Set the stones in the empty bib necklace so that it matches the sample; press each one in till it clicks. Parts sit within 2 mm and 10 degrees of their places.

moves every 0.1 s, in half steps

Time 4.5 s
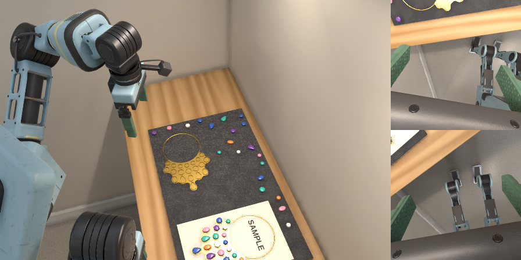C550 R463669299500600500487500401110e444650234 L456663400501600500487501401110e392633436

hold
B501503497
B505509489
B509518479
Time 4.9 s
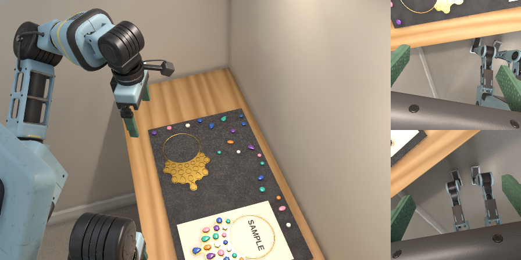C550 R463669299500600500485500401110e444650234 L458662400501600501485501401110e395633437

B513525471
B515528468
B514526469
B511521475
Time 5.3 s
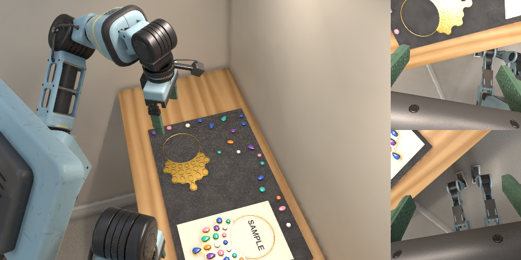C550 R471670300500600500476500403110e444650237 L475663401501600500476500403110e413633443

B507513484
hold
hold
hold
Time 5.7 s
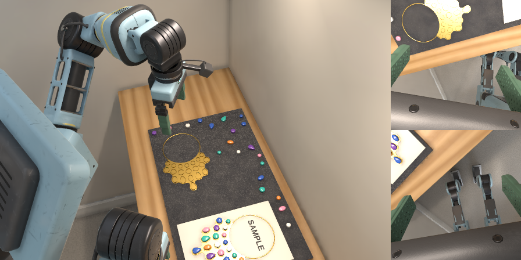C550 R471669300500600500474500403110e444650237 L478662400501600500474501403110e420633445

hold
hold
hold
hold
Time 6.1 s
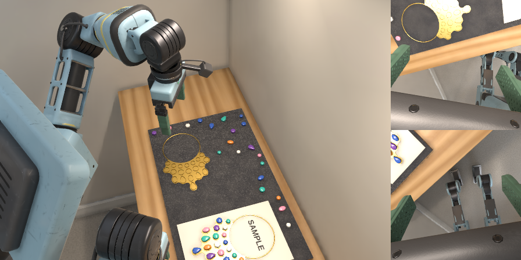C550 R472669300500600500474500403110e444650237 L478663400501600500474501403110e419633445

L500520506500498500500
L504544514500494500500
L508568525500492500500
L509584529500490500500
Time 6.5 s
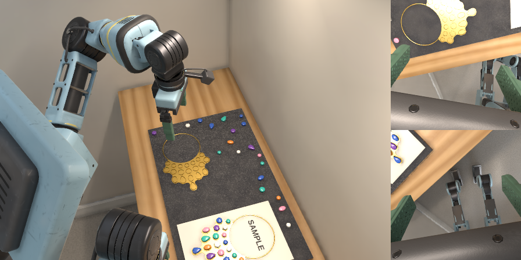C550 R472669300500600500474500403110e444650237 L479674404501600500479501402110e420639449

L509590529500490500500e495548527
L508590528500490500500e492546525
L507588529500490500500e496558526
L508590531500488500500e500566524
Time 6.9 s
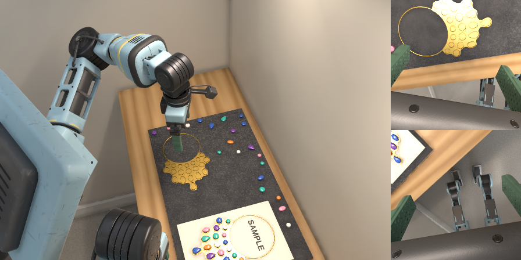C550 R471669300500600500474500403110e444650237 L481693411501600500487500401110e419651455

L508590531500488500500e494554519
L508588531500490500500
L507588529502490501500
L507586529502490501500
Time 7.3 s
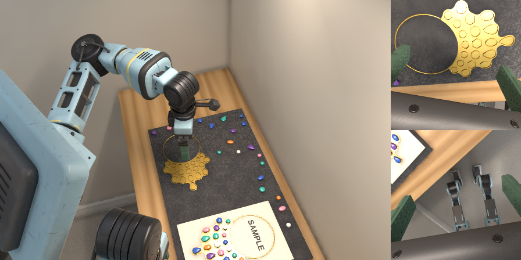C550 R471669300500600500474500403110e444650237 L482713417500600500495500400110e417659458

L506570524500492500500
L506550518500494500500
L502526510500496500500
hold
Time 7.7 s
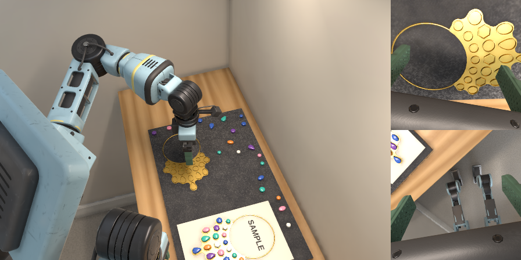C550 R472669300500600500474500403110e444650237 L483722421500600500499500400110e416659458

hold
hold
L499504523500498500460
L495508549500494500460
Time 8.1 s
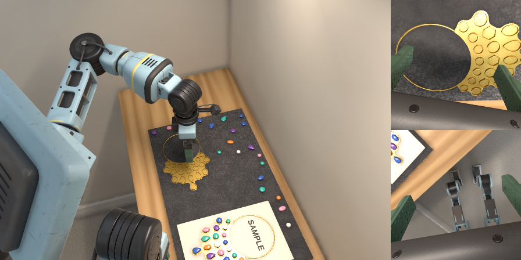C550 R472669300500600500474500403110e444650237 L483723424500600500500500400096e415658458

L493510573500492500460
L494514590501492498460
L493514597501490498460
L492510596500490500462
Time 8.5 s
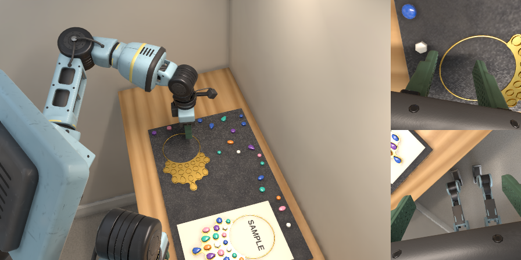C550 R472669300500600500474500403110e444650237 L481725443500600500507500400038e408652457

L492510577500492500500
L494514556
L497516529
L501516508
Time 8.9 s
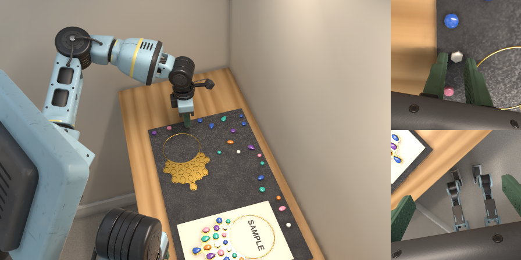C550 R472669300500600500474500403110e444650237 L480728453500600500510500400022e406652457

hold
L500502500500498500500
hold
hold
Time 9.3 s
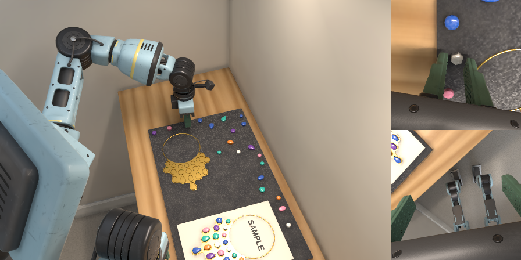C550 R472669300500600500474500403110e444650237 L480729453500600500510500401022e406652457

L498504499
L497508497502498501500
L497510497
L498510499
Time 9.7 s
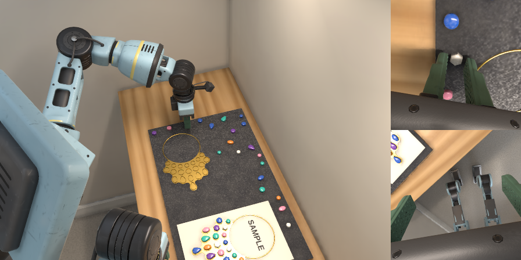C550 R472669300500600500474500403110e444650237 L480731453500600500511500401022e407652457

L500510500
L500508500
L500506500
hold
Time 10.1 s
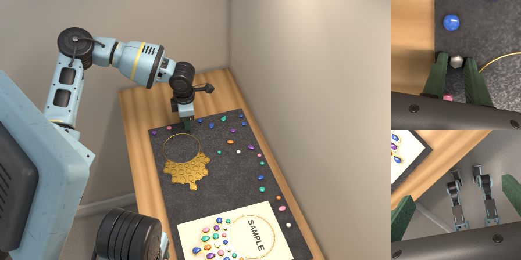C550 R472669300500600500474500403110e444650237 L480732453500600500511500401022e407652457

hold
L500500500500500500488
hold
hold
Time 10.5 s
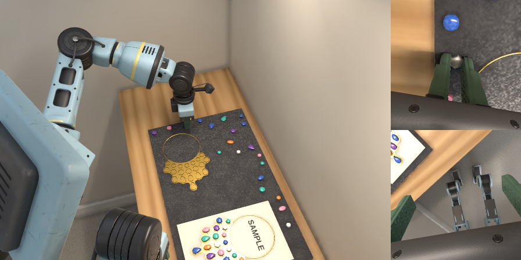C550 R472669300500600500474500403110e444650237 L480732453500600500511500401014e407652457

hold
L500498500
L500486500
L501474496
L502470476500496500500
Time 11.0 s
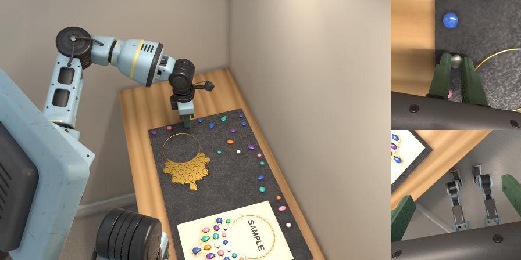C550 R472669300500600500474500403110e444650237 L480729452500600501512501401014e406652457

L500472450500494500500
L501484422500494500500e507504501
L502494402500492500500
L503500395499490502500
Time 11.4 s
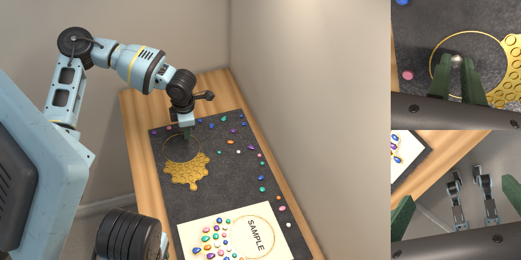C550 R472669300500600500474500403110e444650237 L480725434500600501518501402014e408652457

L503500395499490502500
L503500395500490500500
L502502399500492500500
L502506418497492500500
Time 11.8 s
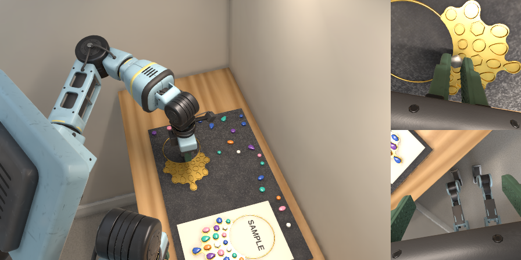C550 R472669300500600500474500403110e444650237 L481726412500600501524501403014e419660458

L502512439497494500500
L502516467
L501518490
L500510500500500500500
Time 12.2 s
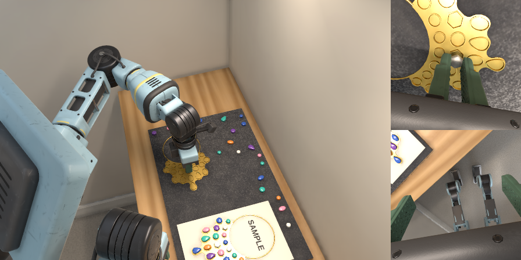C550 R472669300500600500474500403110e444650237 L481729406500600500526500403014e425670458

hold
L500500500
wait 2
L500504500
L500510500
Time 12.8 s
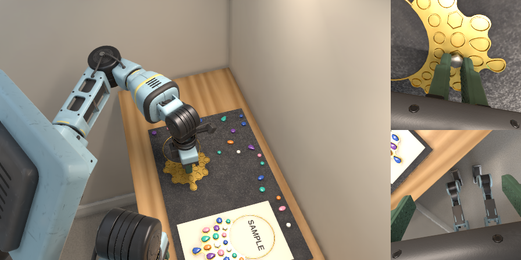C550 R472669300500600500474500403110e444650237 L481730406500600500526500403014e425670458

L500512500
L499510502
L498510499
L500508500
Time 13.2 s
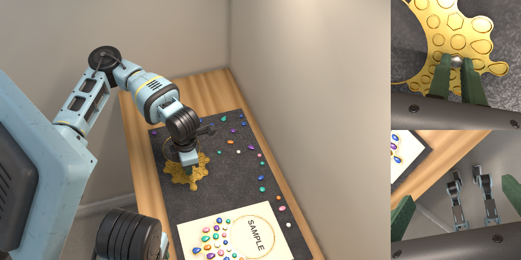C550 R472669300500600500474500403110e444650237 L481732406500600500526500403014e425670458

L500508500
L500510500
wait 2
L500500500
L500492500
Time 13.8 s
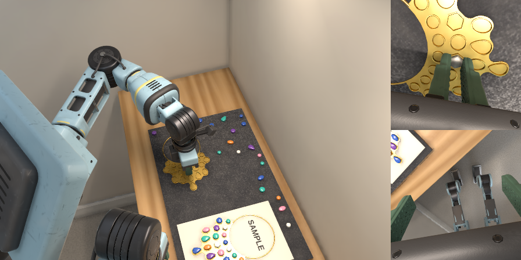C550 R471669300500600500474500403110e444650237 L481732406500600500526500403014e425670458

hold
L500494500
hold
hold
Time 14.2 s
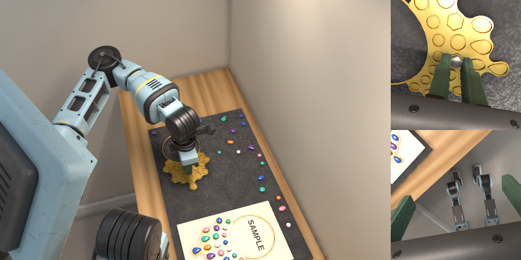C550 R472669300500600500474500403110e444650237 L481731406500600500526500403014e425670458

L500502500
L500506500500500500515
L500506500500500500503
L500500500
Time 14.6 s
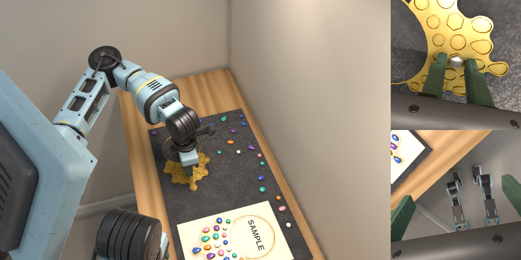C550 R472669300500600500474500403110e444650237 L481732406500600500526500403028e425670458

L500488500
L503476503500500500507
L517472514500506500500
L535476530500512500500
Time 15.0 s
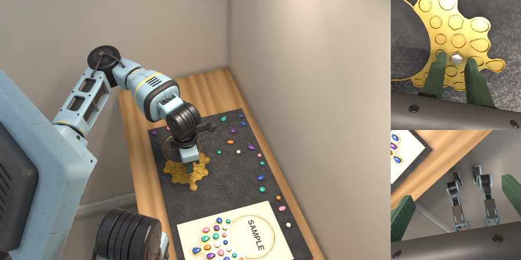C550 R471669300500600500474500403110e444650237 L483728407500600500524500403024e425670458

L559486545500518500500
L574498555500522500500
L577502561500524500500
L577502561501526498500e548588475
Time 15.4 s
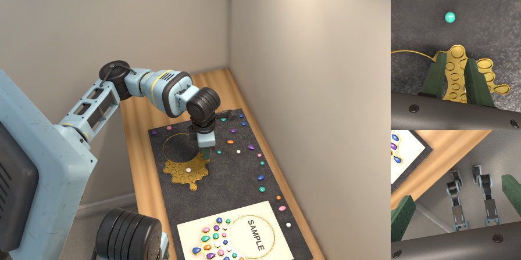C550 R472669300500600500474500403110e444650237 L497726419500600499509499400024e431685456

L577502561501526498500e547558472
L576502559501524498500e549536471
L562506548503520500500e541520474
L545512533503516500500e528506482
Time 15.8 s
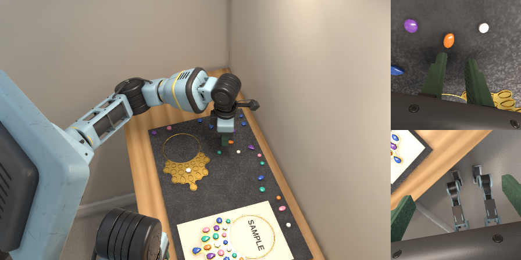C550 R472669300500600500474500403110e444650237 L512726431499600499492499400024e441695450

L524514518e511498493
L509514508
L502510501
hold
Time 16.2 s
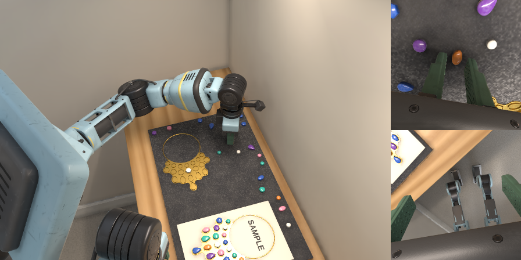C550 R472669300500600500474500403110e444650237 L515729434499600500488500401024e443695450

hold
hold
L500506500500504500500
L500512497500508500500
L500514497
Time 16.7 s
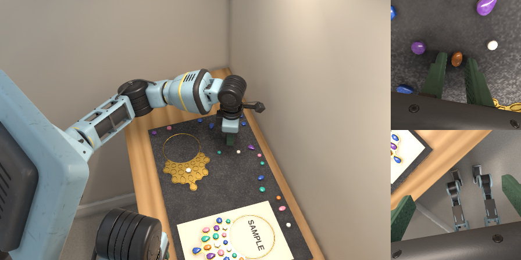C550 R472669300500600500474500403110e444650237 L515731433500600500486500401024e443695450

L500510500
hold
L500502500500500500485
hold
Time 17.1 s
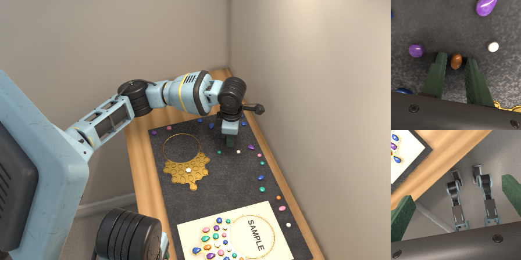C550 R472669300500600500474500403110e444650237 L515732433500600500485500401018e442695450

hold
hold
L500498500
L500486500
L498474499500498500500
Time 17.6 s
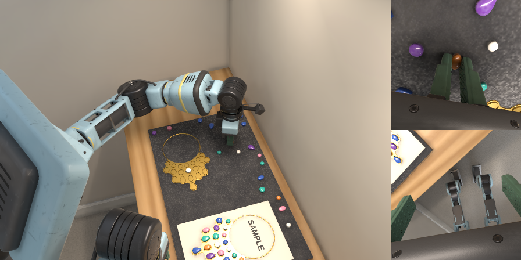C550 R472669300500600500474500403110e444650237 L515731433500600500485500401012e443695450

L489470488500480500500
L477472475500460500500
L463484463500438500500
L454494455500420500500
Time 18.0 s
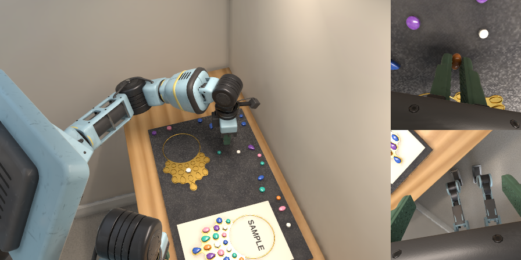C550 R472669300500600500474500403110e444650237 L511725428500600500513500401012e440693451

L451500450500412500500
L451500450500412500500
L451500450500412500500
L451500450500412500500
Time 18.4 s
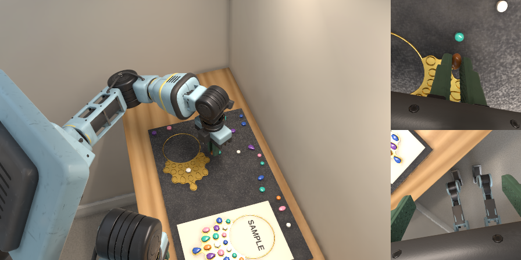C550 R472669300500600500474500403110e444650237 L500725417501600501571500429012e435689455

L451500450499412502500
L451500450499412502500
L451500450500412500500
L452502451500416500500
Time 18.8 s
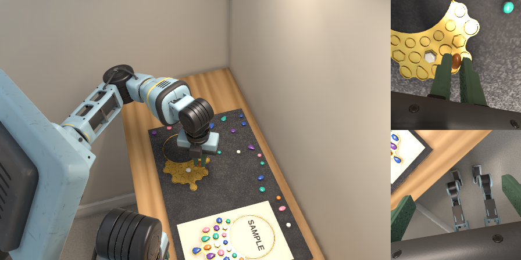C550 R472669300500600500474500403110e444650237 L489725406500600501599500487012e432685456

L461506459500430500500
L472510471497448500500
L486516485497472500500
L495516496
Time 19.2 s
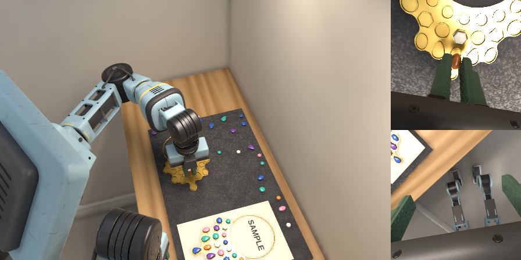C550 R472669300500600500474500403110e444650237 L483728400501600500597499526012e432684456

L500510500
hold
hold
hold
L501506498
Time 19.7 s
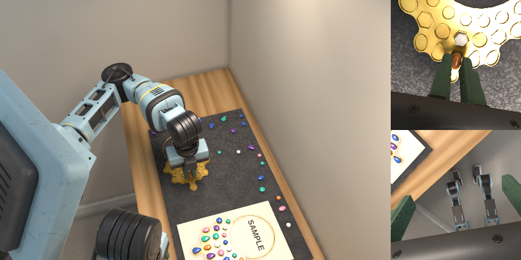C550 R472669300500600500474500403110e444650237 L483729400501600500597500526012e431684456

L501512498
L500512500
L500510500
L500510500
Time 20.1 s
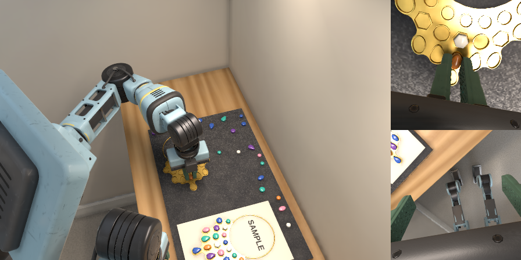C550 R472669300500600500474500403110e444650237 L483731400501600500597500526012e431685456

L500510500
L500510500
L500512500
hold
hold
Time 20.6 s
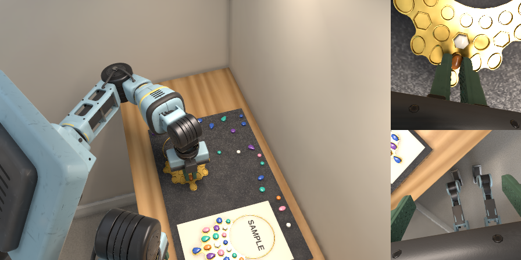C550 R471669300500600500474500403110e444650237 L483732400501600500597499526012e431685456

L500502500
L500494500
hold
L498494499
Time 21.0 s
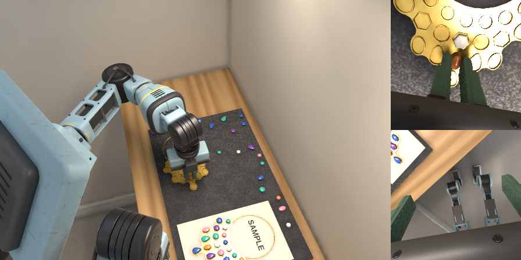C550 R472669300500600500474500403110e444650237 L483731400501600500597500526012e431685456

hold
L500498500
hold
L500502500
L500506500500500500504
L500506500
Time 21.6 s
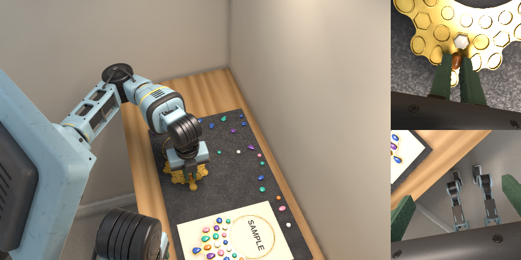C550 R472669300500600500474500403110e444650237 L483732400501600500597500526016e431685456

hold
L500490500
L500476503500500500507
L507472519500502500500
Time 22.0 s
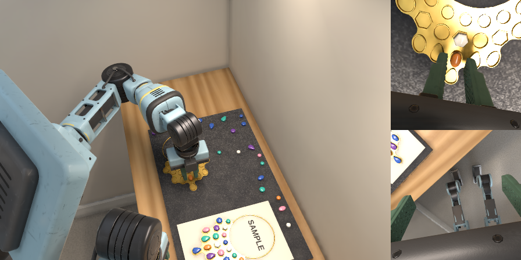C550 R472669300500600500474500403110e444650237 L483729400501600499597499526023e431684456

L513476543502508501500
L522486569500512500500
L529496586500514500500e460432510
L533498594500516500500e469454505
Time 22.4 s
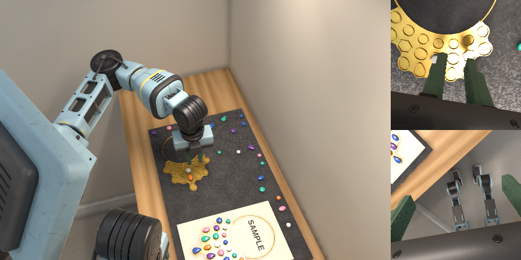C550 R471669300500600500474500403110e444650237 L488726413500600500598500518023e425672458

L532500595500518500500
L530500594500518500500
L532500595500516500500
L532500595501516498500
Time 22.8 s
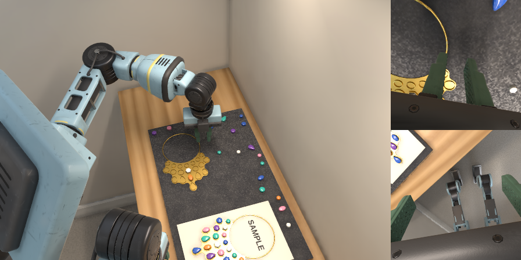C550 R472669300500600500474500403110e444650237 L494726434500600499600500505023e421667459

L531502593501516498500
L526506577502514501500
L519512555502510501500
L509514529501506498500
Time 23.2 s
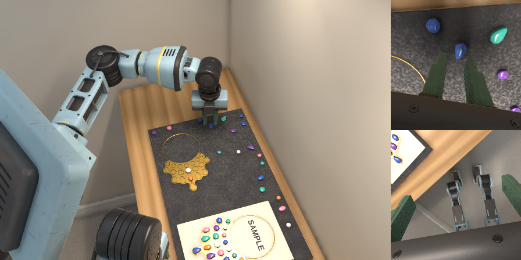C550 R472669300500600500474500403110e444650237 L500727451499600500600501495023e423670458

L504516511
hold
L501504498
hold
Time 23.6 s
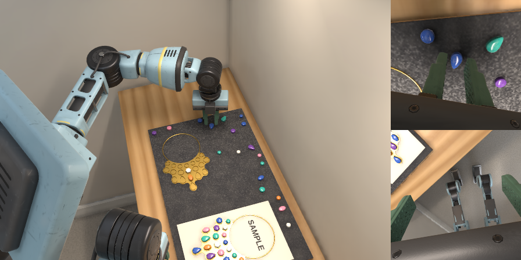C550 R472669300500600500474500403110e444650237 L500729452500600500600500494023e423670458

hold
L498506499500508500500
L500512497500514500500
L500514497500510500500
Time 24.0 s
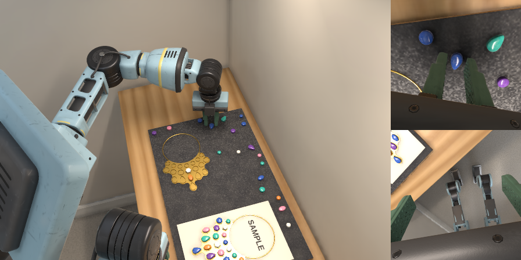C550 R472669300500600500474500403110e444650237 L500730452500600500599500489023e423670458

L500510500
L500504500
L500502500500500500487
hold
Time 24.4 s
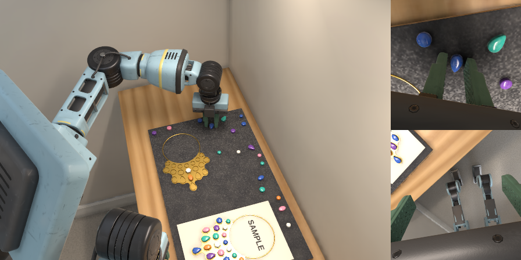C550 R472669300500600500474500403110e444650237 L500732452500600500599500487016e424671458

hold
hold
L500498500
L500488500
L500474497500504500500
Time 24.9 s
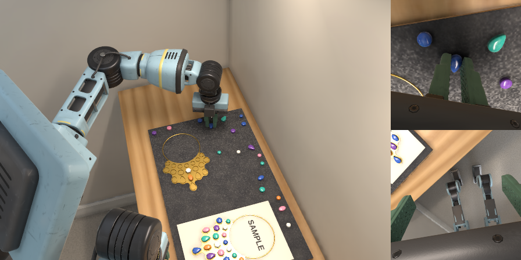C550 R472669300500600500474500403110e444650237 L500731452500600500599500487014e423670458

L496470483500520500500
L490474468500542500500
L488482450499566502500
L485492437499582502500
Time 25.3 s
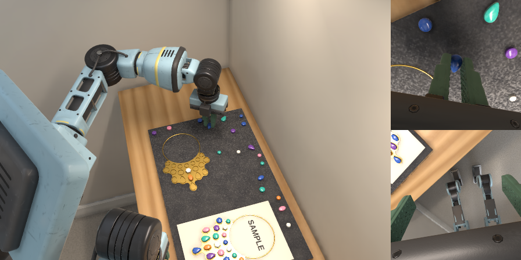C550 R472669300500600500474500403110e444650237 L498725445500600500591500459014e423669459

L482500432500588500500
L482500432498590499500
L482500432497590500500
L483500430499590502500
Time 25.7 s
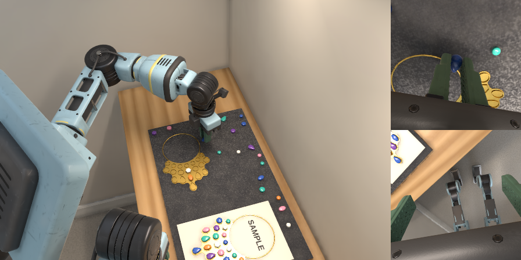C550 R471669300500600500474500403110e444650237 L495725430500600500545500411014e423670459

L482500429499592502500
L482500432499590502500
L481500433499590502500
L482500432497590500500
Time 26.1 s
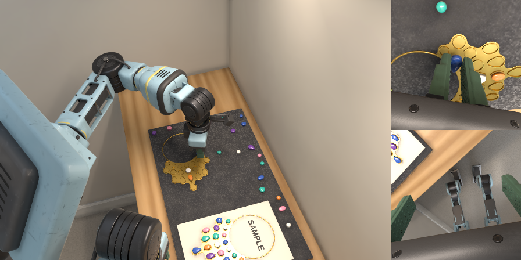C550 R472669300500600500474500403110e444650237 L491725415500600500478500402014e427677458

L482500432498590499500
L482500432500590500500e537560484
L483500430499590502500e548558475
L483502433499588502500e545556472
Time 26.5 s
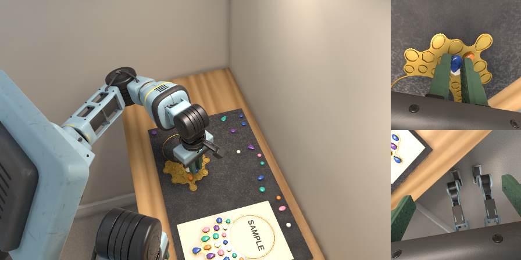C550 R472669300500600500474500403110e444650237 L487725400500600500422500438014e436689454

L486506446500572500500e535538477
L488512461500550500500e522512487
L494516479499526502500
L498516493
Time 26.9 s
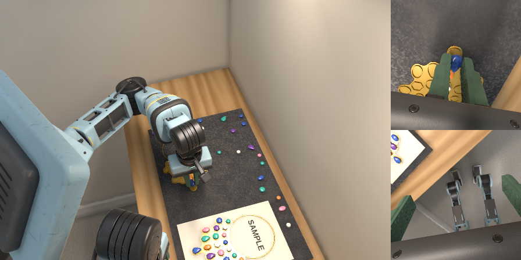C550 R472669300500600500474500403110e444650237 L485727391499600500404500473014e441694451

L500512500498502499500
hold
hold
hold
L502502501
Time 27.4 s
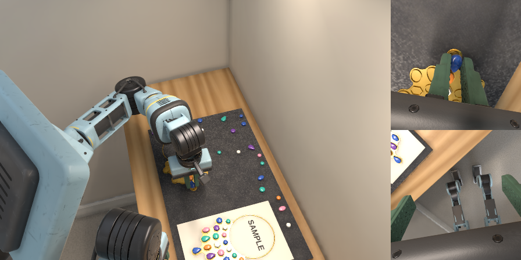C550 R472669300500600500474500403110e444650237 L485729391500600500403500474014e440694451

L503504503
L503506503
L502506501
L500508500
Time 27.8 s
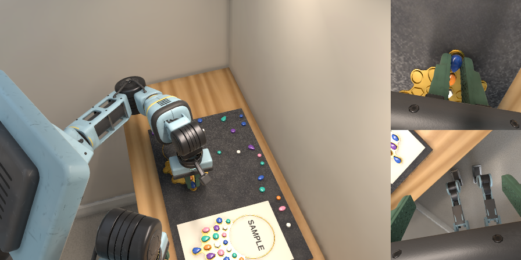C550 R472669300500600500474500403110e444650237 L485730392500600500403500474014e440694451

L500510500
L499510502
L500508500
L500508500
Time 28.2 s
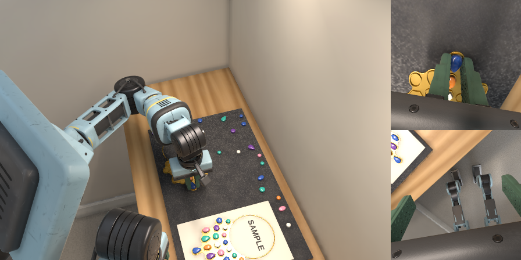C550 R471669300500600500474500403110e444650237 L485732392500600500403500474014e439694452

L500510500
hold
hold
L500502500
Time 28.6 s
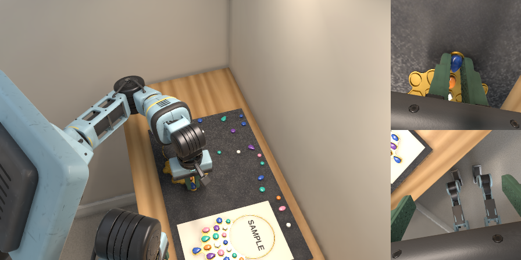C550 R471669300500600500474500403110e444650237 L485732392500600500403500474014e439693452

L500492500
hold
L498494499
hold
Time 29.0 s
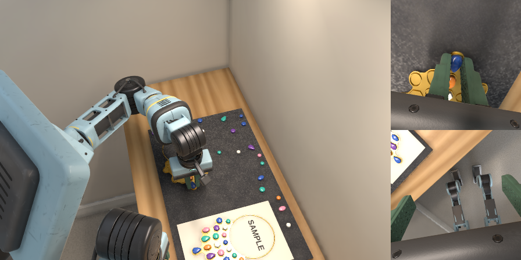C550 R472669300500600500474500403110e444650237 L485731392500600500403500474014e440693452

hold
L500504500
L500506500502500501514
L500504500502500501503
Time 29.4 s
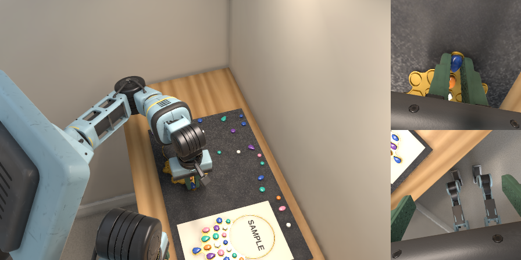C550 R472669300500600500474500403110e444650237 L485731392500600500403500474020e440694451

hold
L500488500
L504476501500498500510
L523472501498496499500
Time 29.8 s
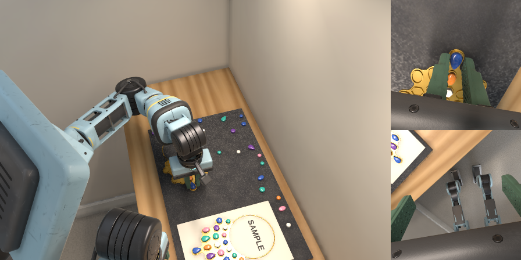C550 R472669300500600500474500403110e444650237 L486729392500600500404500473021e441694451

L544478504500492500500e528504482
L570488507500488500500e535504477
L586496510501484498500e544498470
L592502510501482498500e547496467
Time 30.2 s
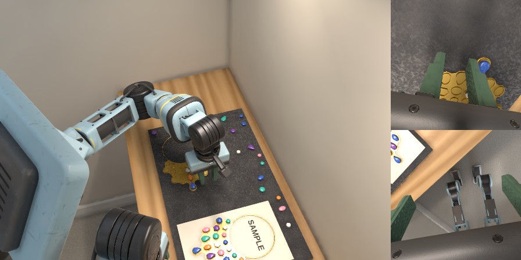C550 R472669300500600500474500403110e444650237 L499726394500600500406500465027e448695446

L593502511501482498500e545494465
L595500512501482498500e545492462
L593500511501482498500
L594502510500482497500
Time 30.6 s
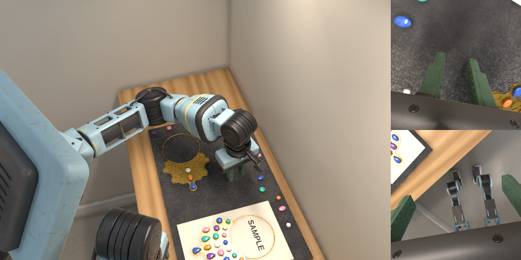C550 R472669300500600500474500403110e444650237 L519726396499600500412500453027e459694437

L590504508501484496500
L574508508503486497500
L553512506501490498500
L529516503
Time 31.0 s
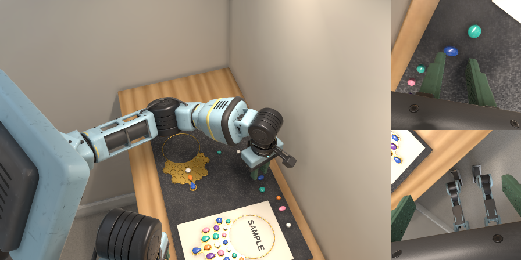C550 R472669300500600500474500403110e444650237 L535727398500600500417500444027e467694427

L510516503
L502510501
hold
hold
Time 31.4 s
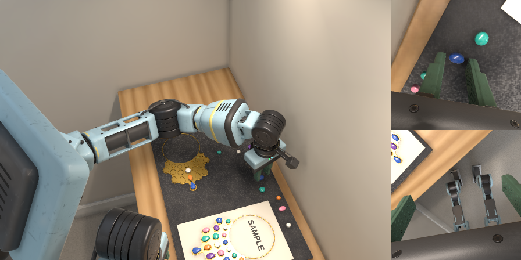C550 R472669300500600500474500403110e444650237 L536729398501600501417501444027e468695427

hold
L499508502500504500500
L497514500500508500500
L498514499
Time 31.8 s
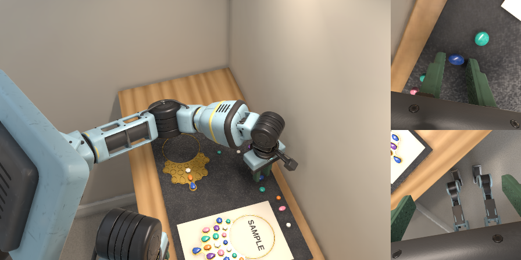C550 R472669300500600500474500403110e444650237 L536731398501600501415501447027e467695427

L500510500
L500506500
L500502500500500500488
hold
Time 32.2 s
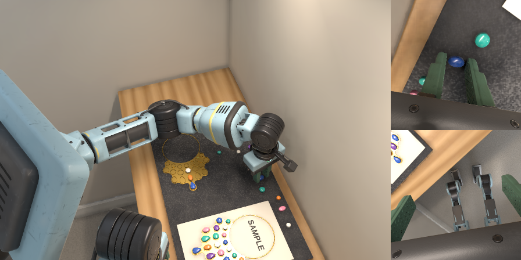C550 R472669300500600500474500403110e444650237 L536732398501600501415501447020e467696427

hold
hold
L500498500
L500488500
L497474500500496500500
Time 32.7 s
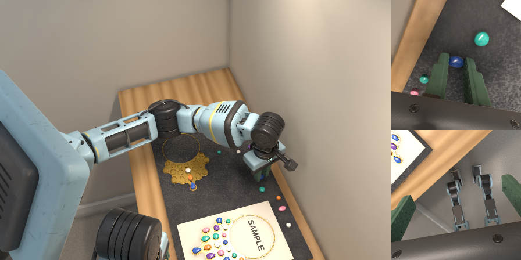C550 R472669300500600500474500403110e444650237 L536730398501600501416501446019e467695427

L478470505500480500500
L455472509500462500500e475480539
L430484514500440500500e454480560
L413494515499424502500e441488566
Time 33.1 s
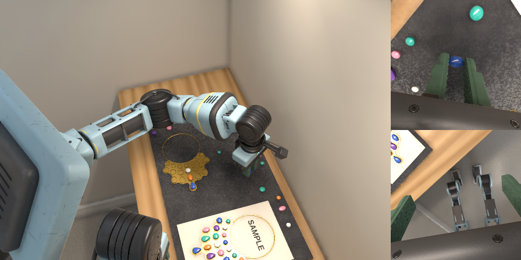C550 R472669300500600500474500403110e444650237 L525726400501600501439502421019e462692435

L402500516499416502500
L402500516499416502500
L402500516499416502500
L408502516499418502500
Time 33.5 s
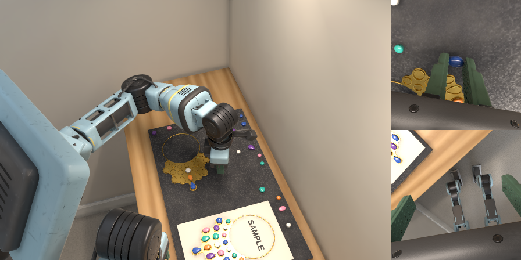C550 R472669300500600500474500403110e444650237 L504726403501600501497501400019e447689448

L423506513499432502500
L445512509499452502500
L472516505499474502500
L490516502
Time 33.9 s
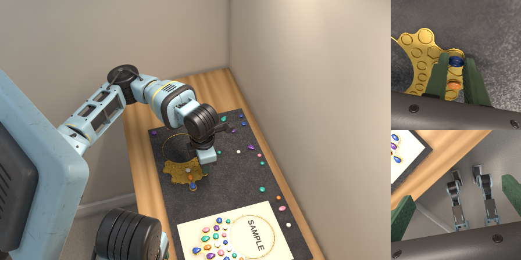C550 R471669300500600500474500403110e444650237 L494728405500600500527500404019e436685454

L499510502
hold
hold
hold
L500504500
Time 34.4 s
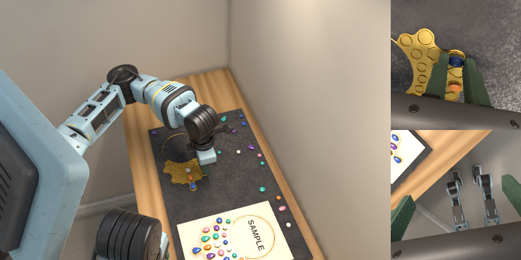C550 R472669300500600500474500403110e444650237 L494729405500600500526500404019e436685455

L500510500
L500512500
L500510500
L500510500
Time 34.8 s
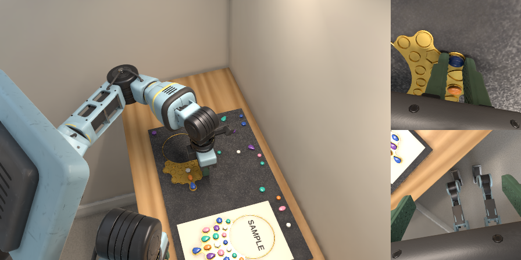C550 R472669300500600500474500403110e444650237 L494731405500600500526500404019e436685455

L500510500
L500510500
L500510500
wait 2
L500502500
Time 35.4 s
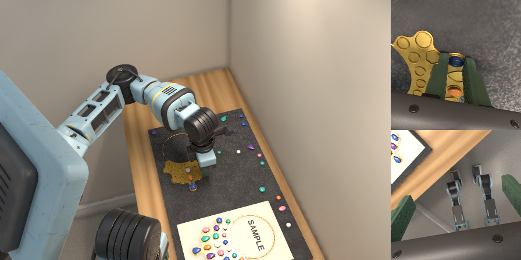C550 R471669300500600500474500403110e444650237 L494732405501600500526500404019e435685455

L500494500
L500492500
hold
hold
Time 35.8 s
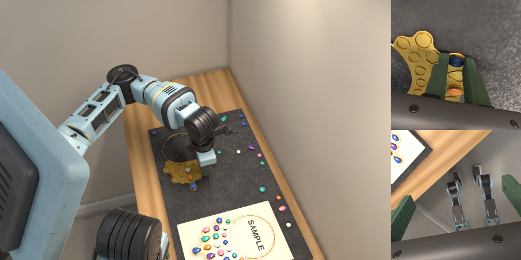C550 R472669300500600500474500403110e444650237 L494731405500600500526500404019e435685455

hold
L500502500
L501506498500500500515
L500506500500500500504
L500500500
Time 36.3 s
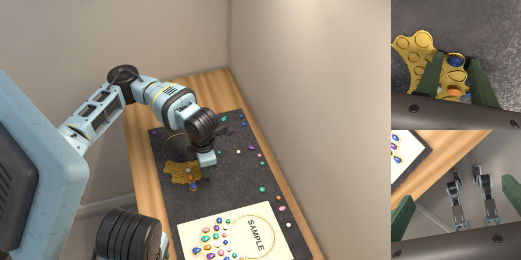C550 R472669300500600500474500403110e444650237 L494732405500600500526500404025e436685455

L500488500
L504476501500498500508
L521474513500490500500
L541478522501482498500
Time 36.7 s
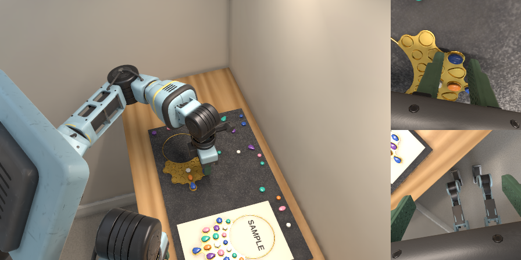C550 R471669300500600500474500403110e444650237 L496728406500600500529500404031e437685454

L564486533500472497500
L579496543500464497500
L586500547501460496500e538510477
L588500548501460496500e542510473
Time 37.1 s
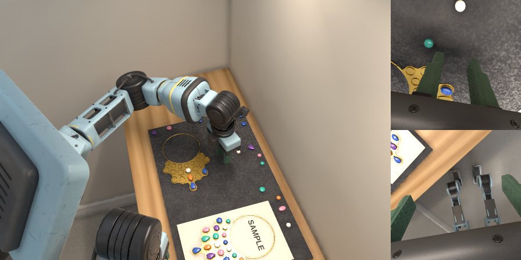C550 R472669300500600500474500403110e444650237 L511726415502600500552499415031e444688450

L586500547501462496500
L583502545501462496500
L570506538501468496500
L549512529503478497500
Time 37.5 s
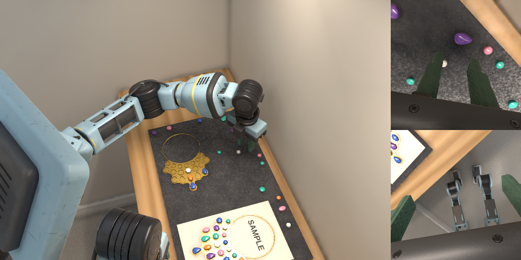C550 R472669300500600500474500403110e444650237 L528726425504600500573498432031e454691443

L527516515501488498500
L509516505
L502510501501500498500
hold
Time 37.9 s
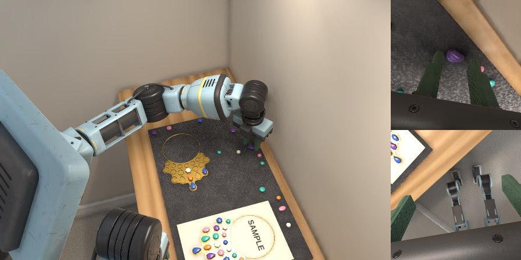C550 R472669300500600500474500403110e444650237 L532729427504600501577498436031e456692441

hold
L498508499
L498516499
L498514499
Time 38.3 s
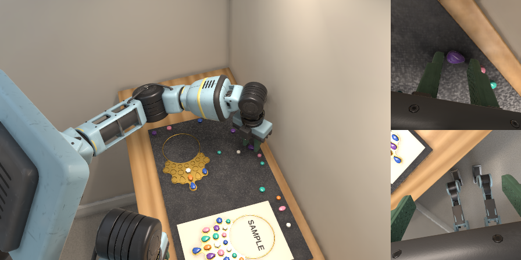C550 R472669300500600500474500403110e444650237 L531731426504600502576498436031e455692441

L498508499
L500506500
L500504500500500500488
hold
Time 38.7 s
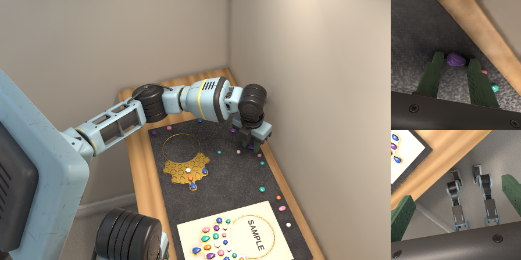C550 R472669300500600500474500403110e444650237 L531732426505600502576498436031e455693441

hold
hold
L500496500
L500486500
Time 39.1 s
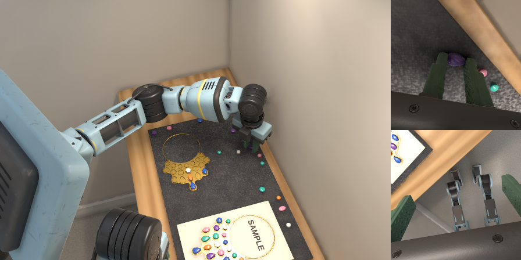C550 R472669300500600500474500403110e444650237 L531732426504600502576498436022e455692441

L500474500500504500500
L493470496500520500500
L482472490502542501500
L473484485502564501500
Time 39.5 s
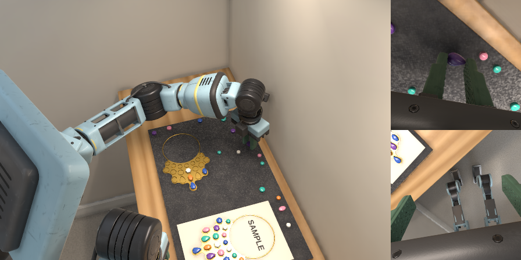C550 R472669300500600500474500403110e444650237 L529726425505600501560498420022e454691442

L467494483503580503500
L466498481503588503500
L464500480503590503500e479486519
L464500480502590504500
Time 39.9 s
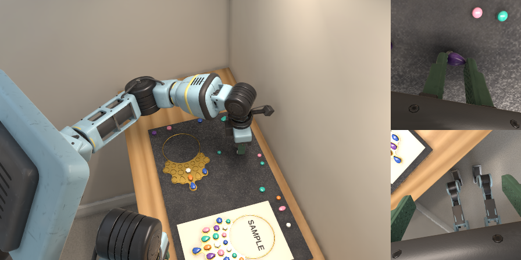C550 R472669300500600500474500403110e444650237 L521726421504600502499502400022e450689446

L464500480500590503500
L464500480500590503500
L464500480502590501500
L464500480502588501500
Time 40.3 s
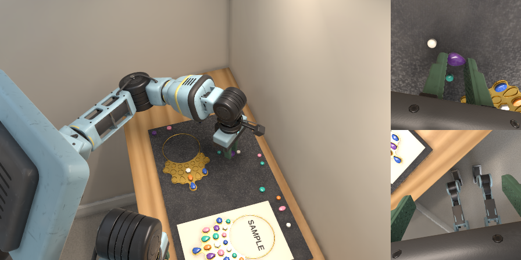C550 R472669300500600500474500403110e444650237 L514725416503600501436503423022e445688449

L466500481502588501500
L466500481502590504500
L464500480500590503500
L464500480502590501500
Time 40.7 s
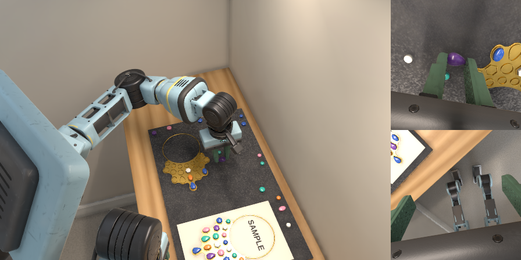C550 R472669300500600500474500403110e444650237 L506725412502600500402502480022e442687451

L464500480502590501500
L466500481500590503500
L466500481499588502500
L464500480499588502500
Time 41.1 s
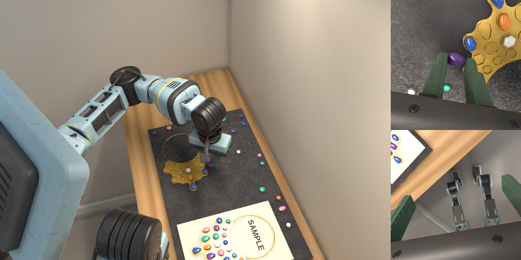C550 R472669300500600500474500403110e444650237 L498726407502600500411501546022e438685453

L464500480502590501500
L466500481500590503500
L466502481499588502500
L473506485499570502500
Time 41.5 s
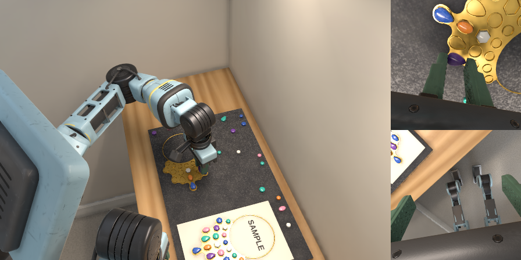C550 R472669300500600500474500403110e444650237 L491726403501600500457500590022e435684455

L481510489499550502500
L490516494499528502500
L496516499
L500510500
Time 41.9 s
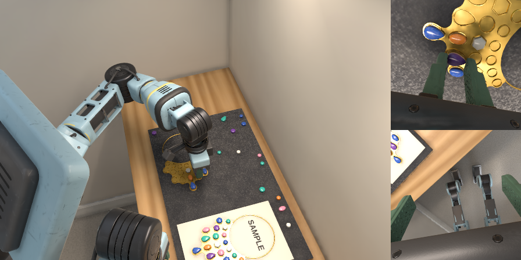C550 R472669300500600500474500403110e444650237 L489729402500600500474500597022e434684455

L500504500
hold
hold
L503500500
L504502498
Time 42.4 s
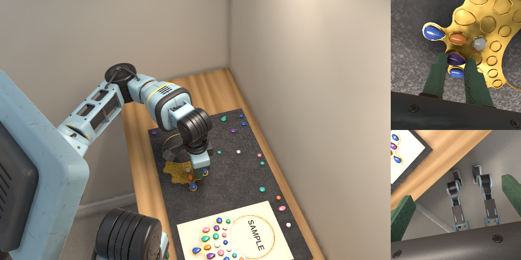C550 R472669300500600500474500403110e444650237 L489729402500600500474500596022e434684455

L504506498
L503508500
L500508500
L500510500
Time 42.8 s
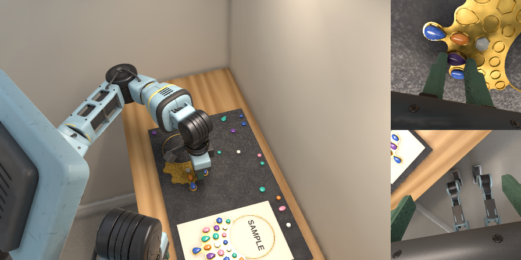C550 R472669300500600500474500403110e444650237 L490731402500600500474500596022e435684455

L500510500
L500510500
L500508500
L501508498
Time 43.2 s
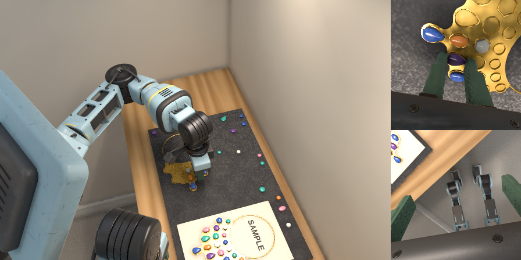C550 R471669300500600500474500403110e444650237 L490732402500600500474500596022e435684455

L501510498
L501508498
L501500498
L500492500
L500490500
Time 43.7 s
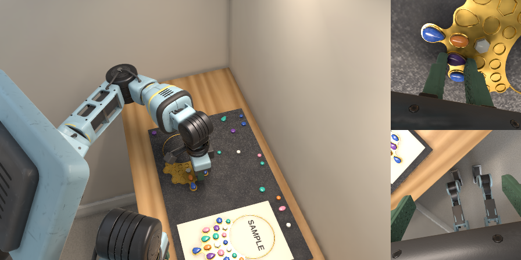C550 R472670300500600500474500403110e444650237 L490732402500600500474500596022e435684455

hold
hold
hold
L500504500
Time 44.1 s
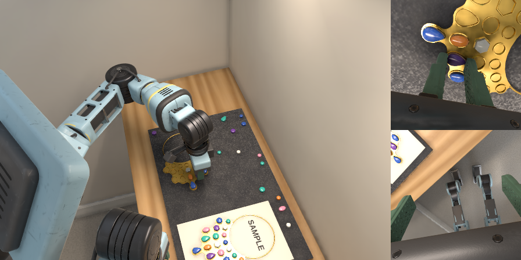C550 R472669300500600500474500403110e444650237 L490731402500600500474500596022e434684455

L500508500501500498515
L500506500501500498504
L500502500500500500500
hold
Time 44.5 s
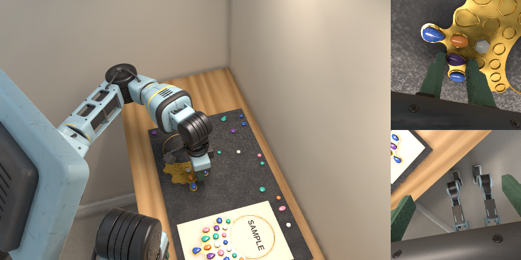C550 R472669300500600500474500403110e444650237 L490732402500600500473500596026e434684455

L501498498
L500488500
L501476498500496500494
L511472493500480500500e516498493
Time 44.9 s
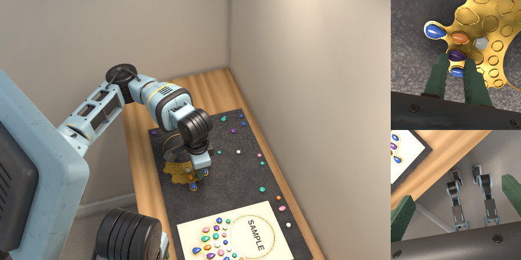C550 R472669300500600500474500403110e444650237 L490729402500600500471500596020e435684455

L524476487500460500500e527506486
L541484480501438498500e544516477
L549496473501422498500
L553500472500414497500
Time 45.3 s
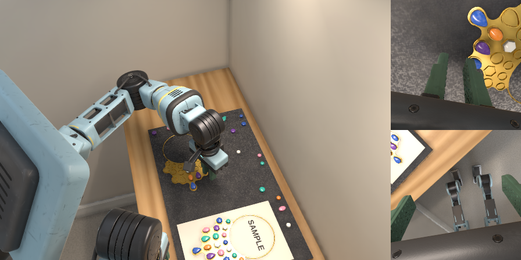C550 R472669300500600500474500403110e444650237 L499726397501600500429501570020e443687450

L552500473500414497500
L553500472500414497500
L553500472500414497500
L553500472500412497500
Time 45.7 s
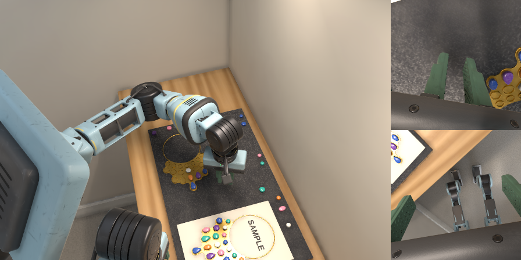C550 R472669300500600500474500403110e444650237 L511726391503600501401502513020e454692442

L553500472500412497500
L553500472498414496500e542504457
L553500472498414496500e537498460
L552500473498414496500e537488460
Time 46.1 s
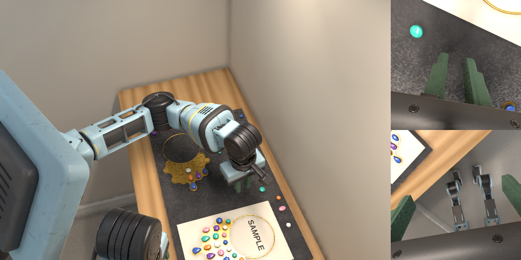C550 R472669300500600500474500403110e444650237 L522726385504600501414504450020e463693433

L552500470497414497500e535490459
L553500472497414497500
L553500472498414496500
L553500472497414495500
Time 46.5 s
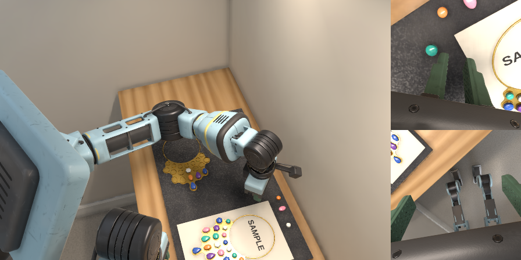C550 R472669300500600500474500403110e444650237 L534726379505600502462504408020e471693423

L550500472495414496500
L552500473495414496500
L552500473497416495500
L544506477497430495500
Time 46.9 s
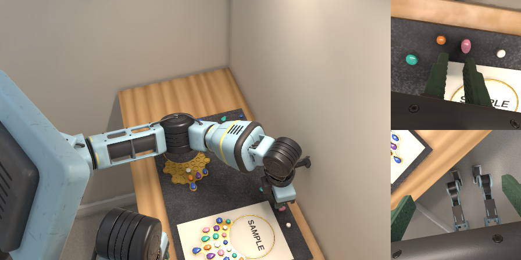C550 R472669300500600500474500403110e444650237 L545726373506600502523500403020e477693411

L530512483497452497500
L515514492498474499500
L504514498e499500502
L500510500
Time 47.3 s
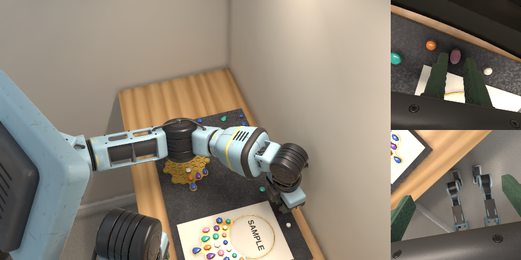C550 R472669300500600500474500403110e444650237 L548729372507600502540499408020e479693406

hold
hold
L497504500500506500500
L496508502500512500500
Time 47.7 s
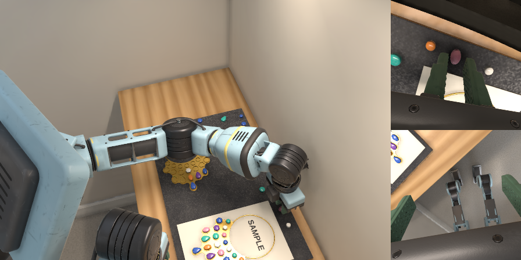C550 R472669300500600500474500403110e444650237 L548730372507600502537499407020e479693407

L496510502
L499510502
L500510500
L501508498
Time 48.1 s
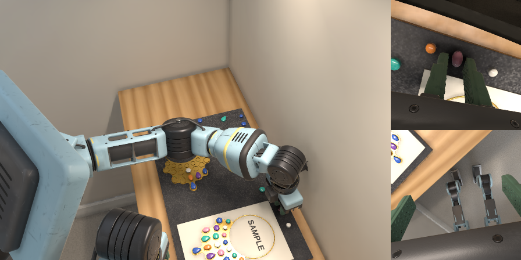C550 R472669300500600500474500403110e444650237 L547732372507600502534499406020e478694408

L501506498
L500502500500502500489
hold
hold
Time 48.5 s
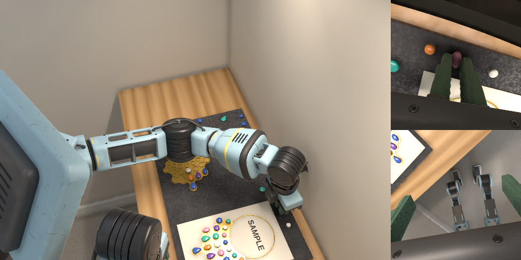C550 R472669300500600500474500403110e444650237 L547732372507600502534499406012e478695408

hold
L500498500
L500486500500498500497
L496474502
L478470507500488500500
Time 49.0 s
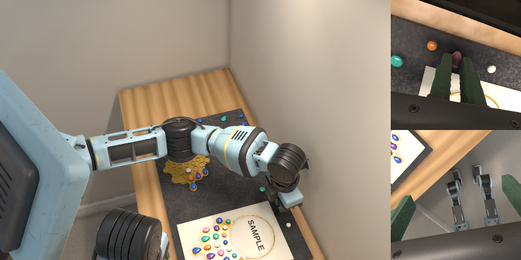C550 R472669300500600500474500403110e444650237 L546728372507600502535499406012e478694408

L454474516499474502500
L428484526497460500500e467494572
L410492534497448500500e452484593
L401500536497444503500e449488588
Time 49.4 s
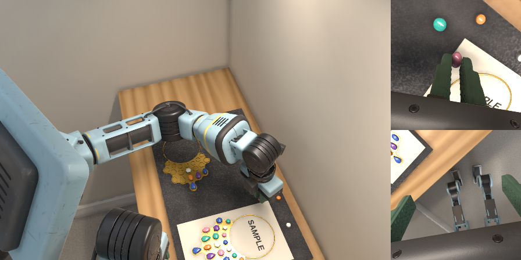C550 R472669300500600500474500403110e444650237 L530725378507600502563497423012e471692422

L398504536496444505500e447498578
L399502535496444505500e445498571
L399500535497442503500
L399500535499444504500
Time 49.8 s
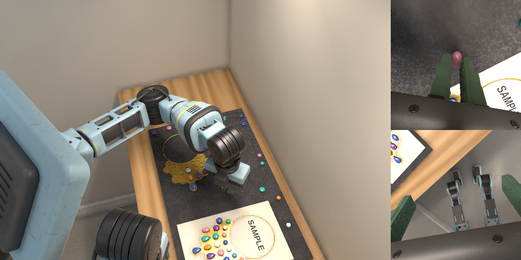C550 R472669300500600500474500403110e444650237 L508726385505600502590497456012e459691438

L401500536499444504500
L402500535499444504500
L402500535499444504500
L401500536499442504500
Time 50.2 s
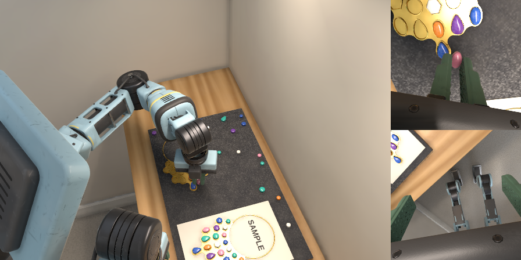C550 R472669300500600500474500403110e444650237 L487726393501600503600499496012e443687450

L402502535499444502500
L418506528499454502500
L442512519500468503500
L471516509500482503500
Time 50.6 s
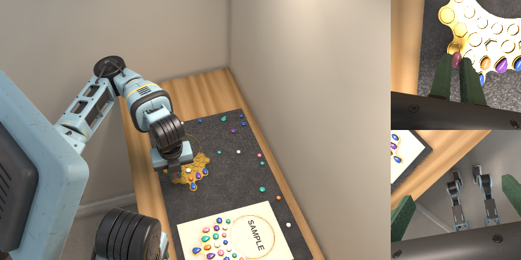C550 R471669300500600500474500403110e444650237 L472727398500600503597499525012e427679458

L492516503
L499512502
hold
hold
hold
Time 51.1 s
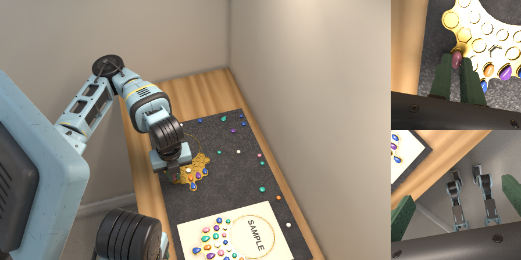C550 R472669300500600500474500403110e444650237 L471729398500600503596500527012e426678458

L503504500
L503508500
L500510500
L500510500
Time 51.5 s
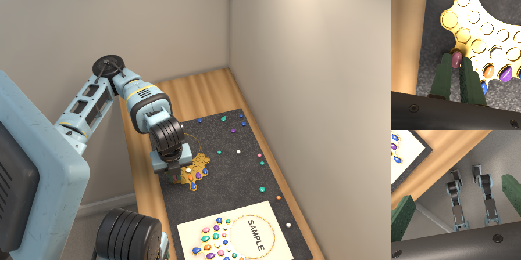C550 R472669300500600500474500403110e444650237 L471731398500600503596500526012e426678458

L500510500
L500510500
L500508500
L500510500
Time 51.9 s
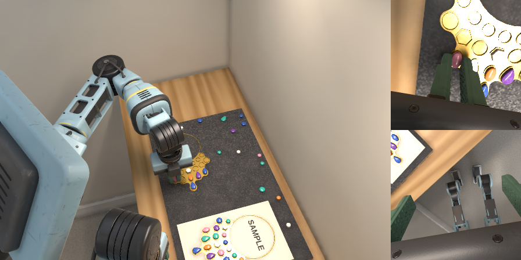C550 R471669300500600500474500403110e444650237 L471732398500600503596499526012e426678458

hold
L500508500
L500500500
L500492500
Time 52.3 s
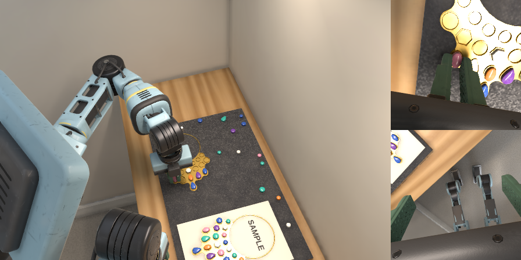C550 R472669300500600500474500403110e444650237 L471732398500600503596500526011e426679458

hold
L500494500
hold
hold
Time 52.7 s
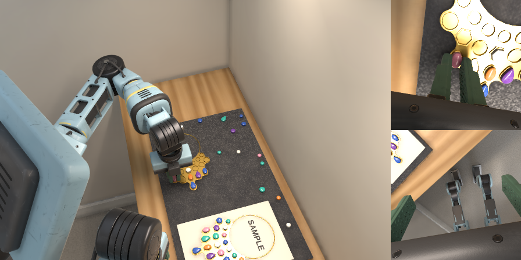C550 R472669300500600500474500403110e444650237 L471731398499600503596500526012e426678458

L500504500
L500508500500500500504
hold
L500500500
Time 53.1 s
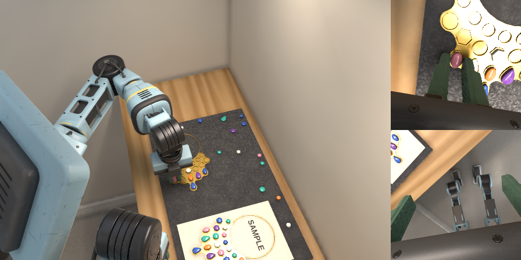C550 R472669300500600500474500403110e444650237 L471732398499600503596500526016e426678458

L500488500
L499476504500502500508
L499472523500510500500
L495474546498520499500
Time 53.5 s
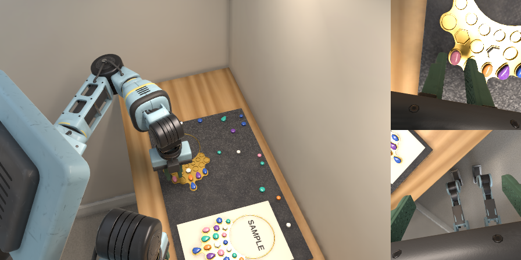C550 R472669300500600500474500403110e444650237 L471728400499600503597500523024e424677459

L491484572497530500500
L490496589499538502500
L489502596499542502500e413460507
L489500599497542500500e421470501
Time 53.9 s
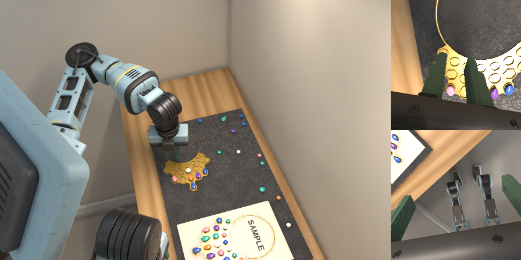C550 R472669300500600500474500403110e444650237 L469726418500600502600500497024e406667461

L489500599497542500500e432476497
L489500596498544499500e441480495
L491500597498544499500e453484494
L490502594500542500500e461494496
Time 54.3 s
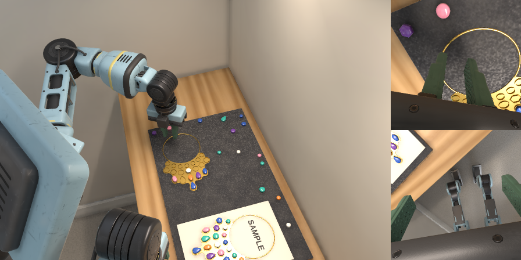C550 R472669300500600500474500403110e444650237 L466726439500600500594500466024e393663460

L490508576500534500500
L493512554500524500500
L498514530500514500500
L501514508
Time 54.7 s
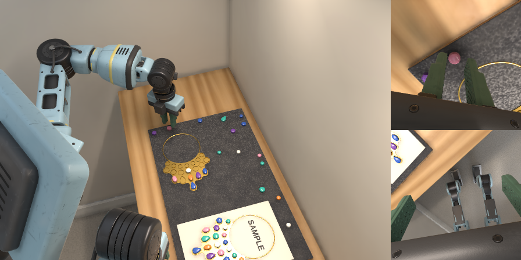C550 R472669300500600500474500403110e444650237 L465728452500600499586500448024e389663459

L501510498
hold
hold
hold
L497502500
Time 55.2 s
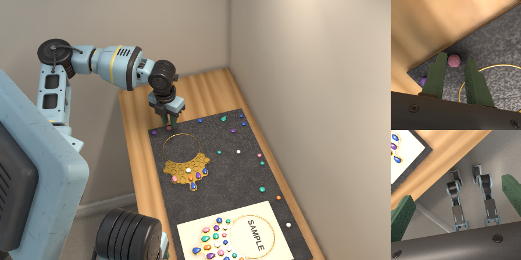C550 R472669300500600500474500403110e444650237 L465729452500600499585500448024e389663460

L496504499
L497506500
L499510502
L500510500
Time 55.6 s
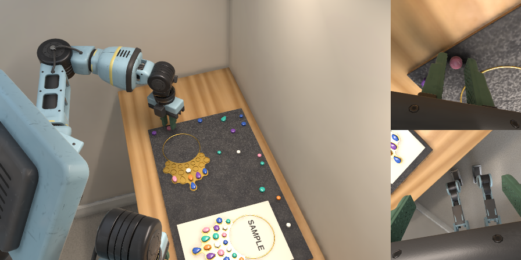C550 R472669300500600500474500403110e444650237 L464731452500600500585500448024e389663459

L500508500
L500506500
hold
hold
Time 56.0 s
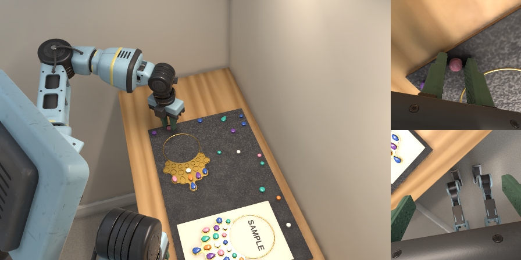C550 R472669300500600500474500403110e444650237 L464732452500600500585500448024e389663459

L500500500500500500487
hold
hold
hold
L500498500
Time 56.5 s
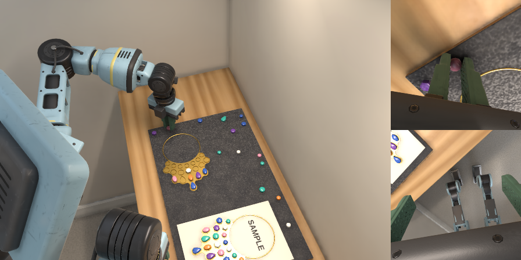C550 R472669300500600500474500403110e444650237 L464732452500600500585500448015e389663459

L500486500
L503474497
L511470478
L523474454
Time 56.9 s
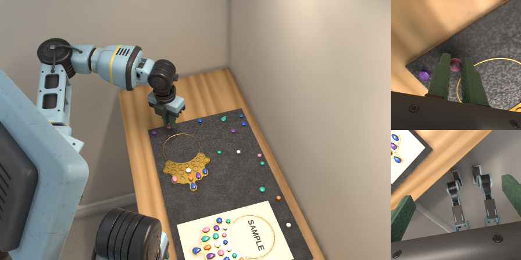C550 R471669300500600500474500403110e444650237 L466727448500600500586500448015e390662459

L540484429500498500500e550520509
L548494412
L552498405
L551500404500498500500
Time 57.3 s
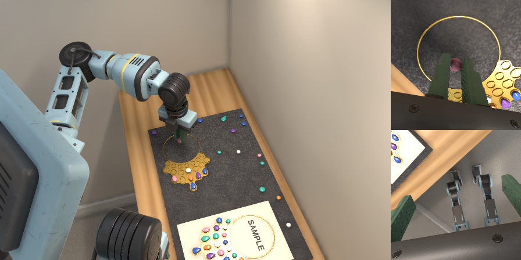C550 R472669300500600500474500403110e444650237 L477725430500600500586500449015e404667461

L550500401
L549502405501498498500
L542506423
L531512445500500500500
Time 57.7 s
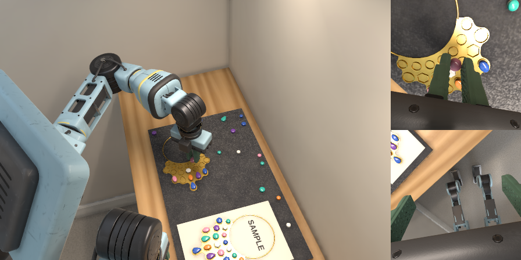C550 R472669300500600500474500403110e444650237 L487726411500600500587500450015e424677459

L516516472
L504516493
L500510500
L500504500
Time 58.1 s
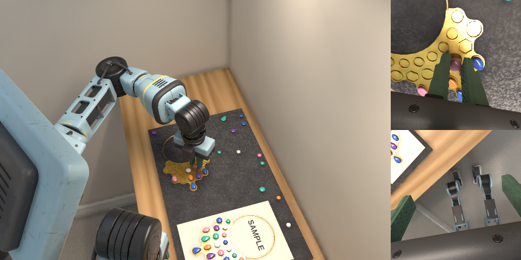C550 R471669300500600500474500403110e444650237 L488729409500600500587500450015e428679458

hold
hold
L499504502
L499510502
L499512502
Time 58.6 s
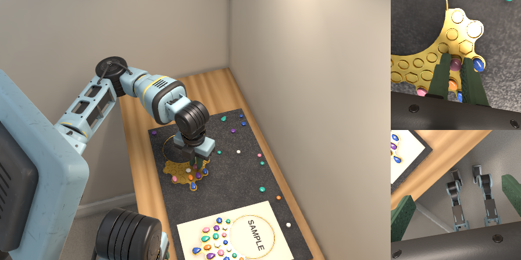C550 R472669300500600500474500403110e444650237 L488730409500600500587500450015e428679458

L499512502
L499510502
L500510500
L500510500
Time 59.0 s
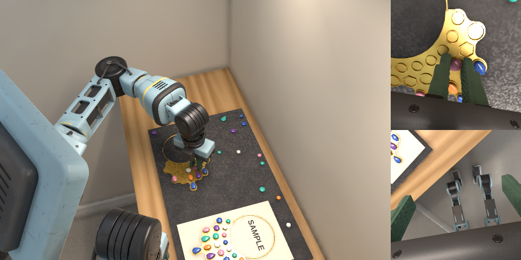C550 R471669300500600500474500403110e444650237 L488732409500600500587500450015e428679458

L500512500
hold
L500510500
L500502500
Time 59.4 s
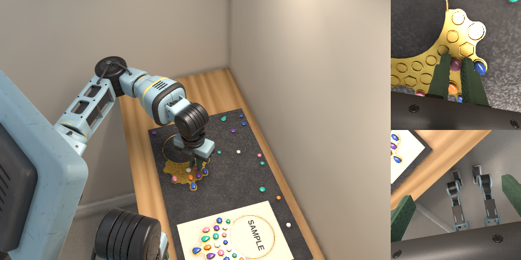C550 R471669300500600500474500403110e444650237 L487732409500600500587500450015e428679458

L500494500
L500492500
hold
hold
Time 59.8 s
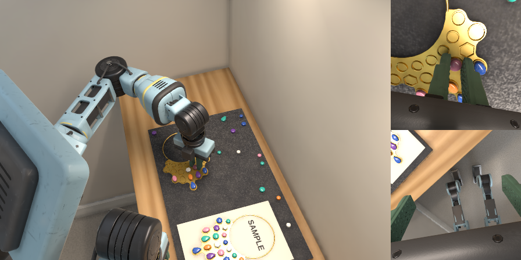C550 R472669300500600500474500403110e444650237 L487731409500600500587500450015e428679458

hold
L500504500
L500506500500500500514
L500504500500500500504
L500500500
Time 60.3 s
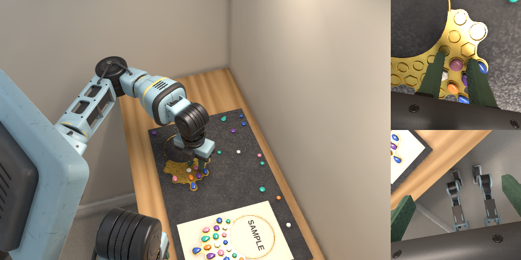C550 R472669300500600500474500403110e444650237 L488732409500600500587500450029e428679458

L500488500
L502476504500502500513
L510472519500518500500
L520476541500540500500
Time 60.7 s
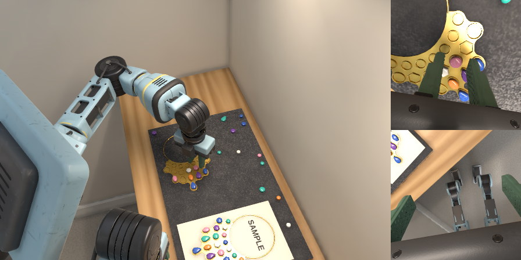C550 R472669300500600500474500403110e444650237 L488728411500600500584500445032e427679458

L532488564500560500500
L539496581500572500500
L539500586500578500500
L541500588500582500500
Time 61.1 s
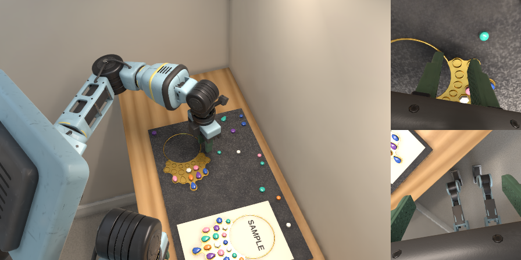C550 R472669300500600500474500403110e444650237 L496726427500600500547500412032e426678458

L542500586500582500500
L542502586500582500500
L542502586501580498500
L541500585501580498500
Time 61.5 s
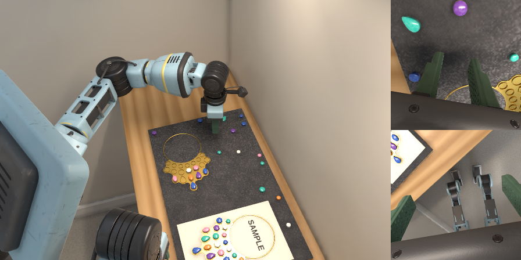C550 R472669300500600500474500403110e444650237 L505726446500600500488500401032e429680457

L536504572501570498500
L530510557501556498500
L519514537501536498500
L510516516500516500500
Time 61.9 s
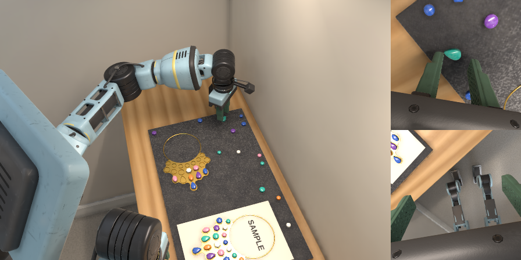C550 R472669300500600500474500403110e444650237 L510728459500600500449500414032e434683455

L502512504
hold
hold
hold
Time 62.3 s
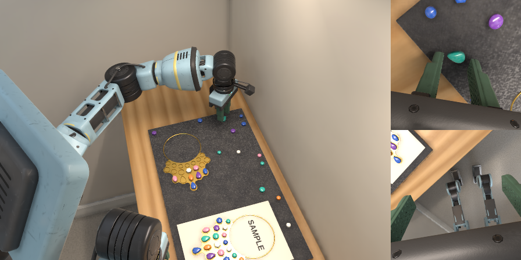C550 R472669300500600500474500403110e444650237 L511729460500600500447500415032e434683455

L503508500
L504514498
L503516497
L501510498
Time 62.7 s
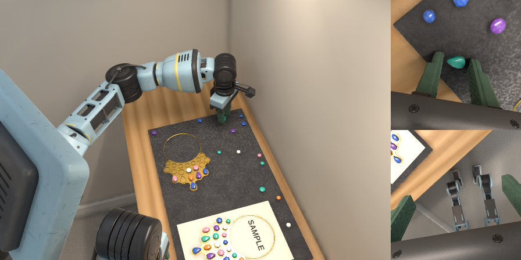C550 R472669300500600500474500403110e444650237 L511732459500600500448500415032e435684455

L500504500
L500502500
L500500500500500500487
L500500500
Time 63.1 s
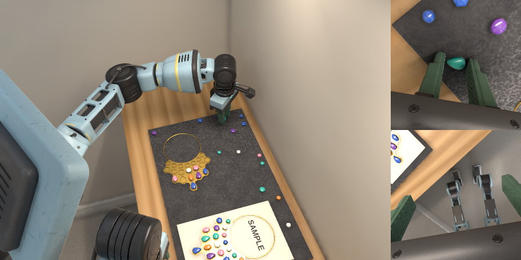C550 R472669300500600500474500403110e444650237 L511732459500600500448500415023e435684455

hold
hold
L500498500
L500486500
L498474496
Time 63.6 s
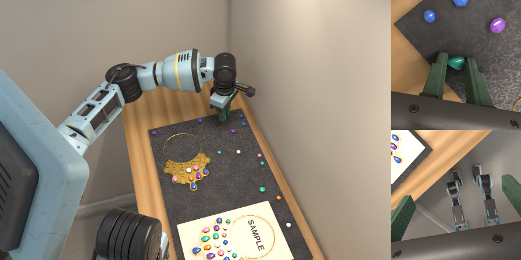C550 R472669300500600500474500403110e444650237 L511730459500600500448500415022e435684455

L487470478500492500500
L474474457500484500500
L461484435500474500500
L452494417500468500500
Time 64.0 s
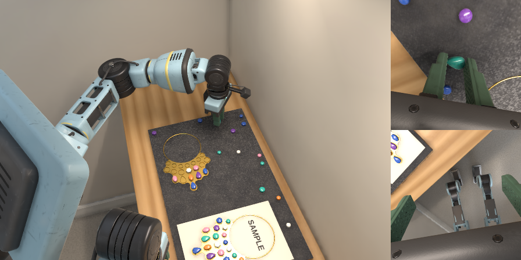C550 R472669300500600500474500403110e444650237 L505726448501600501461501408022e430680457

L447500408500464500500
L446502406499464502500e472486511
L445500408499464502500e479494509
L446500409499464502500
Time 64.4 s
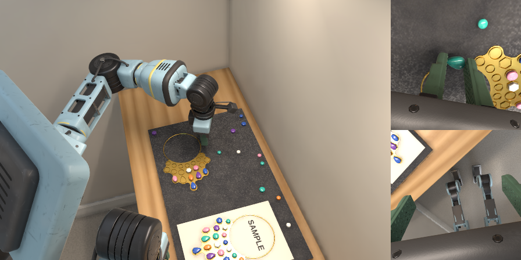C550 R472669300500600500474500403110e444650237 L494726428501600501486501401022e424677459

L447500408499464502500
L447502408499464502500
L446500406497464500500
L448502411498464499500
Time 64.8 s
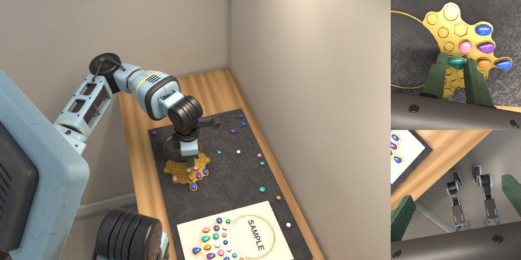C550 R472669300500600500474500403110e444650237 L482726408501600501513501401022e424677459

L457506427500470500500
L472512447499480502500
L485516471499490502500
L495516490
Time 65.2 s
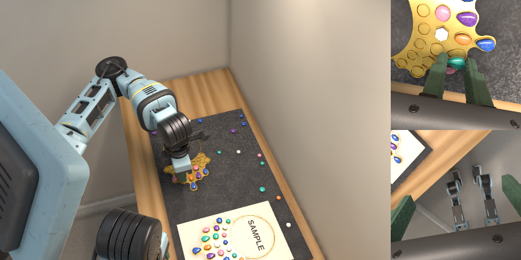C550 R472669300500600500474500403110e444650237 L477729399500600501526501403022e428679458

L500510500
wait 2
L500500500
hold
L503502500
L504502498
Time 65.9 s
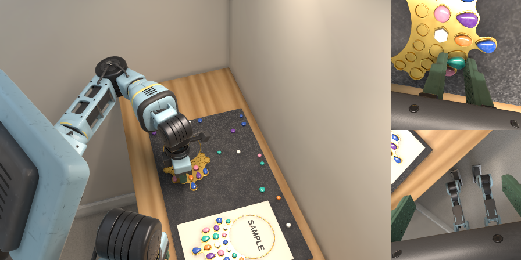C550 R472669300500600500474500403110e444650237 L477730399500600500526500403022e428679458

L504504498
L501506498
L500508500
L500510500
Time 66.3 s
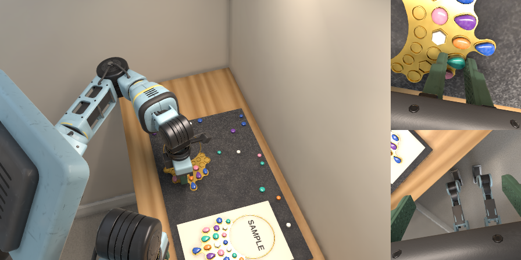C550 R472669300500600500474500403110e444650237 L478731398500600500526500403022e429680458

L500510500
L500510500
L500510500
L500510500
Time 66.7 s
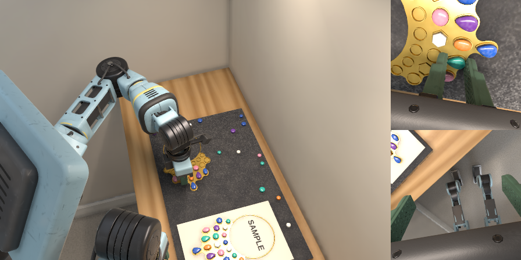C550 R471669300500600500474500403110e444650237 L478732399501600501526500403022e428680458

L500512500
L500510500
L500502500
L500494500
L500492500
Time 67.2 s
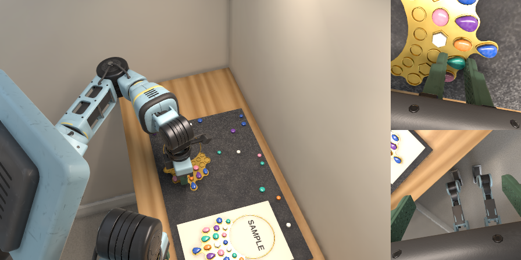C550 R472669300500600500474500403110e444650237 L478731399500600500526500403022e428680458

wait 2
L500498500
hold
L500502500
L500506500500498500514
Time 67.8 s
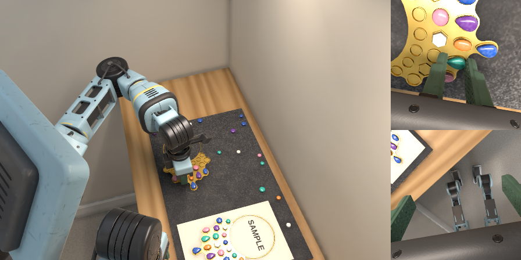C550 R472669300500600500474500403110e444650237 L478731399500600500526500403022e428680458

L500506500500498500504
L500502500500500500500
hold
L500498500
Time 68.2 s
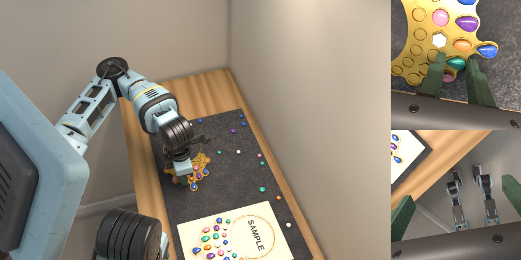C550 R472669300500600500474500403110e444650237 L478732399500600500526500404026e428680458

L500488500
L504476498
L524472494
L549476489500502500500
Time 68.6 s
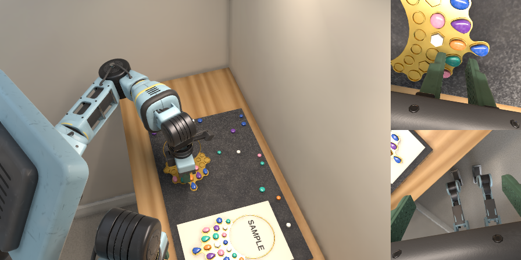C550 R471669300500600500474500403110e444650237 L481727398501600500526500404026e430681457

L575488486500504500500e566532469
L595496481500504500500e578534458
L603500480500504500500e580536450
L605502479500504500500e576532444
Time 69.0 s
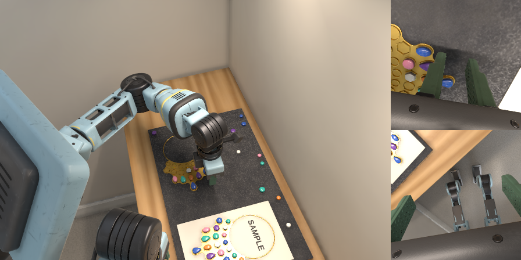C550 R472669300500600500474500403110e444650237 L501726394500600499523500403026e446688448

L605502479501504498500e572524440
L605500479501504498500e570516436
L605500479501504498500e570506431
L601502481501504498500
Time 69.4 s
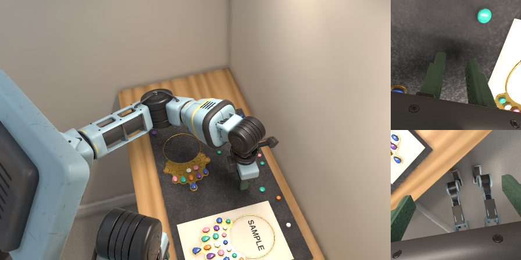C550 R472669300500600500474500403110e444650237 L524726390499600500520500402026e462692435

L582506484
L559514490500502497500
L532516496
L511516499
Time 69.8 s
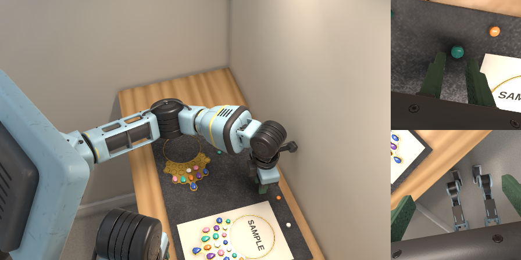C550 R472669300500600500474500403110e444650237 L534729388500600499519500402026e470692425

L502510501
L500504500
hold
hold
L500508500
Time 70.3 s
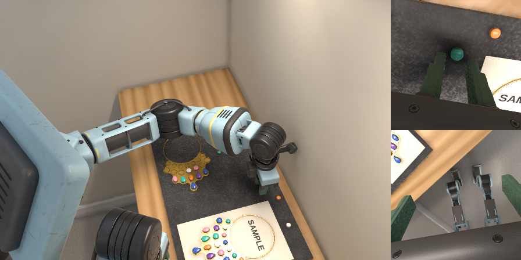C550 R472669300500600500474500403110e444650237 L535729388500600500519500402026e469693425

L500514500
L502512501
L500508500
L500506500
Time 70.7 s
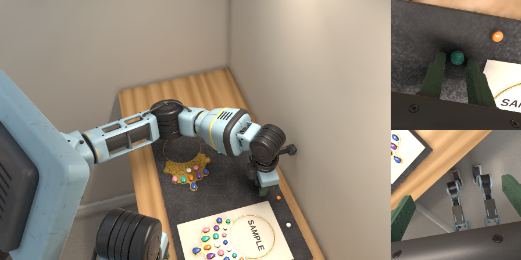C550 R472669300500600500474500403110e444650237 L535732388500600500519500402026e469694425

hold
hold
L500500500500500500485
hold
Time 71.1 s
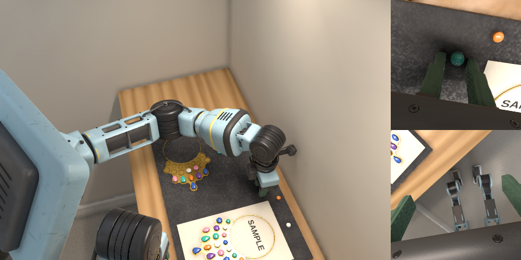C550 R472669300500600500474500403110e444650237 L535732388500600500519500402019e469694425

hold
hold
L500498500
L500488500500500500496
L497474500
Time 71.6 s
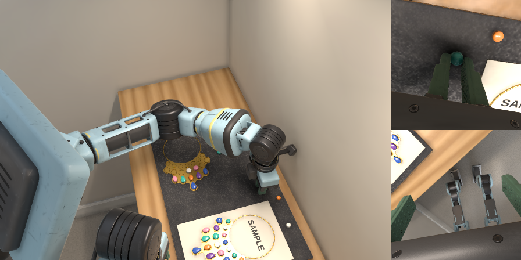C550 R472669300500600500474500403110e444650237 L535731388500600500519500402015e469694425

L479470506500508500500
L457472513500516500500
L434482522500522500500
L417492526500528503500
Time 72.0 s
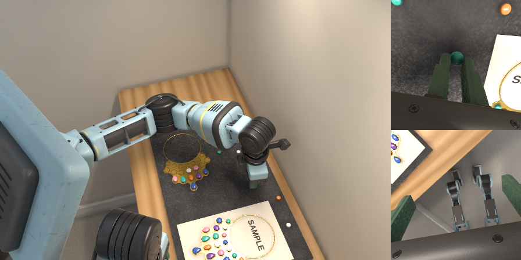C550 R472669300500600500474500403110e444650237 L526726390501600500509500400015e464692432

L410498528500530503500
L407500529499532502500e433482566
L407500529499532502500
L407500529500532503500
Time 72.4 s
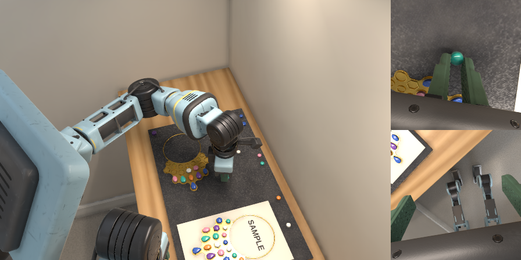C550 R472669300500600500474500403110e444650237 L506725396501600500486500401015e450689446

L407502529500532503500
L407500529499532502500
L407500529499530502500
L411500527499530502500
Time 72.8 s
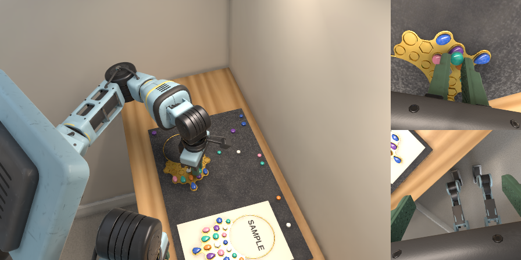C550 R472669300500600500474500403110e444650237 L486725402501600501463501407015e432682456

L428506523499526502500
L450512515499518502500
L475516508
L492516503500502500500
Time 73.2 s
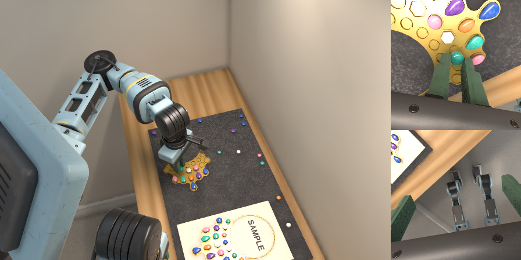C550 R471669300500600500474500403110e444650237 L475728406500600500450500413015e420675460

L499510502
L500504500
hold
hold
L502506501
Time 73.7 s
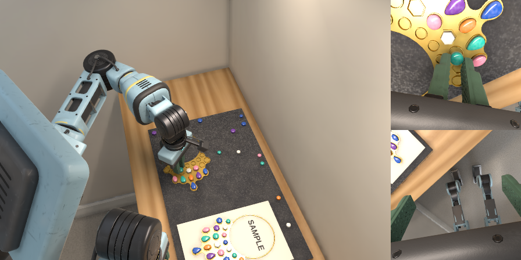C550 R472669300500600500474500403110e444650237 L475729406500600500450500413015e420674460

L503510500
L502512501
L500512500
L500510500
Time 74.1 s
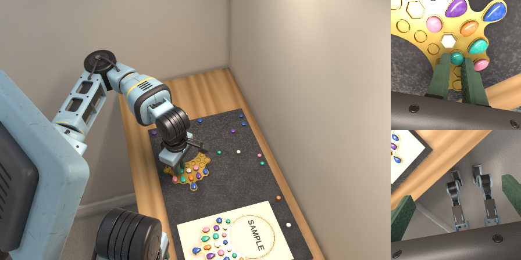C550 R472669300500600500474500403110e444650237 L475731406500600500450500413015e420675460

L500508500
L500508500
L500510500
hold
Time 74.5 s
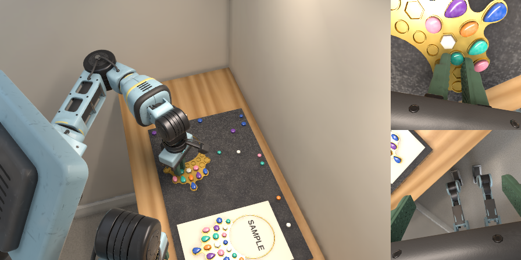C550 R471669300500600500474500403110e444650237 L475732406501600500450500413015e420674460

hold
L500502500
L500494500
L500492500
hold
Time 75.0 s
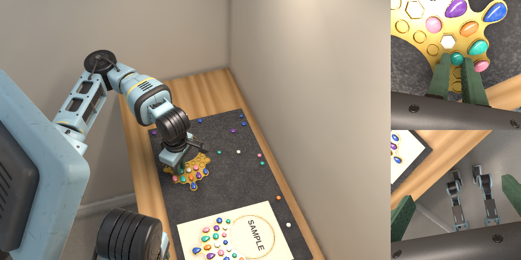C550 R472669300500600500474500403110e444650237 L475731406500600500450500413015e420675460

hold
hold
L500502500
L500506500500500500514
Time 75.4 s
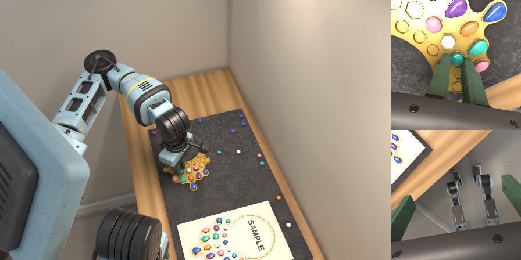C550 R472669300500600500474500403110e444650237 L475731406500600500450500413015e420674460

L500504500500500500503
hold
L500488500
L503476497
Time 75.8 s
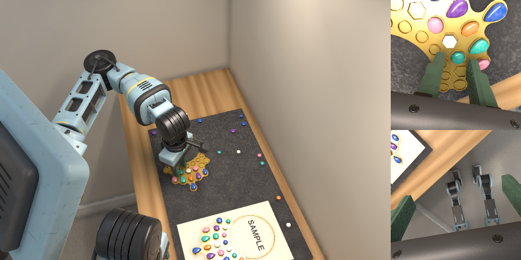C550 R472669300500600500474500403110e444650237 L475730406500600500450500413029e420674460

L519472487500498500500
L541476474500496500500
L564488462501492498500
L578498451501492498500e598552460
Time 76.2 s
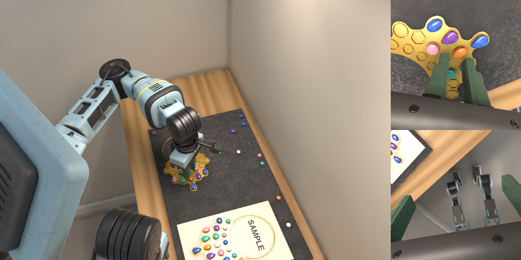C550 R472669300500600500474500403110e444650237 L485726400501600500454501411018e431681457

L585500446501490498500
L586500445501490498500
L585502446500490497500
L585500446501490496500
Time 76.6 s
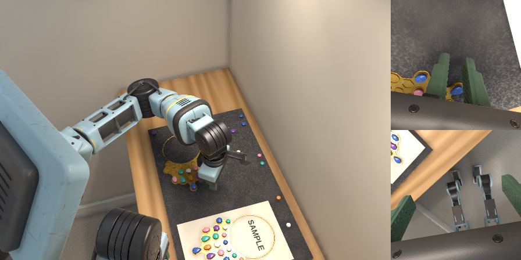C550 R472669300500600500474500403110e444650237 L504726388501600500460501408018e451690445

L585500446501490496500
L585500446501492496500
L585502446500492497500e558496432
L584502448500490497500e556478432
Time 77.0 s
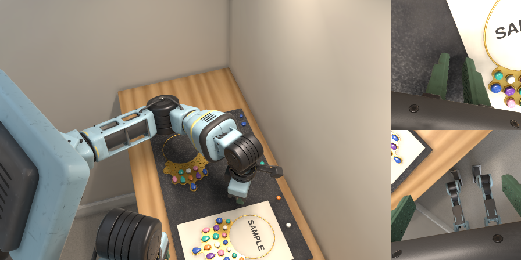C550 R472669300500600500474500403110e444650237 L522726376502600501467501406018e466693429

L587500448501490496500e552484424
L587502448501490496500e549492415
L587502448500490497500e544486411
L584502451500490497500
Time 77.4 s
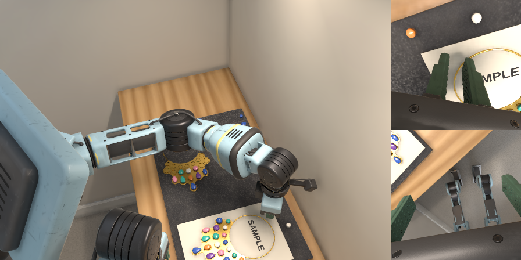C550 R472670300500600500474500403110e444650237 L541726365503600501474502403018e477690411

L569506459501492496500
L549514471501494496500
L527518486
L510516498
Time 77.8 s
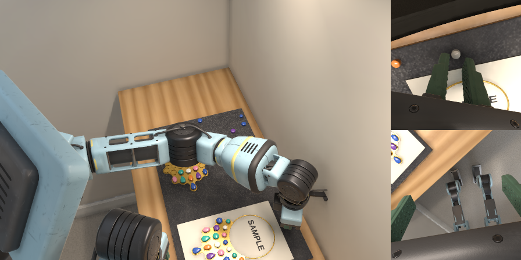C550 R472669300500600500474500403110e444650237 L550729360505600502478503403018e482688397

L502512501
hold
hold
hold
L502508501
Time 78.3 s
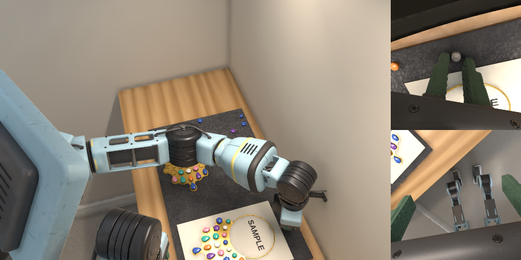C550 R472669300500600500474500403110e444650237 L550730360505600502477503403018e482689397

L502514501
L502514501
L500508500
L500504500
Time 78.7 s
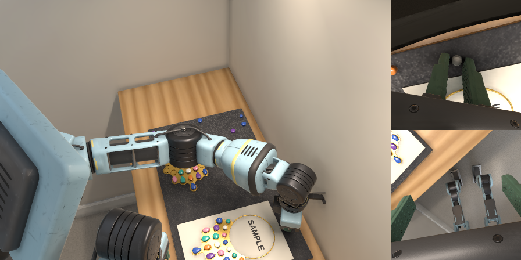C550 R472669300500600500474500403110e444650237 L550732360505600502477503403018e482690397

hold
L500500500500500500491
L500500500
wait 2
L500498500500500500497
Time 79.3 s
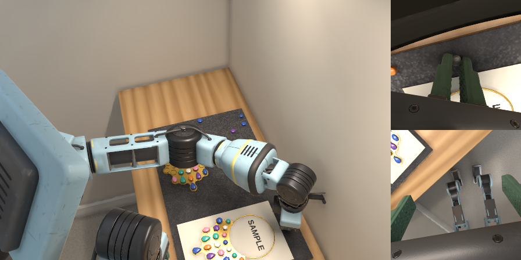C550 R472669300500600500474500403110e444650237 L550732360505600502477503403011e482690398

L500488500
L497474503
L480470517500504500500
L460472534499508502500
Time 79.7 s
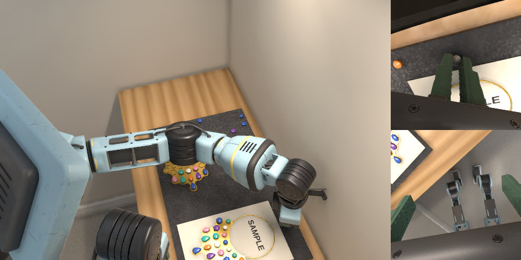C550 R472669300500600500474500403110e444650237 L548728361505600502476503403011e481689400

L438484555499514502500
L423492566500516503500e457508603
L415500572500518503500e446508606
L415500572499518504500e442504598
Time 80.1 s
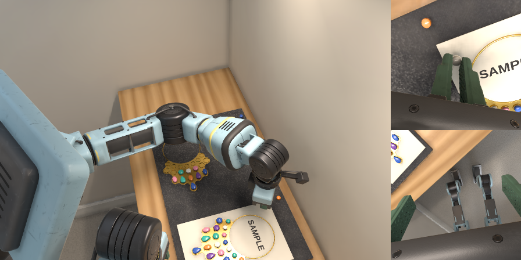C550 R472669300500600500474500403110e444650237 L533725374505600501466503406011e472690421

L414502573499518504500e436500593
L415500572499518504500e432494586
L415500572499518504500e426488581
L415502572499518504500
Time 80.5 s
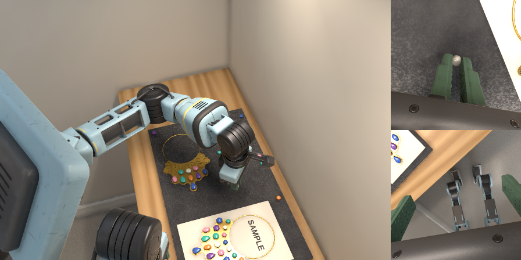C550 R472669300500600500474500403110e444650237 L514726390503600500453502412011e457689440

L415502572500518503500
L415500572500518503500
L415500572499518504500
L417500569499518504500
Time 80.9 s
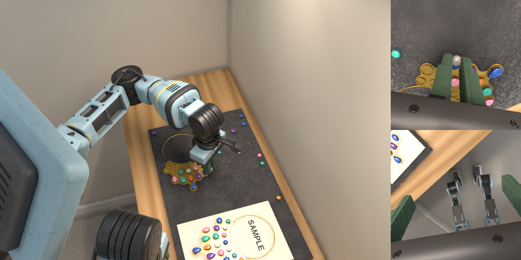C550 R472669300500600500474500403110e444650237 L496726405502600500442501419011e437683454

L434506556499514502500
L453512539499510502500
L475516520
L491516508
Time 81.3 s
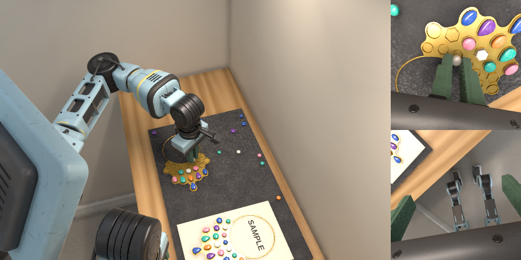C550 R471669300500600500474500403110e444650237 L485728414501600499435500424011e422676459

L502510501
L502504501
hold
hold
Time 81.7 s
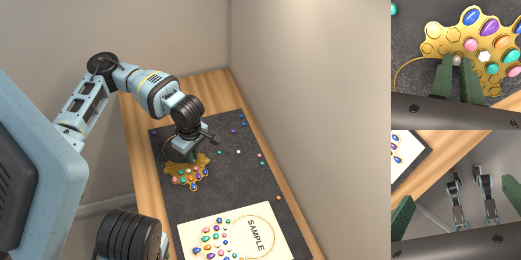C550 R472669300500600500474500403110e444650237 L485729414501600499435500424011e422676459

L498500496
L497502495
L498504496
L498506499
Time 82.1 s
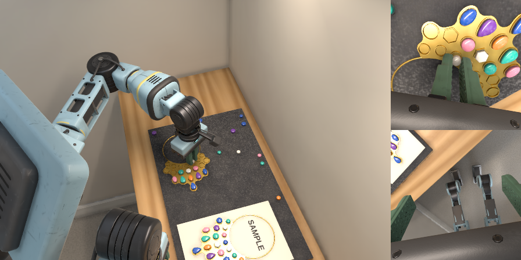C550 R472669300500600500474500403110e444650237 L484730414501600500435500424011e422676459

L500508500
L500510500
L500510500
L500510500
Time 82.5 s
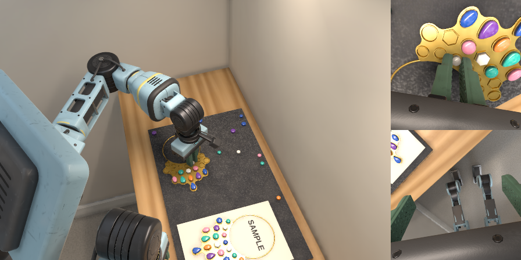C550 R472669300500600500474500403110e444650237 L484732414501600499436500424011e422676459

L500508500
L500510500
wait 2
L500502500
L500492500
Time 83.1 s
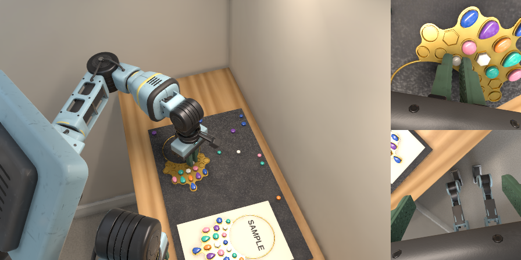C550 R471669300500600500474500403110e444650237 L484732414501600499435500424011e422676459

hold
hold
hold
L500498500
hold
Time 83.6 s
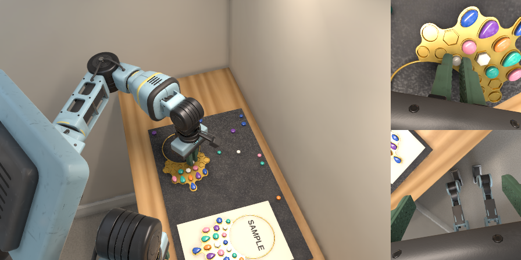C550 R472669300500600500474500403110e444650237 L484731414501600500435500424011e422676459

L500502500
L500506500500500500504
hold
L500498500
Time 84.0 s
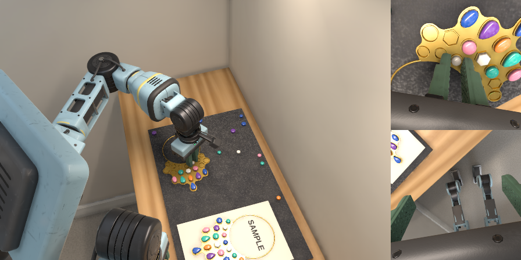C550 R472669300500600500474500403110e444650237 L484732414501600500435500424015e422676459

L500488500
L503476503500498500505
L517474520500490500500
L534478540501478498500
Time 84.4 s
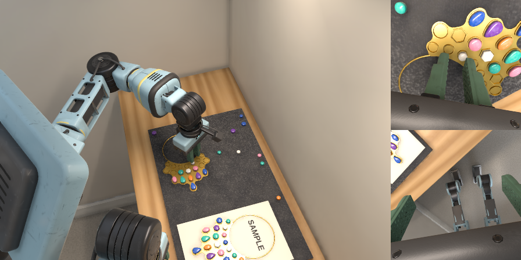C550 R471669300500600500474500403110e444650237 L487727417501600500440500420020e422676459

L556488561501466496500
L568496577501458493500
L575500585501454493500
L575500585501454493500
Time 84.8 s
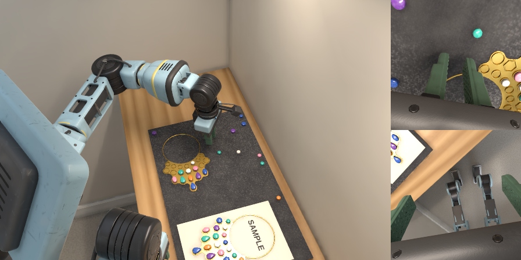C550 R472669300500600500474500403110e444650237 L501726433505600501468502405020e425678459

L575502585501454493500
L576502586501454493500
L578500587499452492500
L575500582499454492500e555518476
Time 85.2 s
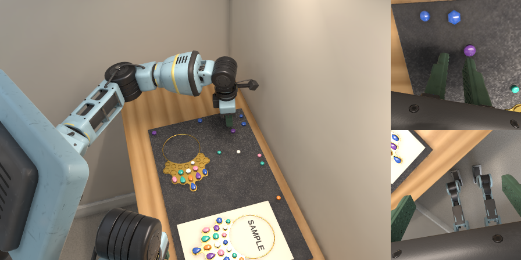C550 R472669300500600500474500403110e444650237 L517726452509600502502501400020e435683455

L561506568501462493500e549510476
L543510548500474494500
L523516528501486496500
L509514511
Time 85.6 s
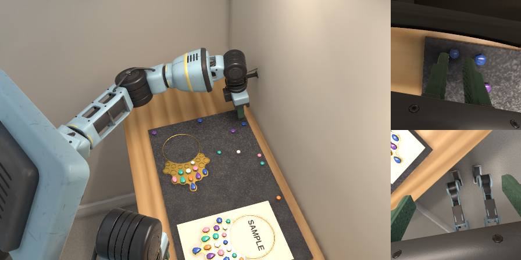C550 R472669300500600500474500403110e444650237 L525729461512599503519501402020e443685451

L502508501
hold
hold
L497504503
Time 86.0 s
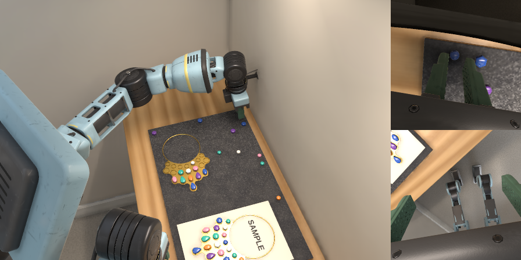C550 R472669300500600500474500403110e444650237 L525729461512599503519501402020e442685451

L496508505
L497510503
L500510500
L500510500
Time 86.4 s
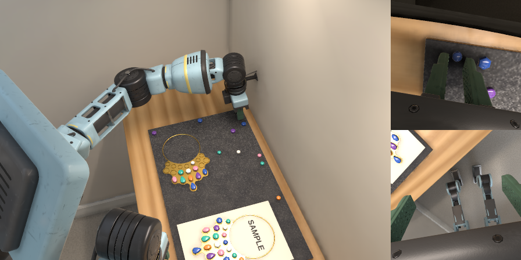C550 R472669300500600500474500403110e444650237 L525731461512599504519501402020e442685451

L500508500
L500506500
hold
hold
L500500500500500500489
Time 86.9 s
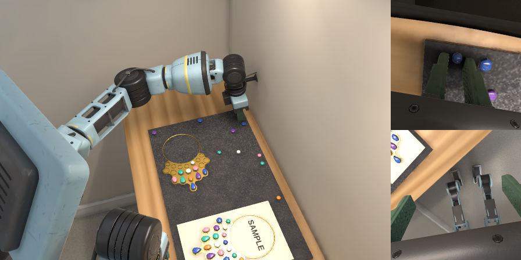C550 R472669300500600500474500403110e444650237 L525732461512599504519501402020e442685451

hold
hold
hold
L500498500
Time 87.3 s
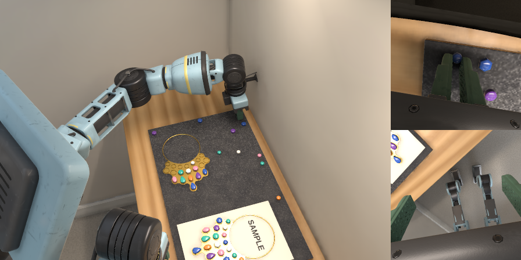C550 R472669300500600500474500403110e444650237 L525732461512599504519501402011e442685451

L500486500
L497474497
L484470481499506502500
L467472464500512503500
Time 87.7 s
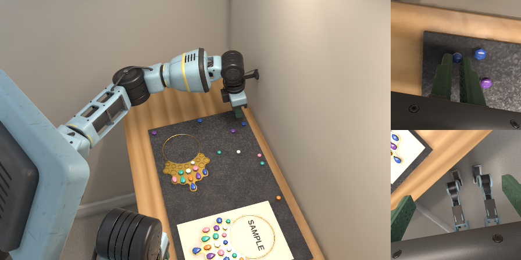C550 R472669300500600500474500403110e444650237 L522727459512599503516501401011e441684452

L449482446502520504500
L435492431502524507500
L429498426499526507500
L429500426499528507500
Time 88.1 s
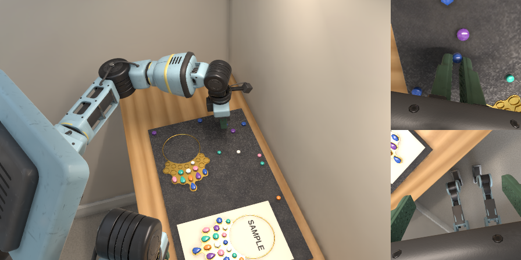C550 R472669300500600500474500403110e444650237 L509725444508600503498503400011e430680457

L429502426499528507500
L429502423499526507500
L429500423499526507500
L429500423496528507500
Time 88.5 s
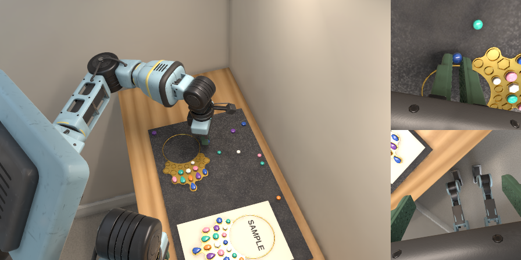C550 R472669300500600500474500403110e444650237 L494725427504600502477503403011e423677459

L430500425496528507500
L433502427498526506500
L444506439498522506500e496504502
L460512455499516504500
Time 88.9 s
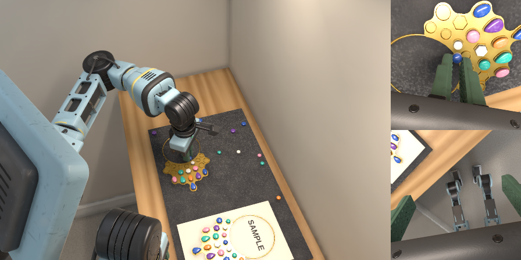C550 R471669300500600500474500403110e444650237 L481726413501600500460501408011e419675460

L480516477
L492518494499502502500
hold
hold
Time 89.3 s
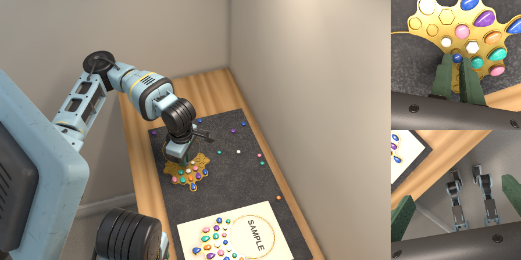C550 R472669300500600500474500403110e444650237 L479729411500600500459500409011e419676460

hold
L502506501
L500510503
L499510502
L500508500
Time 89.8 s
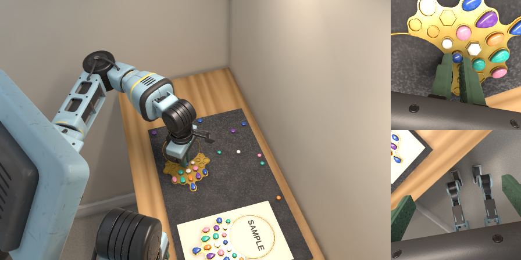C550 R472669300500600500474500403110e444650237 L479731412500600500459500409011e419675460

L500506500
L500504500500500500504
hold
L500502500
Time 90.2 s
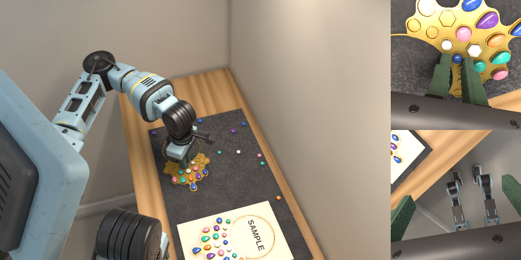C550 R472669300500600500474500403110e444650237 L479731412500600500459500409015e419675460

L500502500500500500494
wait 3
L500500500500500500497
L500502500
L500506500
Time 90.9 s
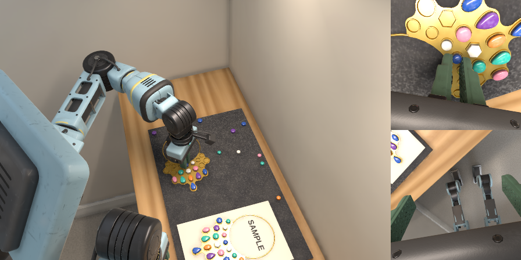C550 R472669300500600500474500403110e444650237 L479732412500600500459500409011e419675460

L500508500
L500510500
hold
L500508500
L500500500
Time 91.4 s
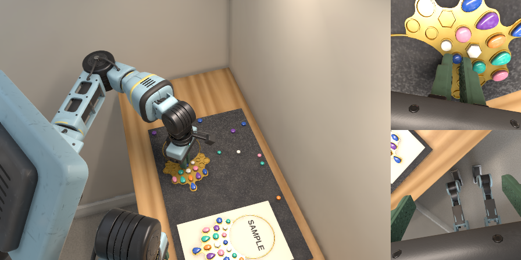C550 R471669300500600500474500403110e444650237 L479732412500600500459500409011e419675460

L500492500
L500490500
hold
hold
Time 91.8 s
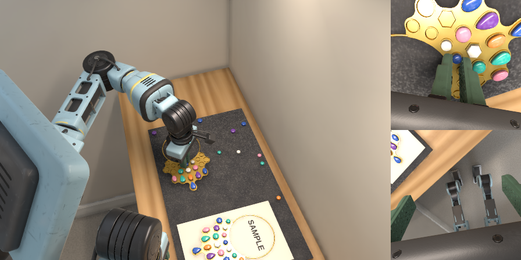C550 R472669300500600500474500403110e444650237 L479731412500600500459500409011e419675460

hold
L500504500
L500508500500500500504
L500506500
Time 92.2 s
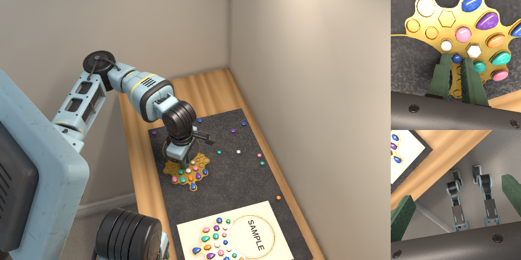C550 R472669300500600500474500403110e444650237 L479732412500600500459500409015e419675460

L500500500
L500488500
L503476503500500500508
L517472514500494500500
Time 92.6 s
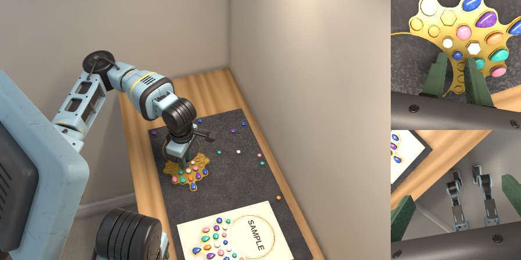C550 R472669300500600500474500403110e444650237 L479729412500600500459500409023e419675460

L536476528500484497500
L556486545501476496500
L570496554502472494500
L574502561501470493500
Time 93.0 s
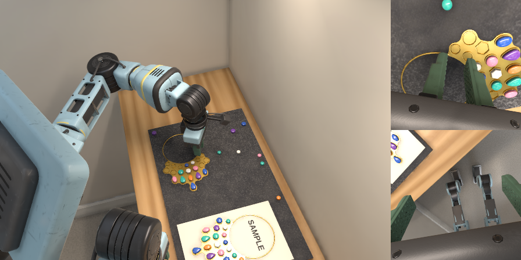C550 R472669300500600500474500403110e444650237 L492726422503600501476501403023e422677459

L576502562501468493500
L576500562501466493500
L577500561501468493500
L577502561501468493500
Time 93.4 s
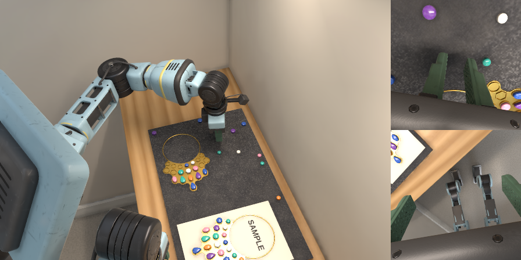C550 R472669300500600500474500403110e444650237 L508726436507600502501502400023e430680457

L577502561501468493500
L576500562499468492500
L574500561499470492500
L562506550501476493500e541506477
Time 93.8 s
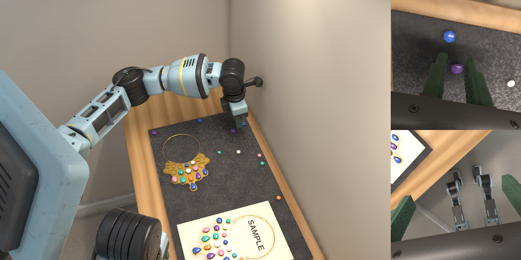C550 R472669300500600500474500403110e444650237 L524726449512599502523499403023e440685452

L544512535502482494500e531504482
L524514518501490496500
L508516506
L502508501
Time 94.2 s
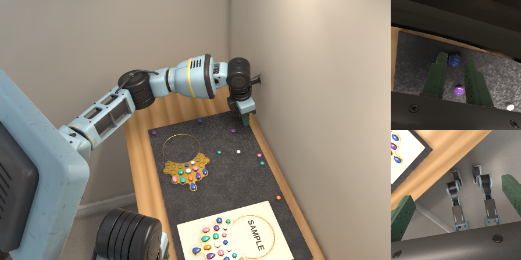C550 R472669300500600500474500403110e444650237 L528729453513599503529499404023e445686450

hold
hold
hold
L500508500
L499514502500502500500
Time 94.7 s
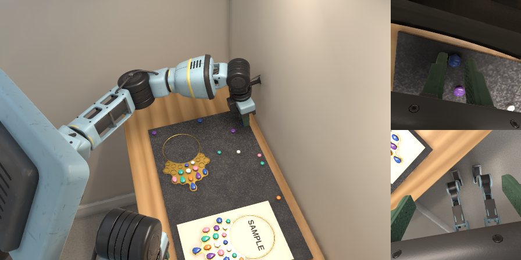C550 R472669300500600500474500403110e444650237 L528730453514599504529499404023e444686450

L499512502
L500508500
L500506500
L500502500500500500487
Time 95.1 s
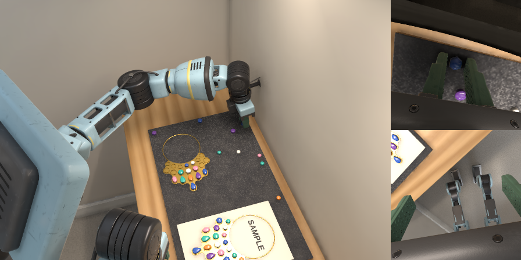C550 R472669300500600500474500403110e444650237 L528732453513599503528499404023e444686450

L500500500
hold
hold
L500498500
L500486500
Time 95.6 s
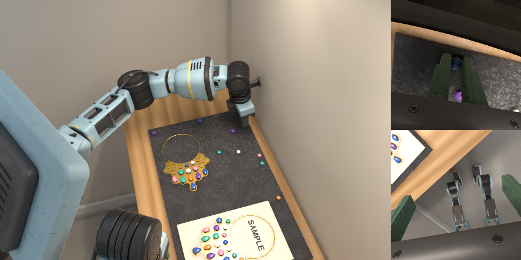C550 R472669300500600500474500403110e444650237 L528732453513599503528499404014e444686450

L497474497500498500500
L484470481499488502500
L469474466496476502500
L450484447495462503500
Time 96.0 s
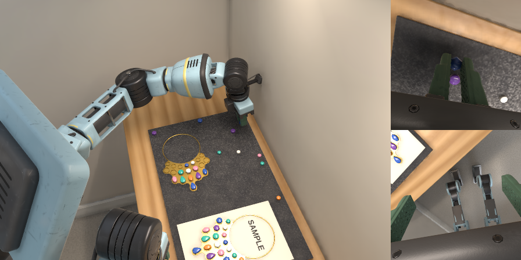C550 R472669300500600500474500403110e444650237 L525726449513599503537498407014e442685451

L438494434492450506500
L435500429492446506500
L433502427494446508500
L432502426494446508500
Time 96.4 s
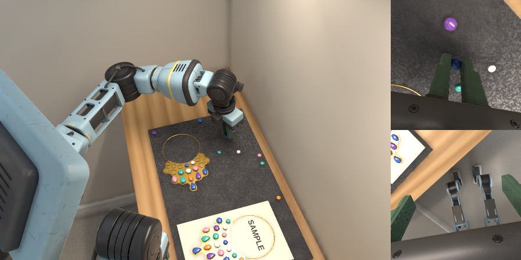C550 R472669300500600500474500403110e444650237 L511726434508600503570496428014e434682455

L433500427494446508500
L433500427495446509500
L435502429496448507500
L447506442498458506500
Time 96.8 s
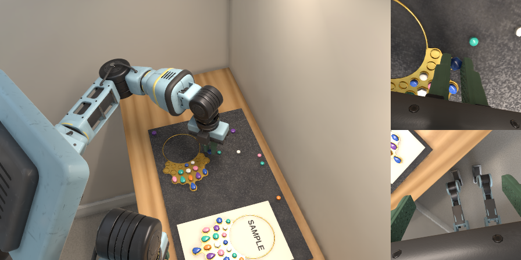C550 R472669300500600500474500403110e444650237 L497726418503600502592498461014e430681457

L463512458498470506500
L480516477497482503500
L494518492
hold
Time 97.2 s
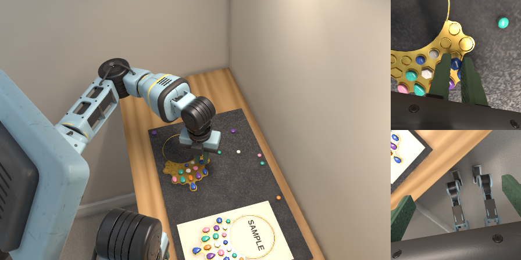C550 R472669300500600500474500403110e444650237 L492729412501600500597500475014e430681457

hold
hold
L500506503
L499510504
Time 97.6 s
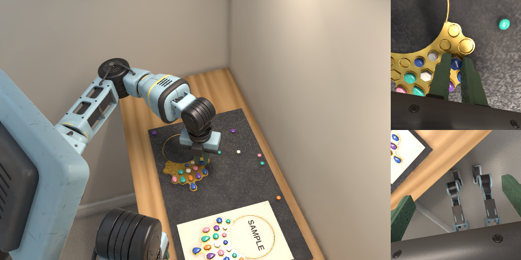C550 R472669300500600500474500403110e444650237 L492730412500600500597500475014e430681457

L499510502
L500508500
L500506500
L500504500500500500514
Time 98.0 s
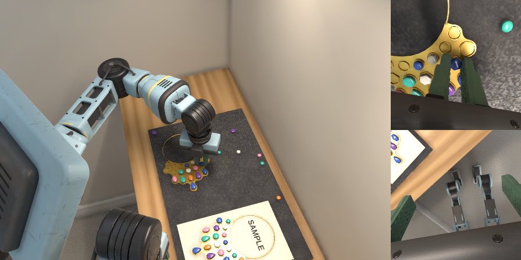C550 R472669300500600500474500403110e444650237 L492731412500600500597500475014e429680457

L500502500500500500503
L500502500500500500493
hold
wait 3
L500502500
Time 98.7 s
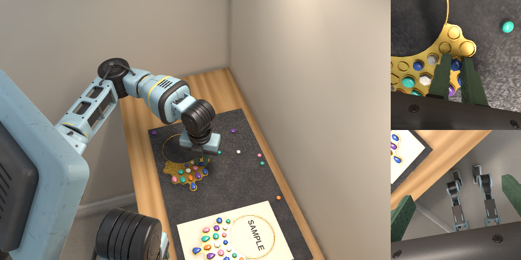C550 R472669300500600500474500403110e444650237 L492732412500600500597500475014e429680457

L500506500
L500508500
L503508500
L503510500
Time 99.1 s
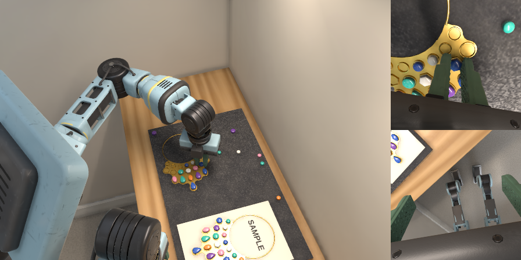C550 R471669300500600500474500403110e444650237 L492732413500600500597500475014e429681457

L503508500
L500500500
L500492500
L500490500
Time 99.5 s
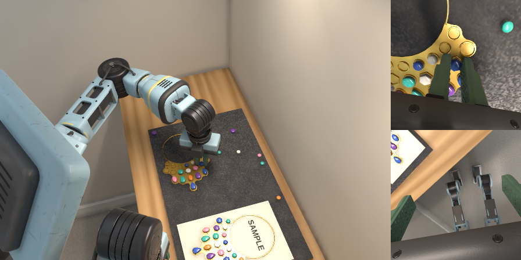C550 R472669300500600500474500403110e444650237 L492731413501600500597500475014e429680457

L500494500
hold
hold
L500496500
L500492500
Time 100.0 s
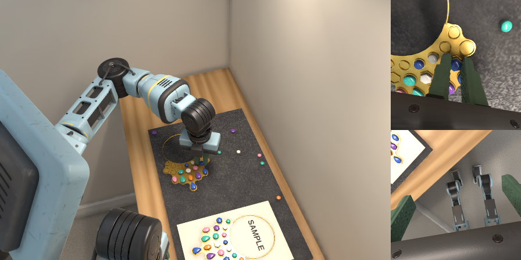C550 R472669300500600500474500403110e444650237 L492731413500600500597500475014e429680457

L501492498
hold
L500500500
hold
hold
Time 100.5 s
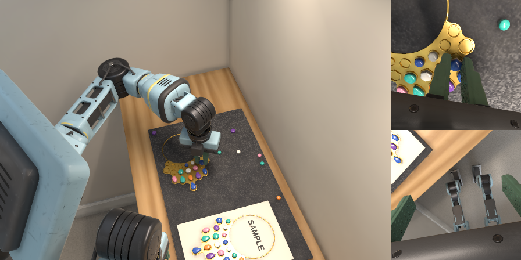C550 R472669300500600500474500403110e444650237 L492730412500600500597500475014e429680457

L498504499
L497508500
L499510502
L500510500
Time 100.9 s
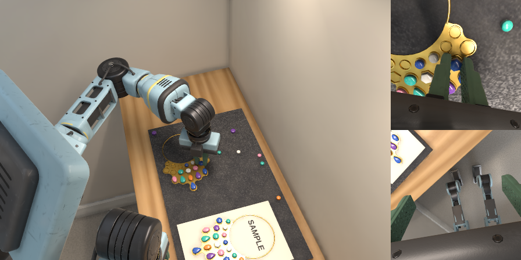C550 R472669300500600500474500403110e444650237 L492731413500600500597500475014e429680457

L500510500
L500508500
L500508500
L500508500
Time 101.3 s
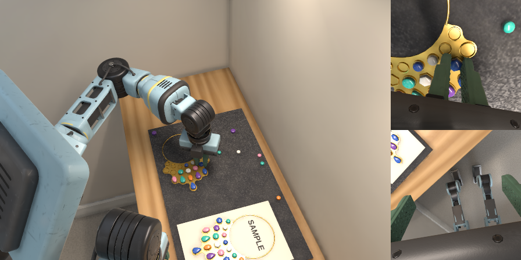C550 R471669300500600500474500403110e444650237 L492732413501600500597500475014e429680457

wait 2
L500506500
L500502500500500500515
L500502500500500500503
hold
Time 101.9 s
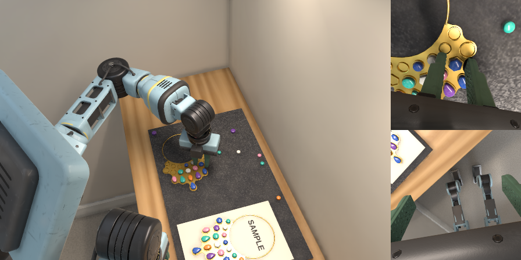C550 R472669300500600500474500403110e444650237 L492732413501600500597499475021e429680457

L500498500
L500496500
hold
hold
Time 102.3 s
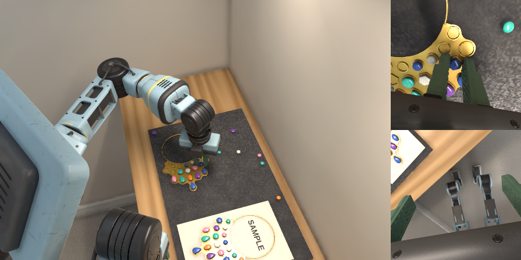C550 R472669300500600500474500403110e444650237 L492732413501600500597499475017e429680457

L500500500500500500493
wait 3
L500500500500500500496
L500502500500500500505
L500506500
hold
L500508500
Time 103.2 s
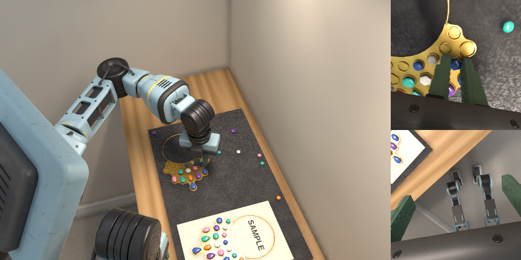C550 R471669300500600500474500403110e444650237 L492732412501600500597499475014e429680457

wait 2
L500500500
L500494500
L500492500
hold
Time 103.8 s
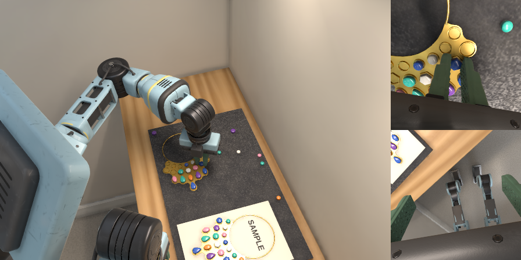C550 R472669300500600500474500403110e444650237 L492731413501600500597499475014e429680457

hold
hold
L500502500
L500506500500500500515
L500506500500500500503
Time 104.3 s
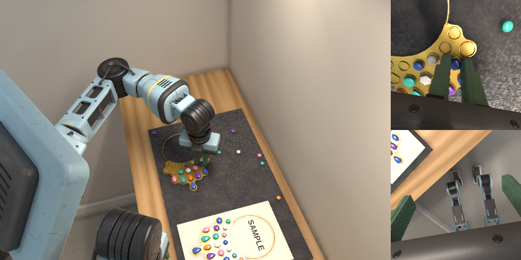C550 R472669300500600500474500403110e444650237 L492731413501600500597499475016e429680457

L500500500
L498488499
L505476504
L529474525
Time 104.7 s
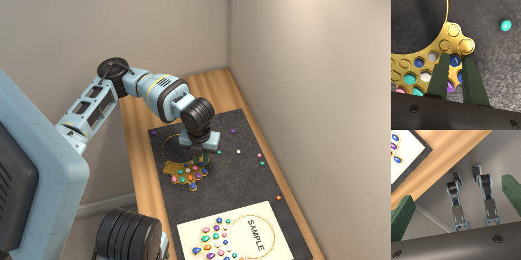C550 R472669300500600500474500403110e444650237 L492729413501600500597499475017e429680457

L556480545499502502500
L565494553
L559508548
L536516528e519506493
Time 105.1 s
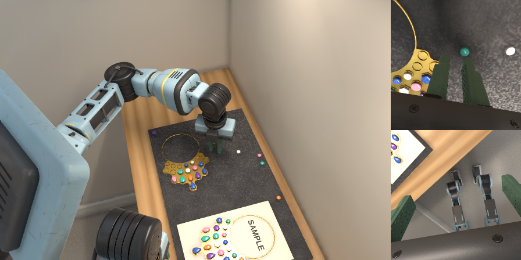C550 R472669300500600500474500403110e444650237 L504727423500600499597500474017e435683455

L512516510e507498498
L502508501501502498500
L500504500
hold
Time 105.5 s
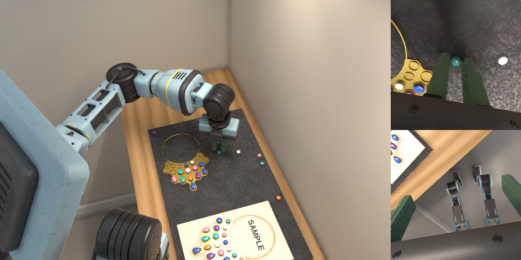C550 R472669300500600500474500403110e444650237 L506729424500600500596500473017e436683455

hold
L500506500
L498512499
L498514499
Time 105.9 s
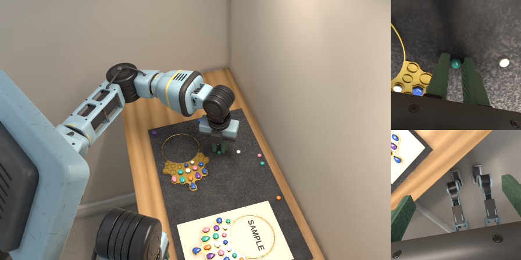C550 R472669300500600500474500403110e444650237 L506731424500600500596500473017e435683455

L500510500
hold
L500502500
L500502500500500500492
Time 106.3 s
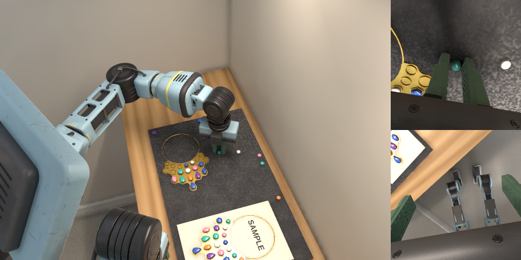C550 R472669300500600500474500403110e444650237 L506732424500600500596500473016e435683455

L500500500
hold
hold
L501498498500500500497
L501486498
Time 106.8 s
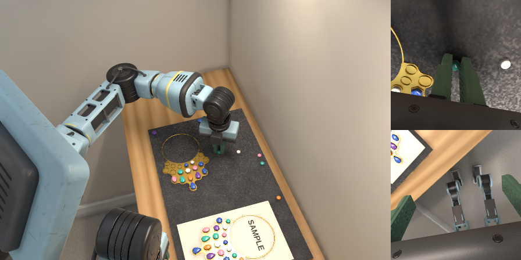C550 R472669300500600500474500403110e444650237 L506732424500600500596500473011e435684455

L494474498500498500500
L465470489500492500500
L434474478502488501500
L420488474502486501500
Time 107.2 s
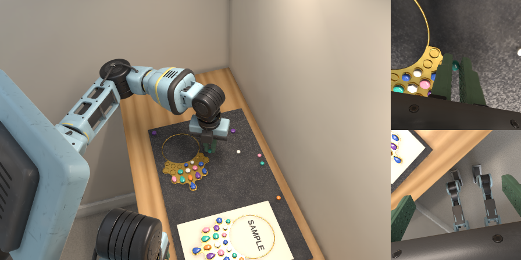C550 R472669300500600500474500403110e444650237 L497726421500600501598500479010e431681457

L427504475500488500500
L455514485499492502500
L484518494
L498512499
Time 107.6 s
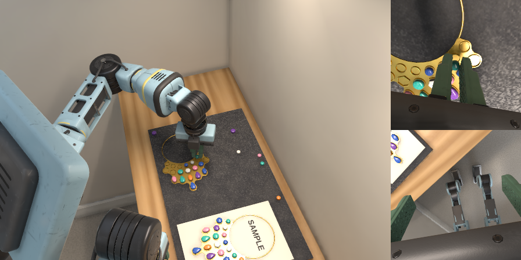C550 R472669300500600500474500403110e444650237 L489729418500600500599500484010e424678459

hold
hold
L500500500
L500502500
L499506502
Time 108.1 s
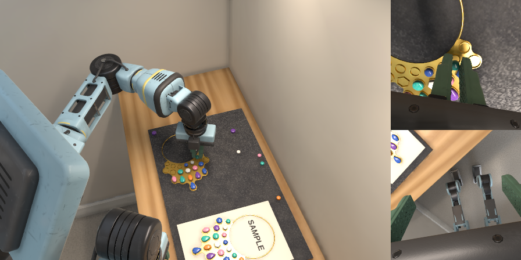C550 R472669300500600500474500403110e444650237 L489729418500600500599501484010e424678459

L499512502
L499512502
L500510500
L500510500
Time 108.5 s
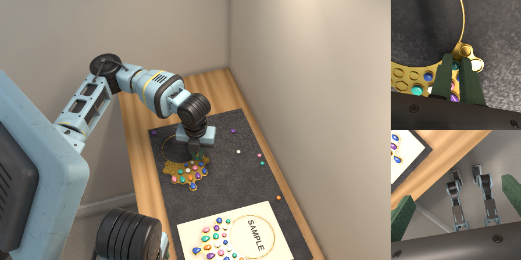C550 R472669300500600500474500403110e444650237 L488732418499600500599501484010e424678459

L500510500
L500510500
L500510500
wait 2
L500502500
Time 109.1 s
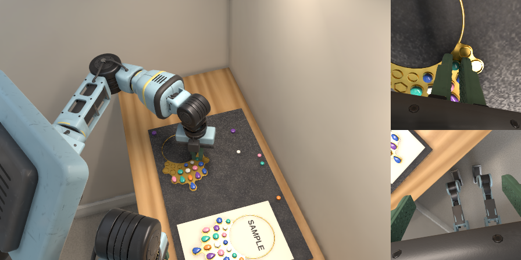C550 R471669300500600500474500403110e444650237 L488732418500600500599500484010e424678459

L500494500
L500492500
hold
hold
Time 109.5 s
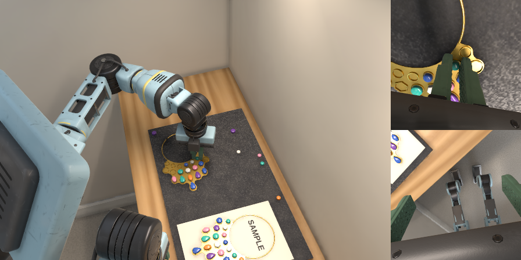C550 R472669300500600500474500403110e444650237 L488731418500600500599500484010e424678459

hold
L500502500
L500506500500500500504
hold
L500500500
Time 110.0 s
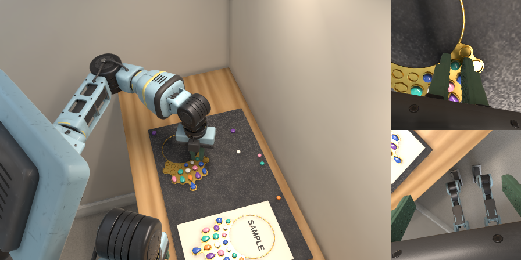C550 R472669300500600500474500403110e444650237 L488732418500600500599500484014e424678459

L500488500
L503476503500502500509
L515472513500512500500
L532478527500524500500
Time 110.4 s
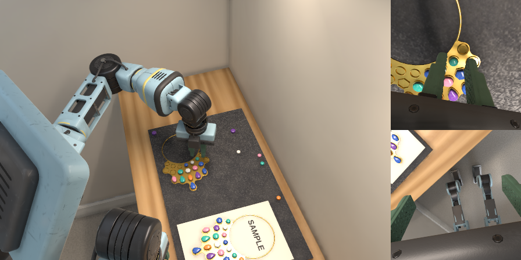C550 R471669300500600500474500403110e444650237 L490728419500600500598500481023e424678459

L549488544500538500500
L563496556498548499500
L569500561498552499500
L567500560500554500500
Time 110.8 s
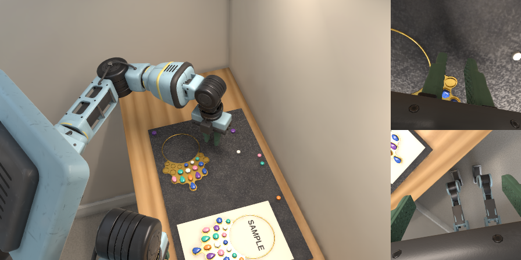C550 R472669300500600500474500403110e444650237 L502726431500600499586500450023e430681457

L567500560501554498500
L567502557501552498500
L555508547501542498500e541510480
L538512532501530498500
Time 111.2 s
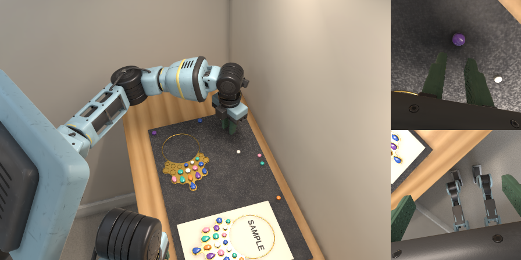C550 R472669300500600500474500403110e444650237 L515727443500600499563500422023e440685452

L520512520501516498500
L506516508
hold
hold
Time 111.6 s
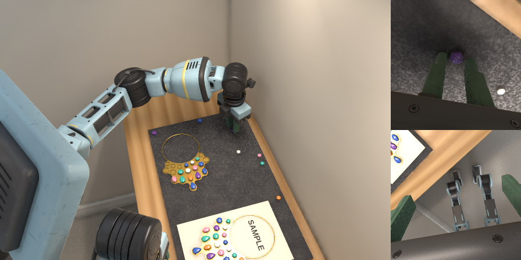C550 R472669300500600500474500403110e444650237 L518729445500600500557500418023e442685451

hold
L501506498
L501514498
L500514500
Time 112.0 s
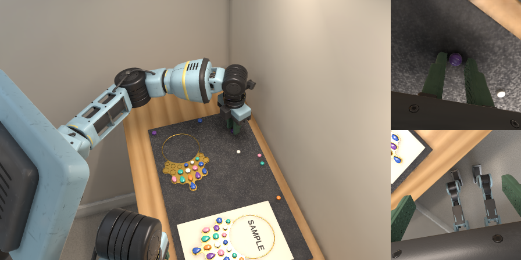C550 R472669300500600500474500403110e444650237 L518731445500600500557500418023e442685451

L500510500
L500506500
hold
hold
L500500500500500500488
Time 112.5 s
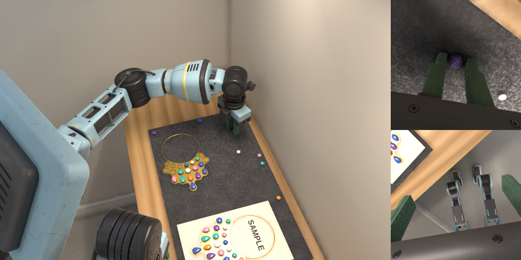C550 R472669300500600500474500403110e444650237 L518732445500600500557500418023e442686451

hold
hold
hold
L500498500
L500486500500500500496
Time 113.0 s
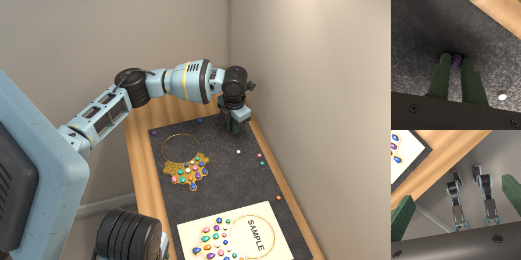C550 R472669300500600500474500403110e444650237 L518732445500600500557500418015e442686451

L497474497
L483470480
L467472459
L448484437500498500500
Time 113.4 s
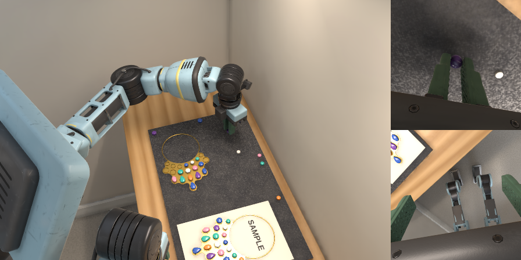C550 R472669300500600500474500403110e444650237 L513726439501600500557500418015e439684453

L436494421
L429498413499498502500
L431500415499498502500
L442506432499498502500
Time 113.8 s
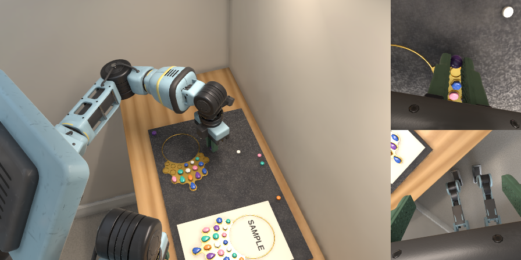C550 R472669300500600500474500403110e444650237 L499726421501600501558500419015e432681456

L458512451499498502500
L478518473
L494518492
L501510498
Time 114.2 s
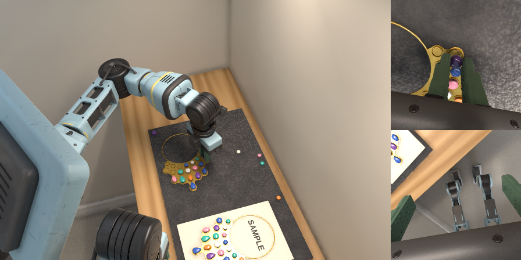C550 R472669300500600500474500403110e444650237 L495729416500600500559500419015e430681457

hold
L500500500
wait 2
L500502503
L499504504
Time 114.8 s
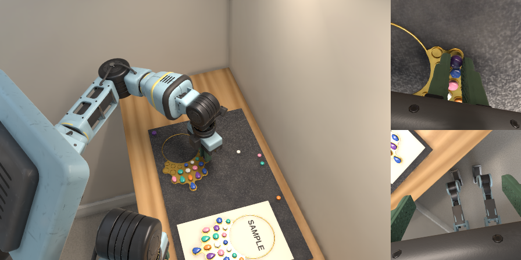C550 R472669300500600500474500403110e444650237 L495729416500600500559500419015e430681457

L500506503
L500508500
L500510500
L500510500
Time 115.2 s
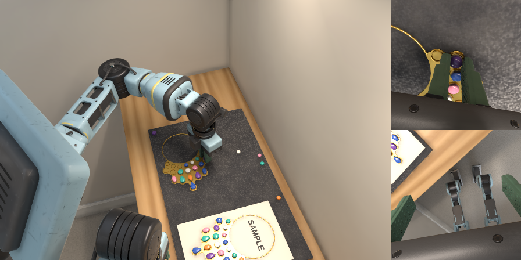C550 R472669300500600500474500403110e444650237 L495731417500600500559500419015e430681457

L500510500
L500510500
L500510500
L500512500
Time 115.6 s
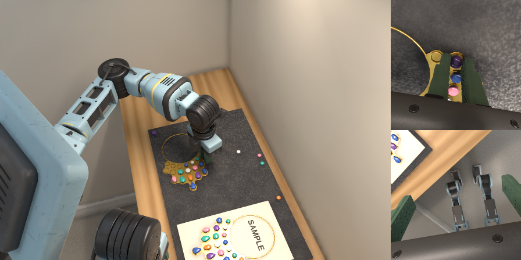C550 R471669300500600500474500403110e444650237 L495732417501600500559500419015e430681457

hold
hold
L500502500
L500494500
hold
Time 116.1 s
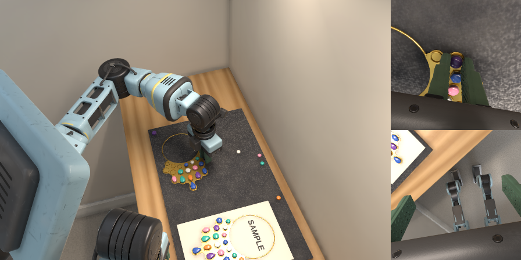C550 R472669300500600500474500403110e444650237 L495731417500600500559500419015e430681457

L500494500
hold
hold
L500502500
L500504500500500500514
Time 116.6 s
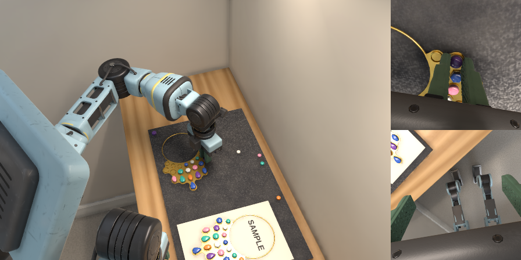C550 R472669300500600500474500403110e444650237 L495731417500600500559500419015e430681457

L500504500500500500504
L500500500
L500488500
L504476501
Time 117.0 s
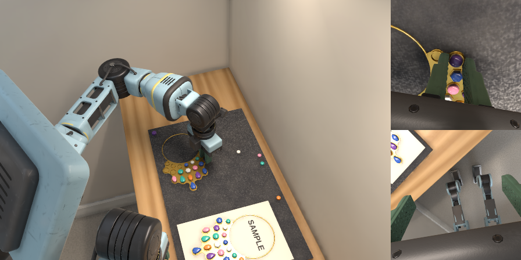C550 R472669300500600500474500403110e444650237 L495730417500600500559500419019e430681457

L521474500500504497500
L544478501500510497500
L568490503501514496500
L584498503501518496500e560522470
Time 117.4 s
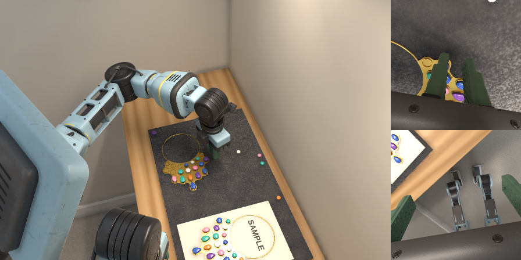C550 R471669300500600500474500403110e444650237 L504726417502600500554499416019e436684454

L592500503502520494500e567520462
L595500502504520493500e569518456
L592502503505520494500
L590502503504518495500
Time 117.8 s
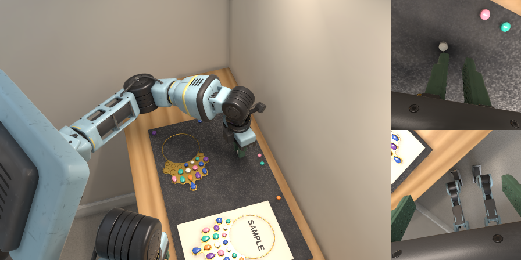C550 R472669300500600500474500403110e444650237 L524726418506600501541499409019e451688445

L574506503502516494500
L553512503502512494500
L529516503
L510516501
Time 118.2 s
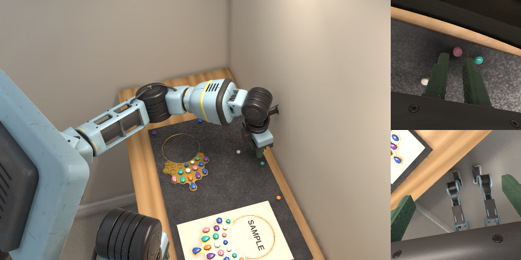C550 R472669300500600500474500403110e444650237 L536728419508600502533499405019e459690438

L500510500
hold
hold
hold
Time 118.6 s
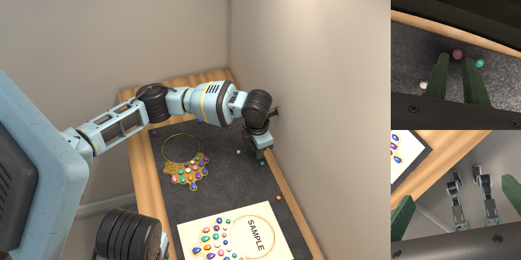C550 R472669300500600500474500403110e444650237 L536729419509600502533499406019e458690439

L503508500
L503514500
L501514498
L500510500
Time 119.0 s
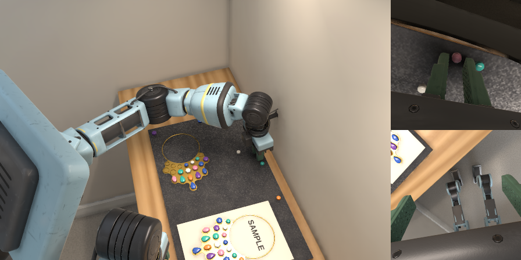C550 R472669300500600500474500403110e444650237 L536732419509600502533499406019e458691438

hold
L500502500500500500490
hold
hold
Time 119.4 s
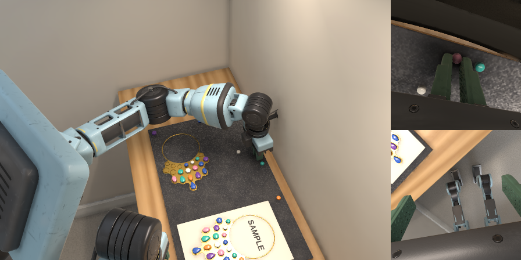C550 R472669300500600500474500403110e444650237 L536732419509600502533499406011e458691438

hold
L500498500
L500486500500500500497
L496474499500502500500
L473470498502512501500
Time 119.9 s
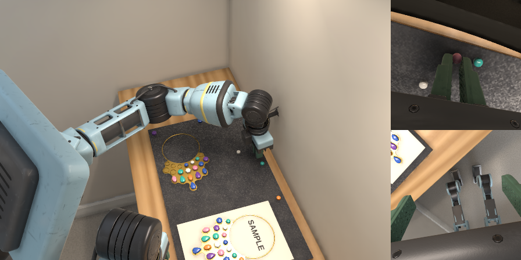C550 R472669300500600500474500403110e444650237 L535729418509600502531499405011e458690438

L446472496502526504500
L417482492502540504500
L396492490500548506500
L386498489500552506500
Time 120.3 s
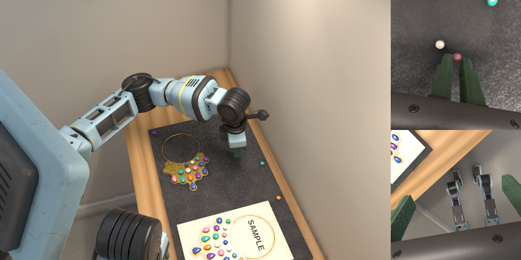C550 R472669300500600500474500403110e444650237 L516725416507600502501502400011e447687448

L386500489502554507500
L383500489501554508500
L384500488499554507500
L384500488498554506500
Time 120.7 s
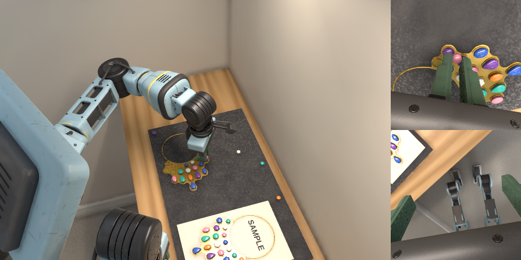C550 R472669300500600500474500403110e444650237 L491725414503600501461503408011e430680457

L388500489498552506500e418462525
L408506490498542506500
L434512494498530506500
L464518496499516504500
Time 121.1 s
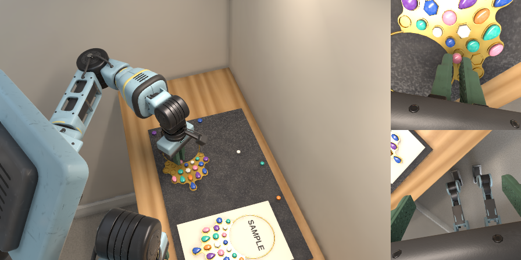C550 R471669300500600500474500403110e444650237 L474727412500600500437500422011e415673461

L487516500
L500510500
hold
L500500500
hold
L500502500
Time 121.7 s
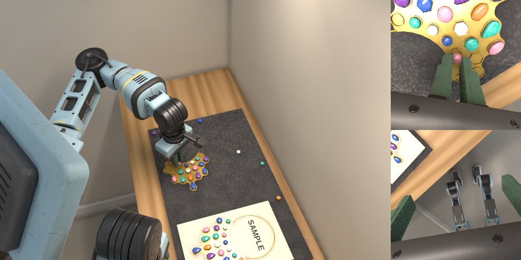C550 R472669300500600500474500403110e444650237 L473729412500600500437500422011e414673461

L500506500
L500510500
L500510500
L500510500
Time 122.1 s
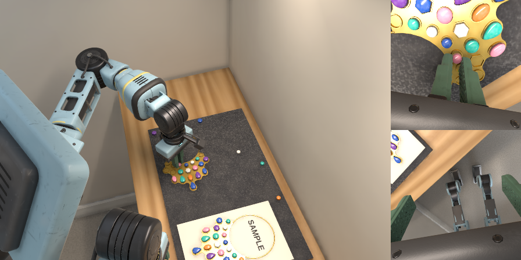C550 R472669300500600500474500403110e444650237 L473731412500600500437500422011e414673461

hold
L500504500500500500504
hold
hold
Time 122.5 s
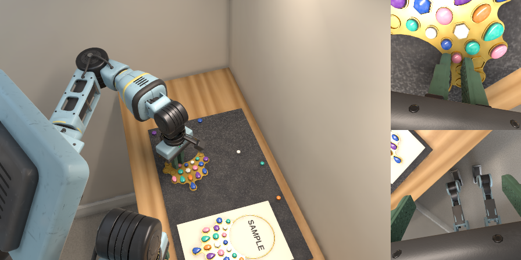C550 R472669300500600500474500403110e444650237 L473732412500600500437500422015e414673461

L500500500500500500494
hold
hold
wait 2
L500504500
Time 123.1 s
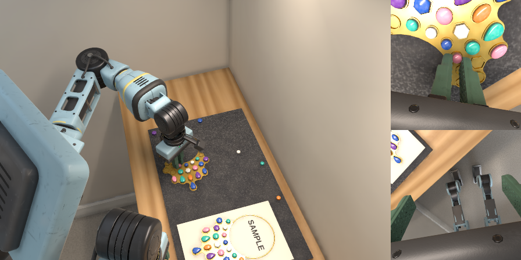C550 R472669300500600500474500403110e444650237 L473732412500600500437500422011e414673461

L500506500
L500508500
L500510500
hold
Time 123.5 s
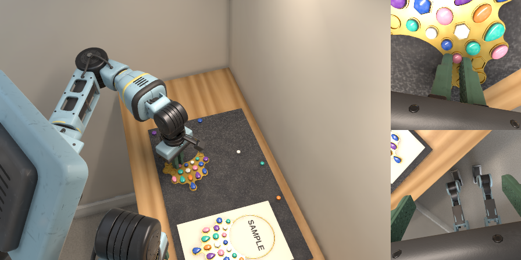C550 R471669300500600500474500403110e444650237 L473732412500600500437500422011e414673461

hold
L500500500
L500492500
hold
L500494500
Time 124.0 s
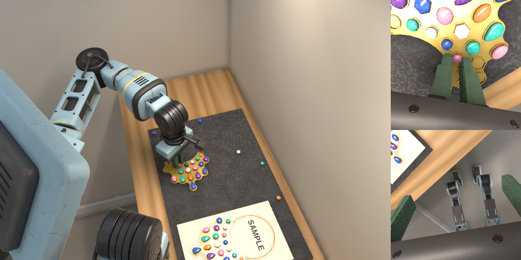C550 R472669300500600500474500403110e444650237 L473731412500600500437500422011e414673461

hold
hold
L500504500
L500508500500500500504
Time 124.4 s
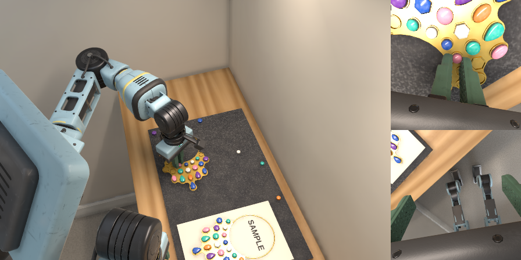C550 R472669300500600500474500403110e444650237 L473731412500600500437500422011e414673461

hold
L500500500
L500488500
L497476503500500500507
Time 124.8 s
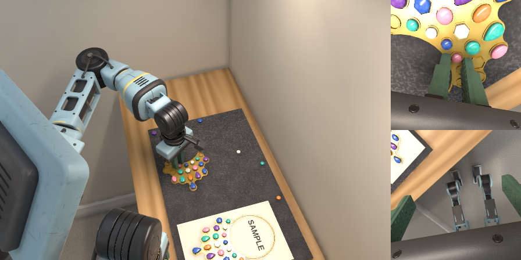C550 R472669300500600500474500403110e444650237 L473731412500600500437500422015e414673461

L487472518500496500500
L476474537500488500500
L462486557500482500500e422478505
L452496572500478500500e406472499
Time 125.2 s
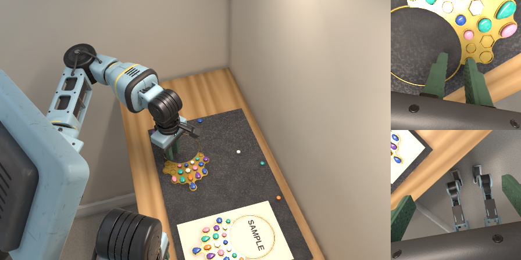C550 R472669300500600500474500403110e444650237 L468726419500600500443500418022e404669461

L449500578500476500500e400470494
L449500578500476500500
L449500578500474500500
L451500576502476501500
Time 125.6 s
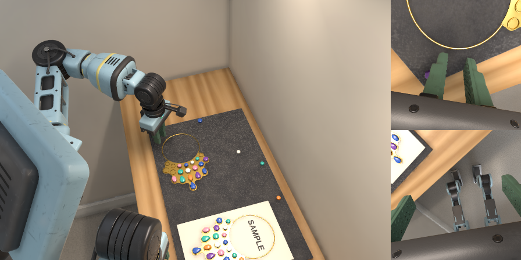C550 R472669300500600500474500403110e444650237 L457726436500600500459500409022e384663458

L460506563502480501500
L472512545500486500500
L485516524
L494516508e494508500
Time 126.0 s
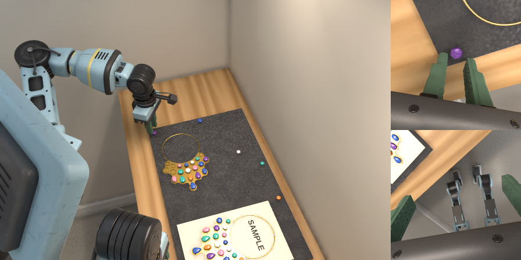C550 R472669300500600500474500403110e444650237 L450728446500600500469500405022e375660456

hold
hold
L501500498
hold
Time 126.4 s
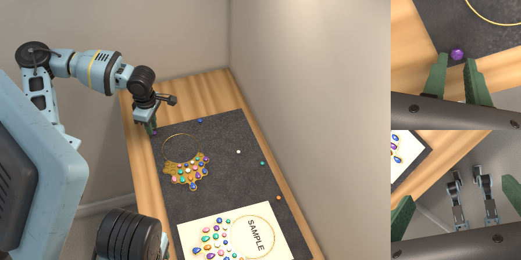C550 R472669300500600500474500403110e444650237 L450729446500600500469500405022e375661456

hold
hold
L499508502500508500500
L499514502500516500500
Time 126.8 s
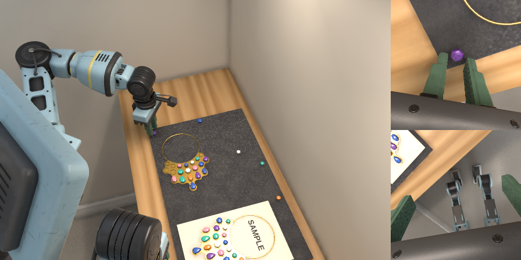C550 R472669300500600500474500403110e444650237 L450730446500600500465500406022e375662456

L502514501
L500510500500504500500
L500506500
hold
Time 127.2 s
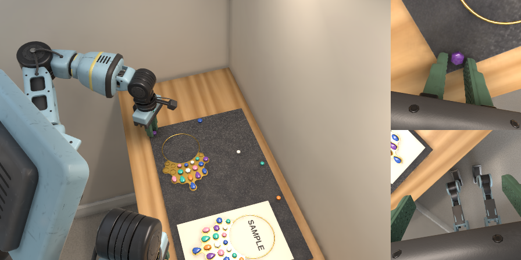C550 R472669300500600500474500403110e444650237 L450732446500600500462500408022e375662456

hold
L500500500500500500488
hold
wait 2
L500498500
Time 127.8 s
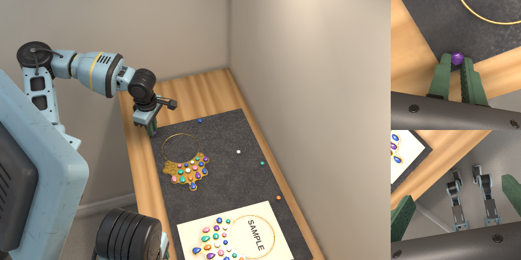C550 R472669300500600500474500403110e444650237 L450732446500600500462500408014e376662456

L500486500
L503474497
L510470479500506500500
L518474457500512500500
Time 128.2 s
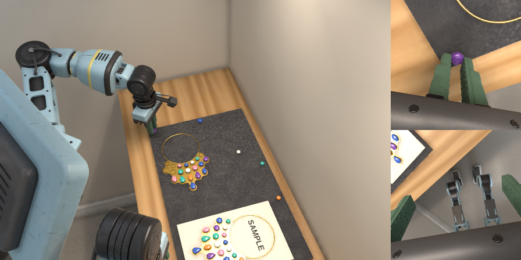C550 R471669300500600500474500403110e444650237 L451728445500600500460500408014e376661456

L530484434500518500500e546508513
L539492417500522500500e565518519
L540498410500524500500e582522518
L540500410500524500500e589526516
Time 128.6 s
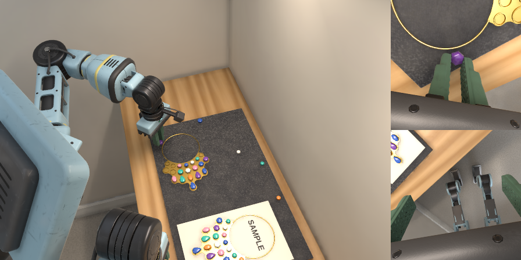C550 R472669300500600500474500403110e444650237 L459725428500600501447501415014e389664460

L540502410500524500500
L540502413500524500500
L531506427499520502500
L523512449497514500500
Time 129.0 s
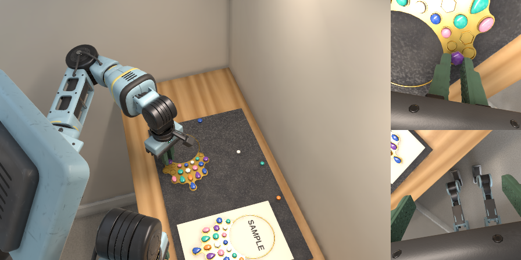C550 R472669300500600500474500403110e444650237 L467726410499600501433500426014e410671461

L512516474498508499500
L504516493
L499510502
hold
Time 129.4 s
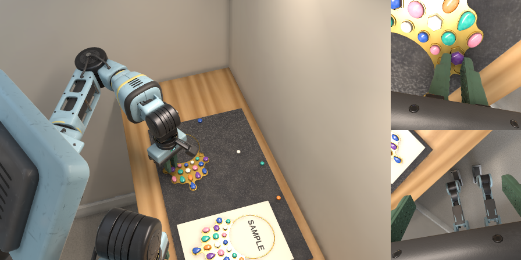C550 R472669300500600500474500403110e444650237 L469729407500600500431500428014e414673461

L500500500
hold
hold
L500506500
L498510499
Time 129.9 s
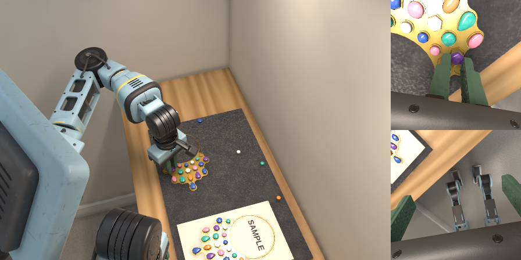C550 R472669300500600500474500403110e444650237 L469730407500600500431500428014e414672461

L498512499
L500510500
L500510500
L500508500
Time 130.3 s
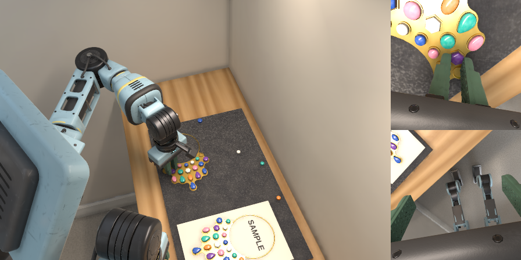C550 R472669300500600500474500403110e444650237 L468732407500600500431500428014e414673461

L500508500
L500510500
hold
hold
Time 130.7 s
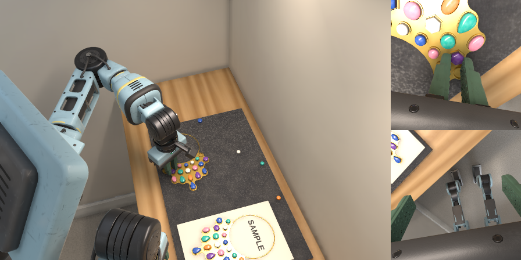C550 R471669300500600500474500403110e444650237 L468732407500600500431500428014e414672461

L500500500
L500492500
hold
L500494500
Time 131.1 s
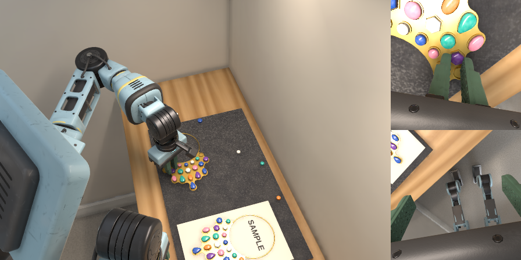C550 R472669300500600500474500403110e444650237 L468731407500600500431500428014e414672461

hold
hold
L500502500
L500506500500500500514
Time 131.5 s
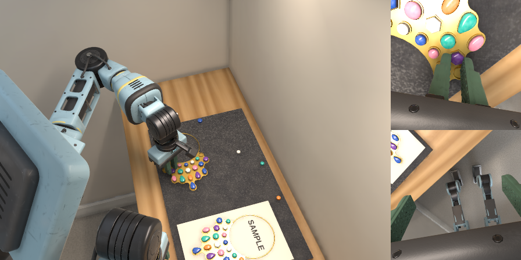C550 R472669300500600500474500403110e444650237 L468731407500600500431500428014e414672461

L500506500500500500503
L500500500
L500488500
L504476498500498500500
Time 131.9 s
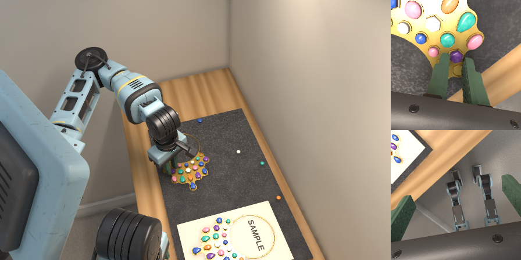C550 R472669300500600500474500403110e444650237 L469730407500600500431500428017e414672461

L523472491501492498500
L548476483501484498500
L575488474501474498500
L593498469501466498500
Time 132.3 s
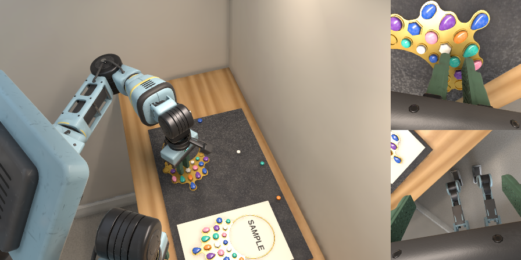C550 R472669300500600500474500403110e444650237 L481726403501600501442501418017e425678459

L599502464500464497500
L601500465500464497500e591542454
L601500465501464496500e585532449
L601500465501464496500e582526444
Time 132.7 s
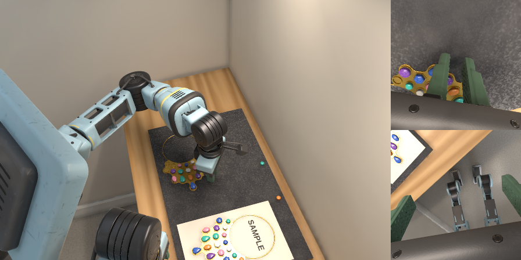C550 R472669300500600500474500403110e444650237 L503726395502600501467501406017e445687449

L599502464501464496500e580522437
L601500465501464496500
L601500465501464496500
L601500465500466494500
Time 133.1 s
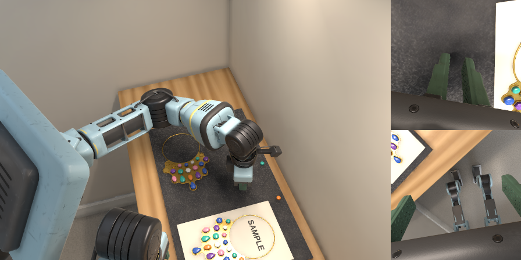C550 R472669300500600500474500403110e444650237 L524726388504600501493502400017e462691435

L602500466500466494500
L598502468500466494500
L580508474500472494500
L558512481501480496500
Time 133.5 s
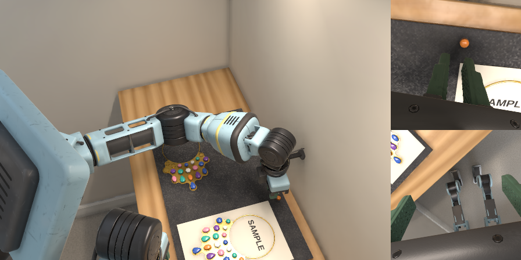C550 R472669300500600500474500403110e444650237 L543727381505600502516501401017e474691418

L532516490500488497500
L511514499500496497500
L500510503
hold
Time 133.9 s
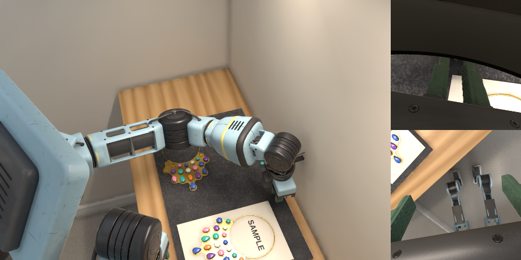C550 R472669300500600500474500403110e444650237 L546730381506600502519501402017e476692414

hold
L502500501
hold
hold
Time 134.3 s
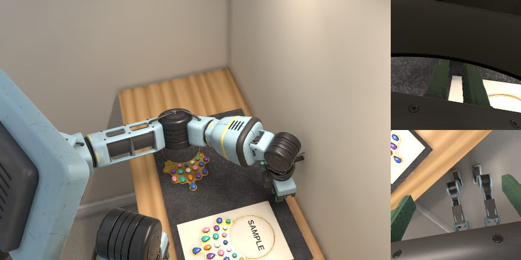C550 R472669300500600500474500403110e444650237 L546730381506600502519501402017e476692414

L500506500
L500512500
L500514500e500496503
L500510500e497500503
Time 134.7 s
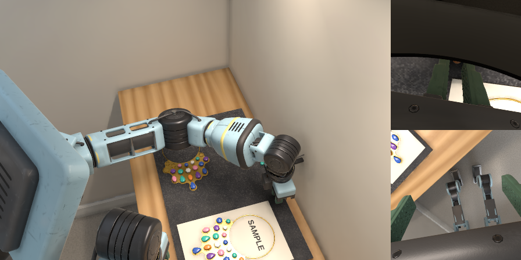C550 R472669300500600500474500403110e444650237 L546732381506600502519501402017e475692415

L500504500e499500502
L498502499500500500492
L500500500
hold
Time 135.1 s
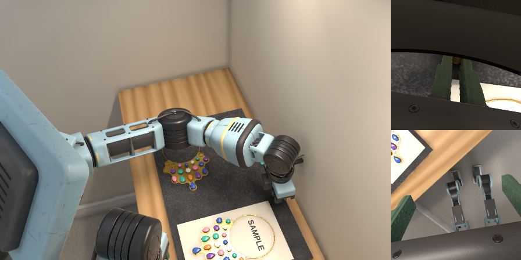C550 R472669300500600500474500403110e444650237 L546732381507600502519501402011e475692415

hold
L500498500
L500488500500500500497
L497474503500502500500
L480470514500516500500
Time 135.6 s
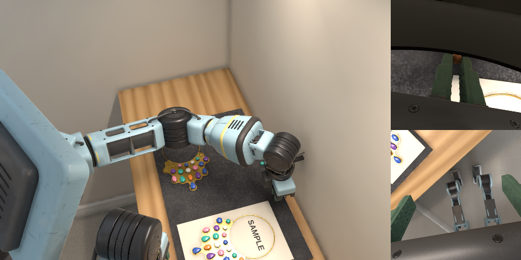C550 R472669300500600500474500403110e444650237 L545729381507600502517501401010e475691415

L461472530502532501500
L440482549502550504500
L425492560502562504500
L419498565502568504500
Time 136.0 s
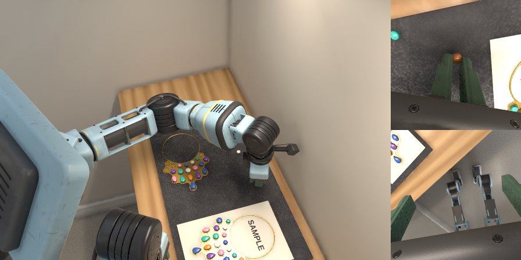C550 R472669300500600500474500403110e444650237 L531725392506600501478502402010e467691429

L417500563500570506500
L416500565500570506500
L419500565499568504500
L419502565499568504500
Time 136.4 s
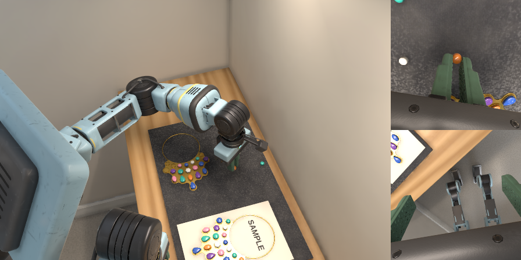C550 R472669300500600500474500403110e444650237 L513725406504600500432502426010e451688445

L417500566499570504500
L416500565500570503500
L421500562499566502500
L435506552497554503500
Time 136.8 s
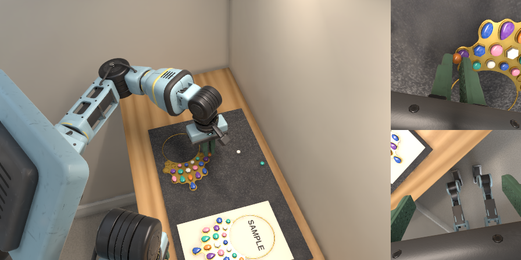C550 R471669300500600500474500403110e444650237 L496725419502600498405501468010e430680457

L453512536499538502500
L476516519499522502500
L492516506
hold
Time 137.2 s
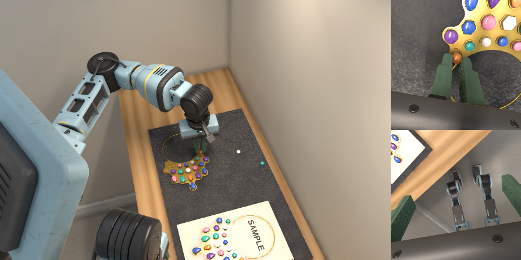C550 R472669300500600500474500403110e444650237 L491729423501600498402500482010e422676459

L500504500
hold
hold
L503506500
L503512500
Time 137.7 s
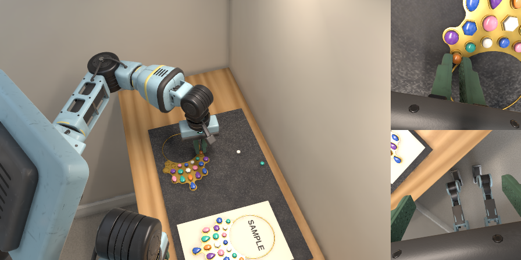C550 R472669300500600500474500403110e444650237 L491730423501600498402500481010e422676459

L502514501
L500512500
L500510500
L500508500
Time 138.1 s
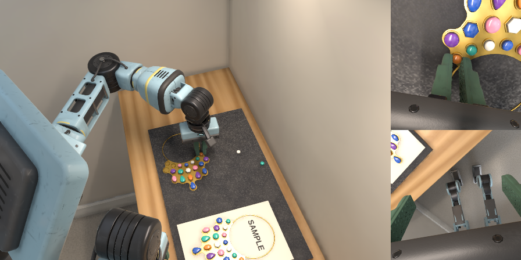C550 R471669300500600500474500403110e444650237 L491732423501600498402500481010e423676459

L500510500
L500512500
hold
hold
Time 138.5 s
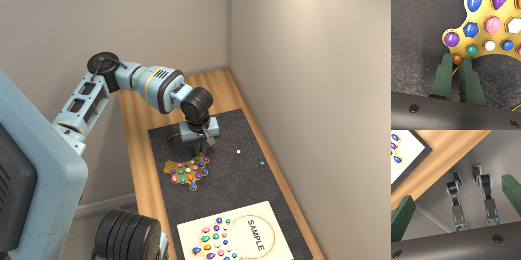C550 R471669300500600500474500403110e444650237 L491732423501600498402501481010e422676459

L500504500
L500496500
L500494500
hold
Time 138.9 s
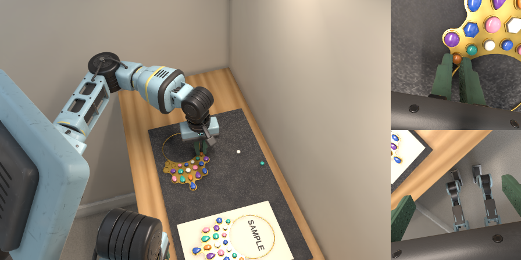C550 R472669300500600500474500403110e444650237 L491731423501600498402500481010e423676459

hold
hold
L500502500
L500504500500500500504
L500504500
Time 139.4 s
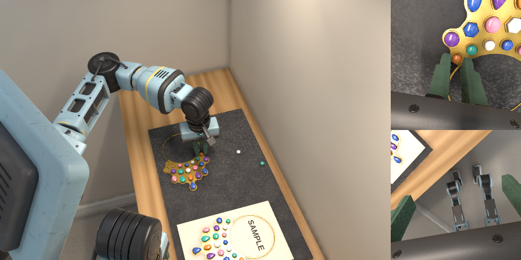C550 R472669300500600500474500403110e444650237 L491732423501600498402500481014e422676459

hold
hold
L500498500
L500488500
L503476500500498500505
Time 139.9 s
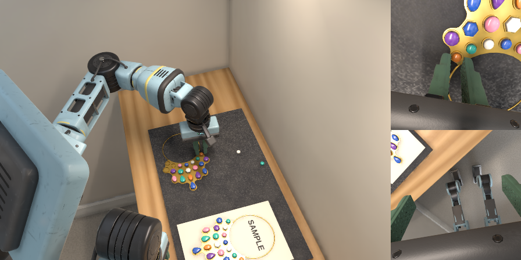C550 R472669300500600500474500403110e444650237 L491730423501600498402500481017e422676459

L521474500502490501500
L543478499502482501500
L564488502502472501500
L581496504503464500500
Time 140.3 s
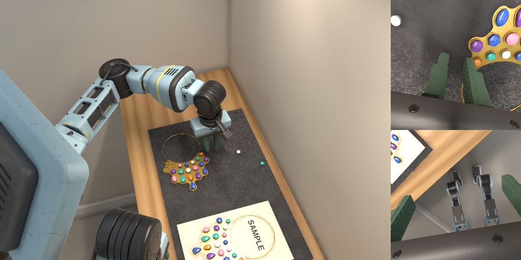C550 R472669300500600500474500403110e444650237 L502726423500600498406500465019e431681457

L587500503503460500500e578530464
L585502502503462500500e573520460
L571506503503470500500
L548514502503478500500
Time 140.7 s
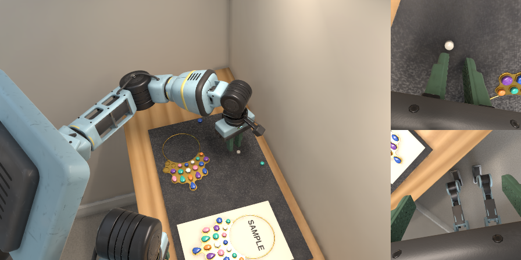C550 R472669300500600500474500403110e444650237 L518727424499600499418499443019e446686449

L526516501503488500500
L508514499501496498500
L502510501
hold
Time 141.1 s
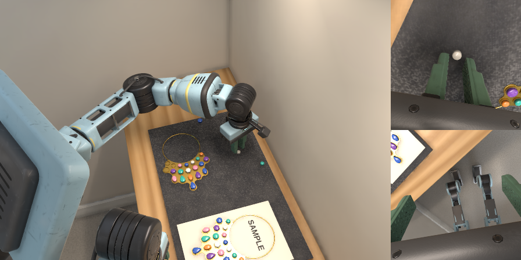C550 R472669300500600500474500403110e444650237 L521729424500600500420500440019e448688447

hold
hold
L498508499
L498514499
L499514502
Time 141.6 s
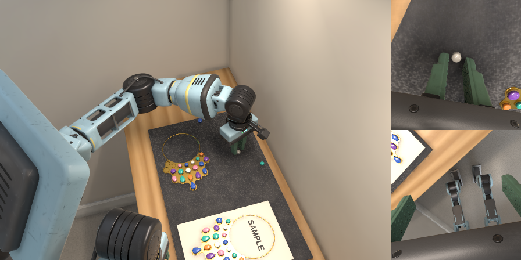C550 R472669300500600500474500403110e444650237 L520731424500600500420500440019e448688447

L500508500
L500504500
hold
hold
L500500500500500500489
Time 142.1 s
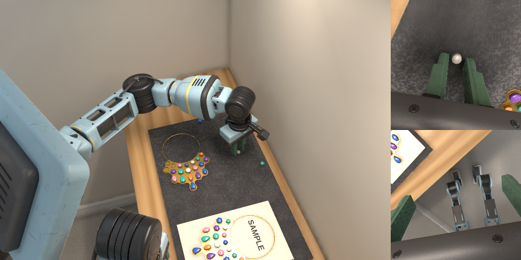C550 R472669300500600500474500403110e444650237 L520732424500600500420500440019e448688447

hold
hold
hold
L500498500
L500486500
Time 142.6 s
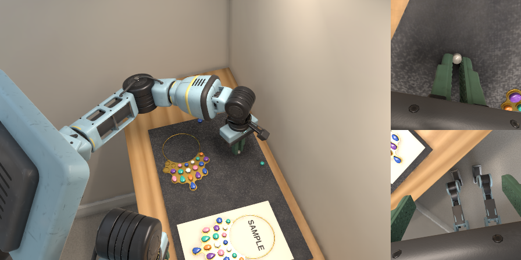C550 R472669300500600500474500403110e444650237 L520732424500600500420500440011e448688447

L497474500
L478470495
L455474491500498500500
L431482486
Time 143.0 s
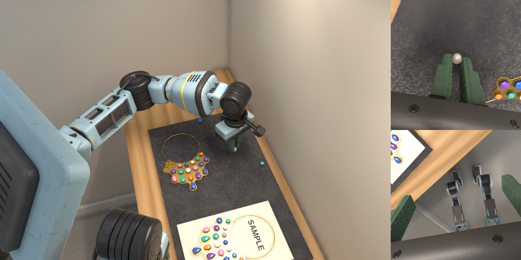C550 R472669300500600500474500403110e444650237 L516726423500600500420501440011e445686450

L412492483499496502500
L405498482
L403500481499498502500
L405500479499496502500
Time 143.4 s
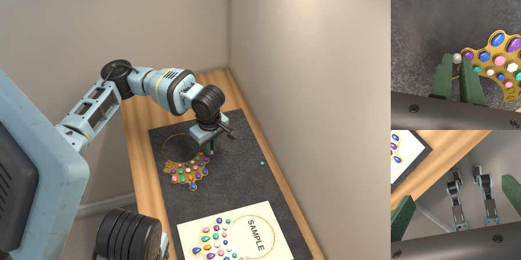C550 R472669300500600500474500403110e444650237 L496725419501600500422501438011e430680457

L405500479
L403500481499498502500
L408502482499498502500
L424506485499496502500e443480509
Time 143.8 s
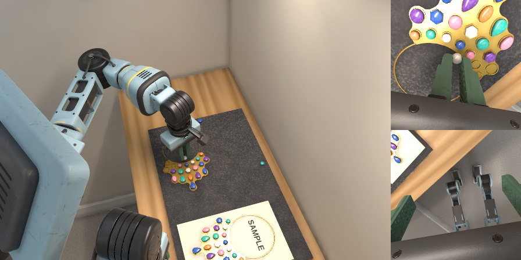C550 R472669300500600500474500403110e444650237 L476725414501600500423501436011e414672461

L445512487
L471516494
L490518499
hold
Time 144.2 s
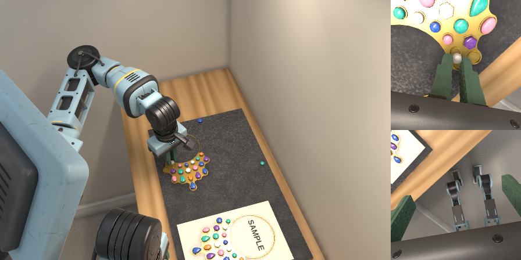C550 R472669300500600500474500403110e444650237 L468729413500600500424500435011e409671461

hold
hold
L502506501
L502512501
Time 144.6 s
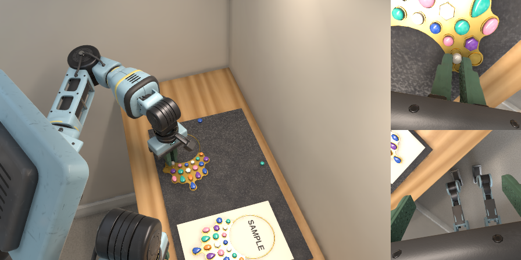C550 R472669300500600500474500403110e444650237 L469730413500600500424500435011e409671461

L502512501
L500510500
L500510500
L500510500
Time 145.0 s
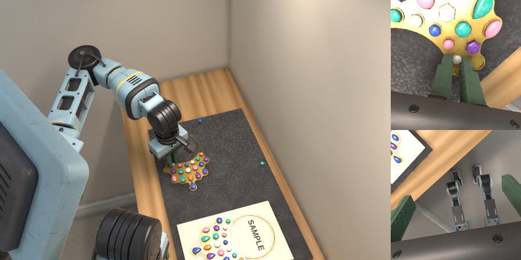C550 R472669300500600500474500403110e444650237 L469732413500600500424500435011e409671461

L500508500
L500510500
hold
hold
L500500500
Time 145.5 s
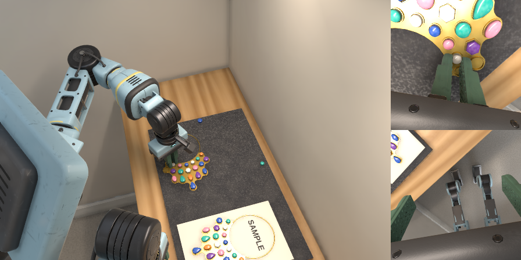C550 R471669300500600500474500403110e444650237 L469732413500600500424500435011e409671461

L500492500
hold
L500494500
hold
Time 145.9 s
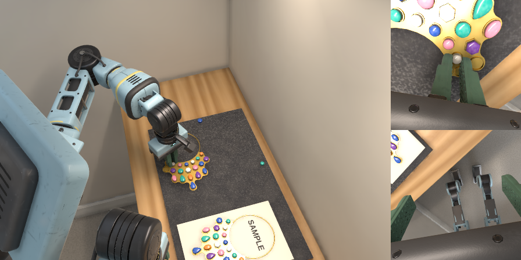C550 R472669300500600500474500403110e444650237 L469731413500600500424500435011e409671461

hold
L500504500
L500508500500500500504
hold
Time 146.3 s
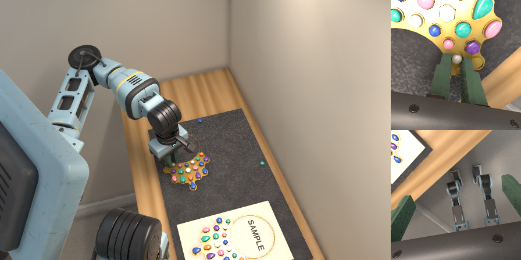C550 R472669300500600500474500403110e444650237 L469732413500600500424500435015e409671461

L500500500
L500488500
L502476504500498500509
L510472525500484500500
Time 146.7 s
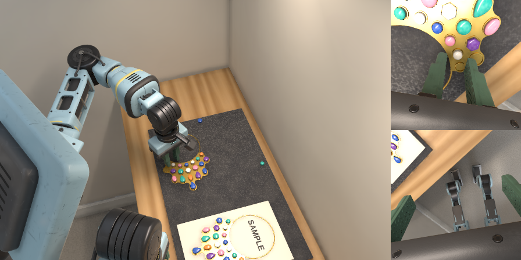C550 R472669300500600500474500403110e444650237 L469729414500600500425500434024e409670461

L522476548500468500500
L537486574500450500500
L547496593501436498500e492500501
L551500601503432500500
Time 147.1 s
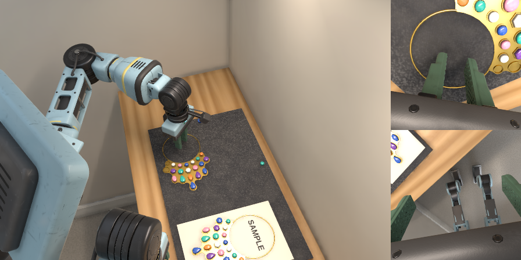C550 R472669300500600500474500403110e444650237 L477726431500600500457500410024e406669461

L548500601502432501500
L549500603500430500500
L547502598501432498500
L540508579503446500500
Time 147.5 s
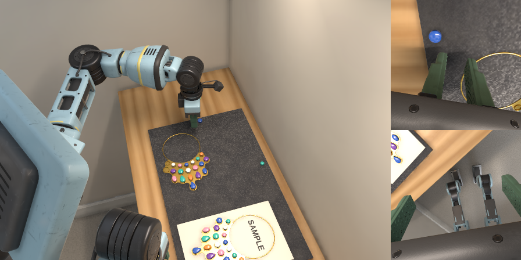C550 R472669300500600500474500403110e444650237 L487726452500600500506500400024e410670461

L530514557503460500500
L517516530501478498500
L505514510
L500508500
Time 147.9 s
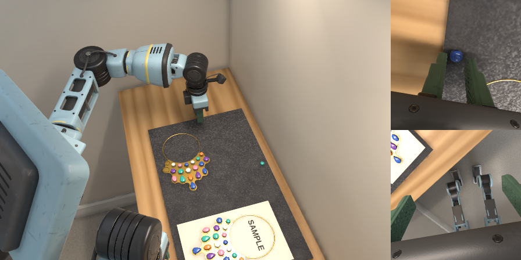C550 R472669300500600500474500403110e444650237 L490729458500600500519500402024e413671461

hold
L500502500
hold
L500502500
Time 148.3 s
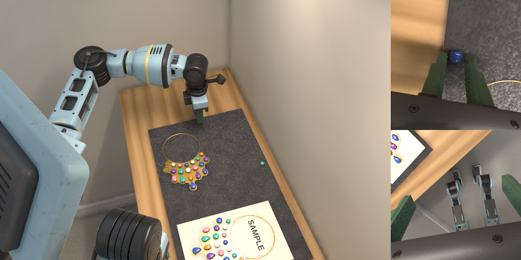C550 R472669300500600500474500403110e444650237 L490729458500600500519500402024e413671461

L500508500
L497514500
L497514500
L500508500
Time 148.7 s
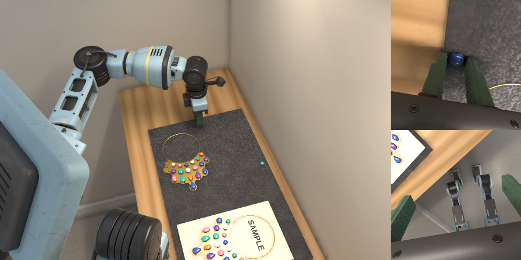C550 R472669300500600500474500403110e444650237 L489732458500600500519500402024e413671461

L500504500
hold
hold
L500500500500500500487
hold
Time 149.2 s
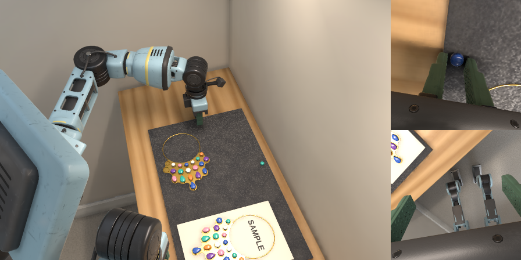C550 R472669300500600500474500403110e444650237 L489732458500600500519500402016e413671461

hold
hold
L500498500
L500488500
L500474497
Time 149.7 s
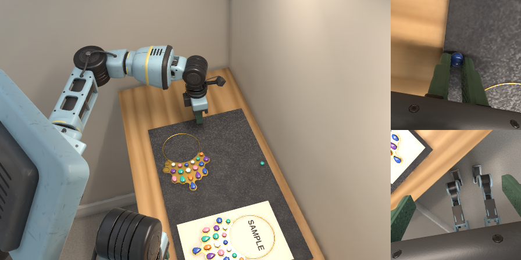C550 R472669300500600500474500403110e444650237 L490730458500600500519500402015e413671461

L490470478e490504502
L477472456500498500500e482500503
L464482435
L455494417499496502500
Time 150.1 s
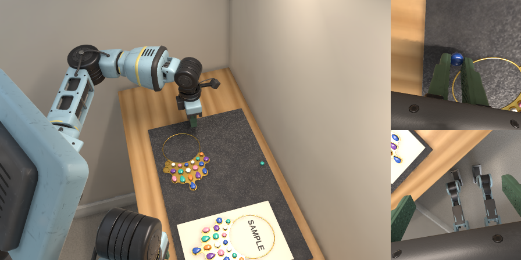C550 R472669300500600500474500403110e444650237 L484726447501600501520501402015e409670461

L450498410499496502500
L452500409499496502500
L452500409499496502500
L452500409499496502500
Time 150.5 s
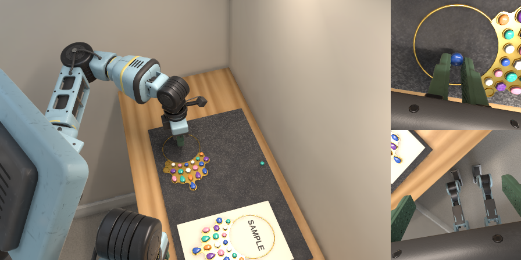C550 R472669300500600500474500403110e444650237 L473725427500600501523501403015e405668461

L452500409499496502500e504508501
L453502413499496502500
L460506429
L472512447500498500500
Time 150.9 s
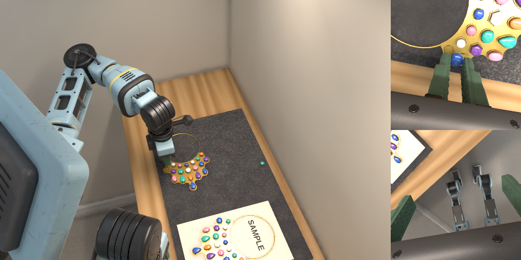C550 R472669300500600500474500403110e444650237 L464726410500600501526501403015e407669461

L486516473
L497518492
hold
L500504500
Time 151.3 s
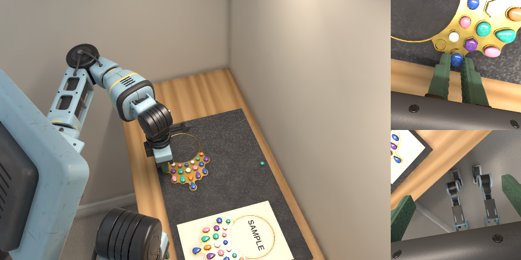C550 R472669300500600500474500403110e444650237 L463729408500600501526501403015e408669461

hold
hold
L500504500
L500508500
L500510500
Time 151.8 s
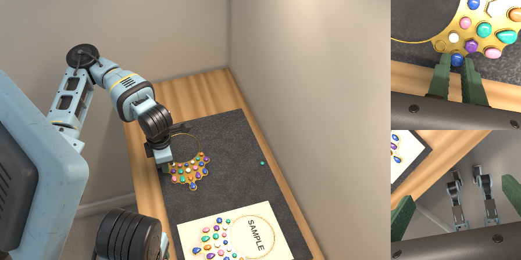C550 R472669300500600500474500403110e444650237 L463730408500600501526501403015e408669461

L500510500
L500510500
L500510500
L500508500
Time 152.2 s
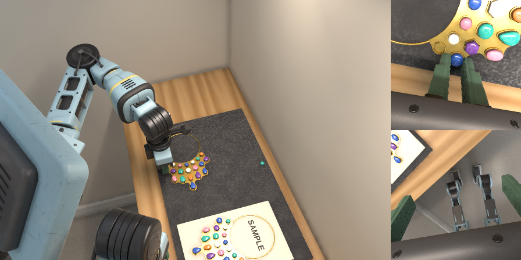C550 R471669300500600500474500403110e444650237 L463732408500600501526500403015e409669461

L500510500
hold
L500508500499500502500
L500500500
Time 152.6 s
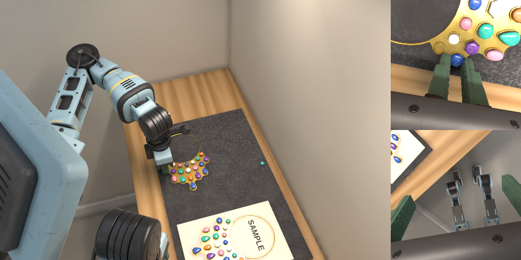C550 R471669300500600500474500403110e444650237 L463732408500600500526500403015e408669461

L500492500
L500490500
hold
hold
hold
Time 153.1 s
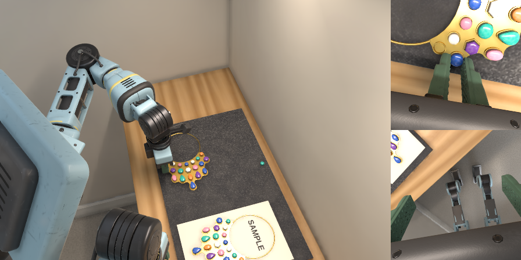C550 R472669300500600500474500403110e444650237 L463731408500600500526500403015e408669461

L501504498
L501508498500500500514
L500506500500500500504
L500500500
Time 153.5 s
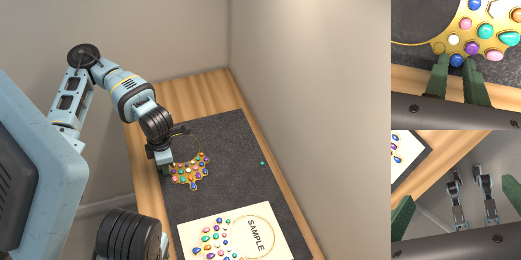C550 R472669300500600500474500403110e444650237 L463732408500600500526500403019e409669461

L500488500
L504476501
L527472502
L554476501500502497500
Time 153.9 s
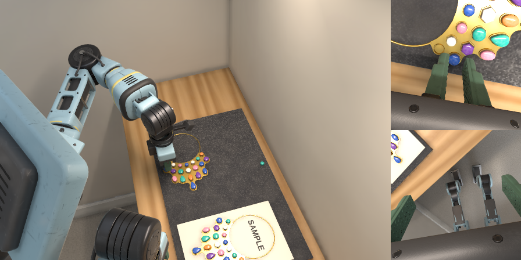C550 R471669300500600500474500403110e444650237 L467727408500600500526500403019e410670461

L582486502
L604496505501504496500
L615502504
L615502504501504496500
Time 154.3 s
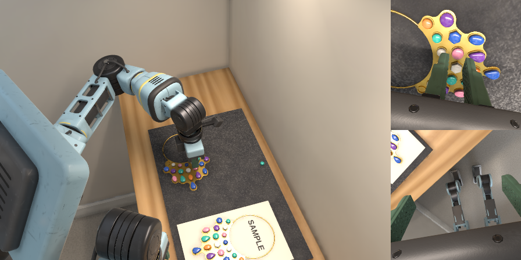C550 R472669300500600500474500403110e444650237 L490726409502600500524499403019e427678458

L615502504502504494500
L615500504e582538459
L614500502502502494500
L615500504504504493500
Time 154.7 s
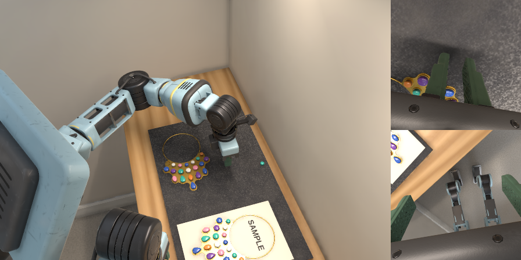C550 R472669300500600500474500403110e444650237 L514726410505600501522500402019e445687450

L615502504502504494500
L612500504502504494500
L591506504
L566512503
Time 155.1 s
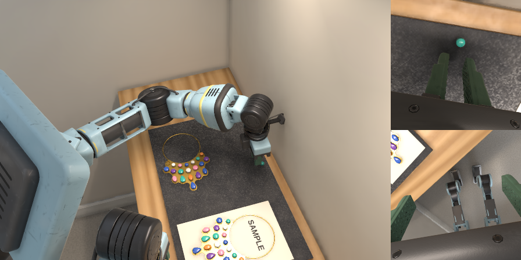C550 R472669300500600500474500403110e444650237 L535727411507600501519500402019e460691437

L536516501501500496500
L512514502
L500510503
hold
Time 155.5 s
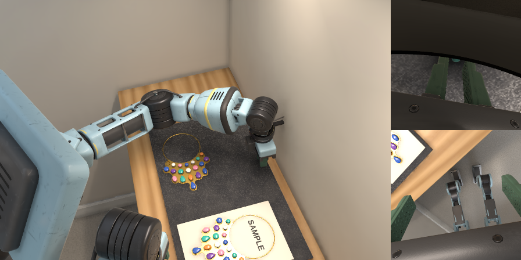C550 R471669300500600500474500403110e444650237 L538730411509600502519500402019e462692434

hold
hold
L500506500
L500512500
L500514500
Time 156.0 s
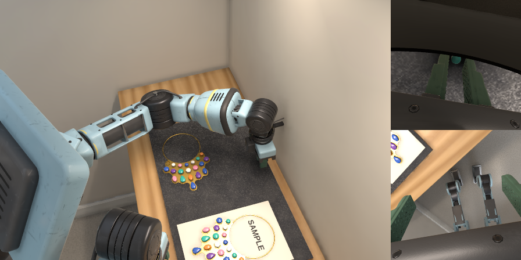C550 R472669300500600500474500403110e444650237 L538731411509600502519500402019e462692434

L500510500e497496503
hold
L500500500500500500490
hold
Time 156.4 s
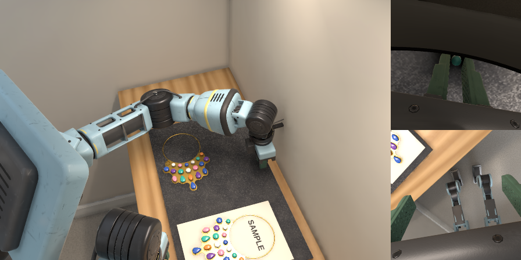C550 R472669300500600500474500403110e444650237 L538732411509600502519500402011e462692435

L500502500
hold
L500498500
L500488500500500500497
L497474500500502500500
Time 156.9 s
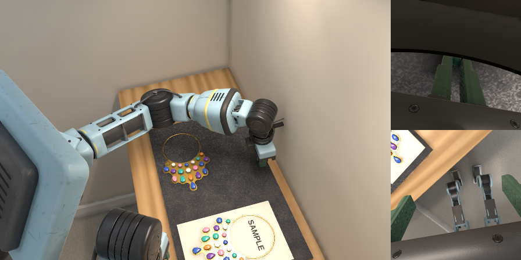C550 R472669300500600500474500403110e444650237 L538730411509600502519500402011e462692435

L475470502502514501500
L446472504502526501500
L418482506502540504500
L397492507503550505500
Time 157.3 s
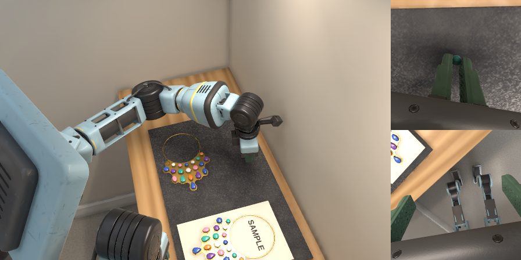C550 R472669300500600500474500403110e444650237 L525726412507600502496502400011e455690441

L387498506503554505500
L389500507500554506500
L389500507500556506500
L386500508500556506500
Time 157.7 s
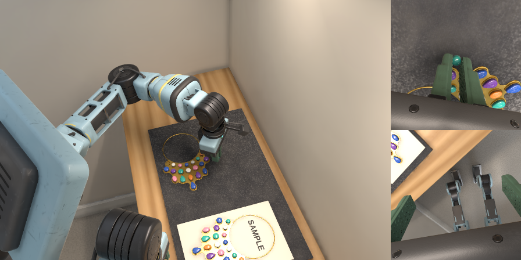C550 R472669300500600500474500403110e444650237 L500725413505600502456504410011e437684454

L386500508500556506500
L386500508499554507500e409454530
L386500508499556507500
L391500507498554506500
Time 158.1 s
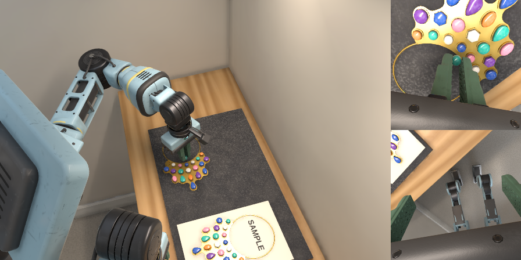C550 R472669300500600500474500403110e444650237 L476725415502600501424502435011e417674460

L410506504499544504500
L435512502500532503500
L467516501500516503500
L490516502
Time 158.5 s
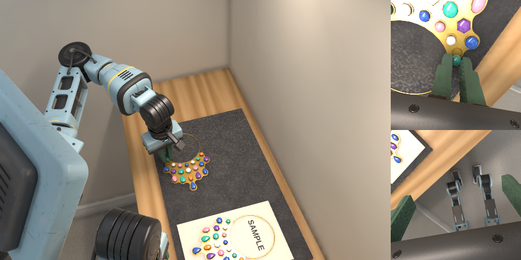C550 R471669300500600500474500403110e444650237 L465728415501600501413501451011e403668461

L499512502
L500504500
hold
hold
L501502498
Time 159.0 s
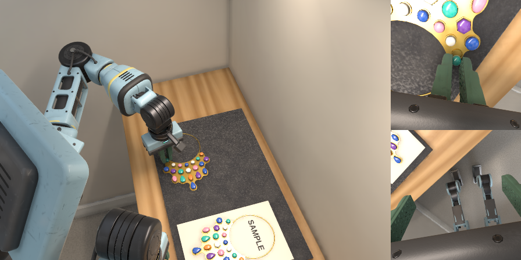C550 R472669300500600500474500403110e444650237 L465729415500600501413501451011e403667461

L501504496
L501506496
L501508498
L500508500
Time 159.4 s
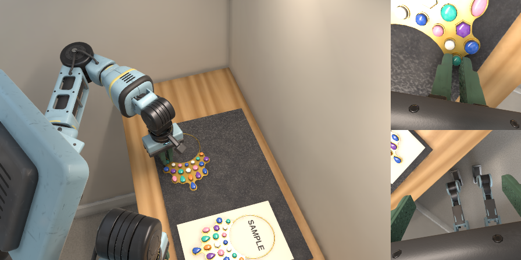C550 R472669300500600500474500403110e444650237 L465731414500600501413501451011e404668461

L499508502
hold
L500504500500500500504
hold
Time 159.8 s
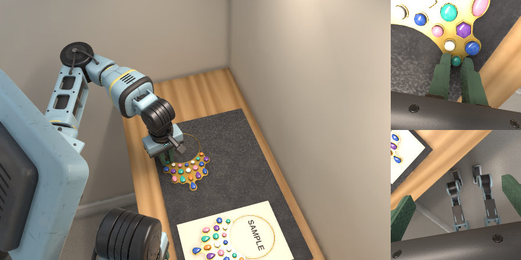C550 R472669300500600500474500403110e444650237 L465732415500600501413501451015e404668461

hold
L500500500500500500494
hold
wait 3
L500504500
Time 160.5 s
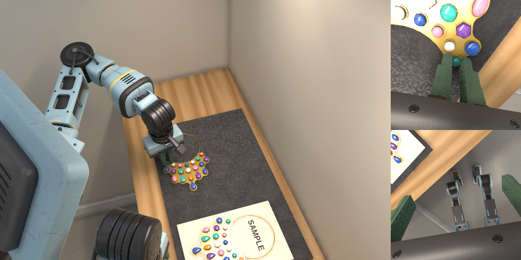C550 R472669300500600500474500403110e444650237 L465732415500600501413501451011e404668461

L500506500
L500508500
L500508500
L500510500
L500508500
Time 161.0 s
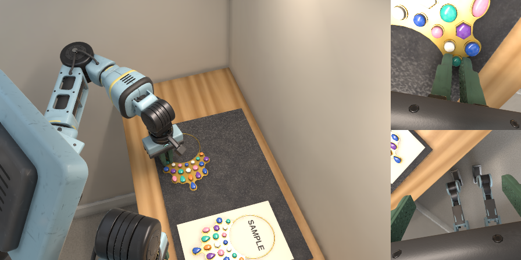C550 R471669300500600500474500403110e444650237 L465732415501600501413501451011e404668461

L500500500
L500492500
L500490500
hold
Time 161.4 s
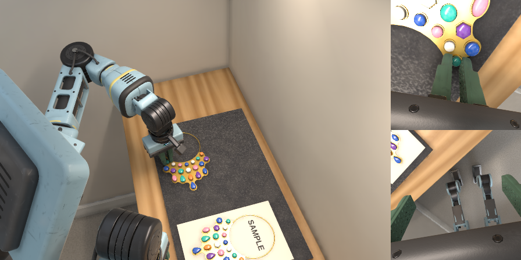C550 R472669300500600500474500403110e444650237 L465731415500600501413501451011e404667461

hold
hold
L500502500
L500506500500500500504
hold
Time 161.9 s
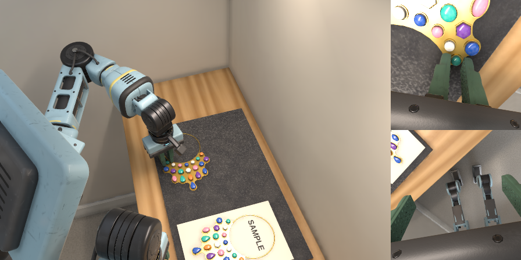C550 R472669300500600500474500403110e444650237 L465732415500600501413500451015e404667461

L500498500
L500484500
L500468500500500500540e497506500
L497458495500502500540
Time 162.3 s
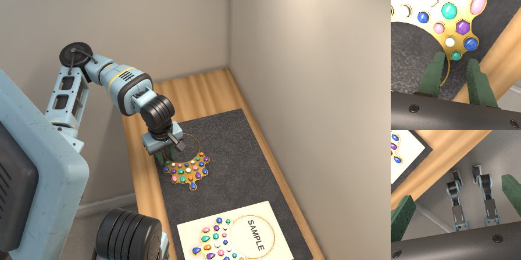C550 R472669300500600500474500403110e444650237 L465727414500600501413501451036e404668461

L495452488500502500540
L491436479499500502540
L490422475499500502540
L489414472500500500538
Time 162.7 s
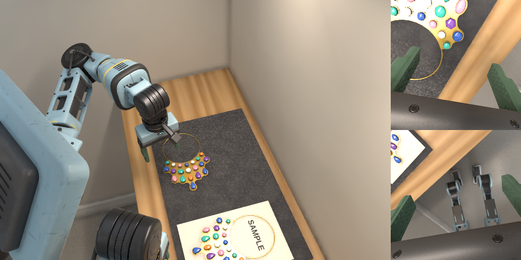C550 R472669300500600500474500403110e444650237 L463712410500600500413500451094e406669461

L489416472
L490430478499500502500
L493450486
L497476492
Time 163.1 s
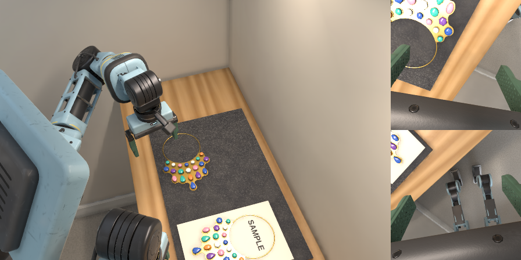C550 R472669300500600500474500403110e444650237 L461699406500600500413500451110e414671461

L500494497
hold
hold
L500500500
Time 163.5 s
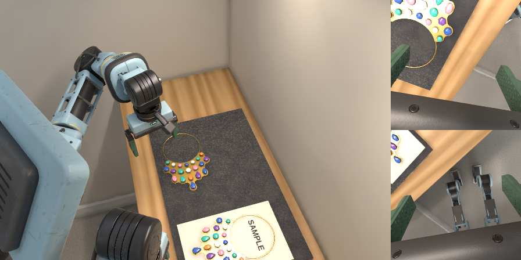C550 R472669300500600500474500403110e444650237 L461698406500600500413500451110e415672461

hold
hold
hold
hold
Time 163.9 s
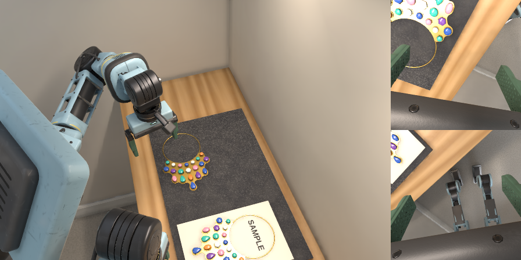C550 R472669300500600500474500403110e444650237 L461698406500600500413500451110e415672461

hold
hold
hold
hold
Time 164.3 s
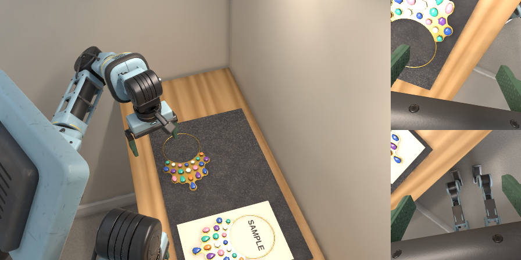C550 R472669300500600500474500403110e444650237 L461698406500600500413500451110e415672461

done
